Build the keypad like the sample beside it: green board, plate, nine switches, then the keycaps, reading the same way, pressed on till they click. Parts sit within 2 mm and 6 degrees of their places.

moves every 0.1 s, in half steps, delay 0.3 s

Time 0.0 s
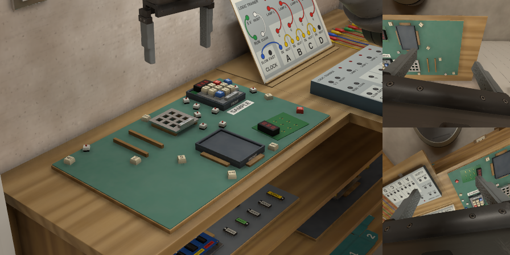C530 R595609576500600500420500440110e640526619 L493610506500600500420500440110e522531452

hold
R500498500
R500492500e500492500 Le496498499
R500484500e500484500 L500502500e491494498
R500474500e500474500 Le487490497
R500468500e500468500 Le485486496
R500464500e500462500 Le482484497
R503460500e499460502 Le482482497
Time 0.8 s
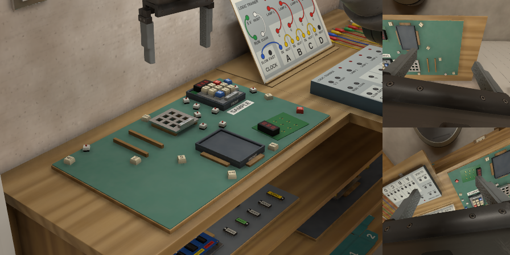C530 R595608576500600500420500440110e640525619 L493610507500600500420500440110e521530452

R503458500e499458502 Le480482497
R500456500e499456502 Le481482498
R500458500e500456500 Le481482498
R500460500e500460500 Le483482499
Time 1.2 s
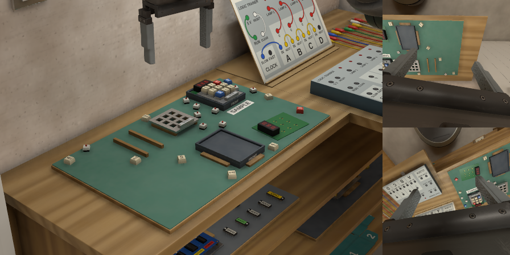C530 R595601576500600500420500440110e640518619 L493610506500600500420500440110e518527451

R502464501e500464500 Le486484499
R500470500e500472500 L502498501e490488500
R500478500e500480500 Le493490500
R500488500e500488500
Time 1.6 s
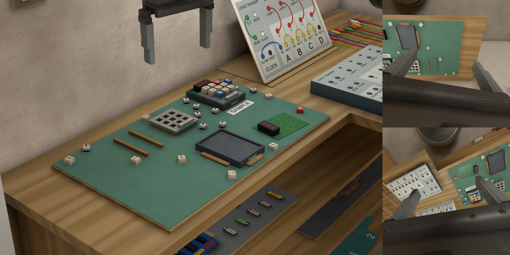C530 R595592576500600500420500440110e640509619 L493610507500600500420500440110e515524451

L500498500
hold
hold
hold
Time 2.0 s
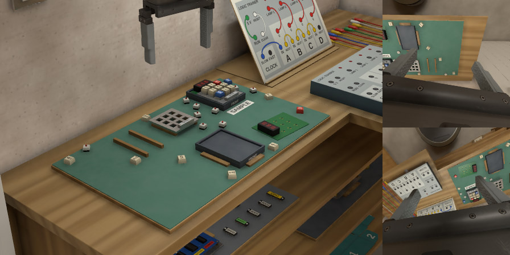C530 R595588576500600500420500440110e640505619 L493610507500600500420500440110e513521451

B500500497
B500500486
R502498501 B500500468
L502498504 B500500450
L502498507 B500500439
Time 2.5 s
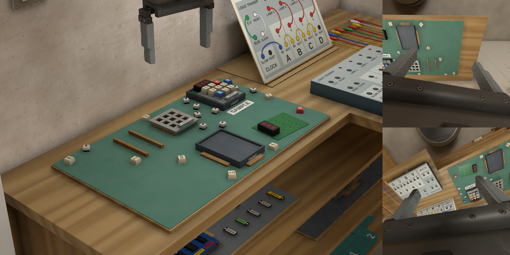C530 R596588576500600500419500442110e641505619 L493610508500600500419500441110e512521453

B500500436
R503500502 B500500440
B500500450
B500500464
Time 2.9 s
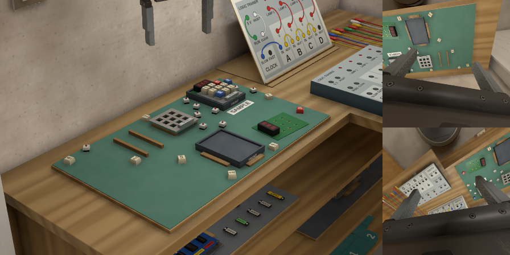C530 R607588585500600500410500456110e658505619 L494610535500600500411500455110e503521476

B500500484
R497500498 L498500496
hold
hold
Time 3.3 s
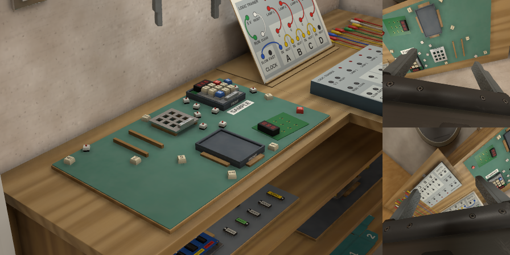C530 R615588589500600500406500466110e669505617 L497610551500600500406500465110e500521491

hold
hold
hold
L501502498
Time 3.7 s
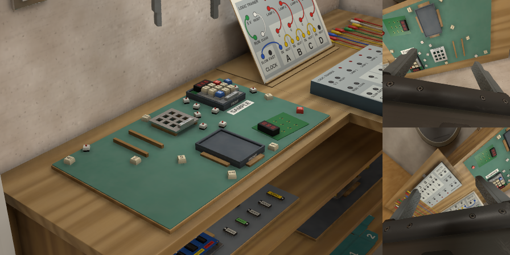C530 R614588588500600500406500465110e669505617 L496610550500600500406500465110e500521492

L499506494501502498500
L496512489502504497500
L497520485502508497500
L497530480504510495500
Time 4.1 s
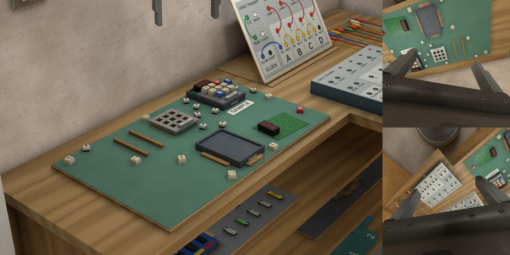C530 R614588588500600500406500465110e669505617 L497610550500600500406500465110e500521492

L501538478505514494500e490538467
L504548475506518492500e488548463
L510558477509522492500
L519568482510526490500e482572464
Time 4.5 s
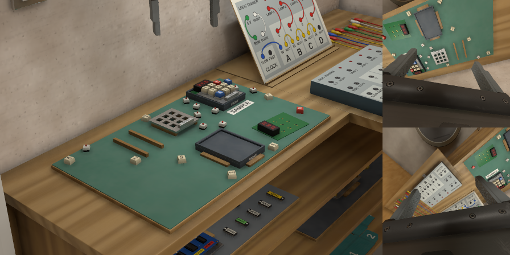C530 R614588588500600500406500465110e669505617 L496615547503600502405504470110e499526488

L530578488511532489500e482582468
L538582496511538486500e479594481
L551586506513544487500e479602491
L564588519515550487500e479602504
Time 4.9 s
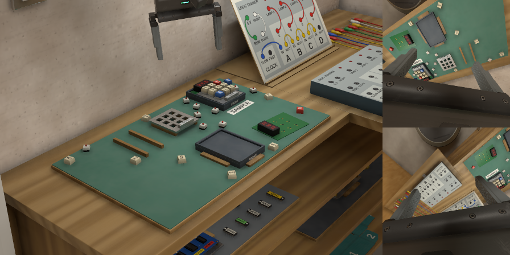C530 R614588588500600500406500465110e669505617 L498627543510599507402511486110e496537481

L574586529517556488500e479600517
L584582539517562491500
L590574547520568493500
L595566553521574496500e484590571
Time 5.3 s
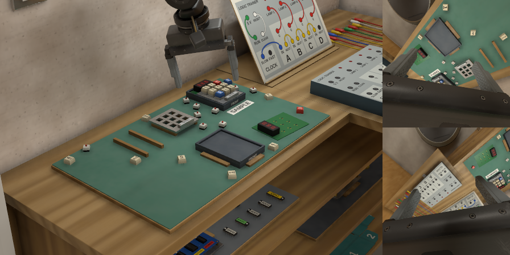C530 R614588588500600500406500465110e669504617 L509644545522597511404520518110e492556478

L597558554522578497500e487572583
L595548558523584503500e488556601
L594542555524588505500e491548610
L579530545521586509500e497530612
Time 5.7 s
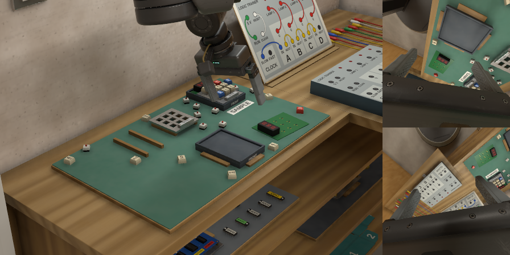C530 R614588588500600500406500465110e669505617 L526658553532594511423519560110e489575487

L566524538519584512500e500514611
L553518533519584515500e506500613
L536512528517580518500e510484611
L523508525515578519500e512472603
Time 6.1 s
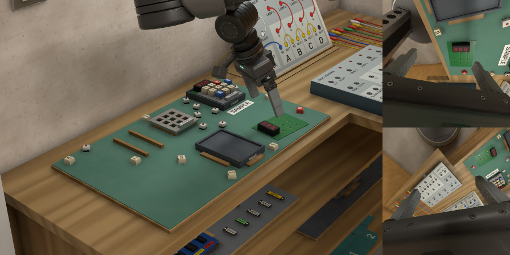C530 R614588588500600500406500465110e669505617 L544666565533594505477503597110e487585514

L510504520513572523500e514464594
L499500517511566521500e518462582
L491496515509558522500e516460571
L485494513507550520500e520458563
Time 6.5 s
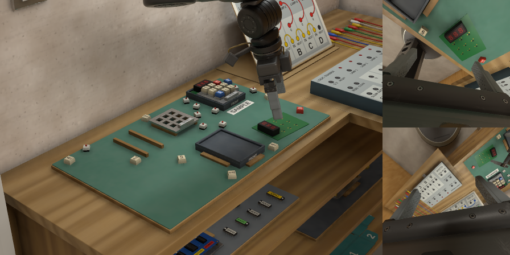C530 R614588588500600500406500465110e669505617 L550668569524597500524494597110e489583529

L480494510504544518500e520460553
L480494510502536517500e514462544
L481494508502528514500e513470533
L486494505501520511500e509476527
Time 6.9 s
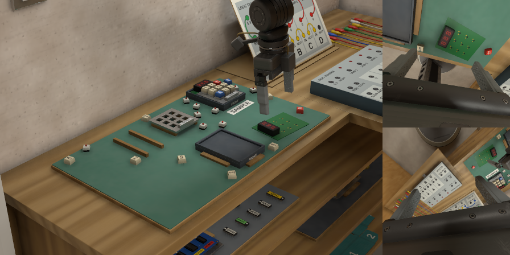C530 R614588588500600500406500465110e669505617 L548667572509600500560495580110e492575544

L492496501500512507500e508488516
L497498500
hold
hold
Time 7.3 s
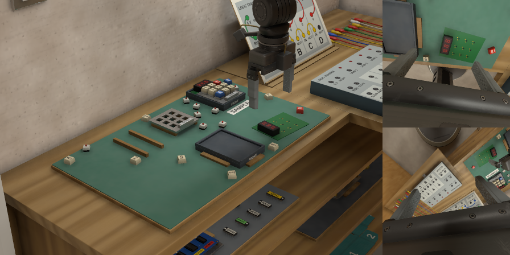C530 R614588588500600500406500465110e669504617 L544666573501600500573499568110e495569551

hold
L500510500500500500460
L500524497502500501460
L500544497503500500460
L500556497501500498460
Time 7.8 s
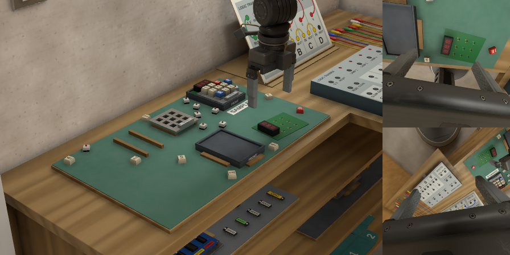C530 R614588588500600500406500465110e669504617 L544666574500600500574500567110e495568552

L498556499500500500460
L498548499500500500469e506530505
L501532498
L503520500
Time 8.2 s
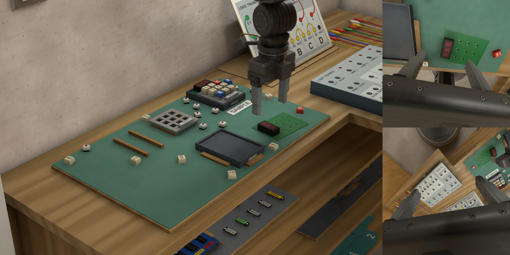C530 R614588588500600500406500465110e669504617 L544673573500600500574500567073e495574551

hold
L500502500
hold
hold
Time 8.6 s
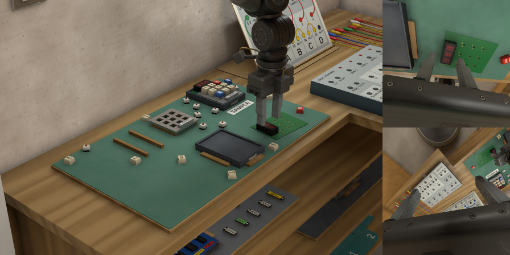C530 R614588588500600500406500465110e669504617 L544681573500600500574500567042e496579552

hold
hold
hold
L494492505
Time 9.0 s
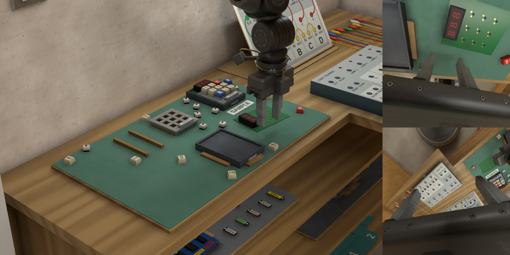C530 R614588588500600500406500465110e669504617 L544681573500600500574500567042e496579552

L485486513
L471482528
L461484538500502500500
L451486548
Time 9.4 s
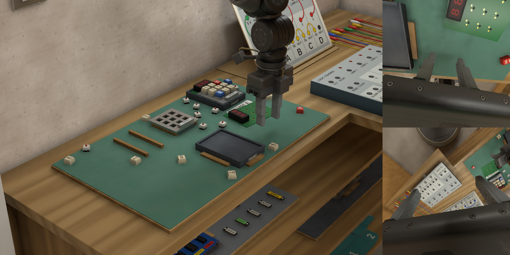C530 R614588588500600500406500465110e669504617 L542680574500600500574500567042e496578551

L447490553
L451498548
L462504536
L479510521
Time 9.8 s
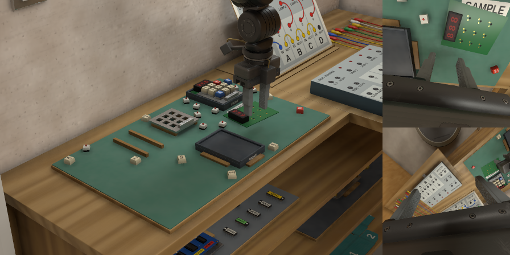C530 R614588588500600500406500465110e669504617 L534677583500600500575500566042e495574550

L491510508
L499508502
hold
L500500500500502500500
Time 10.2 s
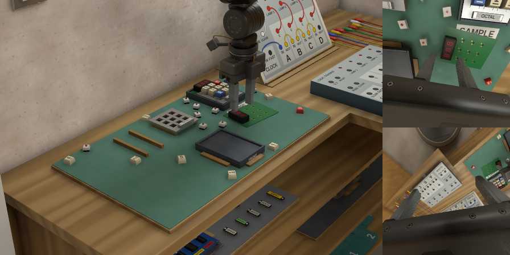C530 R614588588500600500406500465110e669504617 L529678588500600500575500566042e495574550

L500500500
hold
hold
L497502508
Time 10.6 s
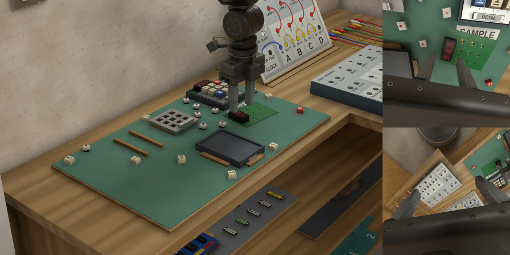C530 R614588588500600500406500465110e669504617 L528679588500600500575500566042e495575550

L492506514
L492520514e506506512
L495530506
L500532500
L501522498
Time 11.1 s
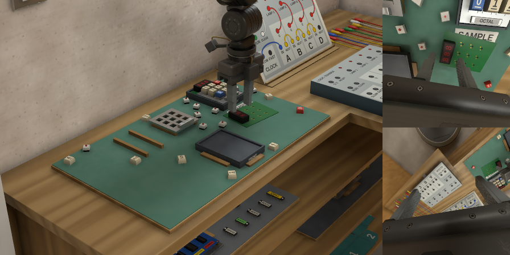C530 R614588588500600500406500465110e669504617 L527680590500600500575500566042e495575551

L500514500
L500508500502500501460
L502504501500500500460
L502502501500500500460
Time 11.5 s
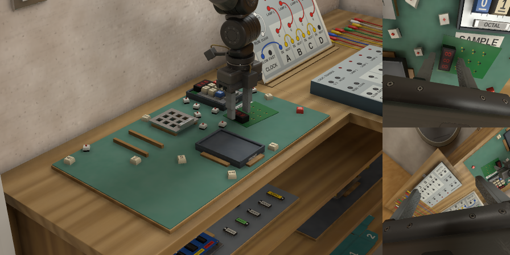C530 R614588588500600500406500465110e669505617 L527685590500600500575500566042e496578552

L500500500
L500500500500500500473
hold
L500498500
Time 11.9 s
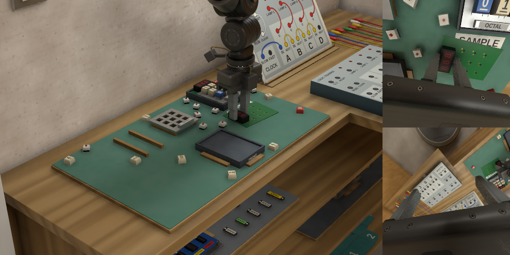C530 R614588588500600500406500465110e669505617 L527686590500600500575500566025e496579553

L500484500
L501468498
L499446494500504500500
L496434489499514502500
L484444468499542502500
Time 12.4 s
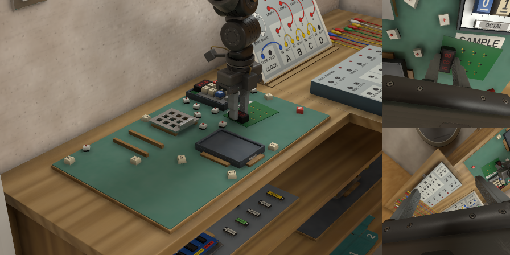C530 R614588588500600500406500465110e669505617 L527685590500600500575500566024e496579552

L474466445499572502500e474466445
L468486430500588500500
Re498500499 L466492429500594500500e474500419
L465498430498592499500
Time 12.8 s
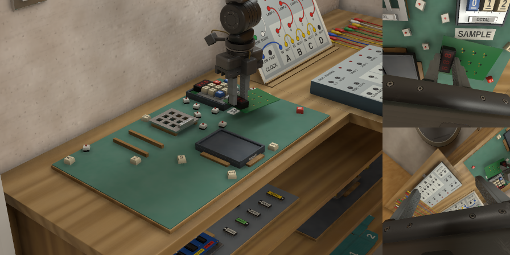C530 R614588588500600500406500465110e669505617 L526674588499600500582500557024e494572548

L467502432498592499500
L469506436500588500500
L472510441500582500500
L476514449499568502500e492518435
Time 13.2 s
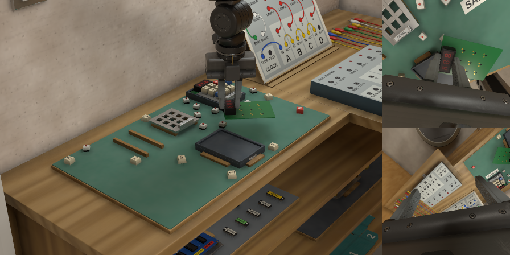C530 R614588588500600500406500465110e669505617 L519673572500600500600500491024e488570529

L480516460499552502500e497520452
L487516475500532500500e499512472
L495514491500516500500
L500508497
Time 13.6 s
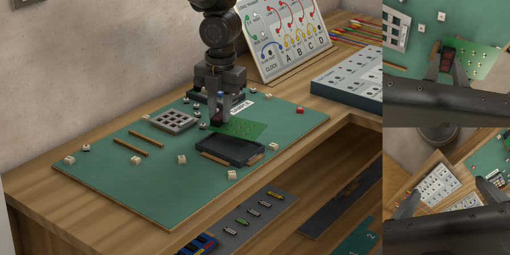C530 R614588588500600500406500465110e669505617 L514674562500600500585500447024e486572519

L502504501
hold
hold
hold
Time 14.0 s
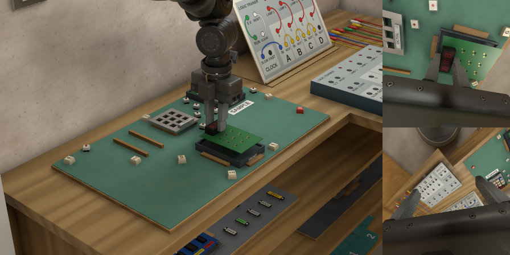C530 R614588588500600500406500465110e669505617 L512677559499600500576500435024e486574516

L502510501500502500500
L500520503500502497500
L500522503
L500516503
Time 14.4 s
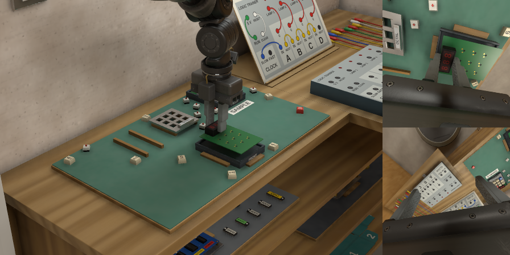C530 R614588588500600500406500465110e669505617 L512677559499600500576500435024e486574516

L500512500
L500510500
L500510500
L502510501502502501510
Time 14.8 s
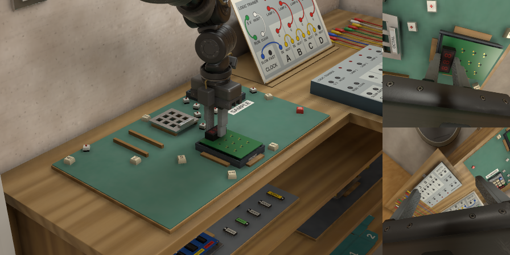C530 R614588588500600500406500465110e669505617 L512681560501600500576499434024e486576518

hold
L500506500
hold
hold
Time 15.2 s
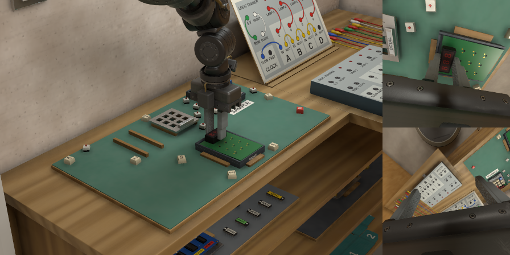C530 R614588588500600500406500465110e669505617 L512683560501600499575498434024e486576518

hold
hold
hold
L500498500495498496500
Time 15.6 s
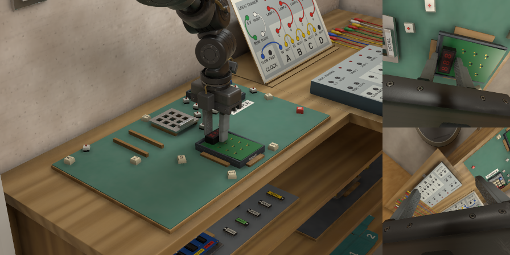C530 R614588588500600500406500465110e669505617 L512684560501600500575499434034e486577518

L500496500493498492466
hold
hold
L501498498
hold
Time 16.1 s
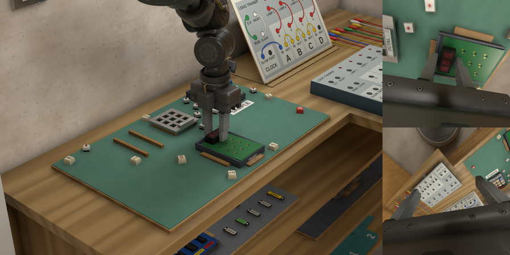C530 R614588588500600500406500465110e669505617 L512683560503600498575496435034e486576519

L500494500
L500492500
L498490503502500504500
L496490505507498508500
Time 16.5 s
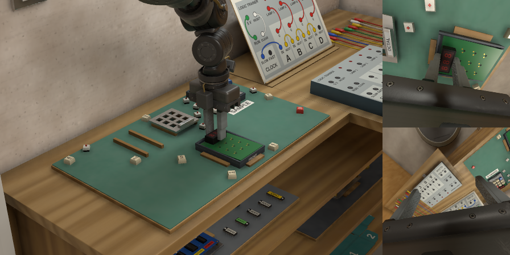C530 R614588588500600500406500465110e669505617 L512683559504600497576495435024e486576519

L496492505
hold
L500498500
hold
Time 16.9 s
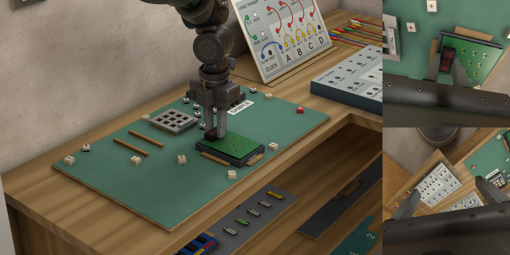C530 R614588588500600500406500465110e669505617 L512681560501600499576499435024e486576517

hold
L500504500
L501508498499502502500
L501510498
L500508500
L500508500
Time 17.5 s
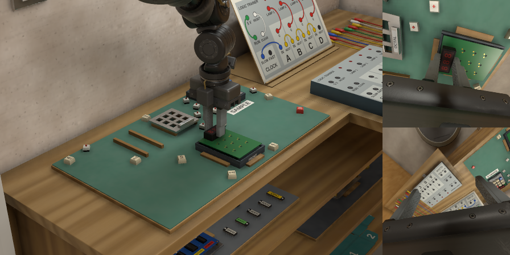C530 R614588588500600500406500465110e669505617 L511681560500600500576500435024e486576518

L501508498500500500510
L501506498
hold
hold
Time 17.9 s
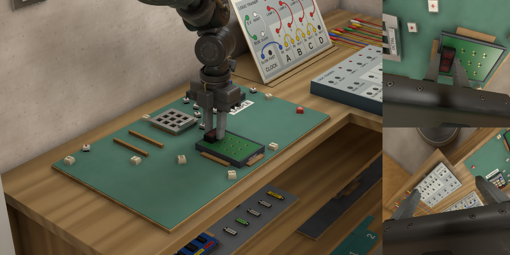C530 R614588588500600500406500465110e669505617 L511683560500600499576500435024e486577518

hold
hold
L500484500
L496468505
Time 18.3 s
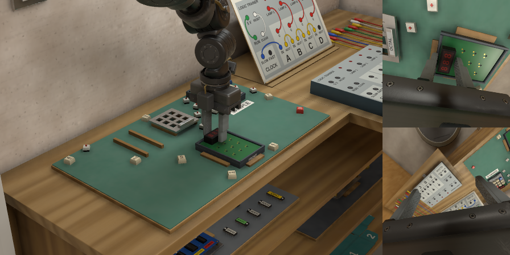C530 R614588588500600500406500465110e669505617 L512684560500600499576500435034e486577519

L479464524
L459470544500500500492
L440482565
L435494571e505486549
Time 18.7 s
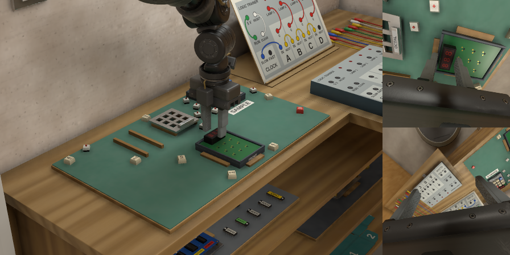C530 R614588588500600500406500465110e669505617 L511680560500600499576500435034e486576518

L440504565e507494553
L453510552500502503500
L472514529
L487514513
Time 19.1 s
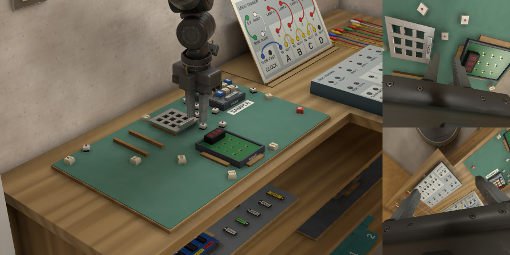C530 R614588588500600500406500465110e669505617 L500677573500600499576499435026e487573523

hold
L500504500
hold
hold
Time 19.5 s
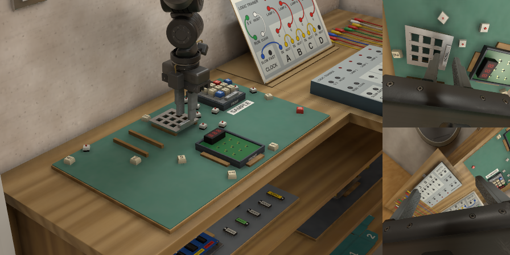C530 R614588588500600500406500465110e669505617 L495680578499600499575500434026e488574530

hold
L501508498
L500516497500498500500
L500520497
L500516500
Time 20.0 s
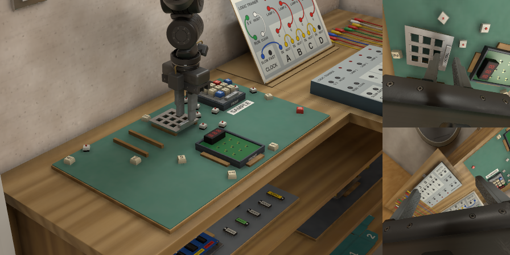C530 R614588588500600500406500465110e669505617 L495680578499600500575500434026e488574530

L502514501
L500510500
hold
hold
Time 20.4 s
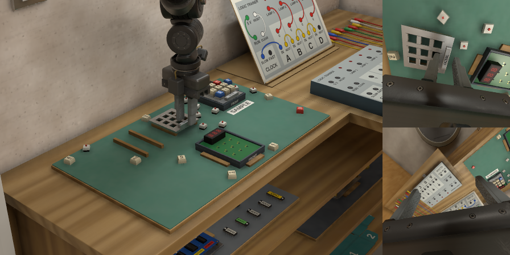C530 R614588588500600500406500465110e669505617 L495683578499600500576500435026e488576530

hold
L502500501500500500474
hold
hold
hold
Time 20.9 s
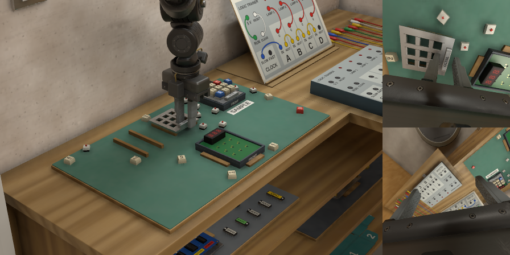C530 R614588588500600500406500465110e669505617 L495685578499600500576500435026e488577531

hold
hold
L500490500
L500478500
L505462494
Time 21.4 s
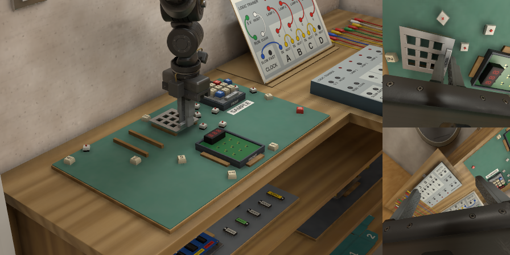C530 R614588588500600500406500465110e669505617 L495685578499600499576500435009e488577531

L515450484
L536448467
L559460447
L574474430
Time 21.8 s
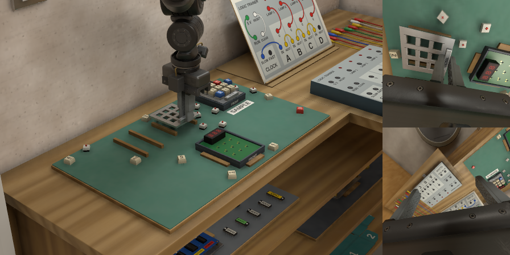C530 R614588588500600500406500465110e669505617 L496679577499600500576501435009e487574528

L580486425501500498500
L580494425e498500460
L581500424500500497500
L580504425
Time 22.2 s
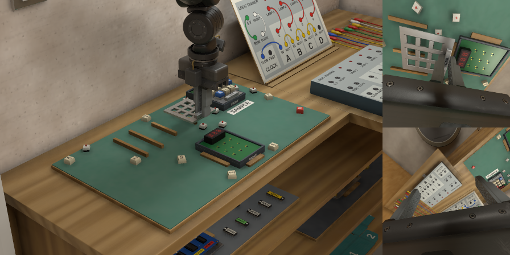C530 R614588588500600500406500465110e669505617 L508673565499600500576501435009e486572518

L574510430
L564516440
L549522452
L533522470
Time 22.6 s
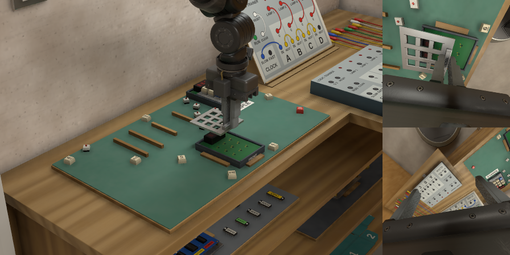C530 R614588588500600500406500465110e669505617 L522673552500600500576500435009e486573514

L517520485
L505512496
L500506500
hold
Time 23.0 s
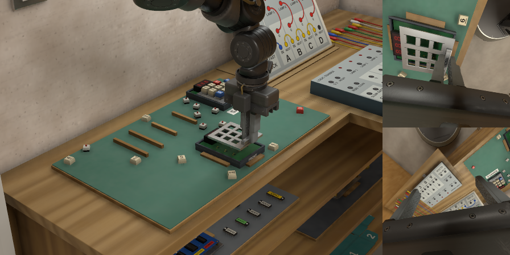C530 R614588588500600500406500465110e669505617 L531677543500600500576500435009e486577514

hold
hold
L498506503
L496514505500500503500
L498518503
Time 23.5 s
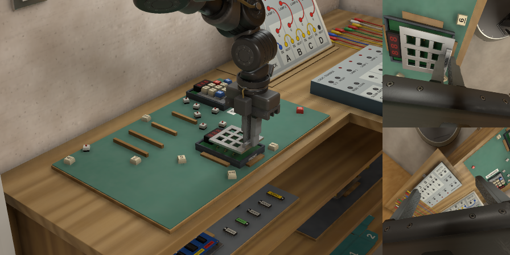C530 R614588588500600500406500465110e669505617 L531678543500600500576500435009e486578514

L499516502499500502500
L499512502e503512502
L499512502e501512498
L500512500
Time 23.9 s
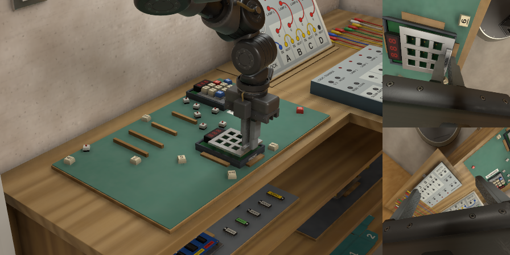C530 R614588588500600500406500465110e669505617 L530681544499600500576501435009e486580515

L500510500500500500510
L500506500500500500509
hold
hold
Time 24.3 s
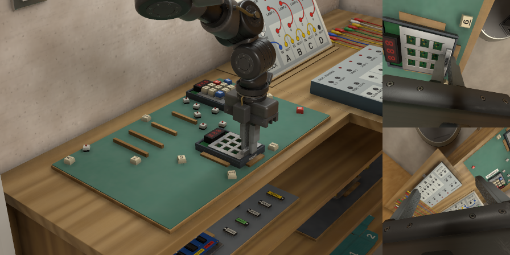C530 R614588588500600500406500465110e669505617 L530684544499600499576500435015e487582516

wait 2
L502486501
L499472504
L494460521500498500500
L487462540500494500500
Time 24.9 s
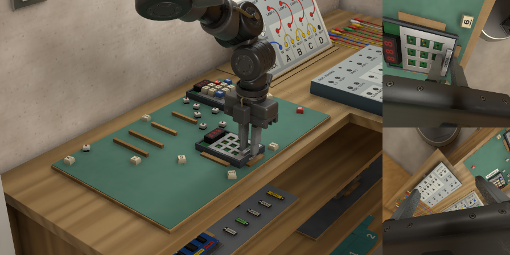C530 R614588588500600500406500465110e669505617 L530684544499600499576500435018e487582515

L476470570500490500500
L469484590500486500494
L463496600500484500500
L463504600500484500500e508490565
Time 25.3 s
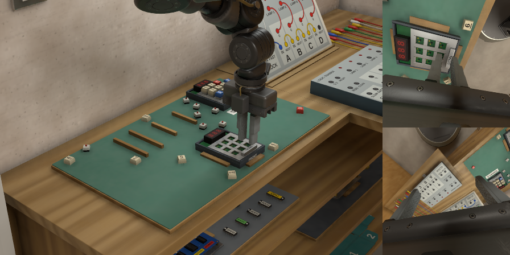C530 R614588588500600500406500465110e669505617 L529678548499600500577500436018e486578516

L465512594501486498500
L470518585501488498500
L476526567502490501500
L482528549502492501500
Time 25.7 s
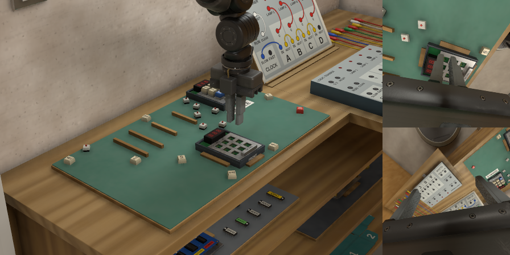C530 R614588588500600500406500465110e669505617 L521676568500600499584500445012e488576530

L490524525
L497518510
L500510500
hold
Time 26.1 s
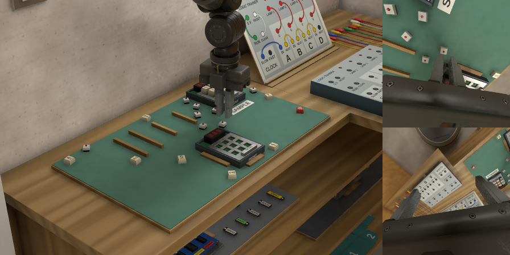C530 R614588588500600500406500465110e669505617 L517681580500600500587500450012e490578537

hold
hold
L501508498
L501514498
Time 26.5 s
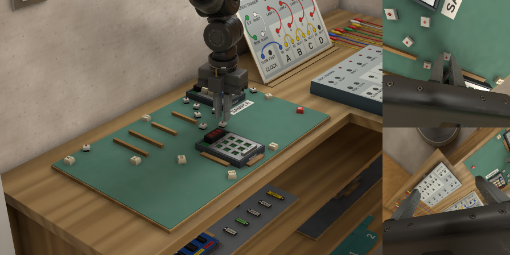C530 R614588588500600500406500465110e669505617 L517683581500600500587500451012e491580538

L501514498
L500508500500498500500
L500504500
hold
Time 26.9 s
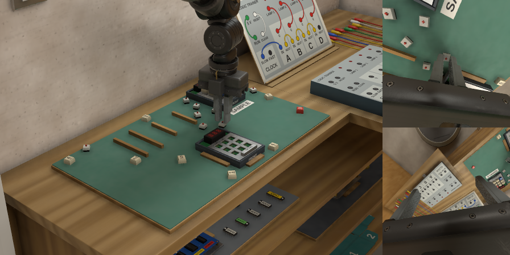C530 R614588588500600500406500465110e669505617 L517685581500600500587500451012e491581538

hold
L500500500500500500488
hold
hold
hold
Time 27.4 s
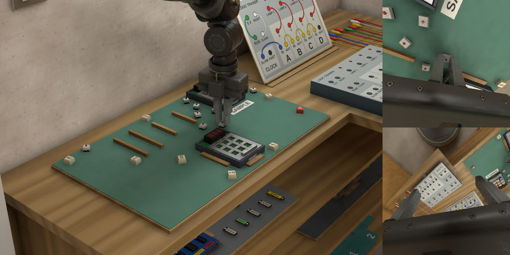C530 R614588588500600500406500465110e669505617 L517686581500600500587500451012e491581538

L500492500
L500480500
L499466494500502500500
L499452482500504500500
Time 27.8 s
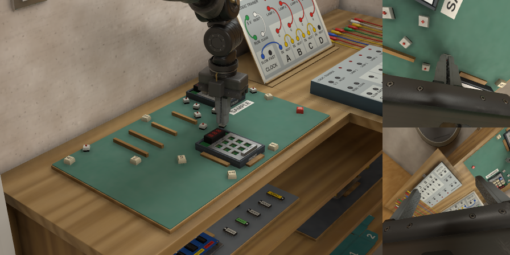C530 R614588588500600500406500465110e669505617 L517686581500600500587500451003e491581538

L498446460500508500500
L496450436500512500500
L492462418500514500500
L491474407498516499500
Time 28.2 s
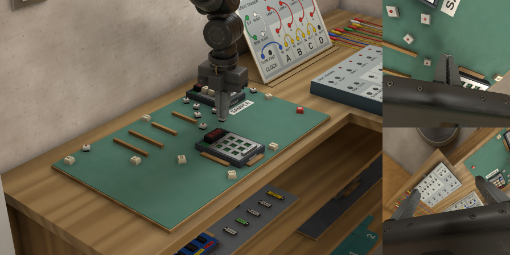C530 R614588588500600500406500465110e669505617 L517680580500600500587500450003e490578536

L491490407498518499500
L491506413498516499500
L494522430499512502500
L495534454499508502500e500504470
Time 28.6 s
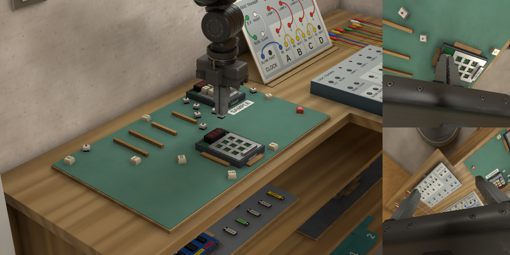C530 R614588588500600500406500465110e669505617 L515672565500600501582500443003e486574520

L497534478e500506493
L499526494500502500500
L501516498
hold
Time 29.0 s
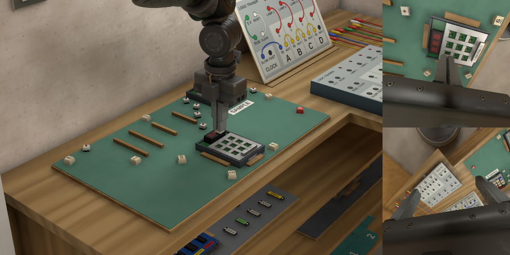C530 R614588588500600500406500465110e669505617 L514675551500600500576500436003e486575508

hold
hold
hold
L499506502
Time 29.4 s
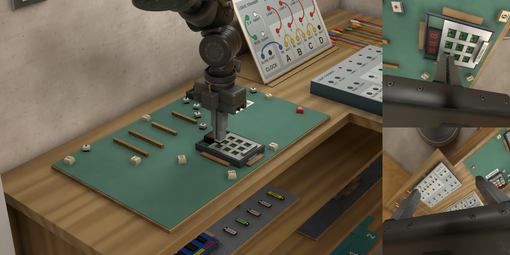C530 R614588588500600500406500465110e669505617 L514679551500600500576500435003e486576508

L497512500
L498516499
L500514500
L502512501
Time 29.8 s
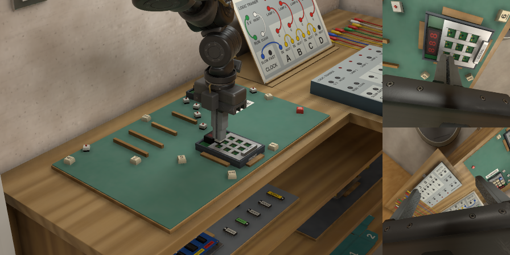C530 R614588588500600500406500465110e669505617 L514679551500600500576500435003e486576508

L500512500
L500514500
L501520498
hold
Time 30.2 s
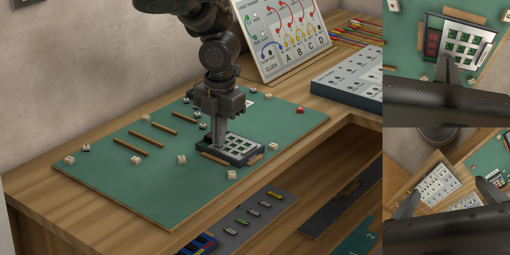C530 R614588588500600500406500465110e669505617 L513682551500600500576500435003e486577509

hold
L500510500500500497510
L500502500500500497509
L501500498
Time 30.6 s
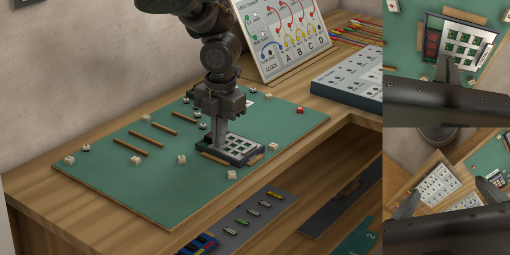C530 R615588588500600500406500465110e669505617 L513682551499600500576501435003e486577509

L501500498
hold
L501498498
L499486502
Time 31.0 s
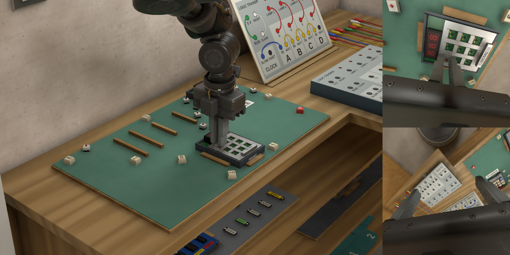C530 R614588588500600500406500465110e669505617 L513682551500600500576500435012e486577509

L497476508
L492474530500496500500
L485482552500490500500
L477490579500486500500
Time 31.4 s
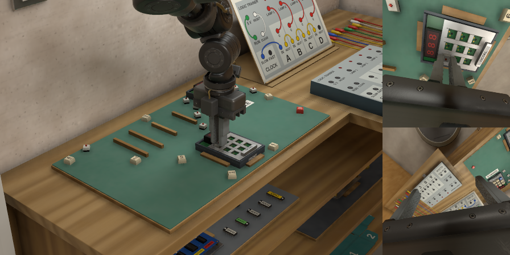C530 R614588588500600500406500465110e669505617 L513682550500600500576500435012e486577508

L473500590500484500500e504498576
L472508592500484500500e508500582
L474514583500484500500
L480518565500488500500
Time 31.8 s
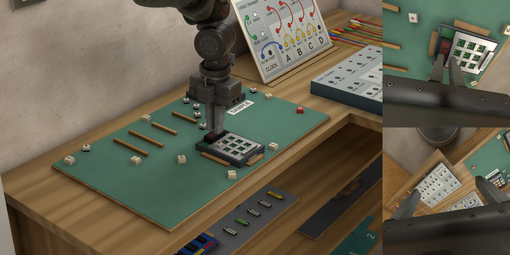C530 R614588588500600500406500465110e669505617 L511678559500600500579500439012e486576514

L488520549500490500500
L492518527
L497514510
L499508502
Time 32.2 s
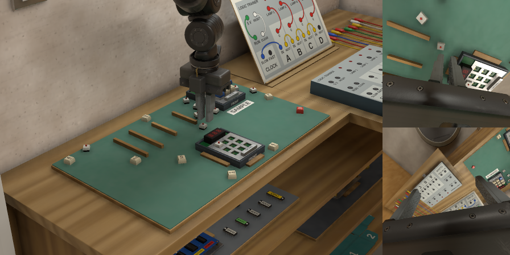C530 R614588588500600500406500465110e669505617 L506681577501600500585499448012e488577530

hold
hold
hold
L500508500
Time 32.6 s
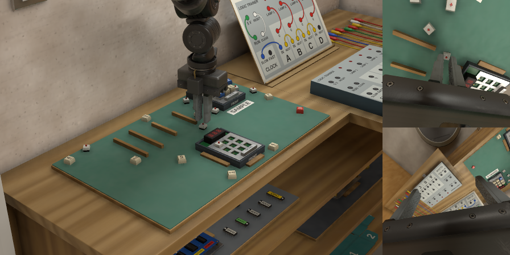C530 R614588588500600500406500465110e669505617 L505683579501600500586499449012e489578532

L500514500
L501514498
L501510498
hold
hold
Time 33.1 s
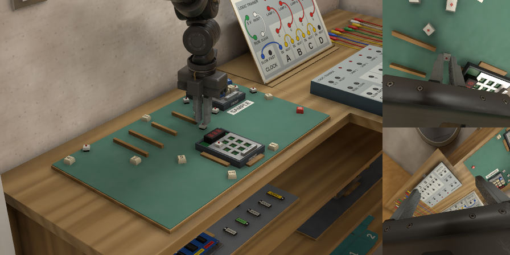C530 R614588588500600500406500465110e669505617 L505684579501600500586499449012e489579532

L502500501500500500488
hold
hold
L500500500
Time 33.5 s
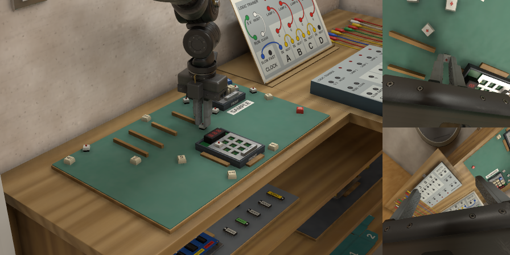C530 R614588588500600500406500465110e669505617 L505686579500600500586500449012e489580533

L500498500
L500486500
L502472497
L509458482502504501500
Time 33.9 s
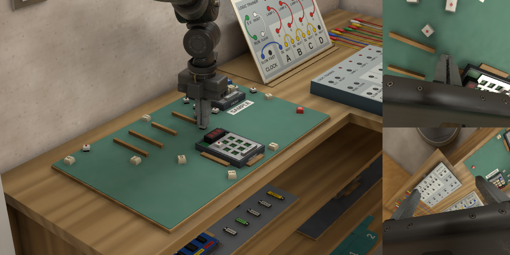C530 R614588588500600500406500465110e669505617 L505686579501600500586499449003e489580533

L518452463502508501500
L530456438500512500500
L540466422500516500500
L546480414500518500500
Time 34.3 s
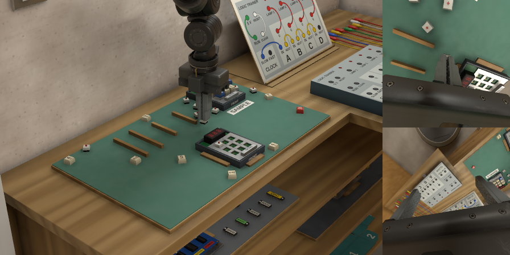C530 R614588588500600500406500465110e669505617 L506680577500600500585500448003e488577530

L542494419499518502500e495496448
L533512437497514500500e497504468
L522524459498510499500e501510483
L511526479e500510493
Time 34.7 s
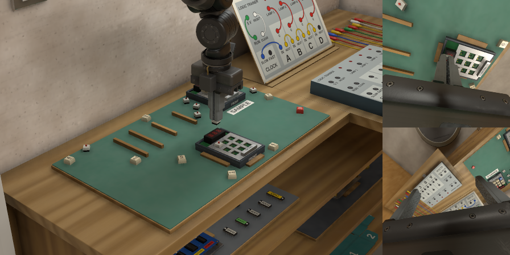C530 R614588588500600500406500465110e669505617 L513674562500600501579501439003e486575518

L503520492
L500510500
hold
hold
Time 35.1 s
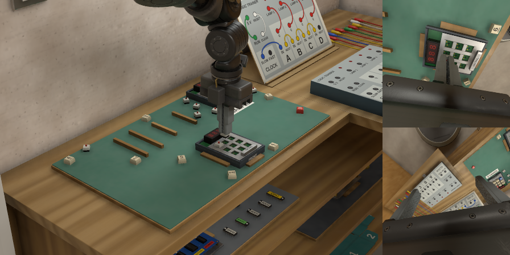C530 R614588588500600500406500465110e669505617 L517678555500600500576500435003e486576514

hold
L503506500
L503512500
L501516498
L500514500
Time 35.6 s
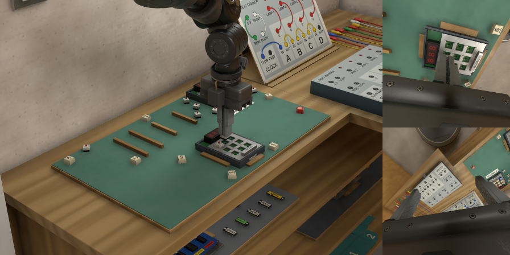C530 R614588588500600500406500465110e669505617 L517679555500600500576500435003e486576514

L500512500
L500512500
L500514500
L500520500
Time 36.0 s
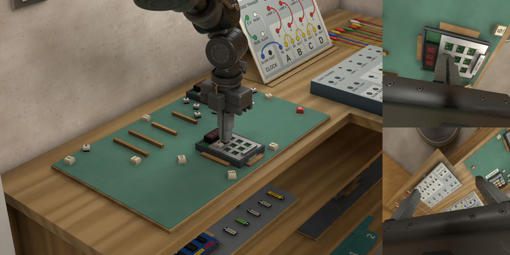C530 R614588588500600500406500465110e669505617 L517682555500600500576500435003e486578515

L501520498500502500500
L501520498
hold
hold
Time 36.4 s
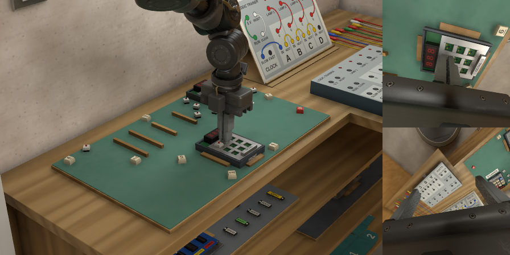C530 R615588588500600500406500465110e669505617 L517682555499600500576501435003e486578515

L501510498500500497510
L501502498500500497509
L501500498
L502498497
L501486498500498500500
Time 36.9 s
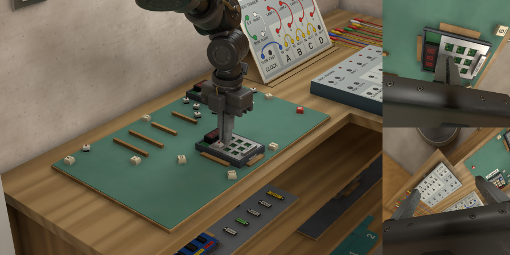C530 R615588588500600500406500465110e669505617 L517682555499600501575501434011e486578515

L498474506500494500500
L490470530500476500500
L479476554500458500500
L470484578500438500500
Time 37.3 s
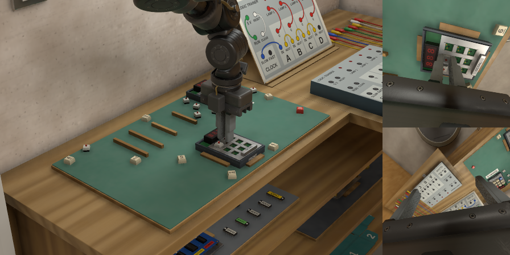C530 R614588588500600500406500465110e669505617 L517681555500600501576501435012e486577514

L462492592500426500500e508492569
L460500601500422500500
L460506598500422500500
L464510593500424500500
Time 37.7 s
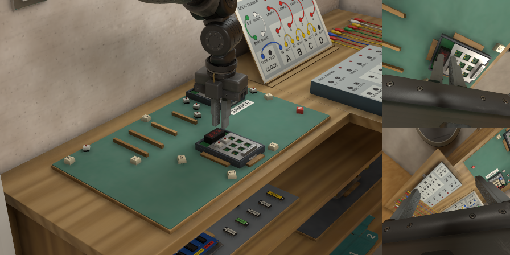C530 R614588588500600500406500465110e669505617 L513677566500600501592500461012e487575523

L465516584500430500500
L473522568500444500500
L479524550502460501500
L489522527502478501500
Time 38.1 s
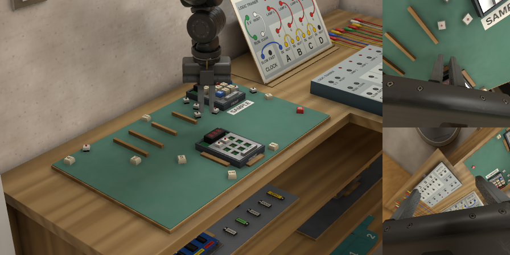C530 R614588588500600500406500465110e669505617 L506678583500600500600500506012e489576534

L496516512
L499508502
hold
hold
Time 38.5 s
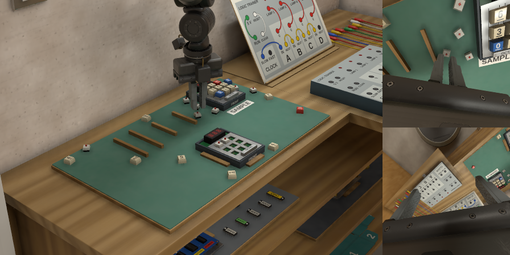C530 R614588588500600500406500465110e669505617 L502682594500600500593500536012e492581543

hold
L500508500
L500516500500498500500
L500516500
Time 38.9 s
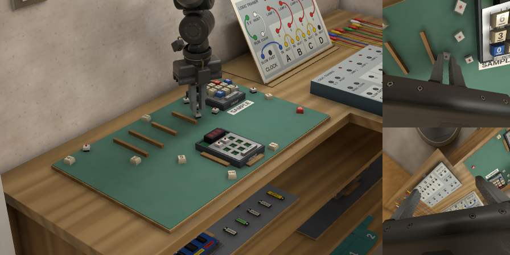C530 R614588588500600500406500465110e669505617 L502683594500600500593500536012e492581543

L499510502
hold
hold
L501500498500500500488
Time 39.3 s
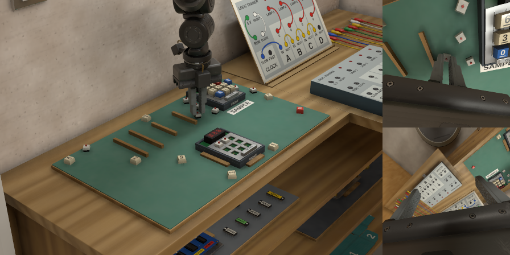C530 R614588588500600500406500465110e669505617 L502685594500600500593500537012e493582543

hold
hold
hold
L502498501
L502486501
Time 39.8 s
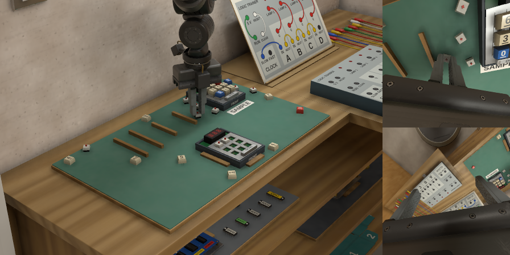C530 R614588588500600500406500465110e669505617 L502686594500600500593500537004e493582543

L502472497
L510462480500492500500
L523460457500484500500
L537466435500474500500e482478448
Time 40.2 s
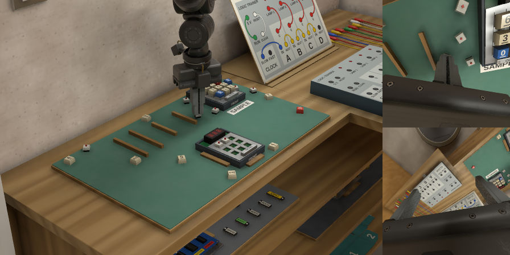C530 R614588588500600500406500465110e669505617 L502684594500600500593500537003e492581543

L546472417500468500500
L552480409498464499500
L554486407498464499500
L550492412498466499500
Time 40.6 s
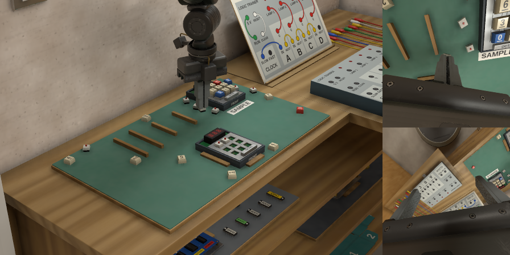C530 R614588588500600500406500465110e669505617 L506678587499600501589500545003e490578536

L547500420498468499500
L536512437498474499500
L525520454498482499500
L514522475500490500500
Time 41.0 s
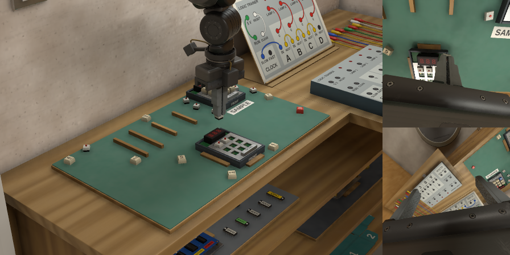C530 R614588588500600500406500465110e669505617 L517675567500600501574500567003e487578521

L505518491500496500500
hold
hold
hold
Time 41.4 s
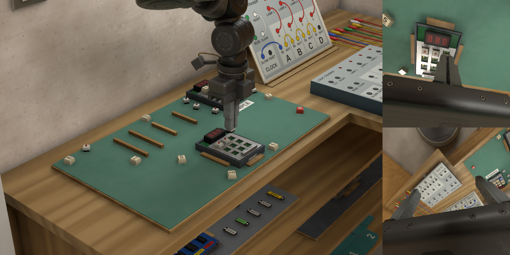C530 R614588588500600500406500465110e669505617 L521678559500600500566500575003e487579518

L503506500
L503512500500502500500
L503516500
L502514501
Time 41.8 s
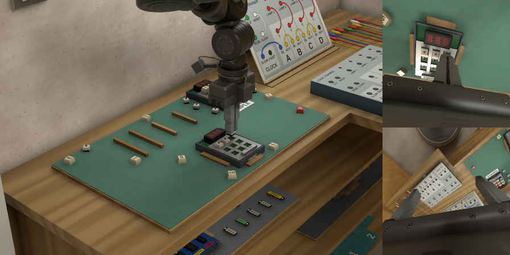C530 R614588588500600500406500465110e669505617 L521679559500600500566500575003e487580519

L502512501
L500512500
L500514500
L500520500
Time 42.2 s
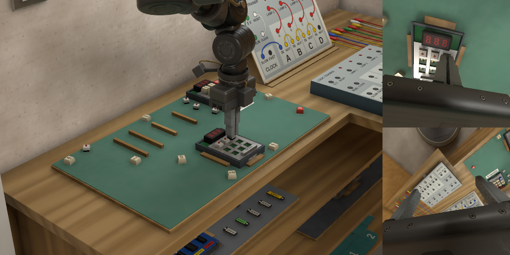C530 R614588588500600500406500465110e669505617 L521682559500600500566500575003e487581519

hold
hold
hold
L500510500498500499510
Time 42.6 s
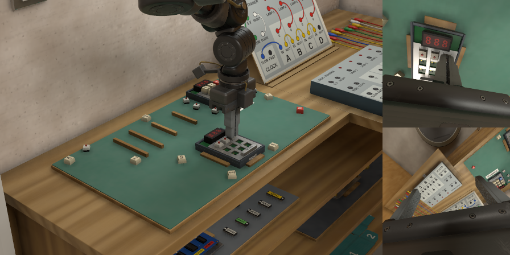C530 R615588588500600500406500465110e669505617 L521682559499600500566500575003e487582519

L500502500498500499509
L500500500
hold
hold
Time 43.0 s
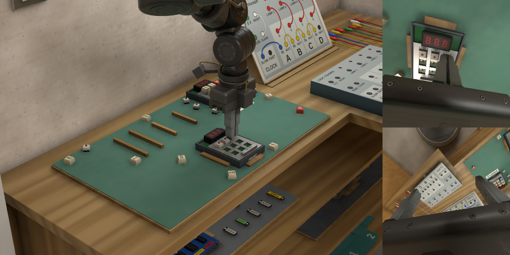C530 R615588588500600500406500465110e669505617 L521682559499600500566501575003e487582520

L502498501
L502486501e498484503
L498474509e496480502
L493468532500494500500e499484517
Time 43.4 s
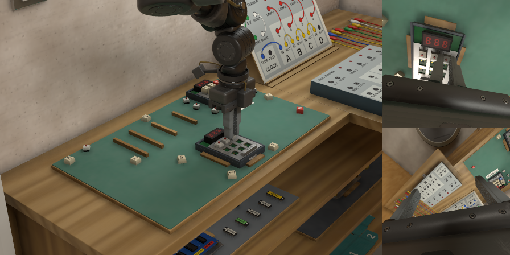C530 R614588588500600500406500465110e669505617 L521682559500600499566501575012e487582520

L489470557500490500500e503490535
L484476586500484500500e506488558
L479484603500482500500e511488571
L476492610500480500500
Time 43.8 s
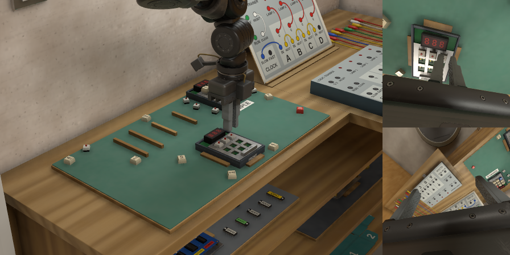C530 R614588588500600500406500465110e669505617 L520677565500600500564500577012e487579523

L476498610500480500500
L479506603500482500500
L482516592502484501500
L487530563502488501500
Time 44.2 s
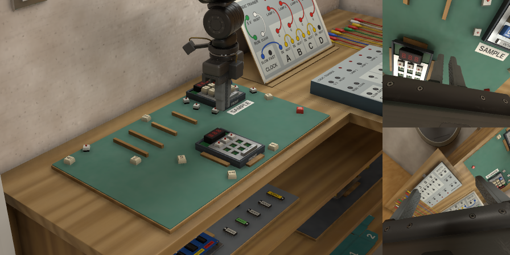C530 R614588588500600500406500465110e669505617 L516675583500600500555500584012e489578534

L492540534
L497536510
L499524502
hold
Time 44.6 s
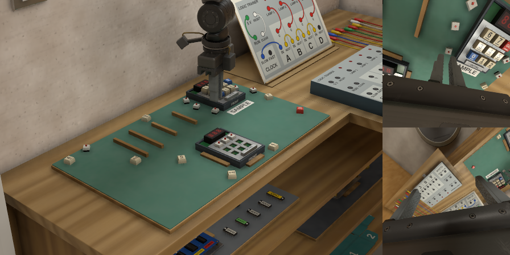C530 R614588588500600500406500465110e669505617 L513679598500600500546500589012e494580548

hold
hold
L500500500
hold
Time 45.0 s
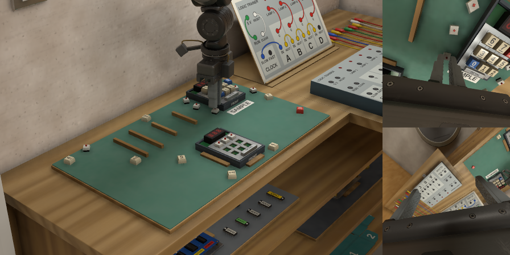C530 R614588588500600500406500465110e669505617 L513683599500600500546500589012e496583549

L500504500
L503512500500498500500
L503514500
L502512501
hold
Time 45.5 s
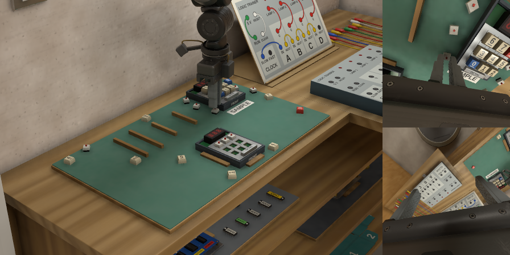C530 R614588588500600500406500465110e669505617 L513683599500600500546500589012e496584549

L500504500
hold
L500500500500500500488
hold
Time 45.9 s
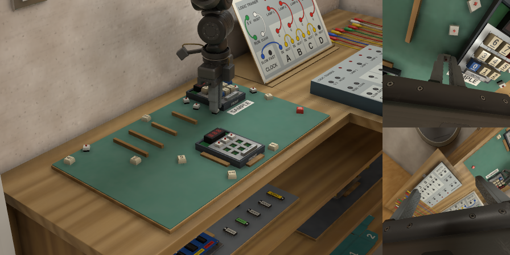C530 R614588588500600500406500465110e669505617 L513686599500600500545500589012e496585550

hold
hold
hold
hold
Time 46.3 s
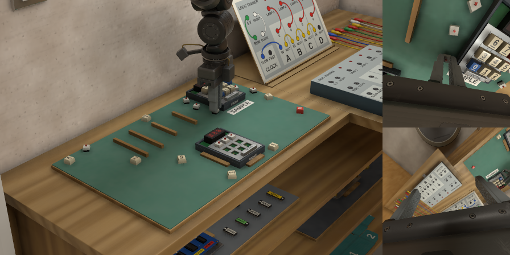C530 R614588588500600500406500465110e669505617 L513686599500600500545500589004e496585550

L501492498
L501480498
L500460500
L500442500e492462497
L503436480500502500500
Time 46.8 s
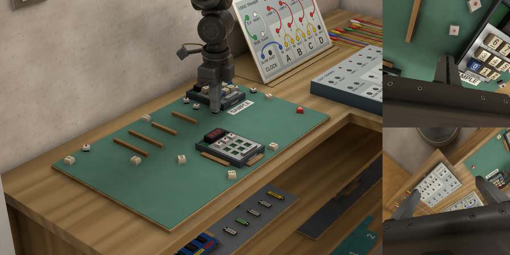C530 R614588588500600500406500465110e669505617 L513685599500600500545500589003e496585550

L507446445500508500500
L510462412500512500500
L511480397498514499500
L509492393498514499500
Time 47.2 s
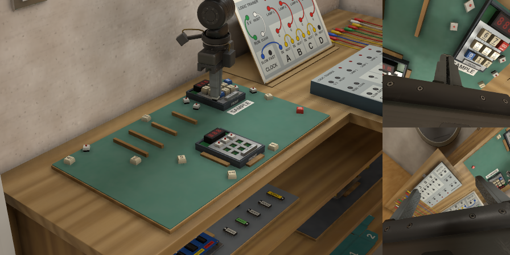C530 R614588588500600500406500465110e669504617 L513674597500600500546500589003e494579548

L510498395498514499500
L510502395500514500500
L512508396500514500500
L512514396500514500500
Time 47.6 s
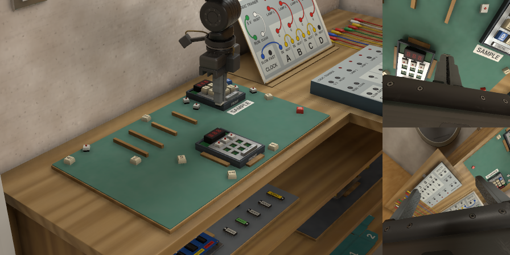C530 R614588588500600500406500465110e669505617 L515671577500600500554500584003e489576532

L510518405500512500500
L507524419498510499500
L505530444498506499500
L503530467500504500500
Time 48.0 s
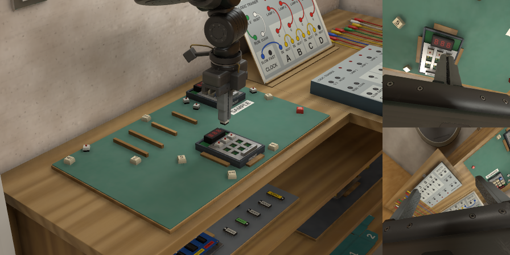C530 R614588588500600500406500465110e669505617 L517673555500600501563500578003e486577510

L503524487
L501514496
hold
hold
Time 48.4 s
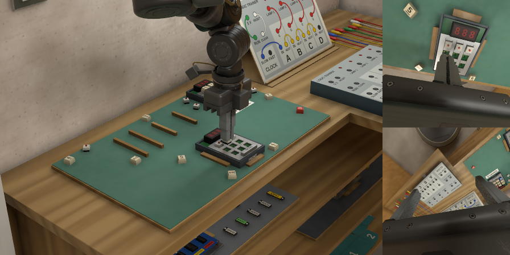C530 R614588588500600500406500465110e669505617 L518678547500600500565500576003e486578504

hold
L500506503e498496509
L500512503500502500500
L499514502
L500512500
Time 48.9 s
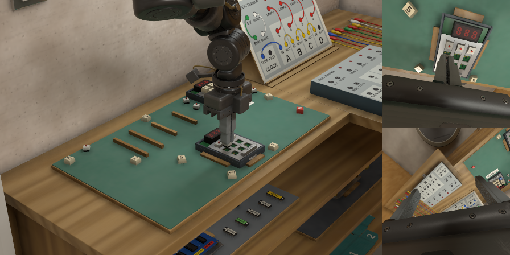C530 R614588588500600500406500465110e669505617 L518679547500600500565500576003e486579504

L500512500
L500512500
L500514500
L500520500
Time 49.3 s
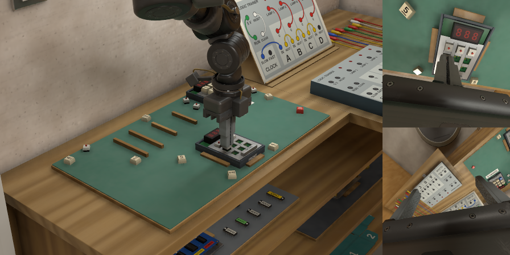C530 R614588588500600500406500465110e669505617 L518681547500600500566500575003e486579506

L500520500
L500520500498500499500
hold
hold
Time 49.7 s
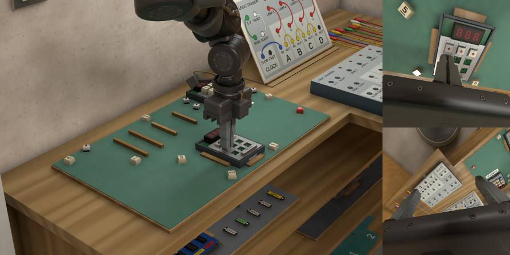C530 R615588588500600500406500465110e669505617 L518682547499600501566500575003e486579506

L500510500500500497510
L500502500501500498509
L500500500
L500500500500500500500
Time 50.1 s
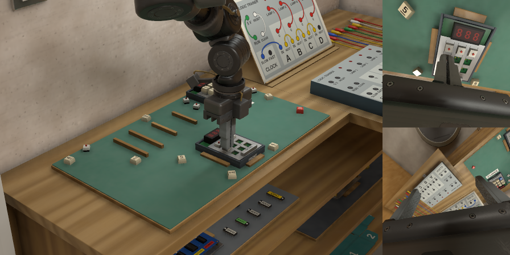C530 R615588588500600500406500465110e669505617 L518682547499600500566501575003e486579506

hold
L500498500
L502486501
L498474506500498500500
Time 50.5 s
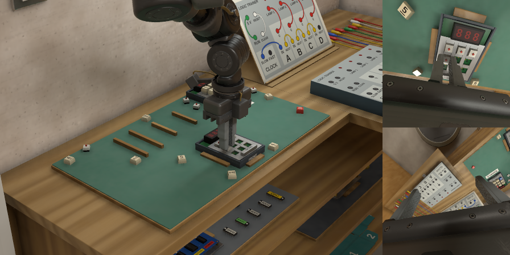C530 R614588588500600500406500465110e669505617 L518682547500600500566500575012e486579506

L492466527500494500500
L485468552500490500500
L480474578500486500500
L474484593500484500500
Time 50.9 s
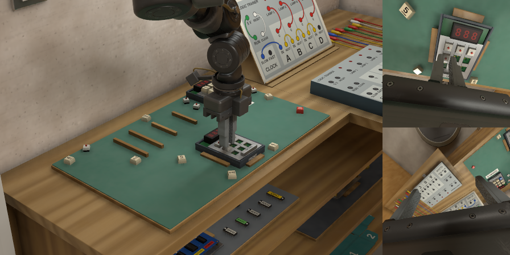C530 R614588588500600500406500466110e669505617 L518680547500600500566500575012e486578506

L470492601500482500500
L471496604500480500500e508498585
L470500601499480502500e511496587
L471504604499480502500e515500585
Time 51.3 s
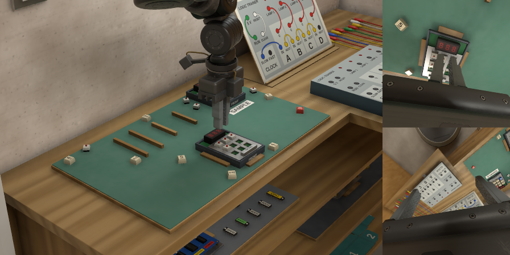C530 R614588588500600500406500465110e669505617 L513675563500600500558500581012e486577518

L471508604500482500500e521508584
L472512602500482500500e525512585
L472518592502482501500e527514579
L474522586502484501500e530516576
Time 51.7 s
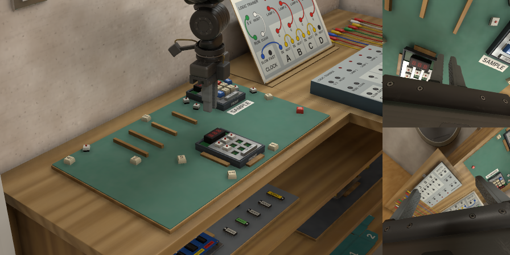C530 R614588588500600500406500465110e669505617 L508675580500600500548500588012e488577531

L480526568502486501500
L488528549500490500500
L492524524
L495518509
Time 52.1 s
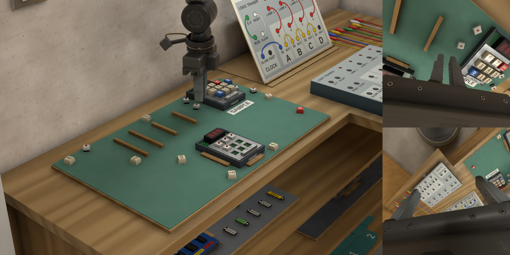C530 R614588588500600500406500465110e669505617 L503679601501600500536500593012e495581550

L499510502
L500504500502500501500
hold
hold
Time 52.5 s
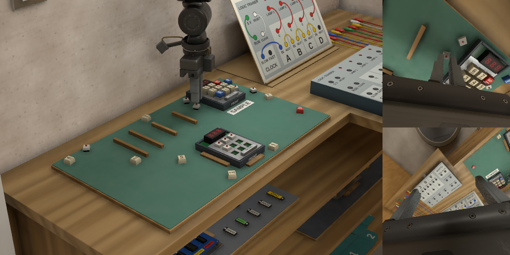C530 R614588588500600500406500465110e669505617 L501683606501600499533501594012e497583553

L501506498
L501512498
L500514497
L500510500
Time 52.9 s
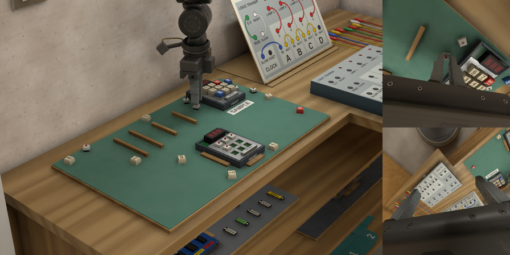C530 R614588588500600500406500465110e669505617 L501683606500600500533500594012e497583553

hold
hold
hold
L500500500500500500488
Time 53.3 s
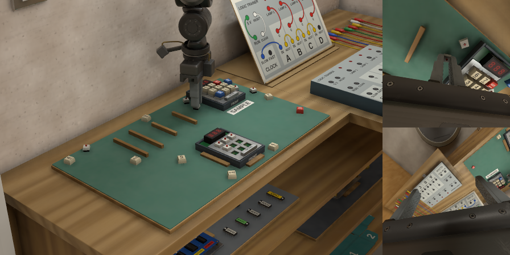C530 R614588588500600500406500465110e669505617 L501686605500600500533500594012e498585553

hold
hold
hold
L500494500
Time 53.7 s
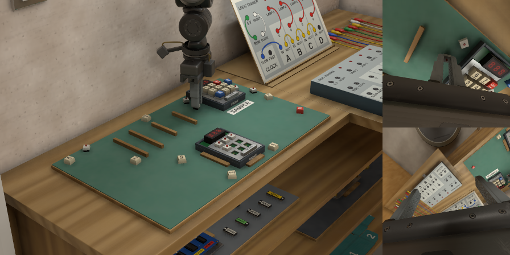C530 R614588588500600500406500465110e669505617 L501686605500600500533500594012e498585554

L500480500
L505466491500502500500
L513456470500506500500
L521458443500510500500
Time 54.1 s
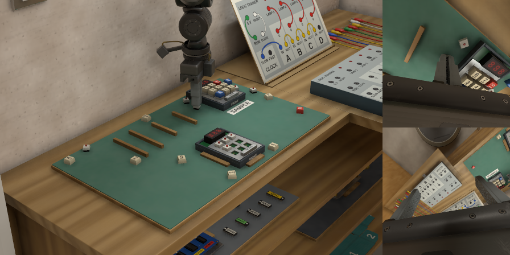C530 R614588588500600500406500465110e669505617 L501684605500600500533500594003e498584553

L529464424500514500500
L534474410500518500500
L536480404498520499500
L537484402498520499500e479486429
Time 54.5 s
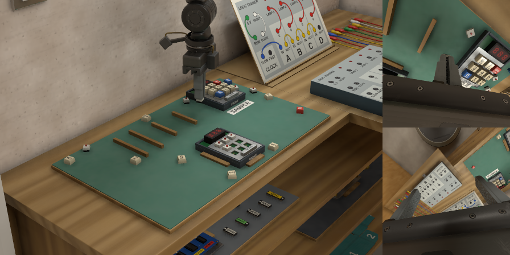C530 R614588588500600500406500465110e669505617 L504677598500600500537500593003e494580547

L539488404498520499500e482486431
L540492402500520500500
L538498401500520500500
L536502404500518500500
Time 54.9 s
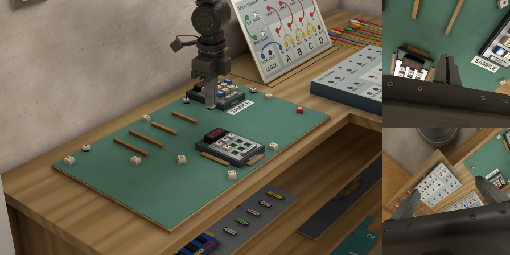C530 R614588588500600500406500465110e669505617 L512673578500600500551500586003e488576529

L534510410498518499500
L530516425498516499500
L523526447498512499500
L514528468
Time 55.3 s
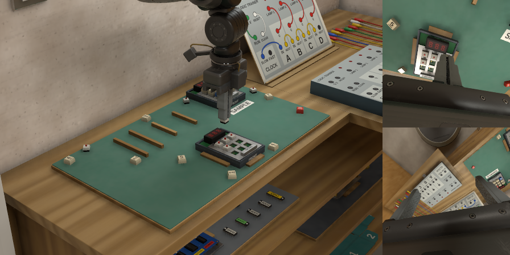C530 R614588588500600500406500465110e669505617 L518673561499600500560500580003e486577519

L505524486500502500500
L500514497
hold
hold
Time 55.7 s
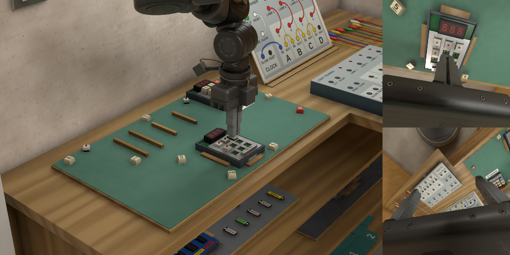C530 R614588588500600500406500465110e669505617 L522678551500600500566500575003e486579512

hold
L502506501500502500500
L500514503
L499516502
L500514500
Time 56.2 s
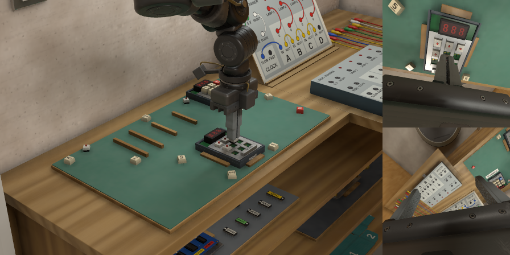C530 R614588588500600500406500465110e669505617 L522679551500600500566500575003e486580511

L500512500
L500512500
L500516500
L500522500
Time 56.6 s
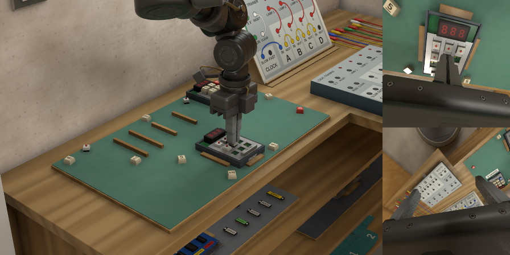C530 R614588588500600500406500465110e669505617 L522682551500600500566500575003e486581512

hold
hold
hold
L501510498500500497510
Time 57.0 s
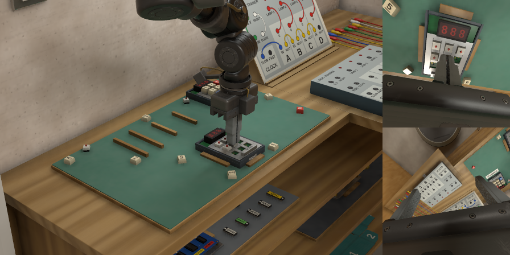C530 R615588588500600500406500465110e669505617 L522682551499600500566501575003e487581513

L501502498500500497509
hold
L500498500500500500500
L499486502
L497472508500496500500e498480503
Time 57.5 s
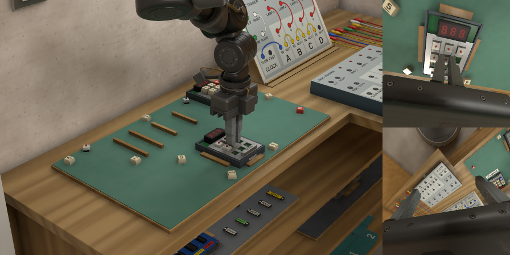C530 R614588588500600500406500465110e669505617 L522682551500600500566500575013e487581512

L488464529500486500500
L479464554500476500500
L469472577500468500500
L463480588500462500500
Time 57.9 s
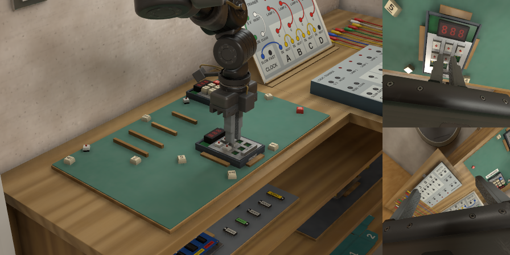C530 R614588588500600500406500465110e669505617 L521680552500600500566500575012e486580512

L459486592500458500500
L459490592500458500500
L460492595500458500500
L461494594500458500500e515496572
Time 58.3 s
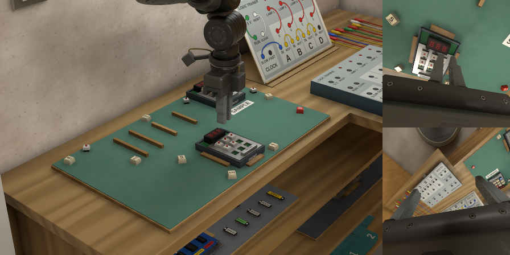C530 R614588588500600500406500465110e669505617 L515674567500600500546500589012e487577523

L459498592499458502500
L458502594500456503500
L461506594502458501500
L461510594502458501500
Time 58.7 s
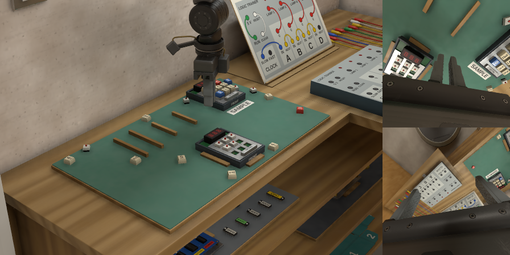C530 R614588588500600500406500465110e669505617 L508673583501600500523500597012e489577532

L462516589500460500500
L463524580500464500500
L475534556502474501500
L486544532500486503500
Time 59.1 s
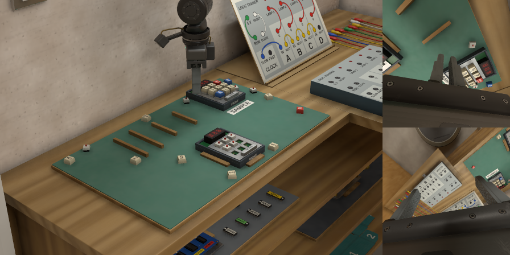C530 R614588588500600500406500465110e669505617 L499674604500600500490500600012e496579552

L494540511500494503500
L498526503
hold
hold
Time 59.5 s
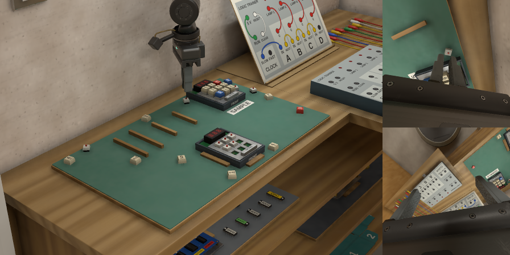C530 R614588589500600500406500465110e669505617 L495680614501600499475501597012e501584560

hold
L500508500
L498516499
L498516499
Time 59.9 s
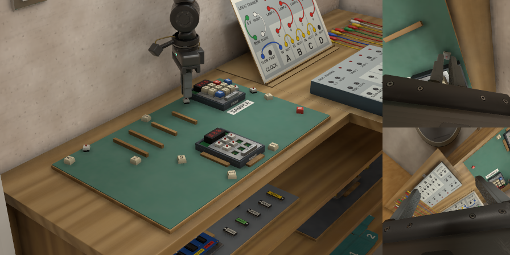C530 R614588588500600500406500465110e669505617 L495683614500600500474500597012e502586561

L500510500
hold
hold
L500500500500500500488
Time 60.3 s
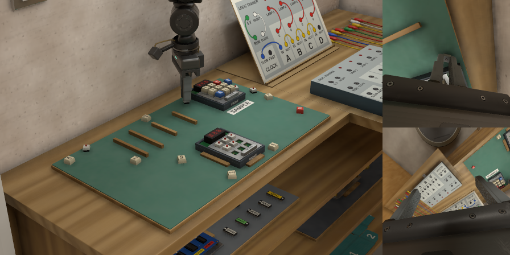C530 R614588588500600500406500465110e669505617 L494685614500600500474500597012e503587561

hold
hold
hold
L501500498
L500486500
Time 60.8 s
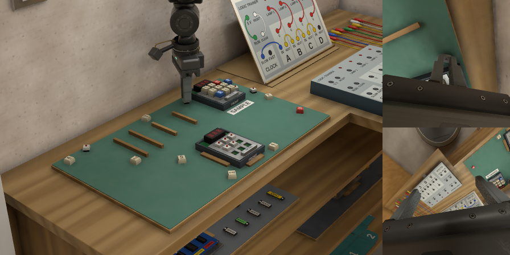C530 R614588588500600500406500465110e669505617 L494686614500600500475500597005e503587561

L502470497500498500500
L513458477500492500500e474468468
L525456451500486500500
L540460425501478498500
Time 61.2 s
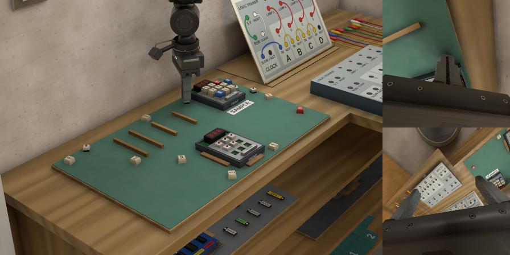C530 R614588588500600500406500465110e669505617 L495685614500600500475500597003e503587561

L548468408501474498500
L554476397500470497500
L555482396498470499500
L556488394498470499500
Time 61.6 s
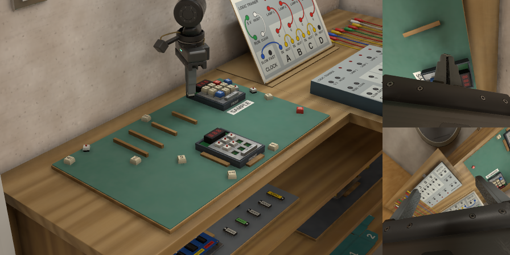C530 R614588588500600500406500465110e669505617 L500676604500600501464499593003e494581546

L558492395498470499500e480494424
L556496394498470499500e485496431
L555502396498470499500e489498436
L553508402498470499500
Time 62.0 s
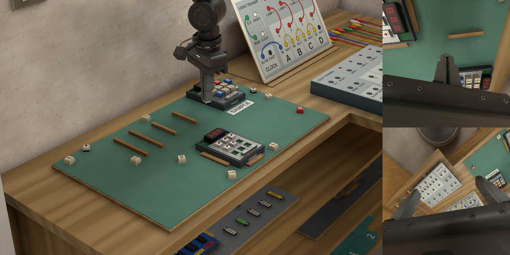C530 R614588588500600500406500465110e669505617 L510673584499600501446499584003e489580530

L550514409498472499500
L539522429498480499500
L526528450500486500500
L514526475
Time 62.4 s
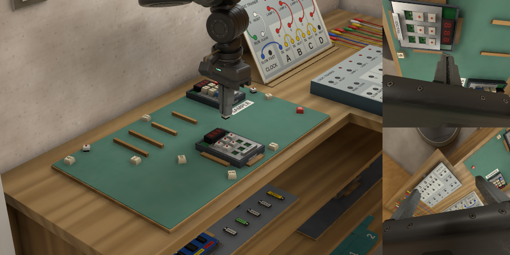C530 R614588588500600500406500465110e669505617 L519673566500600501432499574003e487580521

L506520489
hold
L500504500
hold
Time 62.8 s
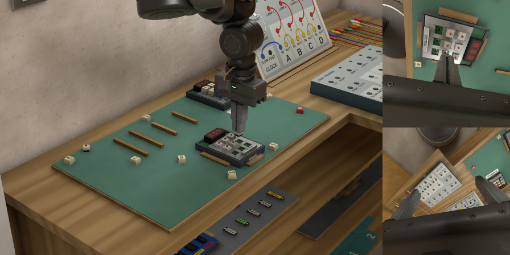C530 R614588588500600500406500465110e669505617 L525678555500600500425499566003e487583516

hold
L500506503
L502512504500498500500
L502516504
L502514501
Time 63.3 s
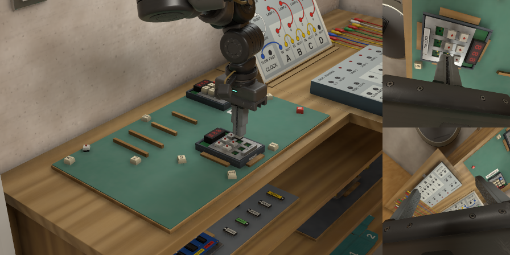C530 R614588588500600500406500465110e669505617 L525679555500600500425500566003e487584516

L501512498
L500514500
L500516500
L500522500
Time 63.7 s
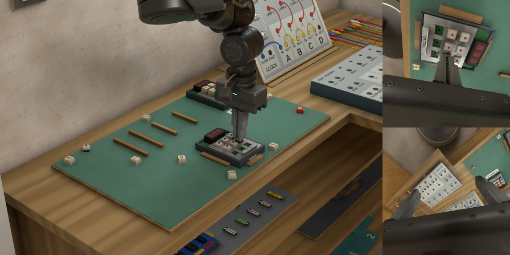C530 R614588588500600500406500465110e669505617 L525681556500600500424500565003e487585517

hold
hold
L500520500500500497500
hold
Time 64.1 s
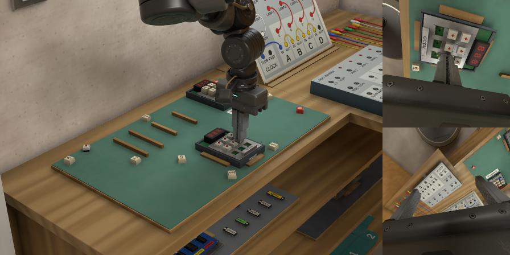C530 R615588588500600500406500465110e669505617 L525682556499600500424499565003e488586517

hold
L500510500498500499510
L500504500498500499509
L500502500
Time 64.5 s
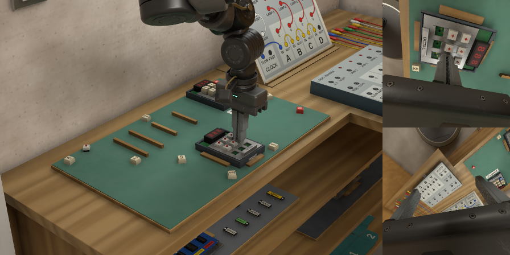C530 R615588588500600500406500465110e669505617 L525682556499600500424499565003e487586516

L500502500501500498500
hold
L500498500
L502488501
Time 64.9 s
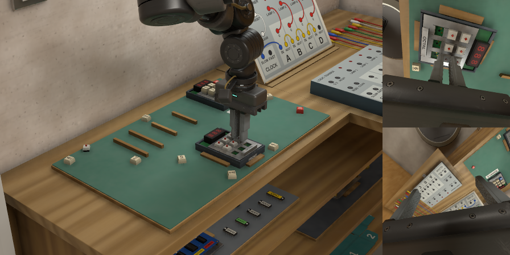C530 R614588588500600500406500465110e669505617 L525682556500600500424500565012e487586517

L502474507
L505464529500504500500
L510462553500508500500e503484552
L516468581500512500500
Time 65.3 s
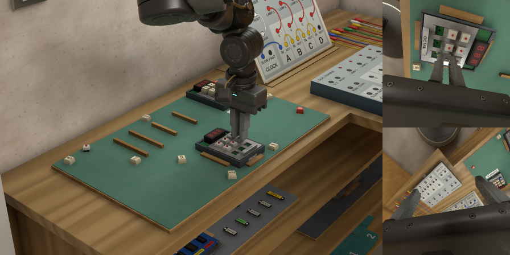C530 R614588588500600500406500465110e669505617 L525681556500600500424500565012e487585516

L518476597499514502500e514486599
L521486607500516500500e523482608
L520492609500516500500
L520496609500516500500
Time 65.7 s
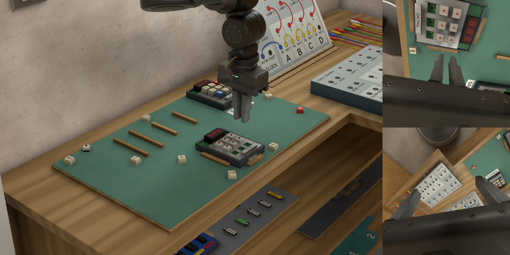C530 R614588588500600500406500465110e669505617 L528674567500600501428500569012e488583525

L523498608500516500500e540484602
L521502610500516500500e544484597
L520506611502516501500e551492595
L520512609500516500500e552504583
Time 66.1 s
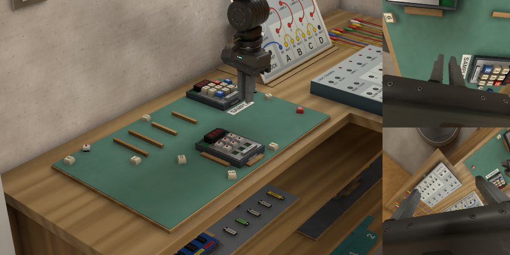C530 R614588588500600500406500465110e669505617 L532673588501600500436500577012e493581545

L521516607500516500500e559508584
L519520600502514501500e560512574
L517526589502514501500e560514566
L514530571502510501500e551520549
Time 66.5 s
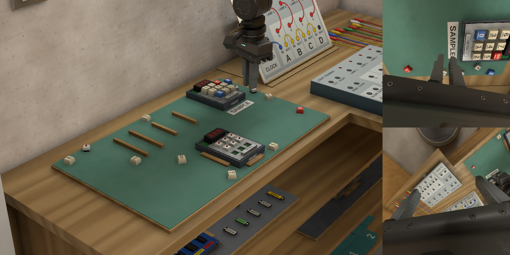C530 R614588588500600500406500465110e669505617 L536675612501600499446501584012e506579567

L509534550500508500500e542528535
L505528526
L501520508
L500510500
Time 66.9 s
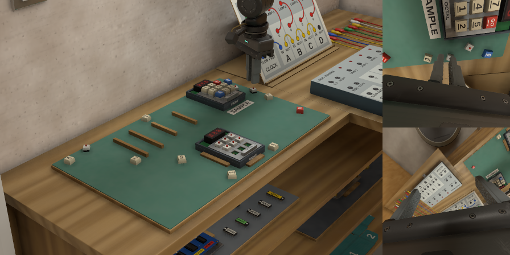C530 R614588588500600500406500465110e669505617 L539680627500600500452501588012e516583578

hold
hold
hold
L502508501
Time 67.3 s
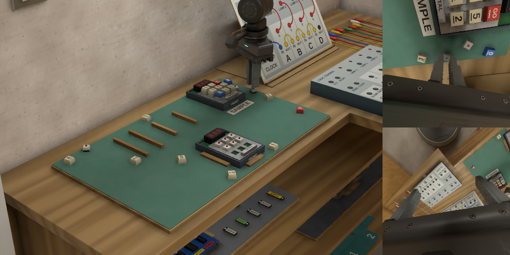C530 R614588588500600500406500465110e669505617 L539683628500600500453501588012e518585579

L502514504
L503516502
L502510501
hold
L500502500
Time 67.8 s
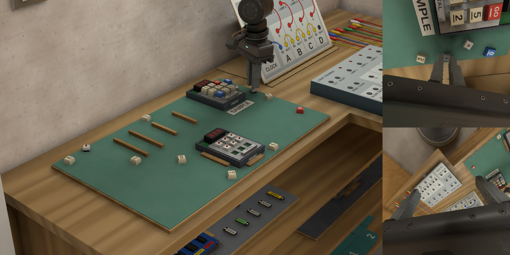C530 R614588588500600500406500465110e669505617 L540684629500600500453500588012e519586580

L500500500500500500488
hold
hold
hold
L501498498
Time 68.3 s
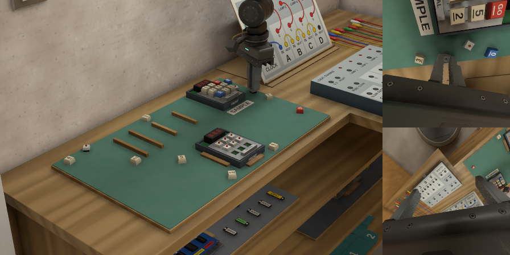C530 R614588588500600500406500465110e669505617 L540686629500600500453500588012e519587580

L501484498
L498468496
L495452481502496501500
L493444457500494500500
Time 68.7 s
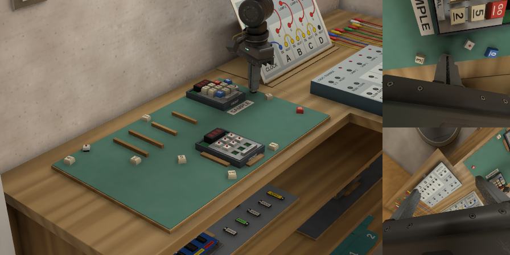C530 R614588588500600500406500465110e669505617 L540685629500600500453501588003e519587580

L485444425500490500500
L480452401498488499500
L477464389500486500500
L478472385500486500500e436470413
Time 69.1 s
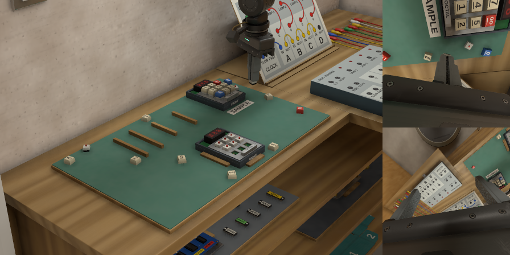C530 R614588588500600500406500465110e669505617 L539676624500600500451500587003e514582576

L477480382498486499500e443464413
L479484383498486499500e448470410
L479490380498486499500e455488405
L479496380498486499500e460496401
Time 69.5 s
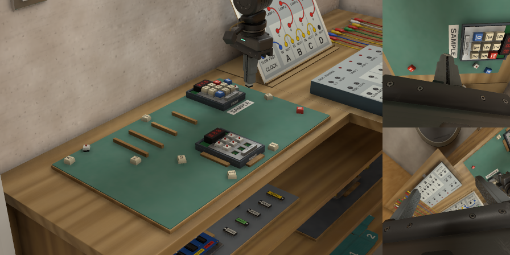C530 R614588588500600500406500465110e669505617 L534669602500600501443499582003e501577561

L475500378498486499500
L476504380500486500500
L476508383500486500500
L478514385500484500500
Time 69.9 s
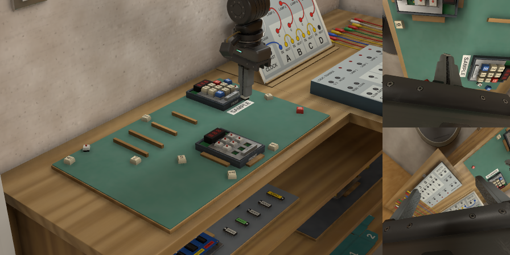C530 R614588588500600500406500465110e669505617 L530667579500600501435499576003e491574542

L480524389497486500500
L482532403497488500500
L486540429500492500500
L491544455500494500500
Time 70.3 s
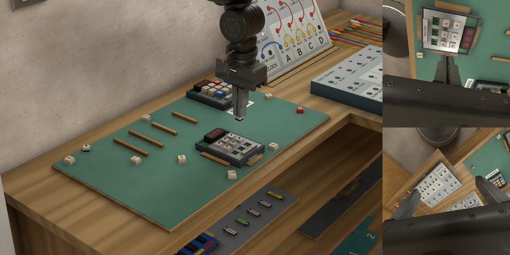C530 R614588588500600500406500465110e669505617 L525669556500600501428499569003e486575519

L496536479
L499524494
hold
L500504503
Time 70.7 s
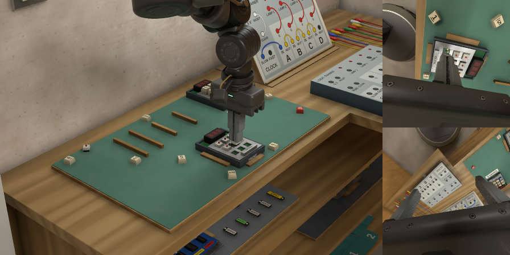C530 R614588588500600500406500465110e669505617 L522677543500600500424500565003e486577504

hold
hold
hold
L502504501
L502508501
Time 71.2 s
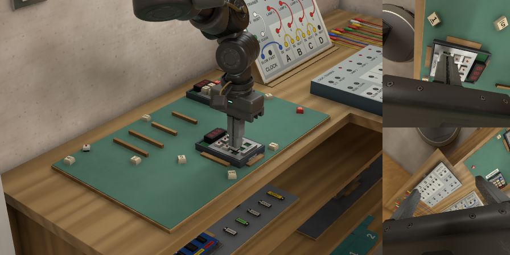C530 R614588588500600500406500465110e669505617 L522680543500600500424500565003e486579504

L500512500
L500512500
L500512500
L502512501
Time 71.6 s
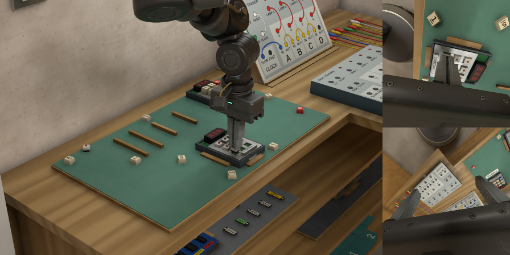C530 R614588588500600500406500465110e669505617 L522681543500600500424500565003e486579505

L502516501
L500520500
L500522500
hold
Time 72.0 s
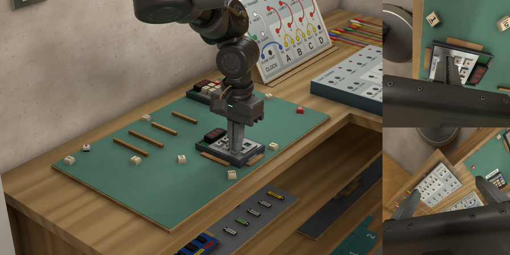C530 R614588588500600500406500465110e669505617 L522682543499600500424499565003e486580505

hold
L500510500501500498510
L500502500501500498509
L500500500
L503498500
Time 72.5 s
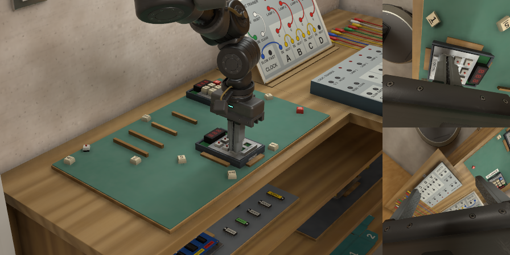C530 R615588588500600500406500465110e669505617 L522682543499600500424499565003e486580506

L504486501
L503472510500502500500
L502464534500506500500
L502468562500512500500
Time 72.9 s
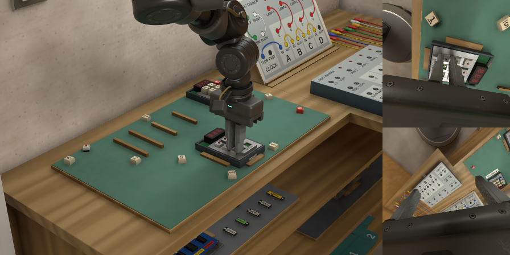C530 R614588588500600500406500465110e669505617 L522682544500600501424499565012e486580505

L506474590500518500500
L505480608500520500500e506492603
L507484619500522500500
L507488616499522502500
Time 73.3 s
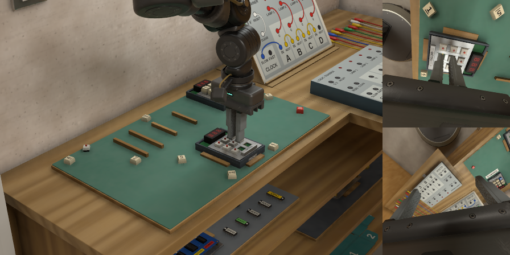C530 R614588588500600500406500465110e669505617 L523676551500600501428499569012e486579513

L508490617500522500500
L507492616500522500500
L505496618500522500500
L507500619500522500500e538496598
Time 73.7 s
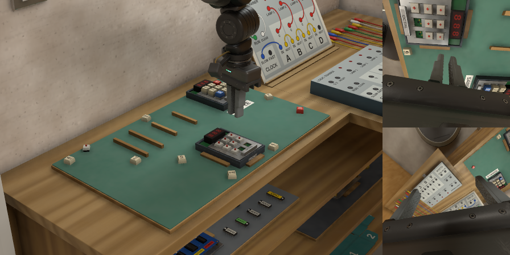C530 R614588588500600500406500465110e669505617 L524673574500600500439500579012e489577535

L507500619502522501500e544496597
L508502617502522501500e550496596
L507506616502522501500
L507508616502522501500
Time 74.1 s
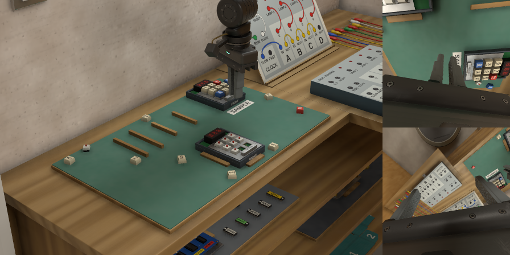C530 R614588588500600500406500465110e669505617 L525672594501600500450500586012e494577549

L505514608502520501500
L506522598502520501500
L503536568500514500500
L502544537
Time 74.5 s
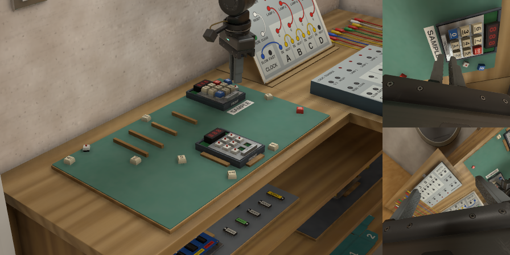C530 R614588588500600500406500465110e669505617 L527673617500600500463500593012e505577567

L499540512502502501500
L498524503
L498510499
hold
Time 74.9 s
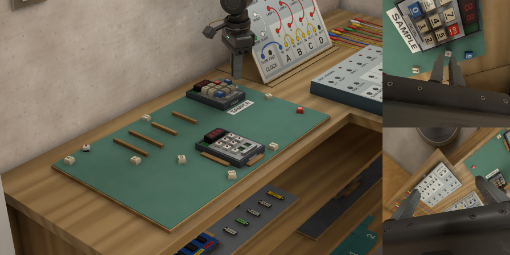C530 R614588589500600500406500465110e669505617 L528679631500600500472501596012e516582579

hold
L500500500
hold
L500506500
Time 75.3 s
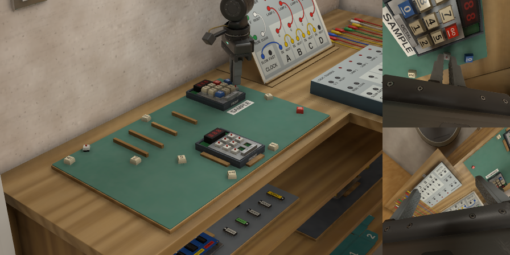C530 R614588588500600500406500465110e669505617 L528683632500600501473499596012e517584579

L500516500
L502520501
L502514501
L502506501
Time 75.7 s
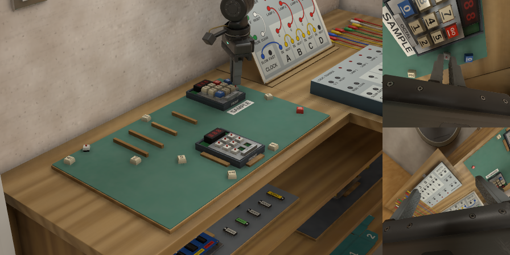C530 R614588588500600500406500465110e669505617 L528683632500600501473499596012e517584579

L500502500
L500502500500500500488
hold
hold
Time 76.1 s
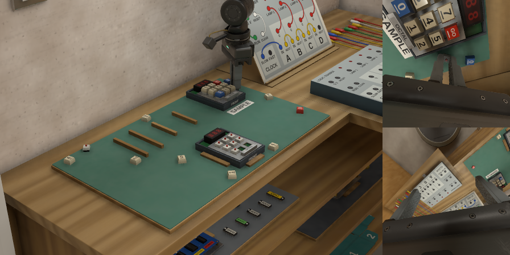C530 R614588588500600500406500465110e669505617 L528686632500600501473499596012e518586579

hold
L500500500
L500486500
L500466500500498500500
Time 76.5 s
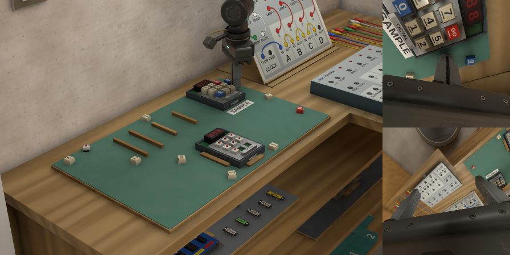C530 R614588588500600500406500465110e669505617 L528686632500600501473499596003e518586579

L500442493e480458487
L500424480500496500500e469446478
L499414456500492500500e452440458
L498412433498486499500e443444443
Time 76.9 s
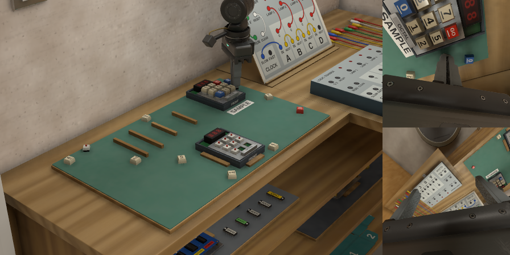C530 R614588588500600500406500465110e669505617 L528683632500600501473499596003e517584579

L498422410498482499500e438438432
Re500502500 L498434398498480499500e440444424
L499450386498478499500e443456416
Re501500498 L499462383498478499500e451462417
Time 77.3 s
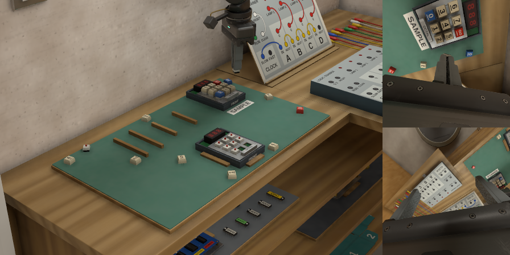C530 R614588588500600500406500465110e669505617 L528668625500600501467499595003e509574572

L497472379498476499500e457466414
L499486373496476499500
L500490376497476498500
L500502376498476499500
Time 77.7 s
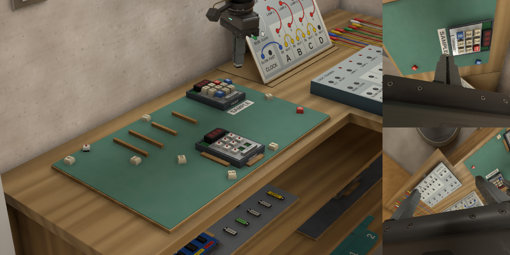C530 R614587588500600500406500466110e669504618 L527656604500600502455498589003e498564556

L498512378498474499500
L498524378497476500500
L499538386498478499500
L500552392498480499500
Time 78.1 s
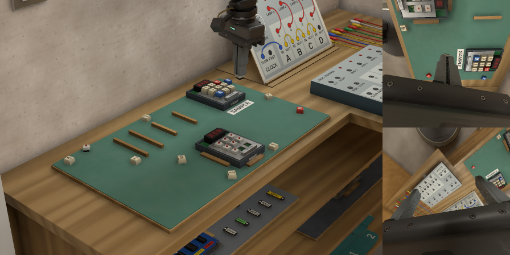C530 R614588588500600500406500465110e669505617 L527655580500600501441499581003e490563538

L500568409500482500500
L498576430500486500500
L500574457500490500500
L499564479
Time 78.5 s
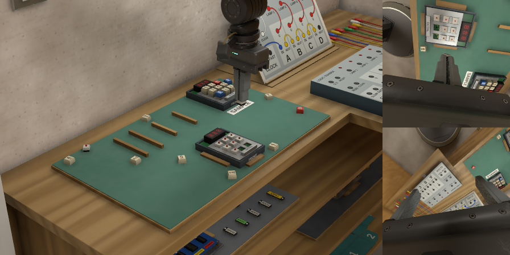C530 R614588588500600500406500465110e669505617 L526663555500600500428500569003e486571516

L500544493
L501526498
hold
L500504500
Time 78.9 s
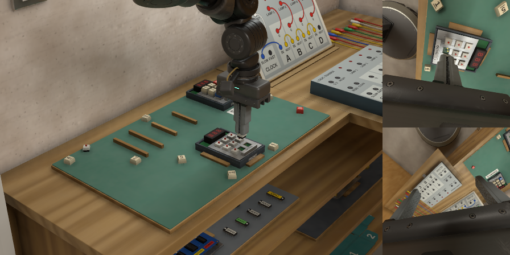C530 R614588588500600500406500465110e669505617 L526676548500600500424500565003e486576512

hold
hold
hold
L500506503500498500500
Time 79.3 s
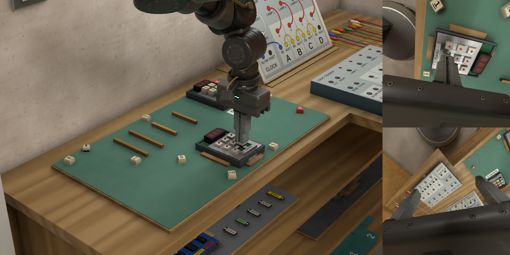C530 R614588588500600500406500465110e669505617 L526679547500600500424500565003e486578513

L500512503
L499514502
L500512500
L500512500
L500512500
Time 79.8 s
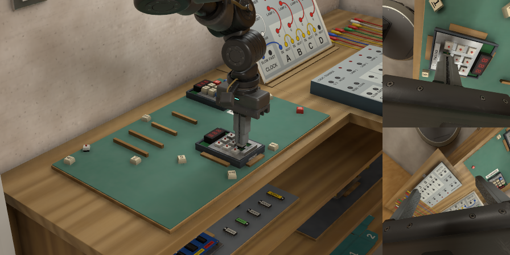C530 R614588588500600500406500465110e669505617 L526681548500600500423500564003e486579513

L500514500
L499518502
L499520502
hold
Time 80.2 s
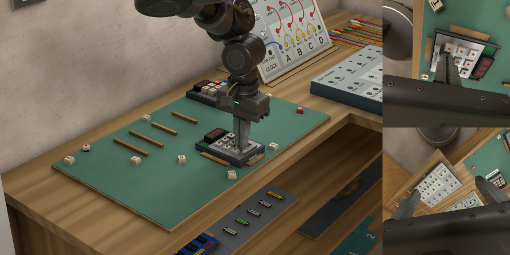C530 R614588588500600500406500465110e669505617 L526682548500600500424500564003e486580514

hold
L499510502500498500510
L499502502500498500509
L499500502
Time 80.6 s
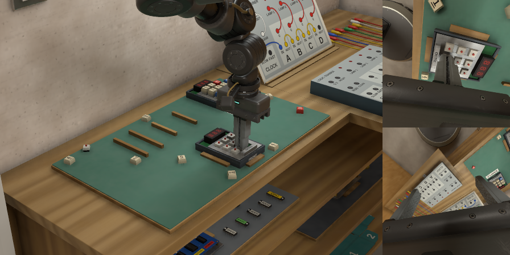C530 R615588588500600500406500465110e669505617 L526682548500600500424500564003e486580514

hold
hold
L500498500
L500486500
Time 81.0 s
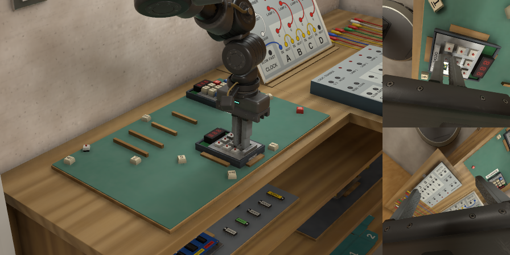C530 R614588588500600500406500465110e669505617 L526682548500600500423500564012e486580514

L493474500500498500500
L469468501500492500500
L441470505500486500500
L414476507500480500500
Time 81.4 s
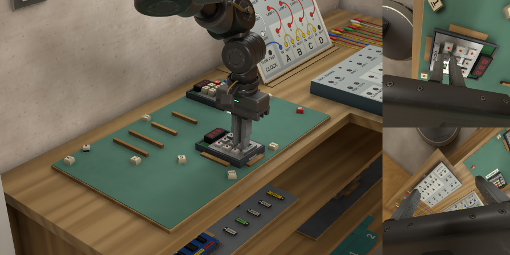C530 R614588588500600500406500466110e669505617 L526681548500600500423500564012e486580514

L397484506500476500500
L387490509500472500500
L387494509500472500500
L389496510500472500500e500488487
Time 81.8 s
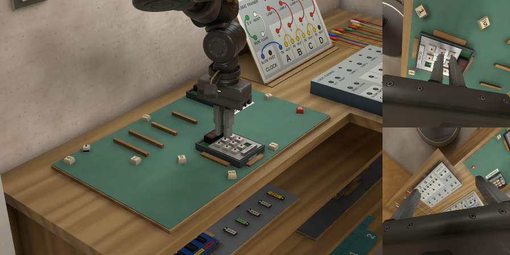C530 R614588588500600500406500465110e669505617 L513675549500600500417500555012e486575506

L388498507499474502500e499488502
L388500507500474503500
L387502509500474503500
L388506507502472501500
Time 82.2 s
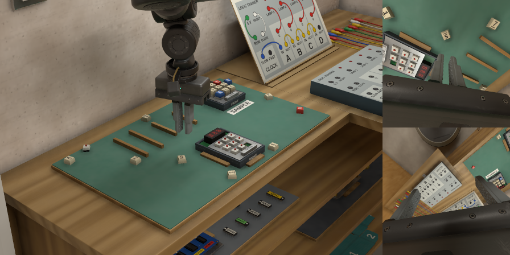C530 R614588588500600500406500465110e669505617 L491674551501600500408501539012e486573499

L388508507500472500500
L388510507499472502500
L390512511499474502500
L396516511500474503500
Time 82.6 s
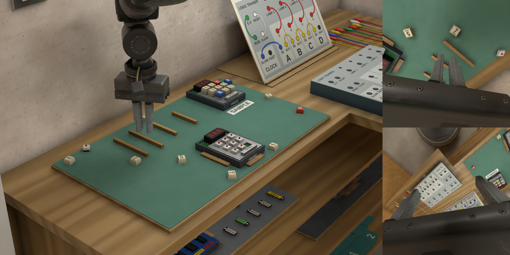C530 R614588588500600500406500465110e669505617 L469675552500600500402500522012e486573503

L403518508500476503500
L422522506499482502500
L442526503499486502500
L468524503
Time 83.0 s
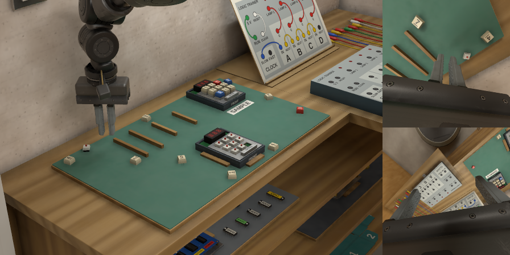C530 R614588588500600500406500465110e669505617 L448678554500600500400500504012e486576515

L486518502
L497510500
hold
hold
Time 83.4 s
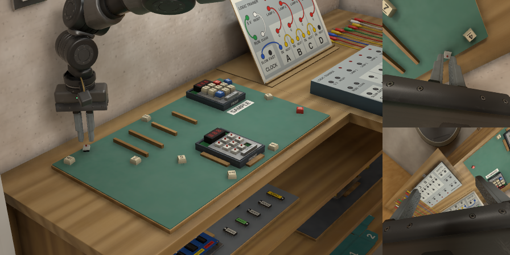C530 R614588588500600500406500465110e669505617 L438682555500600500400500496012e489584530

hold
hold
L500508500
L500516500
L501516498
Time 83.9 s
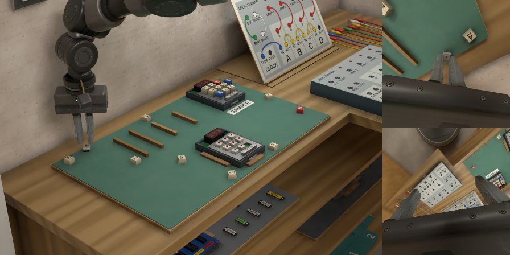C530 R614588588500600500406500465110e669505617 L438683555500600500400500496012e490585531

L500510500500498500500
hold
hold
L500500500
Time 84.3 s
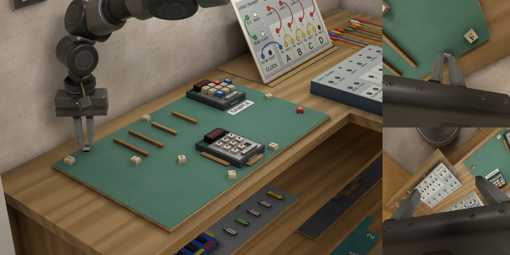C530 R614588588500600500406500465110e669505617 L438685555500600499400500496012e490587532

L500500500500500500488
hold
hold
hold
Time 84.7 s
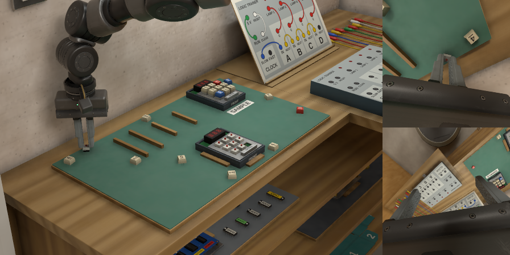C530 R614588588500600500406500465110e669505617 L438686555500600500400500495012e490588532

L500498500
L500486500
L506470499500502500500
L528460499500508500500e481444440
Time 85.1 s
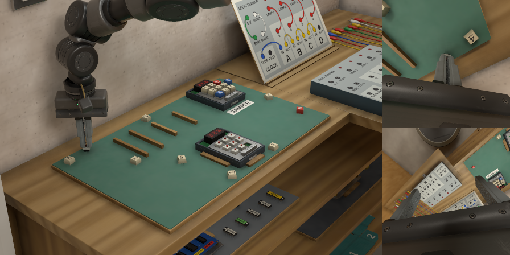C530 R614588588500600500406500465110e669505617 L438686555500600500400500495003e490588533

L560460498500514500500e479438416
L591464497501520498500e484446399
L608470497501524498500e492462405
L618478497501528498500e495476418
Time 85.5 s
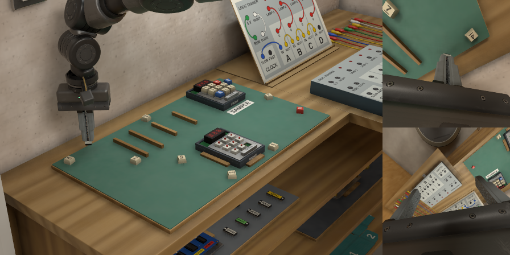C530 R614588588500600500406500465110e669505617 L441681555500600499400500498003e488583527

L621482500500530500500e501482433
L622488498500530500500e501488453
L622488498500528497500
L624492497500528497500
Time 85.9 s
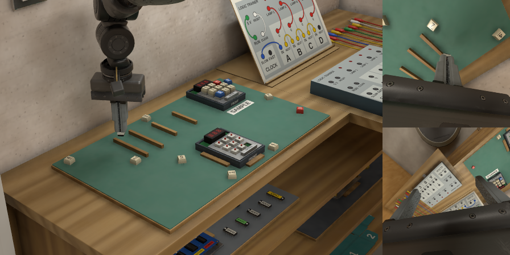C530 R614588588500600500406500465110e669505617 L461675554499600500401499515003e486574509

L624494497500528497500
L624498497498528499500
L622498498498528499500
L622502498500530497500
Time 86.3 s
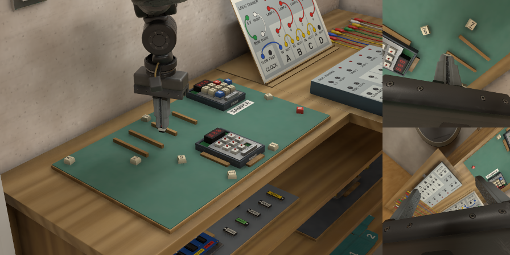C530 R614588588500600500406500465110e669505617 L488673553499600501407499535003e486572501

L621504497500530497500e497506546
L616508496501528498500e499508560
L605512498500524500500e499514570
L581520499500518500500
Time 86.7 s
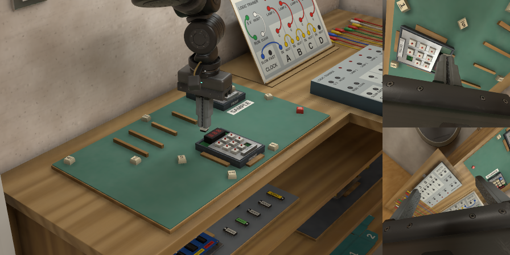C530 R614588588500600500406500465110e669505617 L508673553500600500414499551003e486574504

L560526501498514499500
L531526499
L513518500
L501510498
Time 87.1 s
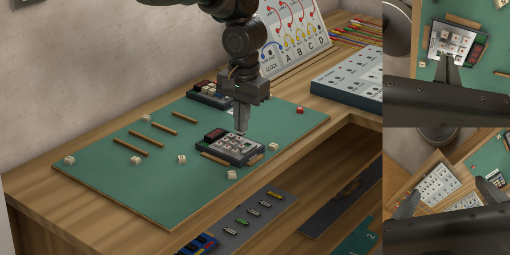C530 R614588588500600500406500465110e669505617 L527676552499600501423499563003e486576517

L500504500
hold
hold
hold
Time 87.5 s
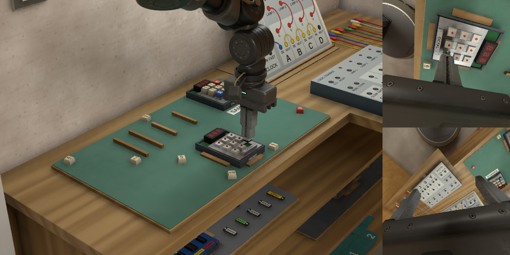C530 R614588588500600500406500465110e669505617 L530679552500600500424500565003e487579521

L498506499500502500500
L500512497
L500514497500502500500
L500512500
L500512500
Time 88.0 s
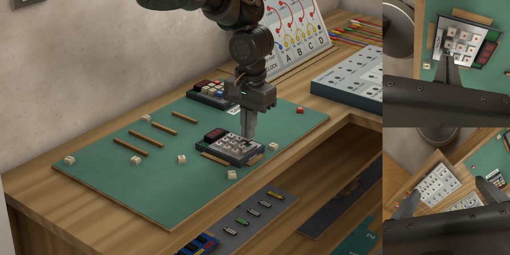C530 R614588588500600500406500465110e669505617 L530680552500600500424500565003e487580521

L502512501
L500514500
L500520500
hold
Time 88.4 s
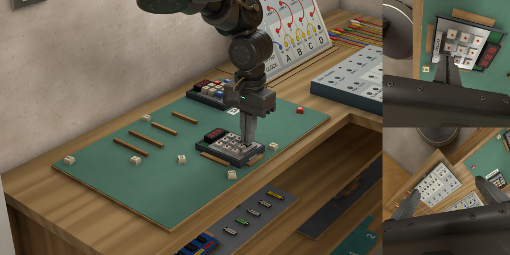C530 R614588588500600500406500465110e669505617 L530682552500600500425500566003e487581521

hold
hold
L499510502501500498510
L499502502501500498509
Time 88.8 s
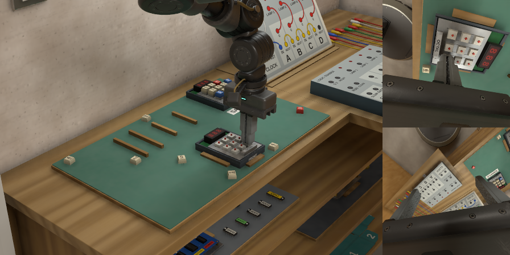C530 R615588588500600500406500465110e669505617 L530682552499600500425499566003e487581521

L499500502
L501500498
hold
L501498498
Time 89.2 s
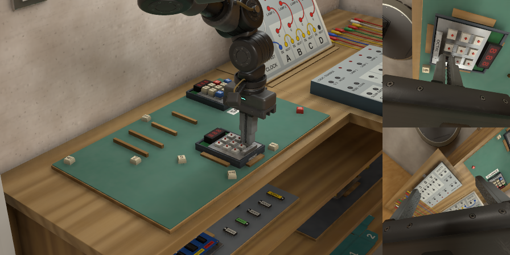C530 R614588588500600500406500465110e669505617 L530682552500600501425499566013e487581521

L498486499
L490474500
L467468497500498500500
L439472494500496500513
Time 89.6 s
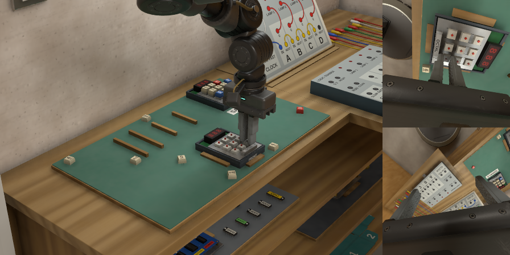C530 R614588588500600500406500465110e669505617 L530682552500600501425500566012e487581520

L412478490500494500500
L397486489500494500500
L390490489500494500500
L386494488499494502500
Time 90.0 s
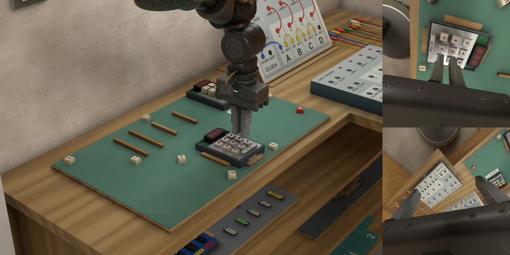C530 R614588588500600500406500465110e669505617 L522676552500600501424500565014e486576509

L386496488499494502500
L389500487500494500500
L387500489500492500500e501488483
L389502487500492500500
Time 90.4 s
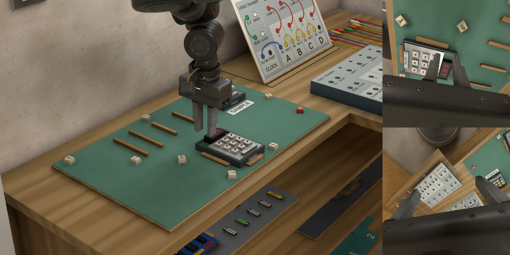C530 R614588588500600500406500465110e669505617 L503675550500600501422500562025e486574500

L386502491500492503500
L389506487499494502500
L387508489500494503500
L387510489500494503500
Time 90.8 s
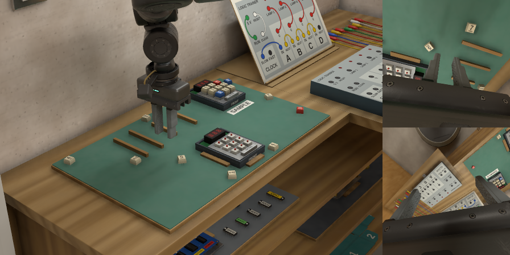C530 R614588588500600500406500465110e669505617 L481675548501600500419500558025e487573496

L389510490500492503500
L392512490500494500500
L395516490500494500500
L405522490499494502500
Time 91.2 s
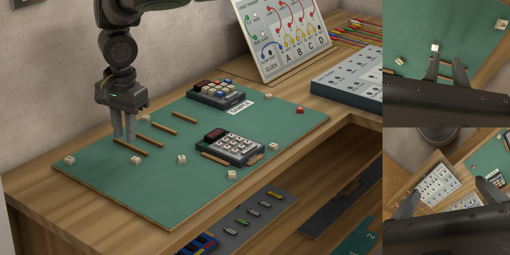C530 R614588588500600500406500465110e669505617 L456676545500600501416500554025e486575504

L423526491499494502500e514552599
L444526495
L467520500
L487516500
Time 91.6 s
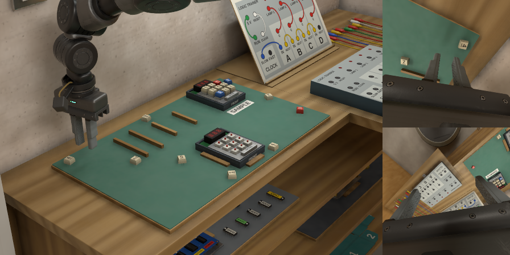C530 R614588588500600500406500465110e669505617 L438679543501600501414500551025e487580517

L497510500
hold
hold
L500500500
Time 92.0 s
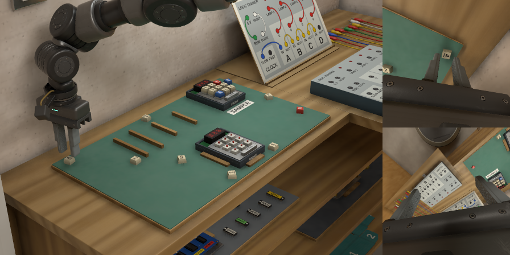C530 R614588588500600500406500465110e669505617 L430683543501600501413500550025e490590530

hold
hold
L500512497500498500500
L500522497
L500522497
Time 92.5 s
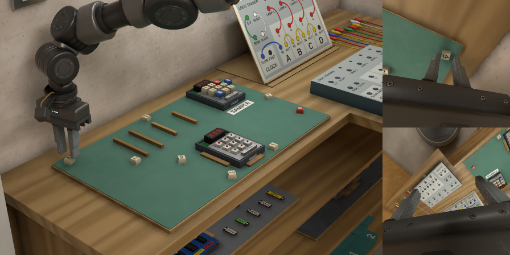C530 R614588588500600500406500465110e669505617 L430684543500600500413500550025e490590530

L500514500
hold
hold
hold
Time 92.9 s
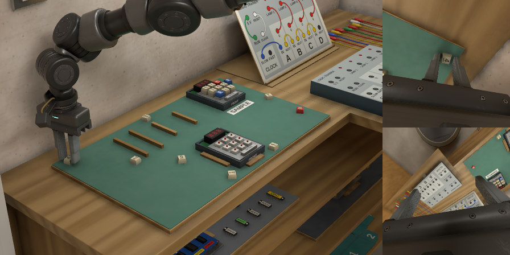C530 R614588588500600500406500465110e669505617 L430688542500600500413500549025e492595531

L500500500500500500475
hold
hold
hold
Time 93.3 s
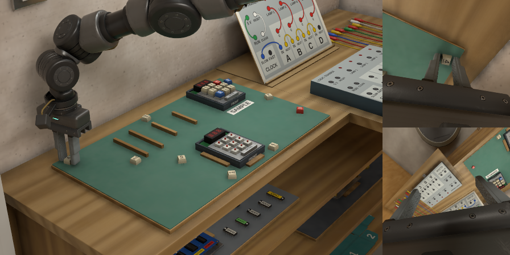C530 R614588588500600500406500465110e669505617 L430688542500600500413500549024e492595531

L500492500
L503476500
L516466499
L543460503
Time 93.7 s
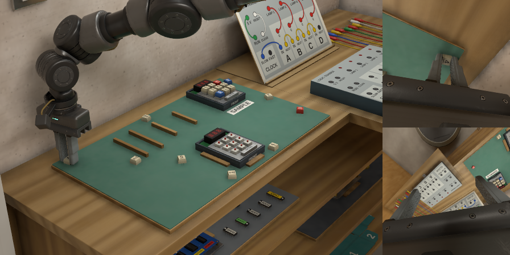C530 R614588588500600500406500465110e669505617 L430688542500600500413500549018e492595532

L575464507500504500500
L600464511500508500500
L614470512500508500500
L620476514500508500500
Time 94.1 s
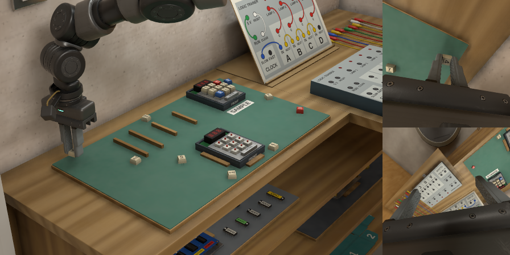C530 R614588588500600500406500465110e669505617 L435682542500600500413500549018e488586524

L622484515500508497500
L623490514500508497500
L621492513500508497500
L623494511500506497500
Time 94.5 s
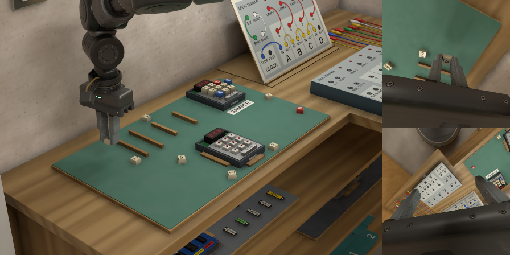C530 R614588588500600500406500465110e669505617 L456676545498600500416499554018e486576503

L623496511500506497500
L621500513498506499500
L621502513498508499500
L623504514500508497500
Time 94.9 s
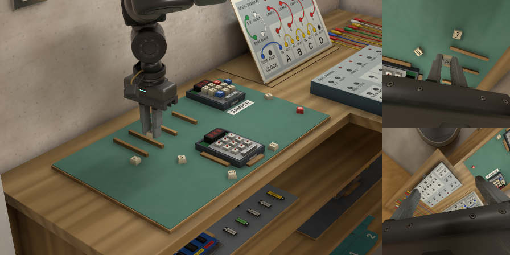C530 R614588588500600500406500465110e669505617 L479674547499600500418499558018e487574495

L617506512500508497500
L610508511498506499500
L594514509498506499500
L575518507e498518552
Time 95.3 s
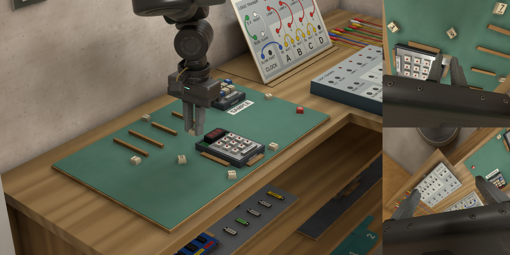C530 R614588588500600500406500465110e669505617 L505675550499600500422499562018e486576500

L552522505501504498500e502516540
L526518502e503508525
L507512500e503506510
L500506500500500500500
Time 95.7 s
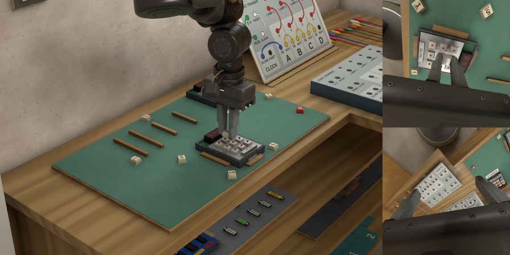C530 R614588588500600500406500465110e669505617 L520677551499600500424500565018e486580508

L500502500
hold
hold
L500502500
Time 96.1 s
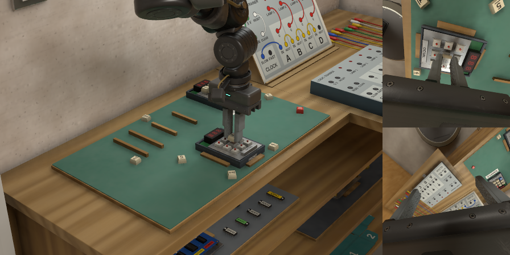C530 R614588588500600500406500465110e669505617 L522680551500600500424500565018e486581511

L501504498
L501508498
L500508500500500500510
L500506500500500500504
hold
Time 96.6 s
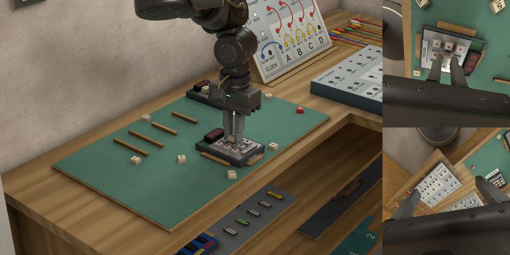C530 R614588588500600500406500465110e669505617 L522680551500600500424500565018e486581511

hold
hold
hold
L500500500
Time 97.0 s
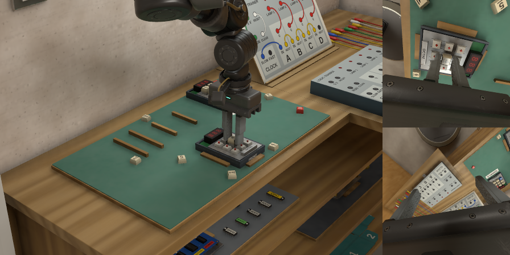C530 R614588588500600500406500465110e669505617 L522681551500600500424500565022e486582512

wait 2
L500484500
L494470498
L471464495
L443470489500498500503
L414478484500494500500
L396488481500492500500
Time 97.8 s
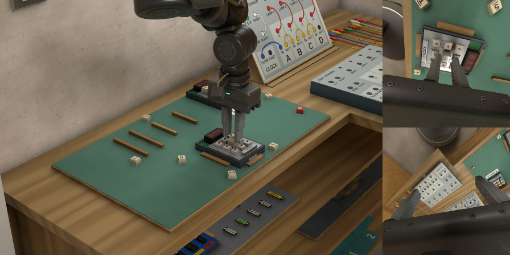C530 R614588588500600500406500465110e669505617 L521678551500600500424500565022e486580510

L386498478500492500500
L386506478500494500500
L387510479500494500500
L389514480499494502500
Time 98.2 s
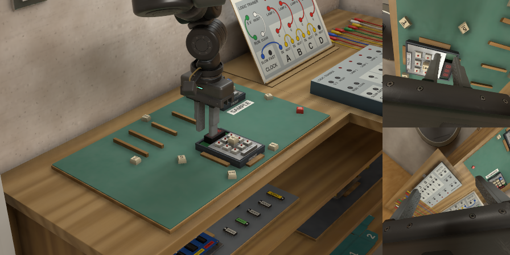C530 R614588588500600500406500465110e669505617 L504674548500600500422500562025e486576499

L393520481499494502500
L403526481499494502500
L423530486500494500500e497506520
L443530489e498504519
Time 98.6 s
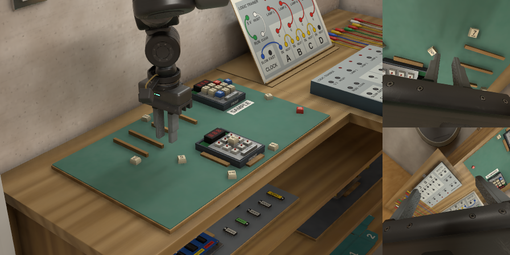C530 R614588588500600500406500465110e669505617 L479677544500600500419501559025e487575493

L469526494
L488518499
L499510502
hold
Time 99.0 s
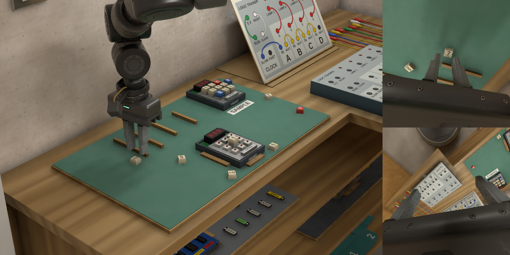C530 R614588588500600500406500465110e669505617 L467682541501600500418501557025e487576496

hold
hold
hold
L503510500500498500500
L504520498
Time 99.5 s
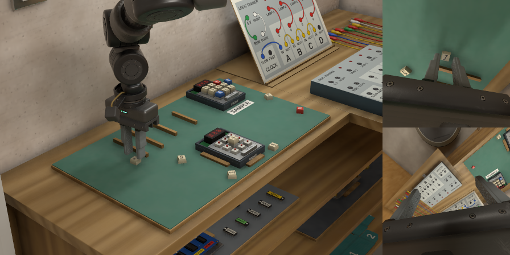C530 R614588588500600500406500465110e669505617 L467684542500600500418501557025e487577498

L502520497
L500512500500500500475
hold
L500502500
hold
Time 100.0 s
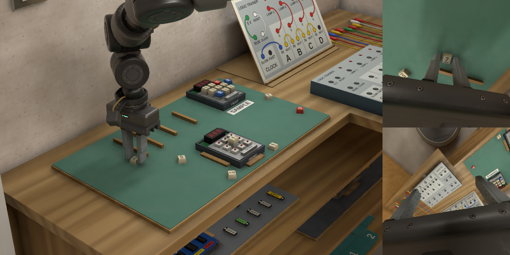C530 R614588588500600500406500465110e669505617 L467687541501600499417501556025e487578498

L501498498
L501486498
L504472501502502501500
L521460506502518501500
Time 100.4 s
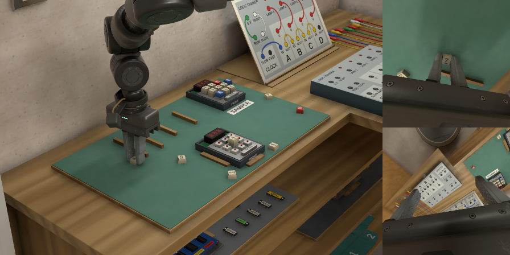C530 R614588588500600500406500465110e669505617 L467688541500600500417501556017e487578499

L543456513500540500500
L567460518499564502500
L580468524500576500500
L589476525498584499500
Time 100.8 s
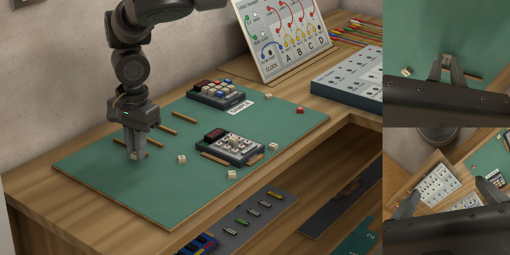C530 R614588588500600500406500465110e669505617 L468683542500600500419500559017e487577496

L588482527498584499500
L589484525500586500500
L589488525500584500500e495498529
L587492524500584500500
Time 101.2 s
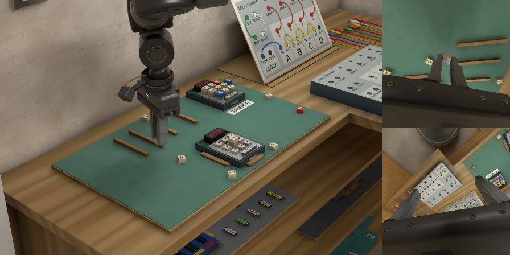C530 R614588588500600500406500465110e669505617 L485676546499600500462500593017e487575495

L587496524498584499500
L584502522498582499500
L577508521500574500500
L561516519501558498500
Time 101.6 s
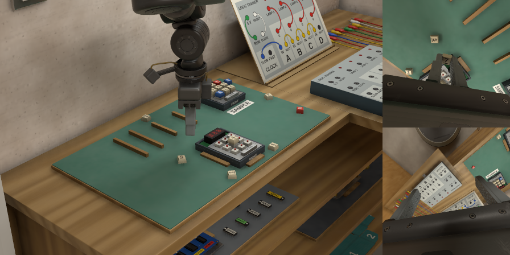C530 R614588588500600500406500465110e669505617 L500674550499600500511500599017e486575499

L543524513501540498500
L522524507500520500500
L509518502500506500500
L500510500
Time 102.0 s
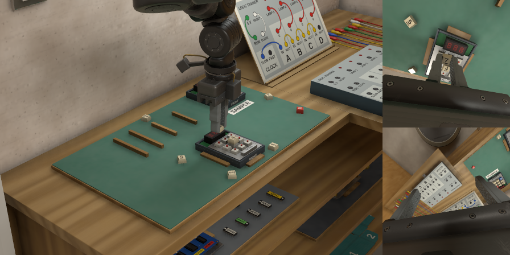C530 R614588588500600500406500465110e669505617 L515675555499600500558500581017e486578509

hold
L500500500500500500500
hold
hold
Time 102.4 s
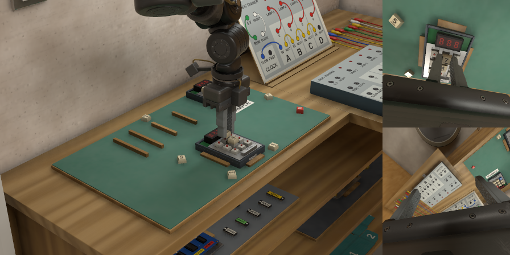C530 R614588588500600500406500465110e669505617 L517679555499600500565500576017e486580512

L501502498
L501504496
L501508496
L500508497500502500510
L500506500500502500504
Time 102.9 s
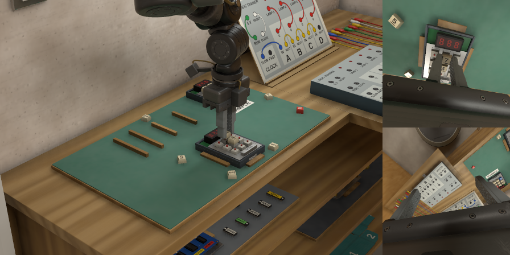C530 R614588588500600500406500465110e669505617 L518680555499600500565500576017e486580512

hold
hold
hold
hold
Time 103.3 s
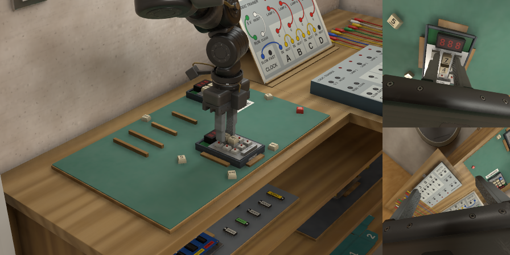C530 R614588588500600500406500465110e669505617 L517681555499600500566500575027e486581512

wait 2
L500486500
L501468498500498500500
L502448491500492500500
L501436478500482500504
L505436448500460500500
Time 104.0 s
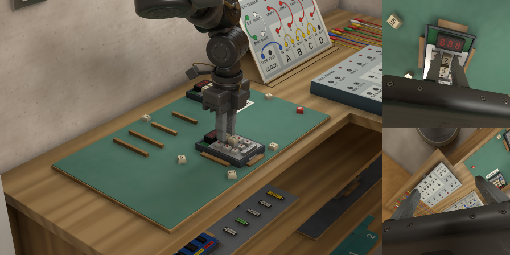C530 R614588588500600500406500465110e669505617 L517680555499600500566500575021e486581512

L507450419498438499500
L508486400498424499500
L508520398498420499500
L507552412500432500500
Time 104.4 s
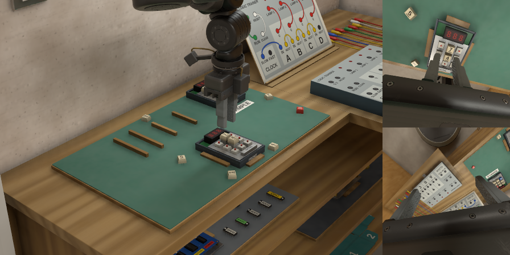C530 R614588588500600500406500465110e669505617 L518669550500600500556500583025e486576505

L504566435500448500500
L502568461500468500500
L500558480500482500500
L500540493
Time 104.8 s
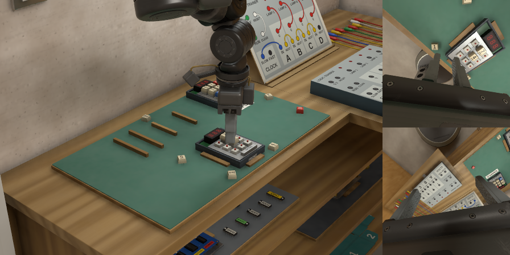C530 R614588588500600500406500465110e669505617 L519671532500600500509500600025e488574487

L501524496
hold
hold
L502500501
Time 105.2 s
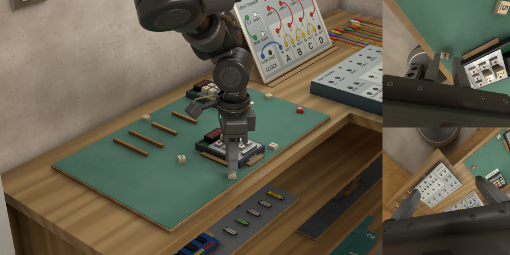C530 R614588588500600500406500465110e669505617 L519683526500600500493500600025e489576486

hold
hold
L500512500
L501522498
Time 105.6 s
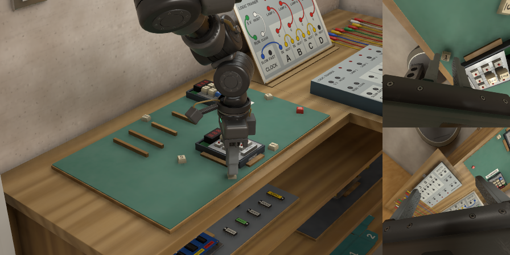C530 R614588588500600500406500465110e669505617 L519684526500600500493500600025e489577487

L501522498
L500512500500498500475
hold
hold
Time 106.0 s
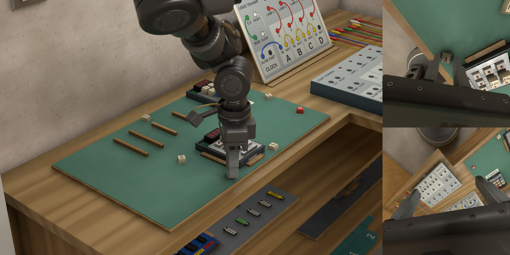C530 R614588588500600500406500465110e669505617 L520687526500600500493500600025e489577488

L503500500
L502498501
L500488500
L499474502500502500500
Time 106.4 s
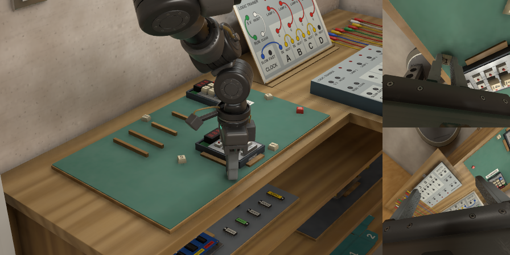C530 R614588588500600500406500465110e669505617 L519688526500600500492500600017e489578489

L502454504500506500500
L505440514500516500500
L510432533500536500500
L514434554500554500500e490494545
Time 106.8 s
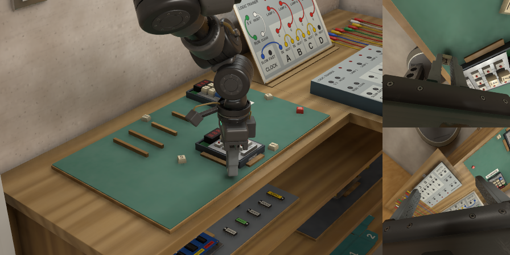C530 R614588588500600500406500465110e669505617 L519684526500600500493500600017e489577488

L518450569499570502500e485500579
L521472574499576502500
L522502570498574499500
L519526560498562499500
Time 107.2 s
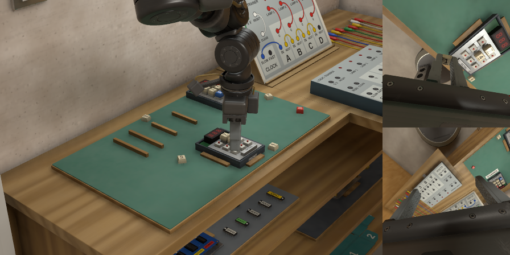C530 R614588588500600500406500465110e669505617 L522672533500600501519499598017e488575489

L512542540500542500500
L505544519502522501500
L501534506
L500522500
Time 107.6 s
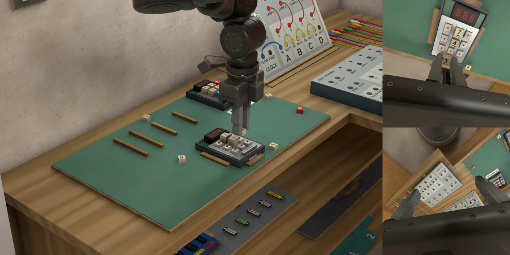C530 R614588588500600500406500465110e669505617 L526674547500600499563501578017e486578510

hold
hold
hold
L502502501
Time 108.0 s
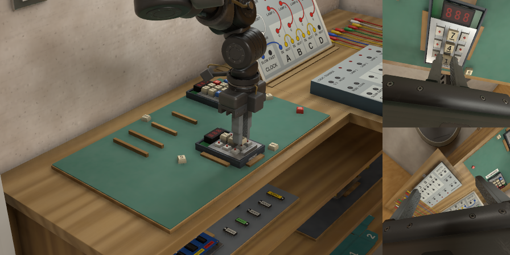C530 R614588588500600500406500465110e669505617 L526679547500600500565500576017e486581511

L502506501
L502510501
L502510501500500500510
L502506501500500500504
L502502501
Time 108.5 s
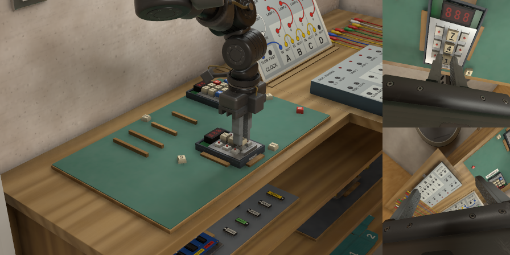C530 R614588588500600500406500465110e669505617 L526680548500600500565500576017e487581511

hold
hold
hold
L500484500
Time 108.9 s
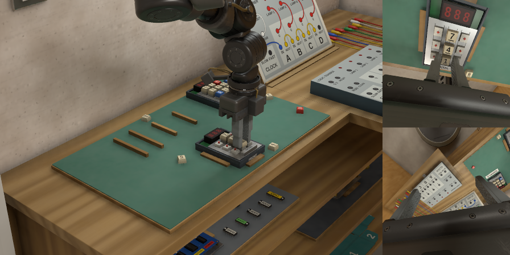C530 R614588588500600500406500465110e669505617 L526681548500600500565500576021e487582512

L495470504500496500500
L474462520500478500500
L451468538500454500504
L426478557498432499500e496476502
L410488567498420499500e498480516
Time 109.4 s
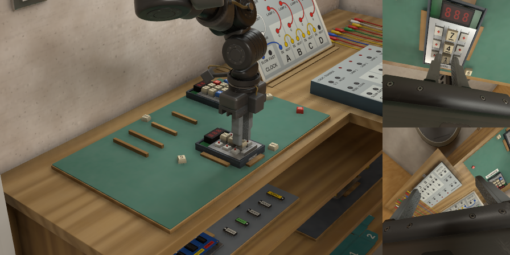C530 R614588588500600500406500465110e669505617 L526679548500600500565500576021e486581511

L403496574500414500500
L401500576500412500500
L401504576499412502500
L403508574499412502500
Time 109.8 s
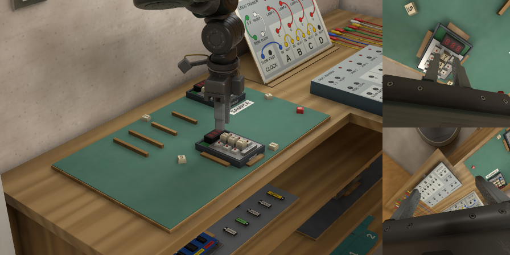C530 R614588588500600500406500465110e669505617 L513674558501600500530500595025e486576512

L405512574500414503500
L407516572502416501500
L412522569500420500500
L420526562499426502500
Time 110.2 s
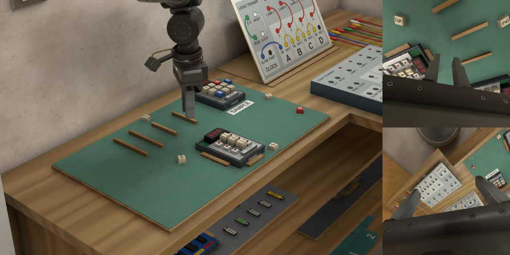C530 R614588588500600500406500465110e669505617 L494675572501600499471501596025e487577520

L435530548499440502500
L452530536500456503500
L473528519500476503500
L488520509
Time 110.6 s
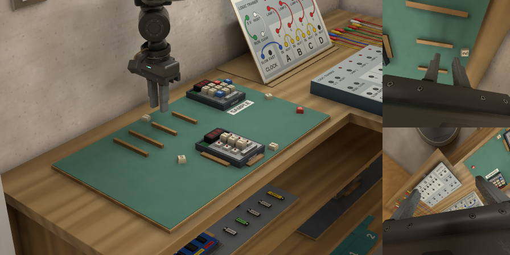C530 R614588588500600500406500465110e669505617 L477678586502600500425501566025e490581534

L499512502
hold
L500500500500500500500
hold
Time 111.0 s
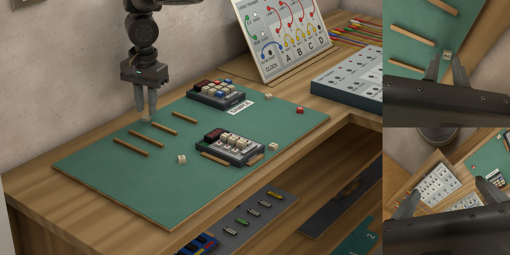C530 R614588588500600500406500465110e669505617 L470684591501600500413501549025e493586542

hold
hold
L501510498
L498520499500498500500
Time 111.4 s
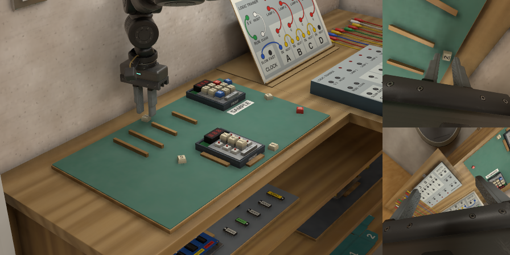C530 R614588588500600500406500465110e669505617 L470684591501600500413501549025e493586543

L498520499e505506509
L498512499500500500475
L498504499
hold
hold
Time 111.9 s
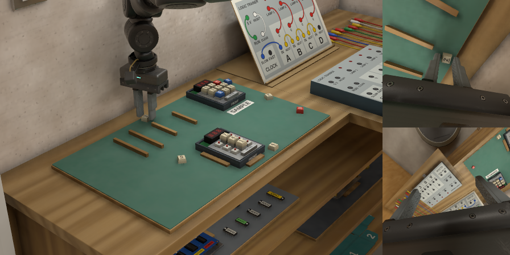C530 R614588588500600500406500465110e669505617 L470687591501600500413501549025e494588544

L501498498
L500486500
L504472498500504500500
L515462491500522500500
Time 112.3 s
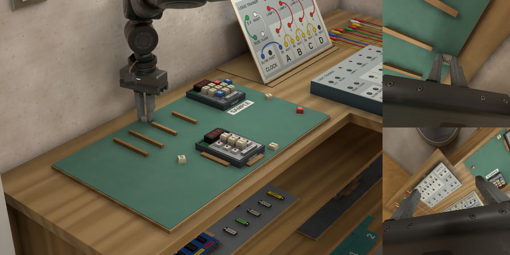C530 R614588588500600500406500465110e669505617 L470688591501600500413501549017e494588544

L530462480500546500500
L545466471500570500500
L554474466500582500500
L556480463500588500500
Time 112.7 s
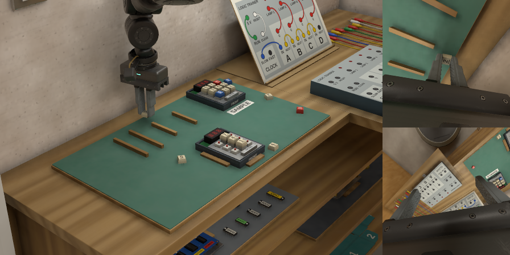C530 R614588588500600500406500465110e669505617 L471683590501600500416501553017e493585541

L555484464500588500500
L557486465500590500500e490476467
L558488464498590499500
L558488464498590499500
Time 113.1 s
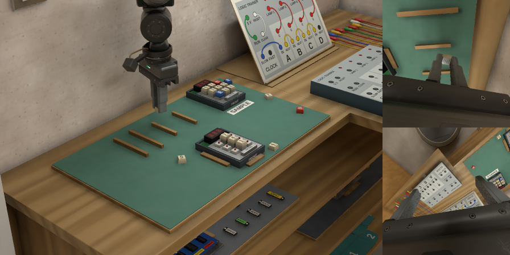C530 R614588588500600500406500465110e669505617 L481678583500600500460500592017e488578529

L556490463500590500500
L555492464500590500500
L556494463500590500500
L558494464498590499500
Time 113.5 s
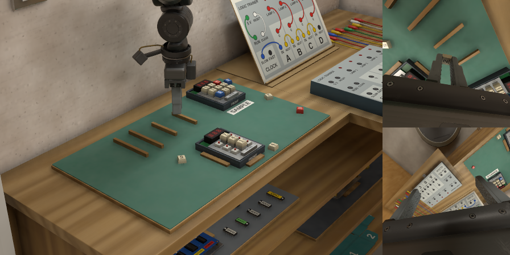C530 R614588588500600500406500465110e669505617 L491675577500600499512501599017e487575525

L558494464498590499500
L557494465498590499500e497492485
L557496465501590498500e500494490
L555498464500588500500
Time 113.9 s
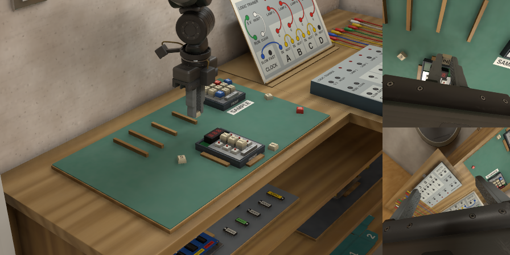C530 R614588588500600500406500465110e669505617 L502674570499600500567501574017e486574520

L556502463500588500500
L556502463498590499500
L555504464498590499500
L553506467498584499500
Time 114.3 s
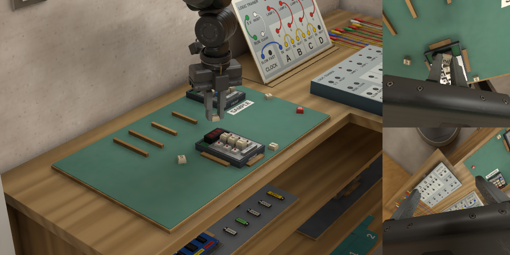C530 R614588588500600500406500465110e669505617 L513673563499600500597501523017e486574517

L549512469500578500500e503510515
L540518475500562500500
L530524480500546500500
L517524491498524499500
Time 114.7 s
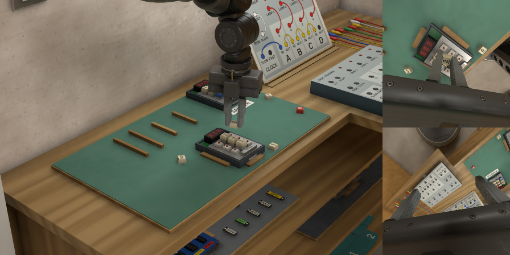C530 R614588588500600500406500465110e669505617 L524674556499600500593501464017e486576518

L506520495500510500500
hold
L500504500
hold
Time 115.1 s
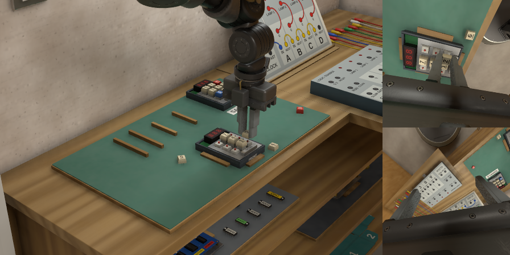C530 R614588588500600500406500465110e669505617 L530678552499600500576500435017e487578521

hold
hold
hold
L500502500
L502506501
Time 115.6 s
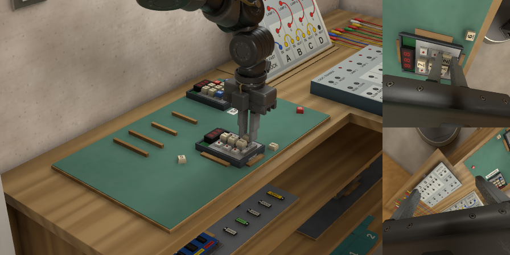C530 R614588588500600500406500465110e669505617 L530680552499600500576501435017e487579521

L502510501500500500510
L500508500500500500504
L500502500
hold
hold
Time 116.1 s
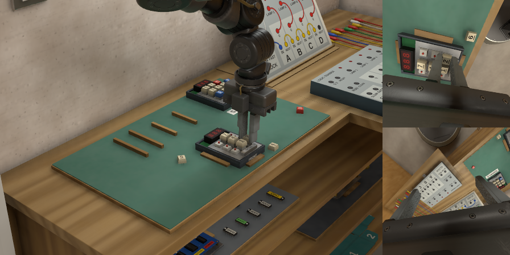C530 R614588588500600500406500465110e669505617 L530681552499600500576501435024e487580521

hold
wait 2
L500488500
L506476502
L526474505500498500500
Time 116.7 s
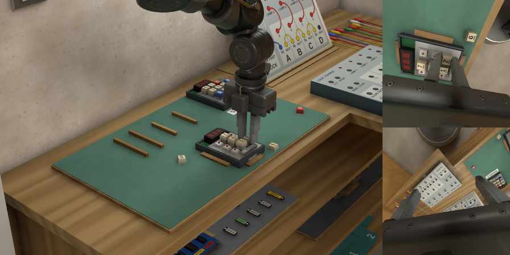C530 R614588588500600500406500465110e669505617 L530681552499600500576501435021e487580521

L551482509498494499504
L571496512498492499500
L575508515498490499500e526522598
L554524509e521526571
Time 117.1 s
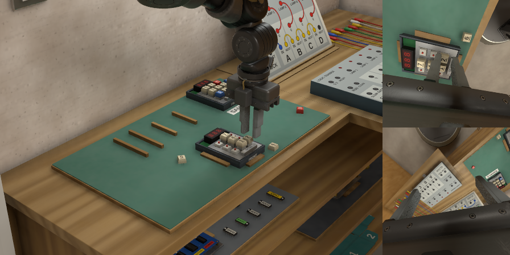C530 R614588588500600500406500465110e669505617 L534677553500600500577500436021e488579526

L525536504
L504534498
L498522499
L500510500
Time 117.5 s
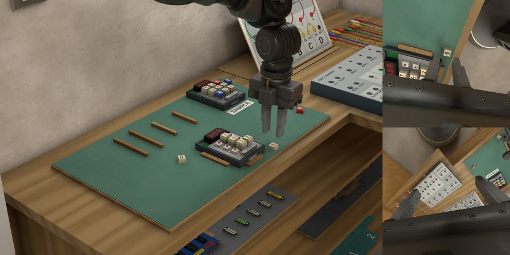C530 R614588589500600500406500465110e669505617 L545680555500600499579500439025e491583539

hold
hold
hold
hold
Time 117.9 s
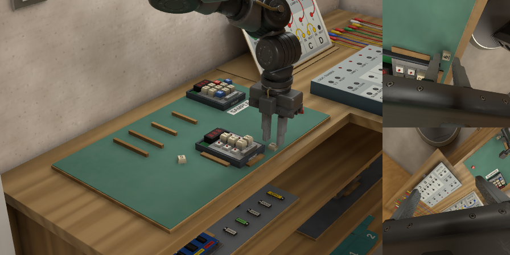C530 R614588588500600500406500465110e669505617 L545684554500600499579499439025e492586539

L498510499
L498520499
L500522500
L500514500
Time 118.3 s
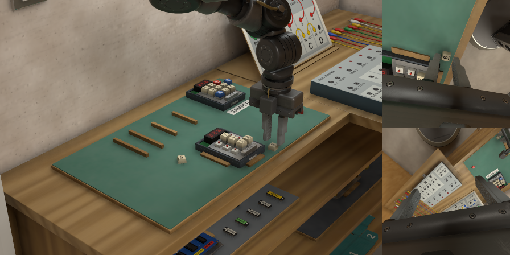C530 R614588588500600500406500465110e669505617 L545684555500600500579500439025e492586539

L502506501
hold
hold
L500500500500500500475
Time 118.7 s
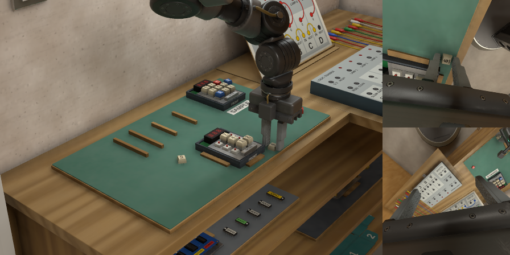C530 R614588588500600500406500465110e669505617 L545688555500600499579500439025e492589538

hold
hold
hold
hold
hold
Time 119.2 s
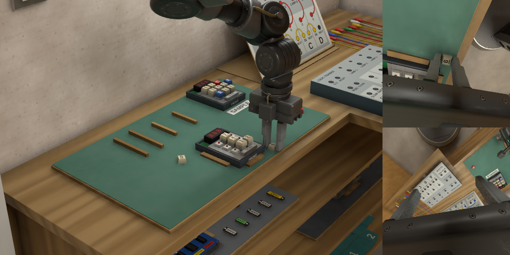C530 R614588588500600500406500465110e669505617 L545688555500600500579500439018e492589538

L501496498
L501486498
L500472500
L500452500
L493438500
L464444495502502501500
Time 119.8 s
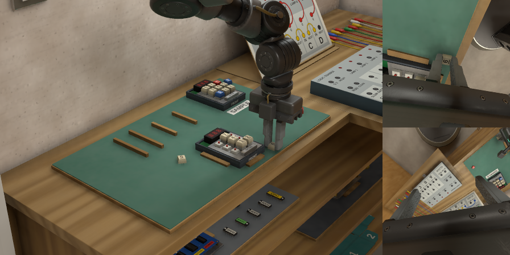C530 R614588588500600500406500465110e669505617 L545687554500600500579500439017e492588538

L429460491500504500500
L407480486500506500500e472460385
L398492485500506500500e481468387
L404502487502506501500e488480400
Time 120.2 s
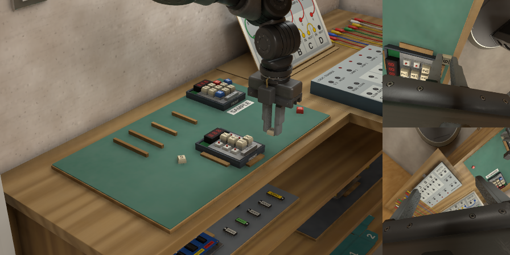C530 R614588588500600500406500465110e669505617 L543676554500600500579500439017e490581536

L413508489e497490419
L433516492502504501500
L452524493
L477524497
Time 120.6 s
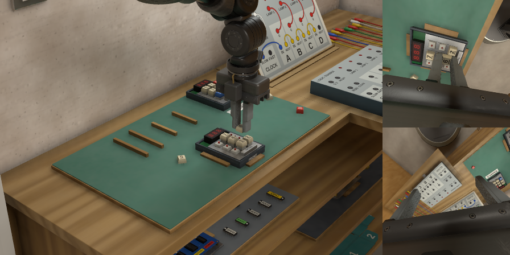C530 R614588588500600500406500465110e669505617 L522674551500600500576500436017e486575510

L490518500
hold
hold
hold
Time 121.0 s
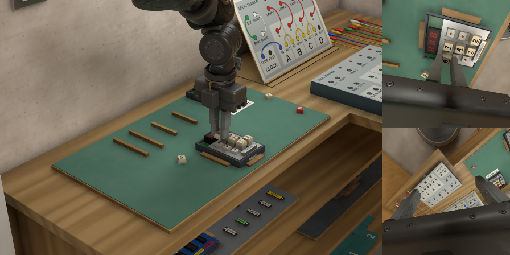C530 R614588588500600500406500465110e669505617 L513678551500600501576500435017e486575507

hold
hold
L502504501
L503508502
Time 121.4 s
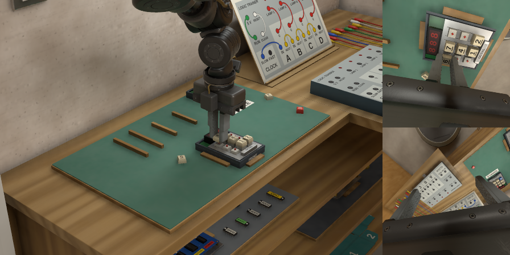C530 R614588588500600500406500465110e669505617 L513679551500600501576501435017e486576507

L503510502
L502508501500500500510
L501506498500500500504
L500502500
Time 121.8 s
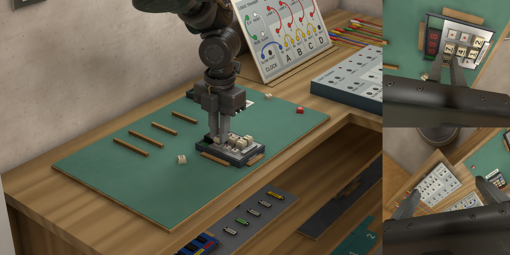C530 R614588588500600500406500465110e669505617 L514680551500600501576501435017e486576507

hold
hold
hold
hold
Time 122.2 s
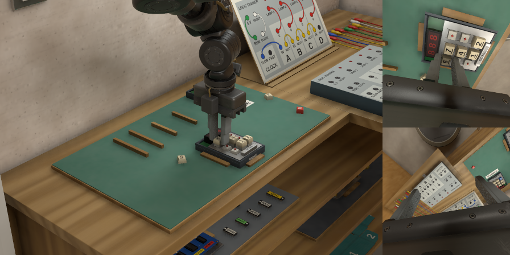C530 R614588588500600500406500465110e669505617 L514681551500600501576501435021e486577508

hold
L502486501
L506472505500494500500
L523466520500474500500
L542470537500452500504
L560478556498432499500e505496595
L572486568497418500500
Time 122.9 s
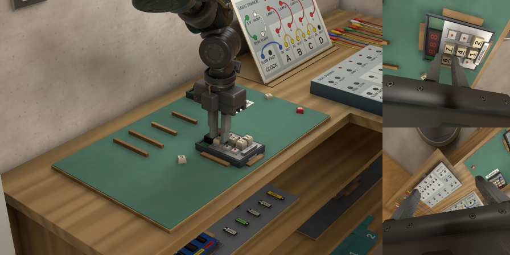C530 R614588588500600500406500465110e669505617 L514678551500600501578501437021e486575508

L576492571497412500500
L580498574500408500500
L578502570500410500500
L578504570500410500500
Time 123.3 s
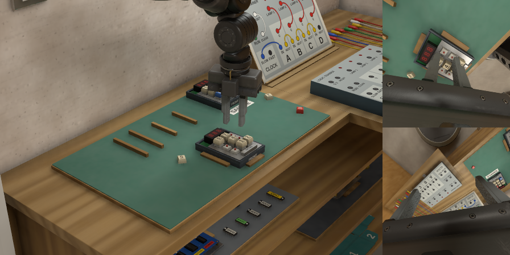C530 R614588588500600500406500465110e669505617 L526674562500600500598500479025e488575529

L578508570500410500500e549510613
L578510573500408500500
L576512571500410500500
L576514571500408500500
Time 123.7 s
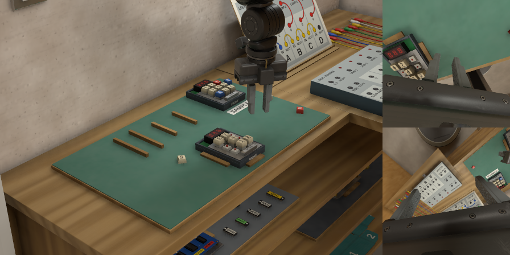C530 R614588588500600500406500465110e669505617 L541674576500600500592500538025e496578552

L573520566500414500500
L566524561500420500500
L555528550500436500500
L542528537503452500500
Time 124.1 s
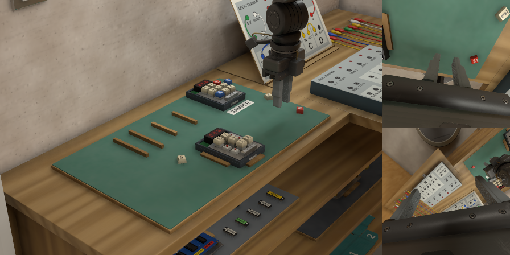C530 R614588588500600500406500465110e669505617 L554676588500600499560501580025e505581566

L523524520503472500500
L510518507
L502510501500498500500
hold
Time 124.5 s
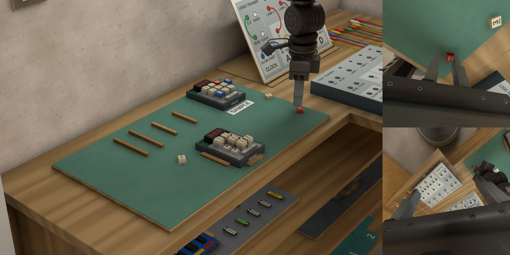C530 R614588588500600500406500465110e669505617 L566682598500600499520501598025e516587576

L500500500
hold
hold
L500510500
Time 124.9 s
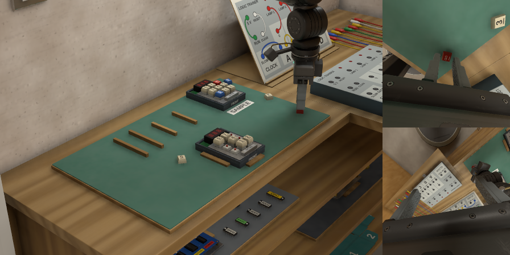C530 R614588588500600500406500465110e669505617 L567684599500600500514500599025e517589577

L500518500
L500520500
L500512503500500500475
hold
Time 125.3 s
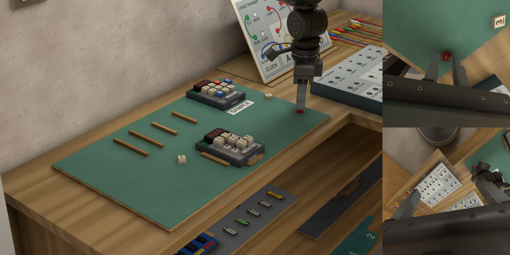C530 R614588588500600500406500465110e669505617 L567685599500600500515500599025e517590577

hold
hold
hold
hold
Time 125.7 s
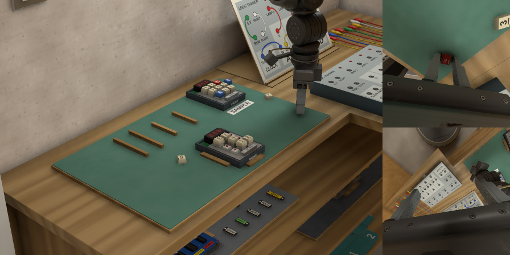C530 R614588588500600500406500465110e669505617 L567687600500600500515500599018e518592577

L500498500
L500486500e498486503
L497470498500504500500e493474502
L482458484500522500500e479462491
L466456469500546500500
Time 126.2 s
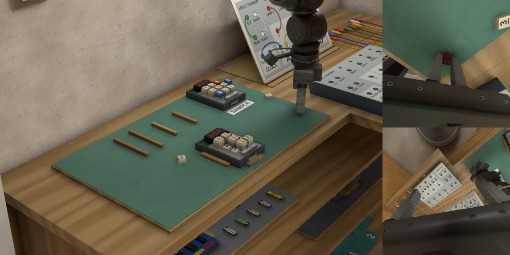C530 R614588588500600500406500465110e669505617 L567687600500600500515500599017e518592577

L448460453500570500500
L437468444500584500500
L432476440500590500500
L432480440500590500500
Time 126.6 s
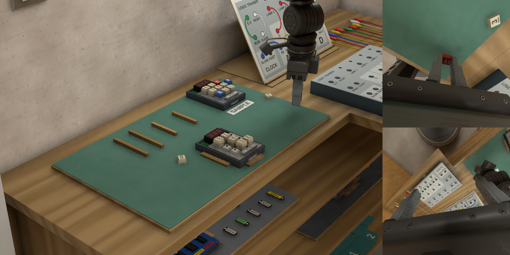C530 R614588588500600500406500465110e669505617 L561679595500600500540500592017e511584573

L434484439500592500500
L432486440500592500500e451474417
L432490440499592502500
L432492440499592502500
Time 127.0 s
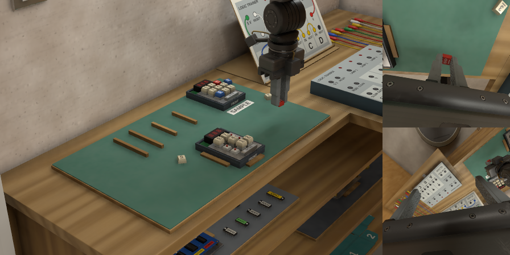C530 R614588588500600500406500465110e669505617 L550675585500600500581500559017e502580562

L432498440500592500500
L432500440500592500500
L435504443500588500500
L442510448500580500500
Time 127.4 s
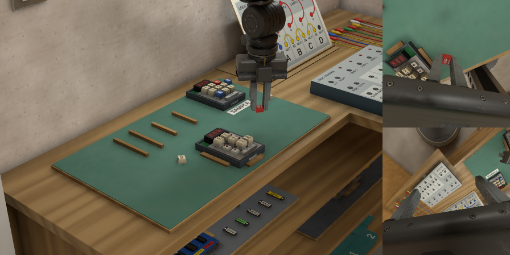C530 R614588588500600500406500465110e669505617 L535673572500600500600500493017e491575540

L455520460500562500500
L468526470499546502500
L482526484499526502500e496506482
L494520495500512500500e498502496
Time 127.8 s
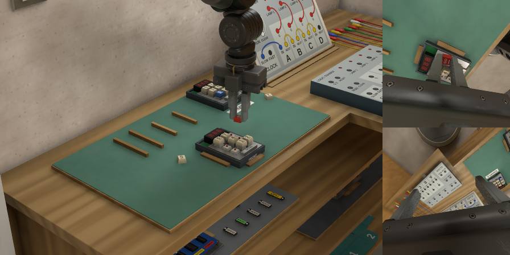C530 R614588588500600500406500465110e669505617 L524674562500600500585500448017e487575526

hold
hold
hold
hold
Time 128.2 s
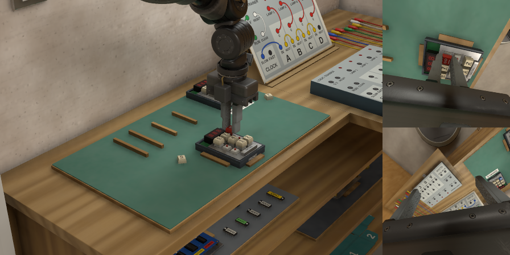C530 R614588588500600500406500465110e669505617 L521679560500600500575500434017e487577521

hold
L501504498500498500500
L502508497
L502510497
L501508498500500500510
L500506500500500500504
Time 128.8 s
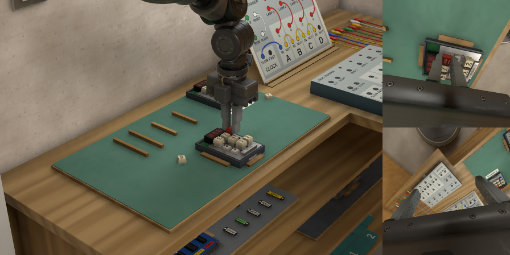C530 R614588588500600500406500465110e669505617 L521679559500600500576500435017e487577521

hold
hold
hold
hold
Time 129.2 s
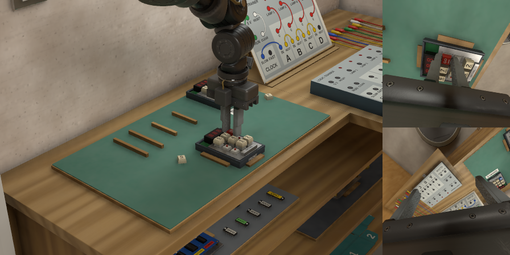C530 R614588588500600500406500465110e669505617 L521681559500600500576500435027e487578521

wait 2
L502484501
L501468506500494500500
L500456526500476500500
L501456548500452500504
L502464572500430500500
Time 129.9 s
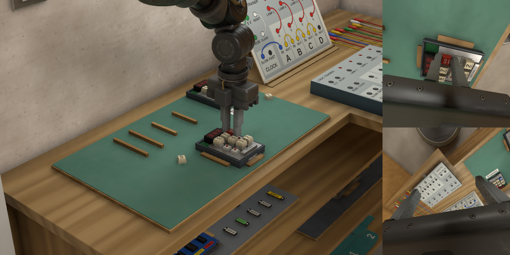C530 R614588588500600500406500465110e669505617 L521680559500600500576500435021e487577521

L502472590500414500500e514482577
L503482598500408500500
L503488598500404500500
L504492596500404500500
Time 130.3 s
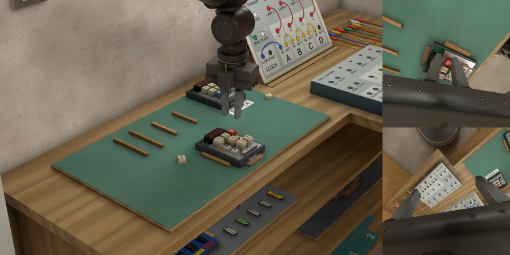C530 R614588588500600500406500465110e669505617 L521672567500600501591500459022e487574526

L502496595500404500500
L502500595500406500500
L502504595500406500500
L502506595500404500500
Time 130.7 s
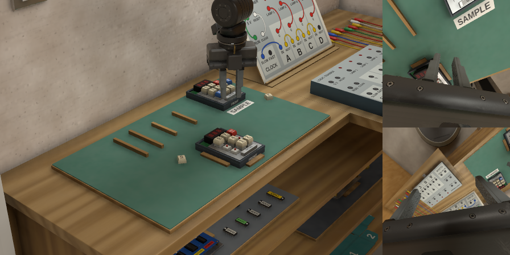C530 R614588588500600500406500465110e669505617 L522669586500600500598500520025e491572542

L501508597500404500500e542514573
L502512595499406502500e550514576
L503512598502406501500
L502518595502406501500
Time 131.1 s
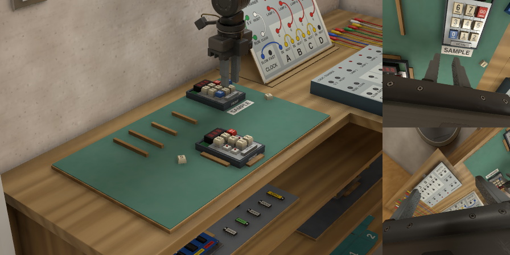C530 R614588588500600500406500465110e669505617 L522670605500600500566500575025e498575556

L501522594502406501500
L500528591500408500500
L502534582500418500500
L502540567500436503500
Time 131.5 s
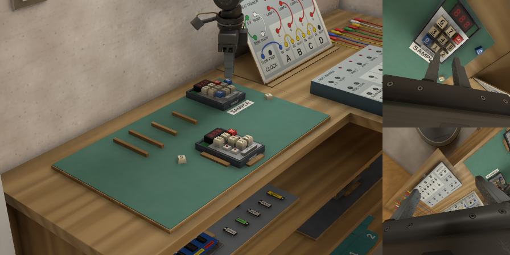C530 R614588588500600500406500465110e669505617 L523673624500600500509500600025e508579570

L502542547500454503500
L499534524502474501500
L497522510
L497510500
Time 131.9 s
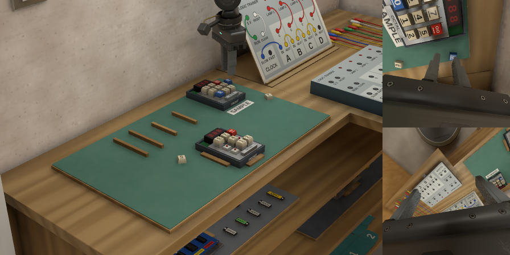C530 R614588588500600500406500465110e669505617 L523679640501600499455501589025e524587584

hold
L500500500
hold
hold
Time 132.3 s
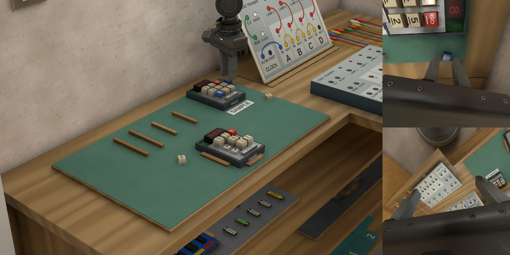C530 R614588588500600500406500465110e669505617 L523684643500600500445500583025e531591588

hold
L499510502500502500500
L500520503
L500522503
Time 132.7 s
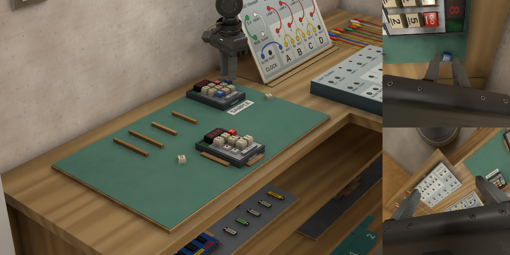C530 R614588588500600500406500465110e669505617 L523684643500600500445500583025e531591588

L500514500
hold
hold
hold
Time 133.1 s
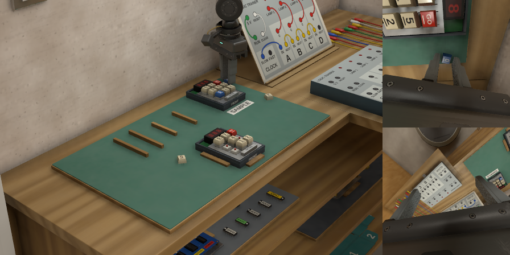C530 R614588588500600500406500465110e669505617 L523687643500600500446500584025e534593589

L500500500500500500475
hold
hold
hold
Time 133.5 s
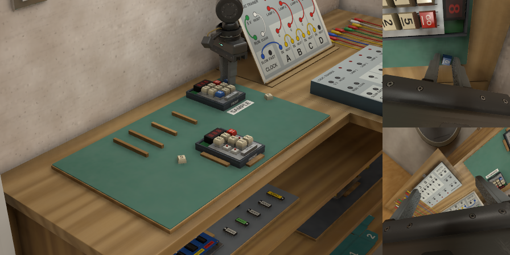C530 R614588588500600500406500465110e669505617 L523688643500600500446500584025e534593589

L500496500
L500484500
L500468497
L501452478
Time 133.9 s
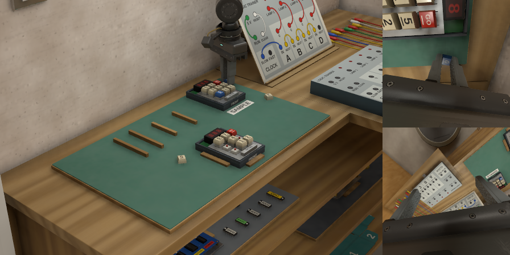C530 R614588588500600500406500465110e669505617 L523688643500600500446500584018e534593589

L499442456500496500500e413454449
L497442425500494500500e396450428
L497450402498492499500e399458412
L499460386498492499500e407462411
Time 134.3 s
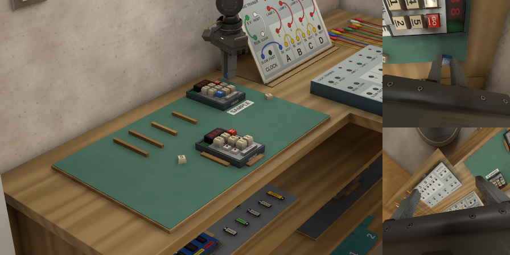C530 R614588589500600500406500465110e669505617 L524681641500600500446500584018e529590586

L500468382498490499500e418466407
L500476379498490499500e430462408
L501482374498490499500e438470410
L501484374498490499500e447478409
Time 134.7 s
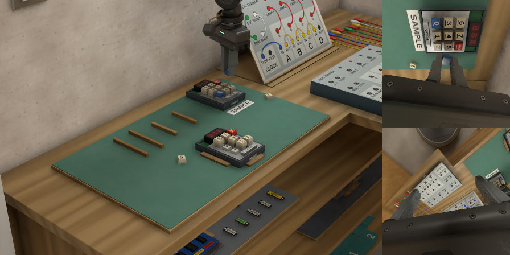C530 R614588588500600500406500465110e669505617 L523672623499600501441499581018e509581571

L501488374498490499500
L500490376498490499500
L500496376498490499500
L500500376498488499500
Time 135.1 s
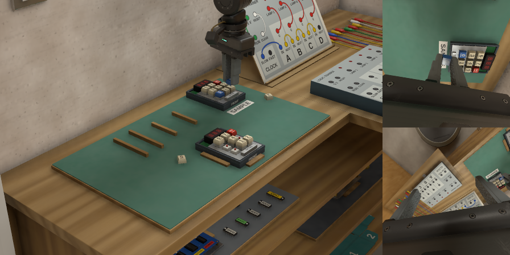C530 R614588588500600500406500465110e669505617 L523668599499600501436499577018e496575553

L500504376498488499500
L500508376498490499500
L500512379498492499500
L499522386498492499500e496502404
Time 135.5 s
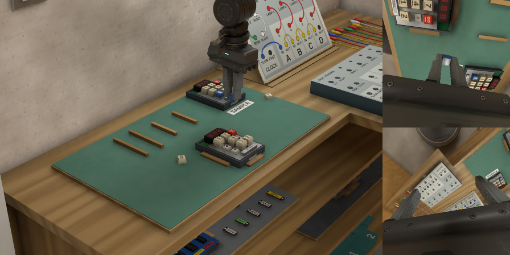C530 R614588588500600500406500465110e669505617 L522667575500600501430499572018e489575533

L500530399499492502500
L500538424500492500500
L499544452
L500538477500498500500
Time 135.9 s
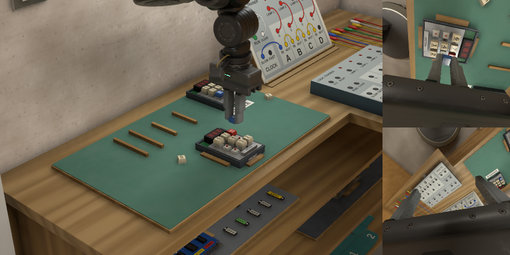C530 R614588588500600500406500465110e669505617 L522671552500600500426500568018e486576513

L500526493
L500512500
hold
hold
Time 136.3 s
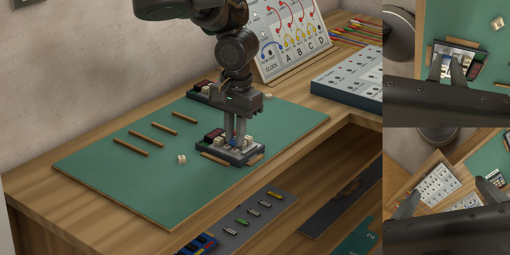C530 R614588588500600500406500465110e669505617 L522678543500600500424500565018e486578503

hold
L503504500
L503508500
L503510500
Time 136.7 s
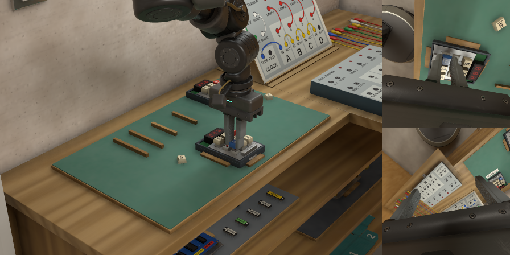C530 R614588588500600500406500465110e669505617 L522679543500600500424500565018e486579504

L503510500500500500510
L503506500500500500504
hold
hold
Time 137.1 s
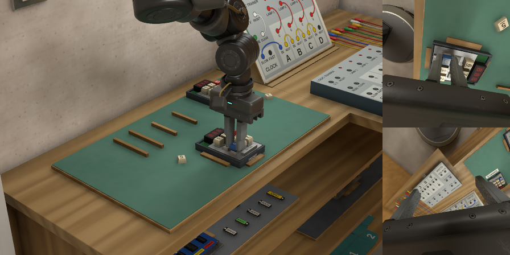C530 R614588588500600500406500465110e669505617 L522681543500600500424500565018e486580504

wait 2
L500490500
L500480500500500500485
L500482500
L500492500
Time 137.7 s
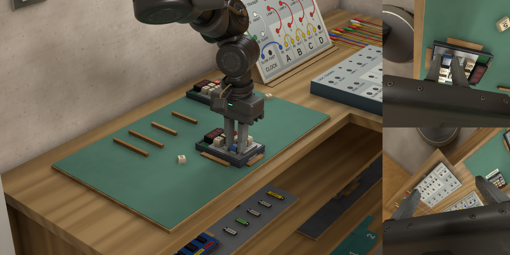C530 R614588588500600500406500465110e669505617 L522681543500600500424500565022e486580505

hold
hold
hold
L500502500
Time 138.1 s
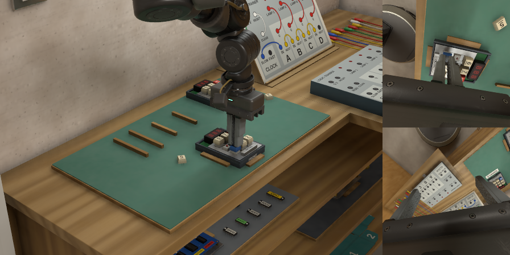C530 R614588588500600500406500465110e669505617 L522678543500600500424500565003e486579504

L501516498
L503530500
L501526498
L501522498
L501508498
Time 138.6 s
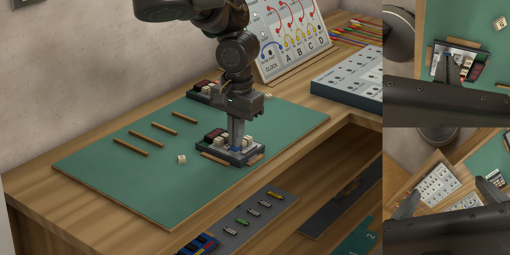C530 R614588588500600500406500465110e669505617 L522679543500600500424500565003e486579504

L503494502
L513490513
L523488523
L523494523
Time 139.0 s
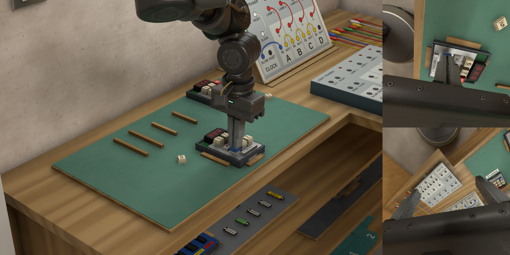C530 R615588588500600500406500465110e669505617 L522680543499600500424499565003e486580504

L517504518
L507520510
L500530503
L498526499
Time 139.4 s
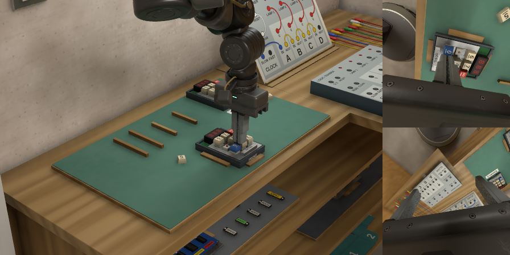C530 R614588588500600500406500465110e669505617 L525678546500600500424500565003e486580509

L500522500
L498508499
L502494501
L510490513
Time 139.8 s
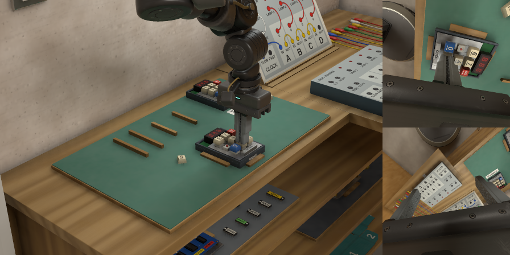C530 R615587588500600500406500465110e669505617 L526680547499600500424499565003e487582511

L520488523
L523494523
L518504516
L507520508
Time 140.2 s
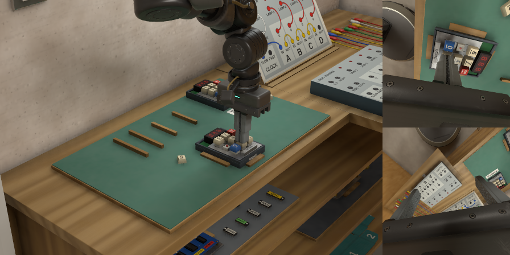C530 R614588588500600500406500465110e669505617 L527679548500600500424500565003e487581512

L500530503
L498526499
L498522499
L498508499
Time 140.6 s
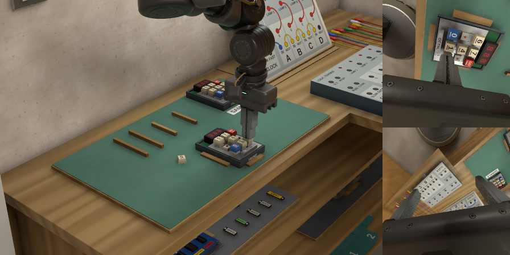C530 R615588588500600500406500465110e669505617 L530679552500600500424500566003e487583518

L494494498
L474490498
L455488496
L458494495
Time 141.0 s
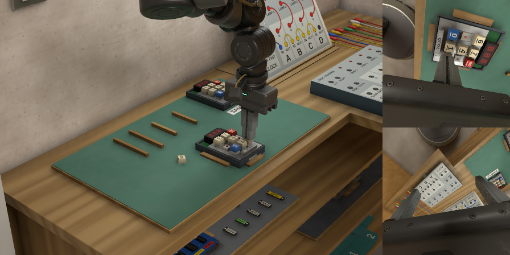C530 R615588588500600500406500465110e669505617 L530680552499600500424499566003e487583518

L471504495
L486522499
L494530501
L499526502
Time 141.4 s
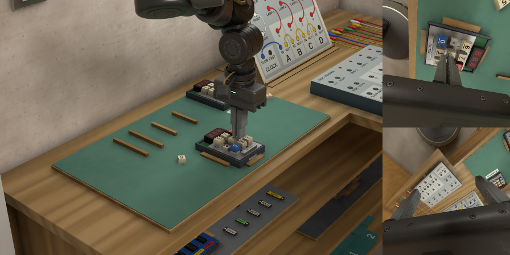C530 R614588588500600500406500465110e669505617 L524678551500600500424500565003e486581512

L499522502
L497508500e499496504
L494494501
L476490499
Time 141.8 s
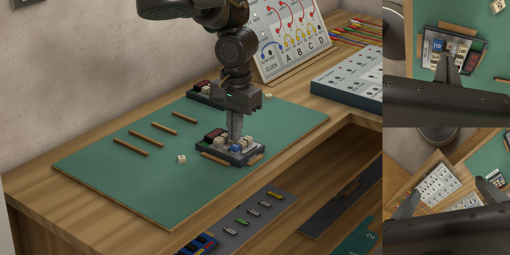C530 R615587588500600500406500465110e669505617 L522680551499600500424500565003e487581511

L458490495
L458494495
L472504496
L486520499
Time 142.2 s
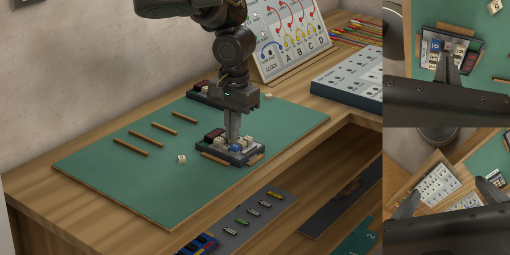C530 R614588589500600500406500465110e669505617 L520679551500600500424500566003e486580510

L493530500
L497524500
L497522500
L497508500
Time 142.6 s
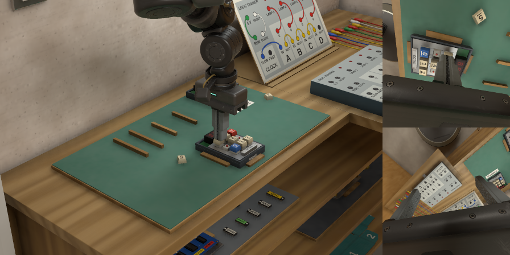C530 R614588588500600500406500465110e669505617 L514680550500600500424500566003e486579506

L499494502
L507490513
L520490523
L525494524
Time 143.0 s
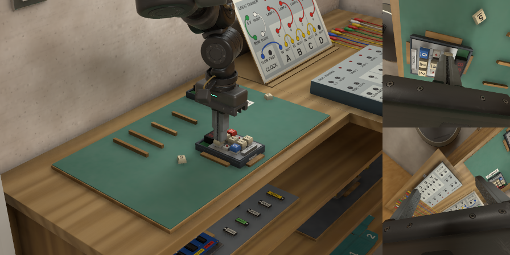C530 R615588588500600500406500465110e669505617 L514680550499600500424500565003e486579506

L518504519
L507520510
L500530503
L498526499
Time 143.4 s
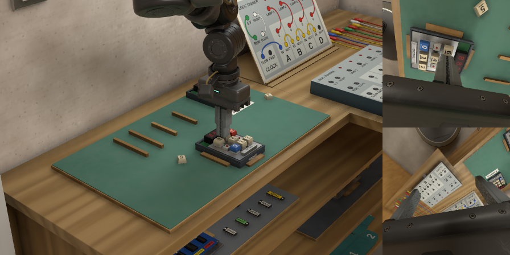C530 R614588588500600500406500465110e669505617 L517678554500600500424500566003e486579510

L498522499
L498508499
L500494500
L510490510
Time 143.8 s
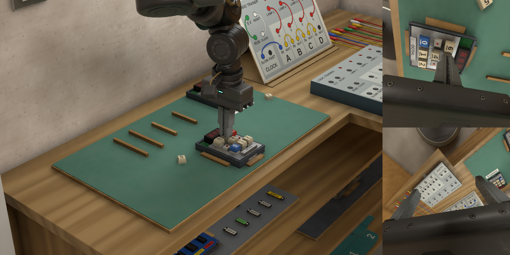C530 R615587588500600500406500465110e669504617 L518680555499600500424499565003e486580512

L520488523
L525496524
L517504518e500502526
L507520508e501506516
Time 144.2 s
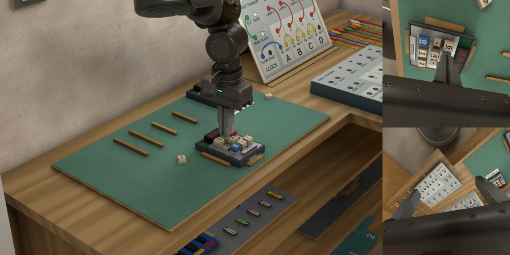C530 R614588588500600500406500465110e669505617 L518679556500600500424500565003e486580513

L500530503e501510511
L500526497
hold
hold
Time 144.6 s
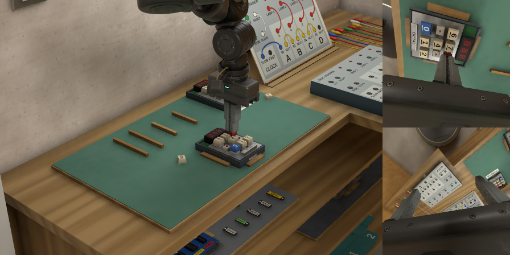C530 R615588588500600500406500465110e669505617 L521679560500600500424500565003e487581518

hold
hold
L498510499
L502494501500498497500
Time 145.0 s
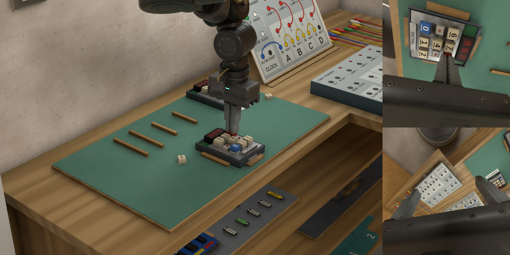C530 R615588588500600500406500465110e669505617 L521680559499600500424499565003e487581519

L510478520500488497500
L521464544500476500500
L537466574500462500500
L546478594500452500522
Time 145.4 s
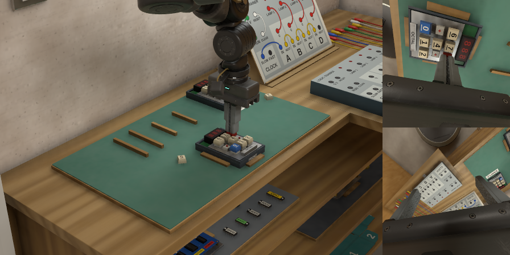C530 R614588588500600500406500465110e669505617 L521679560500600500424500565003e487581519

L548490608500446500500
L548500608500444500500e538502618
L548506605500444500500e547490619
L548508605500444500500e550492609
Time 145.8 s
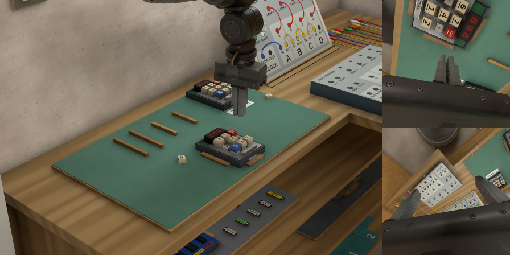C530 R614587588500600500406500466110e669505617 L527674572500600500412500547004e489580532

L550510606500442500500e556506601
L551516605500444500500e560518592
L546522598500448500500
L540526589502454501500
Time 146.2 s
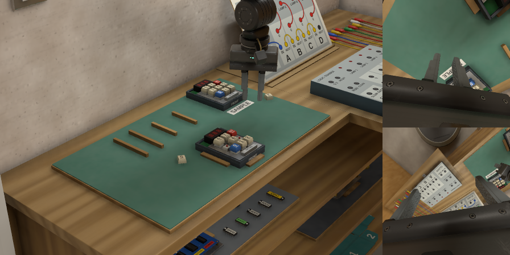C530 R614588588500600500406500465110e669505617 L537674593500600500401500511025e498580554

L532530570502462501500
L524530551502472501500
L514526528500484500500
L506520512
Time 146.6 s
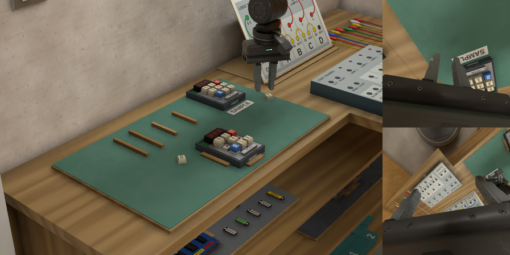C530 R614588588500600500406500465110e669505617 L546678612500600499403500475025e510584571

hold
L498504499503500500500
hold
hold
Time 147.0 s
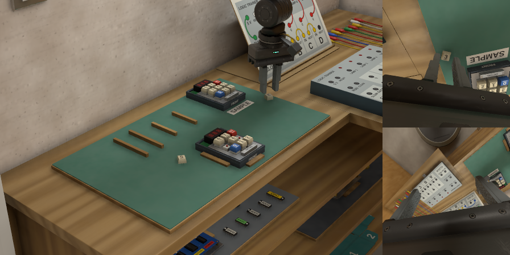C530 R614588588500600500406500465110e669505617 L549683619500600499407500462025e516588577

hold
L500510500
L502522501
L500522500
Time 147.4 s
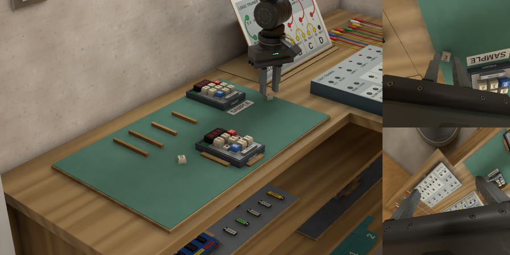C530 R614588588500600500406500465110e669505617 L549684619500600500407500462025e515588576

L500514500500502500475
hold
hold
hold
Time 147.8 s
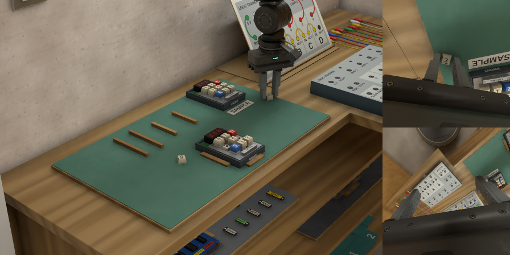C530 R614588588500600500406500465110e669505617 L549687619500600500407500462025e516590576

L500498500
L500486500
L500472497500504500500
L490460480499522502500
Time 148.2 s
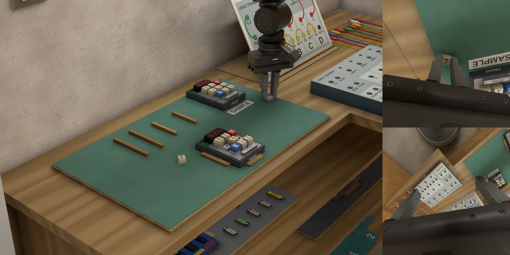C530 R614588588500600500406500465110e669505617 L549688619500600500407500463017e516591576

L480458457499544504500e469462478
L470464434498566506500e458458465
L464472422500578507500e453464453
L462478415500586507500e450470444
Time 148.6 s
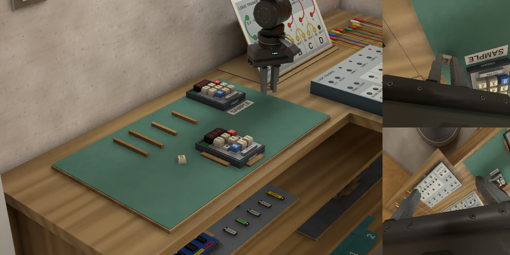C530 R614588588500600500406500465110e669505617 L548682617499600500404499472017e515588575

L462482415501588508500e452472441
L462484418501588508500e453478433
L462486418502588507500e453482423
L461488417504590508500
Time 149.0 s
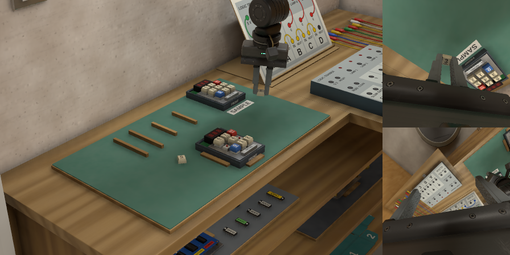C530 R614588588500600500406500465110e669505617 L541677602495600502403495524017e505581566

L463490416505590506500
L463492416506590505500
L465494418506590502500
L465496418508588503500
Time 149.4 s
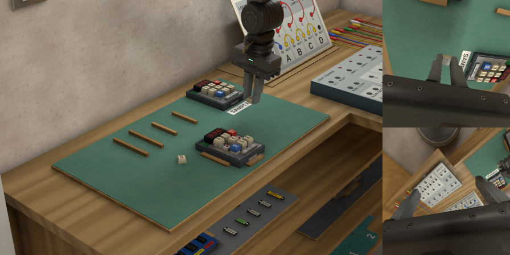C530 R614588588500600500406500465110e669505617 L534674586492599508434489574017e496577552

L466498416509590502500
L467498414508590499500
L468500417508588499500
L470504421508584499500
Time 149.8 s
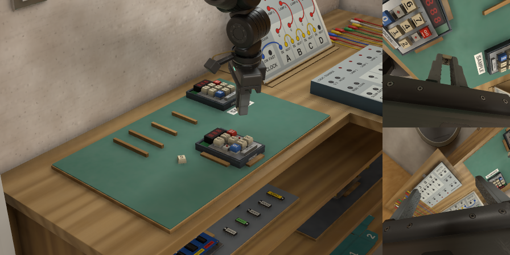C530 R614588588500600500406500465110e669505617 L526673568499599517495483598017e486577518

L473512426507578498500
L480520441505562496500
L486528459504546498500
L491526478501526498500
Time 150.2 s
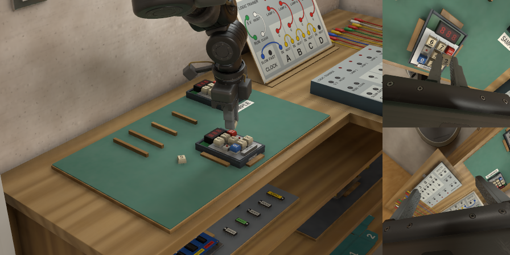C530 R614588588500600500406500465110e669505617 L520674552511598519547478585017e488575492

L496520492500510500500
L500510500
hold
hold
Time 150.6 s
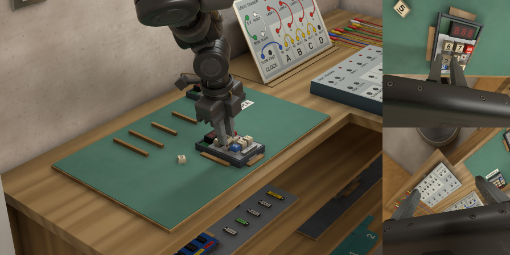C530 R614588588500600500406500465110e669505617 L517678547516597518564476573017e489575487

hold
L502504501
L502508501
L502510501
L500506503500498500510
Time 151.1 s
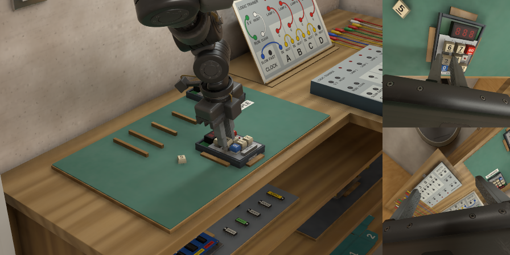C530 R614588588500600500406500465110e669505617 L518679547516597518564476573017e488575487

L500502500500498500504
hold
hold
L502500501
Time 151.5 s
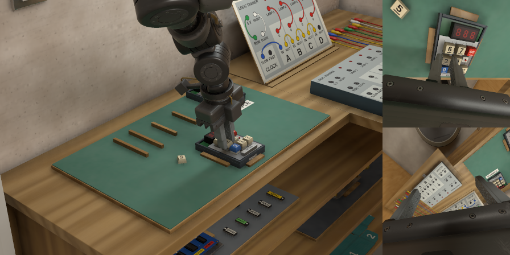C530 R614588588500600500406500465110e669505617 L518681547515597518563477574023e488575489

hold
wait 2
L502488501
L497476500499504502500
L478470496496518505500
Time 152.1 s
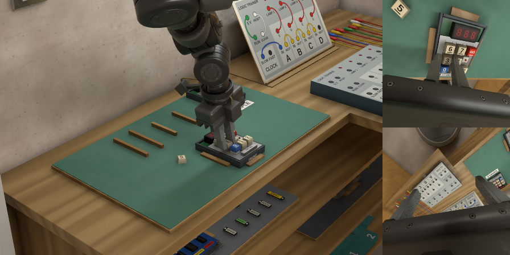C530 R614588588500600500406500465110e669505617 L518681547515597518563476574021e488575488

L457474490493534510504
L434488484489552514500
L419504483487562517500
L417518484487564520500
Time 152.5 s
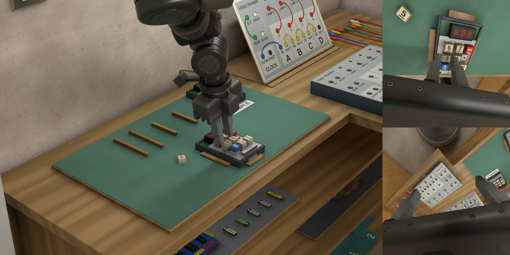C530 R614588588500600500406500465110e669505617 L515676546515598516569479569021e489574487

L421526487490560520500e492502534
L440532489492546517500
L459530494496532512500
L478526496500516507500
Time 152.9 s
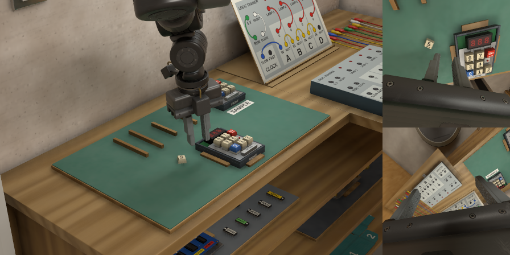C530 R614588588500600500406500465110e669505617 L500677543507600503592492538025e488574490

L491518498
hold
hold
L502500501500500500500
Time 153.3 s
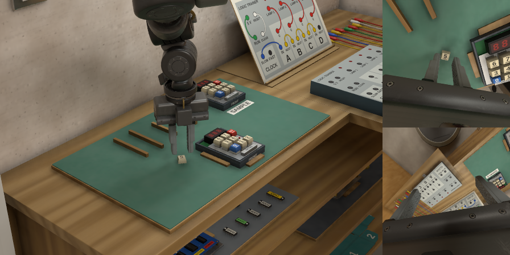C530 R614588588500600500406500465110e669505617 L493683542500600500598500519025e487575495

hold
hold
L500510497500502500500
L500520497
L500522497
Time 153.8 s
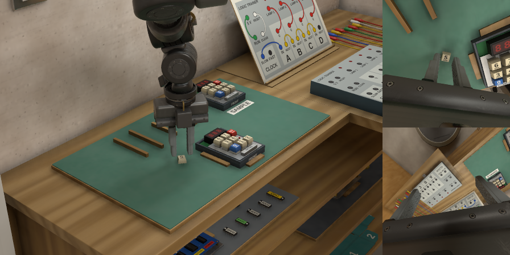C530 R614588588500600500406500465110e669505617 L493684542500600500598500519025e487575495

L500514500500500500475
hold
hold
hold
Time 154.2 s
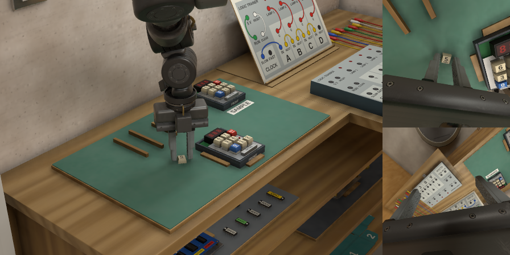C530 R614588588500600500406500465110e669505617 L493687542500600500598500518025e487576496

L501500498
hold
L500498500
L500486500
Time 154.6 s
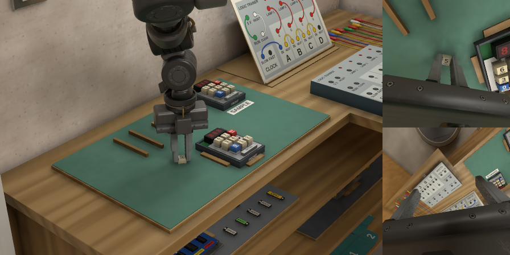C530 R614588588500600500406500465110e669505617 L493688542500600500598500518017e487576497

L504470501499498502500
L517454508499490504500
L533444516498480509500
L559446525496466512500
L580454537493454515500
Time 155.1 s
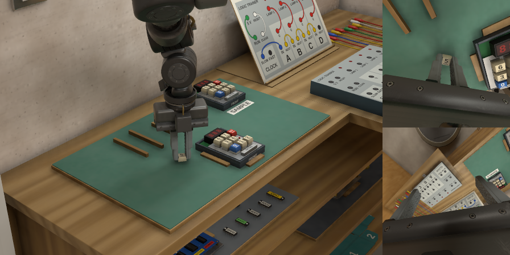C530 R614588588500600500406500465110e669505617 L493684542499600500598501519017e487575495

L592468541489448517500e492502632
L595480543489444517500e500502664
L592494538488446516500e518502683
L586508533489450514500e534496682
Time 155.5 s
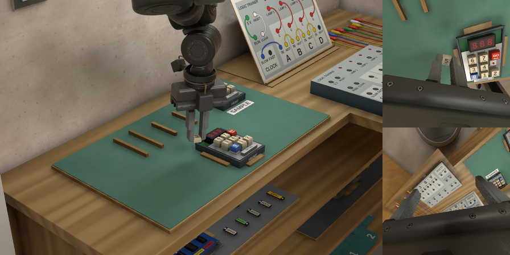C530 R614588588500600500406500465110e669505617 L503675546493600498592508538017e486575501

L563522523490462510500e539498646
L539532515494474505500
L516532505
L506522499500496500500
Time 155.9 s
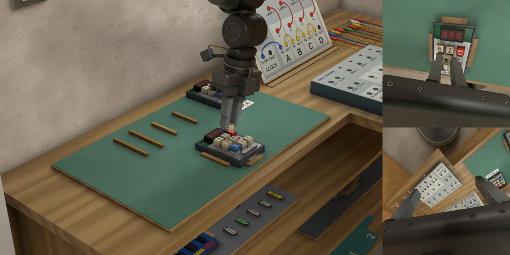C530 R614588588500600500406500465110e669505617 L521673554485598486572520566017e489575534

L501512498
hold
hold
hold
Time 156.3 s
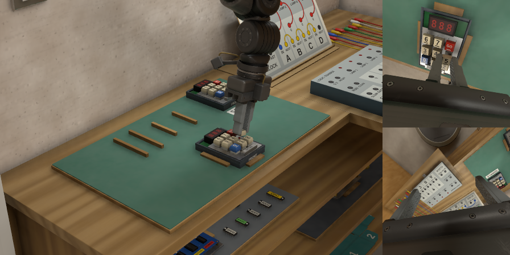C530 R614588588500600500406500465110e669505617 L526679555484597482564524573017e493577546

hold
L497500500
L495500504500498500500
L496502505
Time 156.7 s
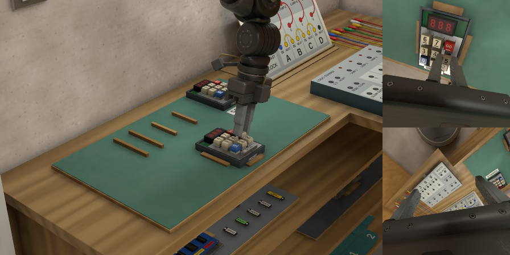C530 R614588588500600500406500465110e669505617 L526679556484597482564524573017e493578546

L500504503
hold
L500504500500500500510
L500504500500500500504
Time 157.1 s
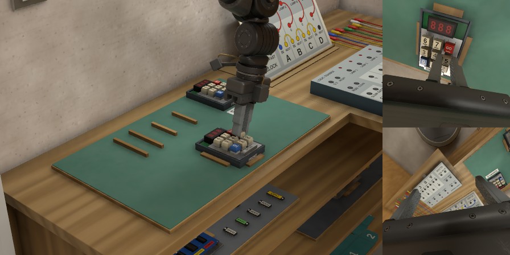C530 R614588588500600500406500465110e669505617 L525680556484597482563524574017e493578546

hold
hold
hold
hold
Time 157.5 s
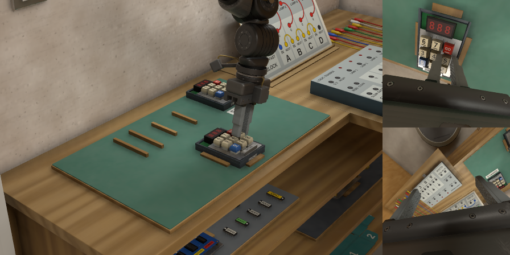C530 R614588588500600500406500465110e669505617 L525680556484597482563524574025e493578546

hold
L501488498501500498500
L501480498505500496500
L500482497515500487500
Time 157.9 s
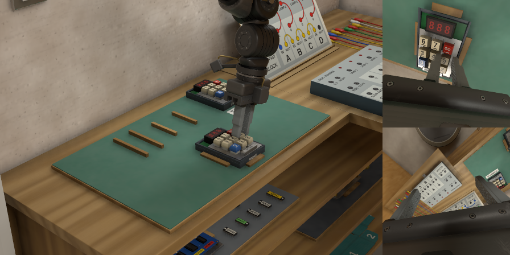C530 R614588588500600500406500465110e669505617 L525681556484597482563524574021e493578546

L498492499524500478500
L500500497525500477500
L498504499521500483486
L500504500513500490500
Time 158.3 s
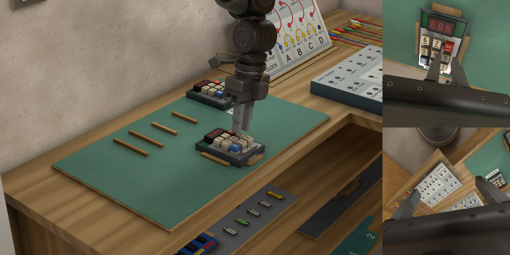C530 R614588589500600500406500465110e669505617 L526678556489599488564516575021e491576541

hold
L502500501
hold
hold
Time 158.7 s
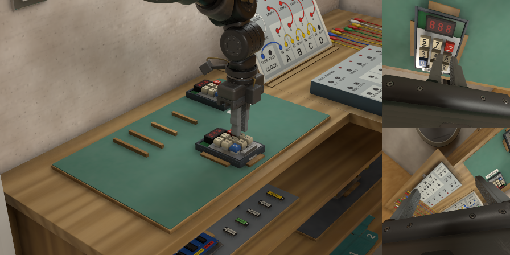C530 R614588588500600500406500465110e669505617 L525678556500600500565500576009e487576522

L498504499
L500516500
L500528500
L500526500
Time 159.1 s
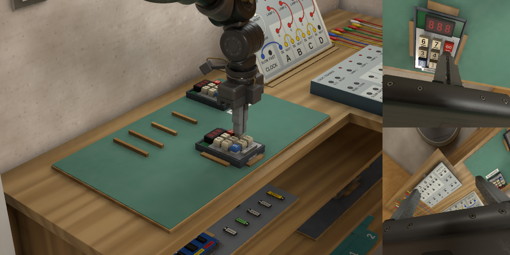C530 R614588588500600500406500465110e669505617 L525679556500600500565500576004e487576521

L502522501500500500500
L501508498
L498494496
L480488474
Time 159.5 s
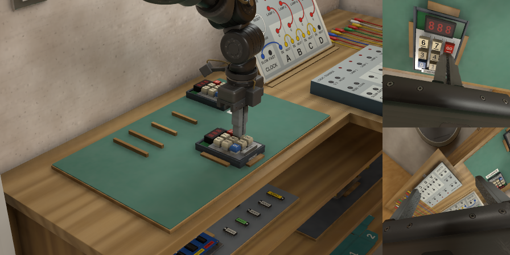C530 R615588588500600500406500465110e669505617 L525680556499600500565500576004e487577521

L463488454
L463494449
L474504465
L485520483
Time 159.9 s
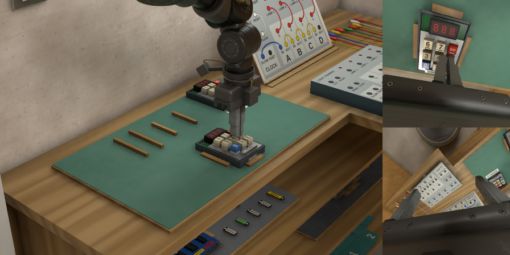C530 R614588589500600500406500465110e669505617 L521678552500600500565500576004e486576514

L492530497
L499524502
L499524502
hold
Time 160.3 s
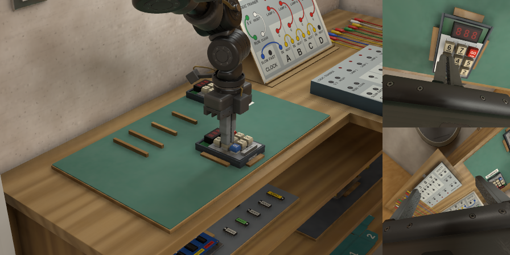C530 R614587588500600500406500465110e669505617 L518680547500600500565500576004e486576507

hold
hold
L499510502
L499492502500500500540
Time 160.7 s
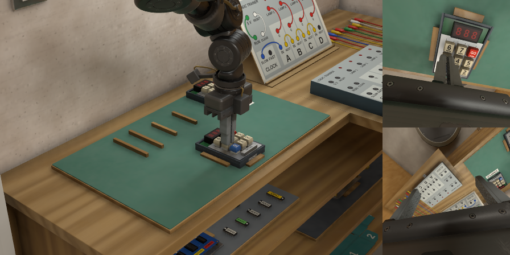C530 R615588588500600500406500465110e669505617 L518680547499600500565500576004e486576507

L500464503501500498540
L502434504500500500540
L505408509500500500540
L509396515500500500540
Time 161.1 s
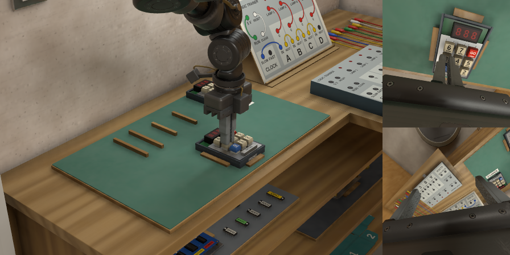C530 R614588588500600500406500465110e669505617 L518679547499600500565501576013e486576507

L509402517500500500540
Re498500499 L507414520e500462513
L505434519
L505450516
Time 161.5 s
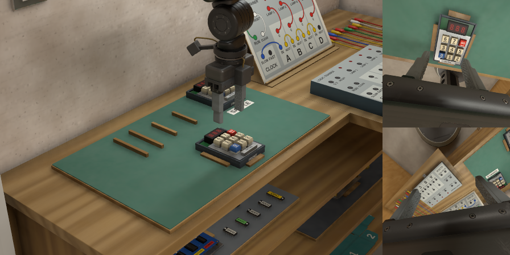C530 R615588588500600500406500466110e669505617 L519659549500600501565500576078e486569504

L505472509
hold
hold
hold
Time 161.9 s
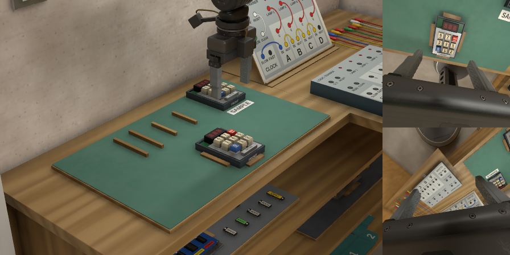C530 R614588588500600500406500465110e669505617 L520649552500600500565500576089e486565506

hold
hold
hold
hold
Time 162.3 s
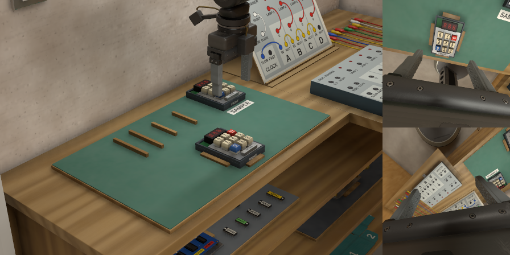C530 R614588588500600500406500465110e669505617 L520648553500600500565500576089e486564506

hold
hold
hold
hold
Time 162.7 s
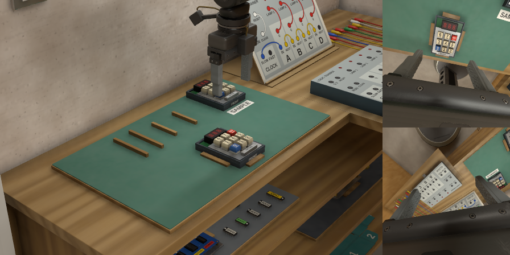C530 R614588588500600500406500465110e669505617 L520648553500600500565500576089e486564506

hold
hold
hold
hold
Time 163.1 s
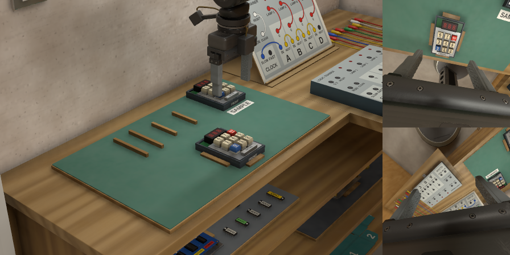C530 R614588588500600500406500465110e669505617 L520648553500600500565500576089e486564506

done
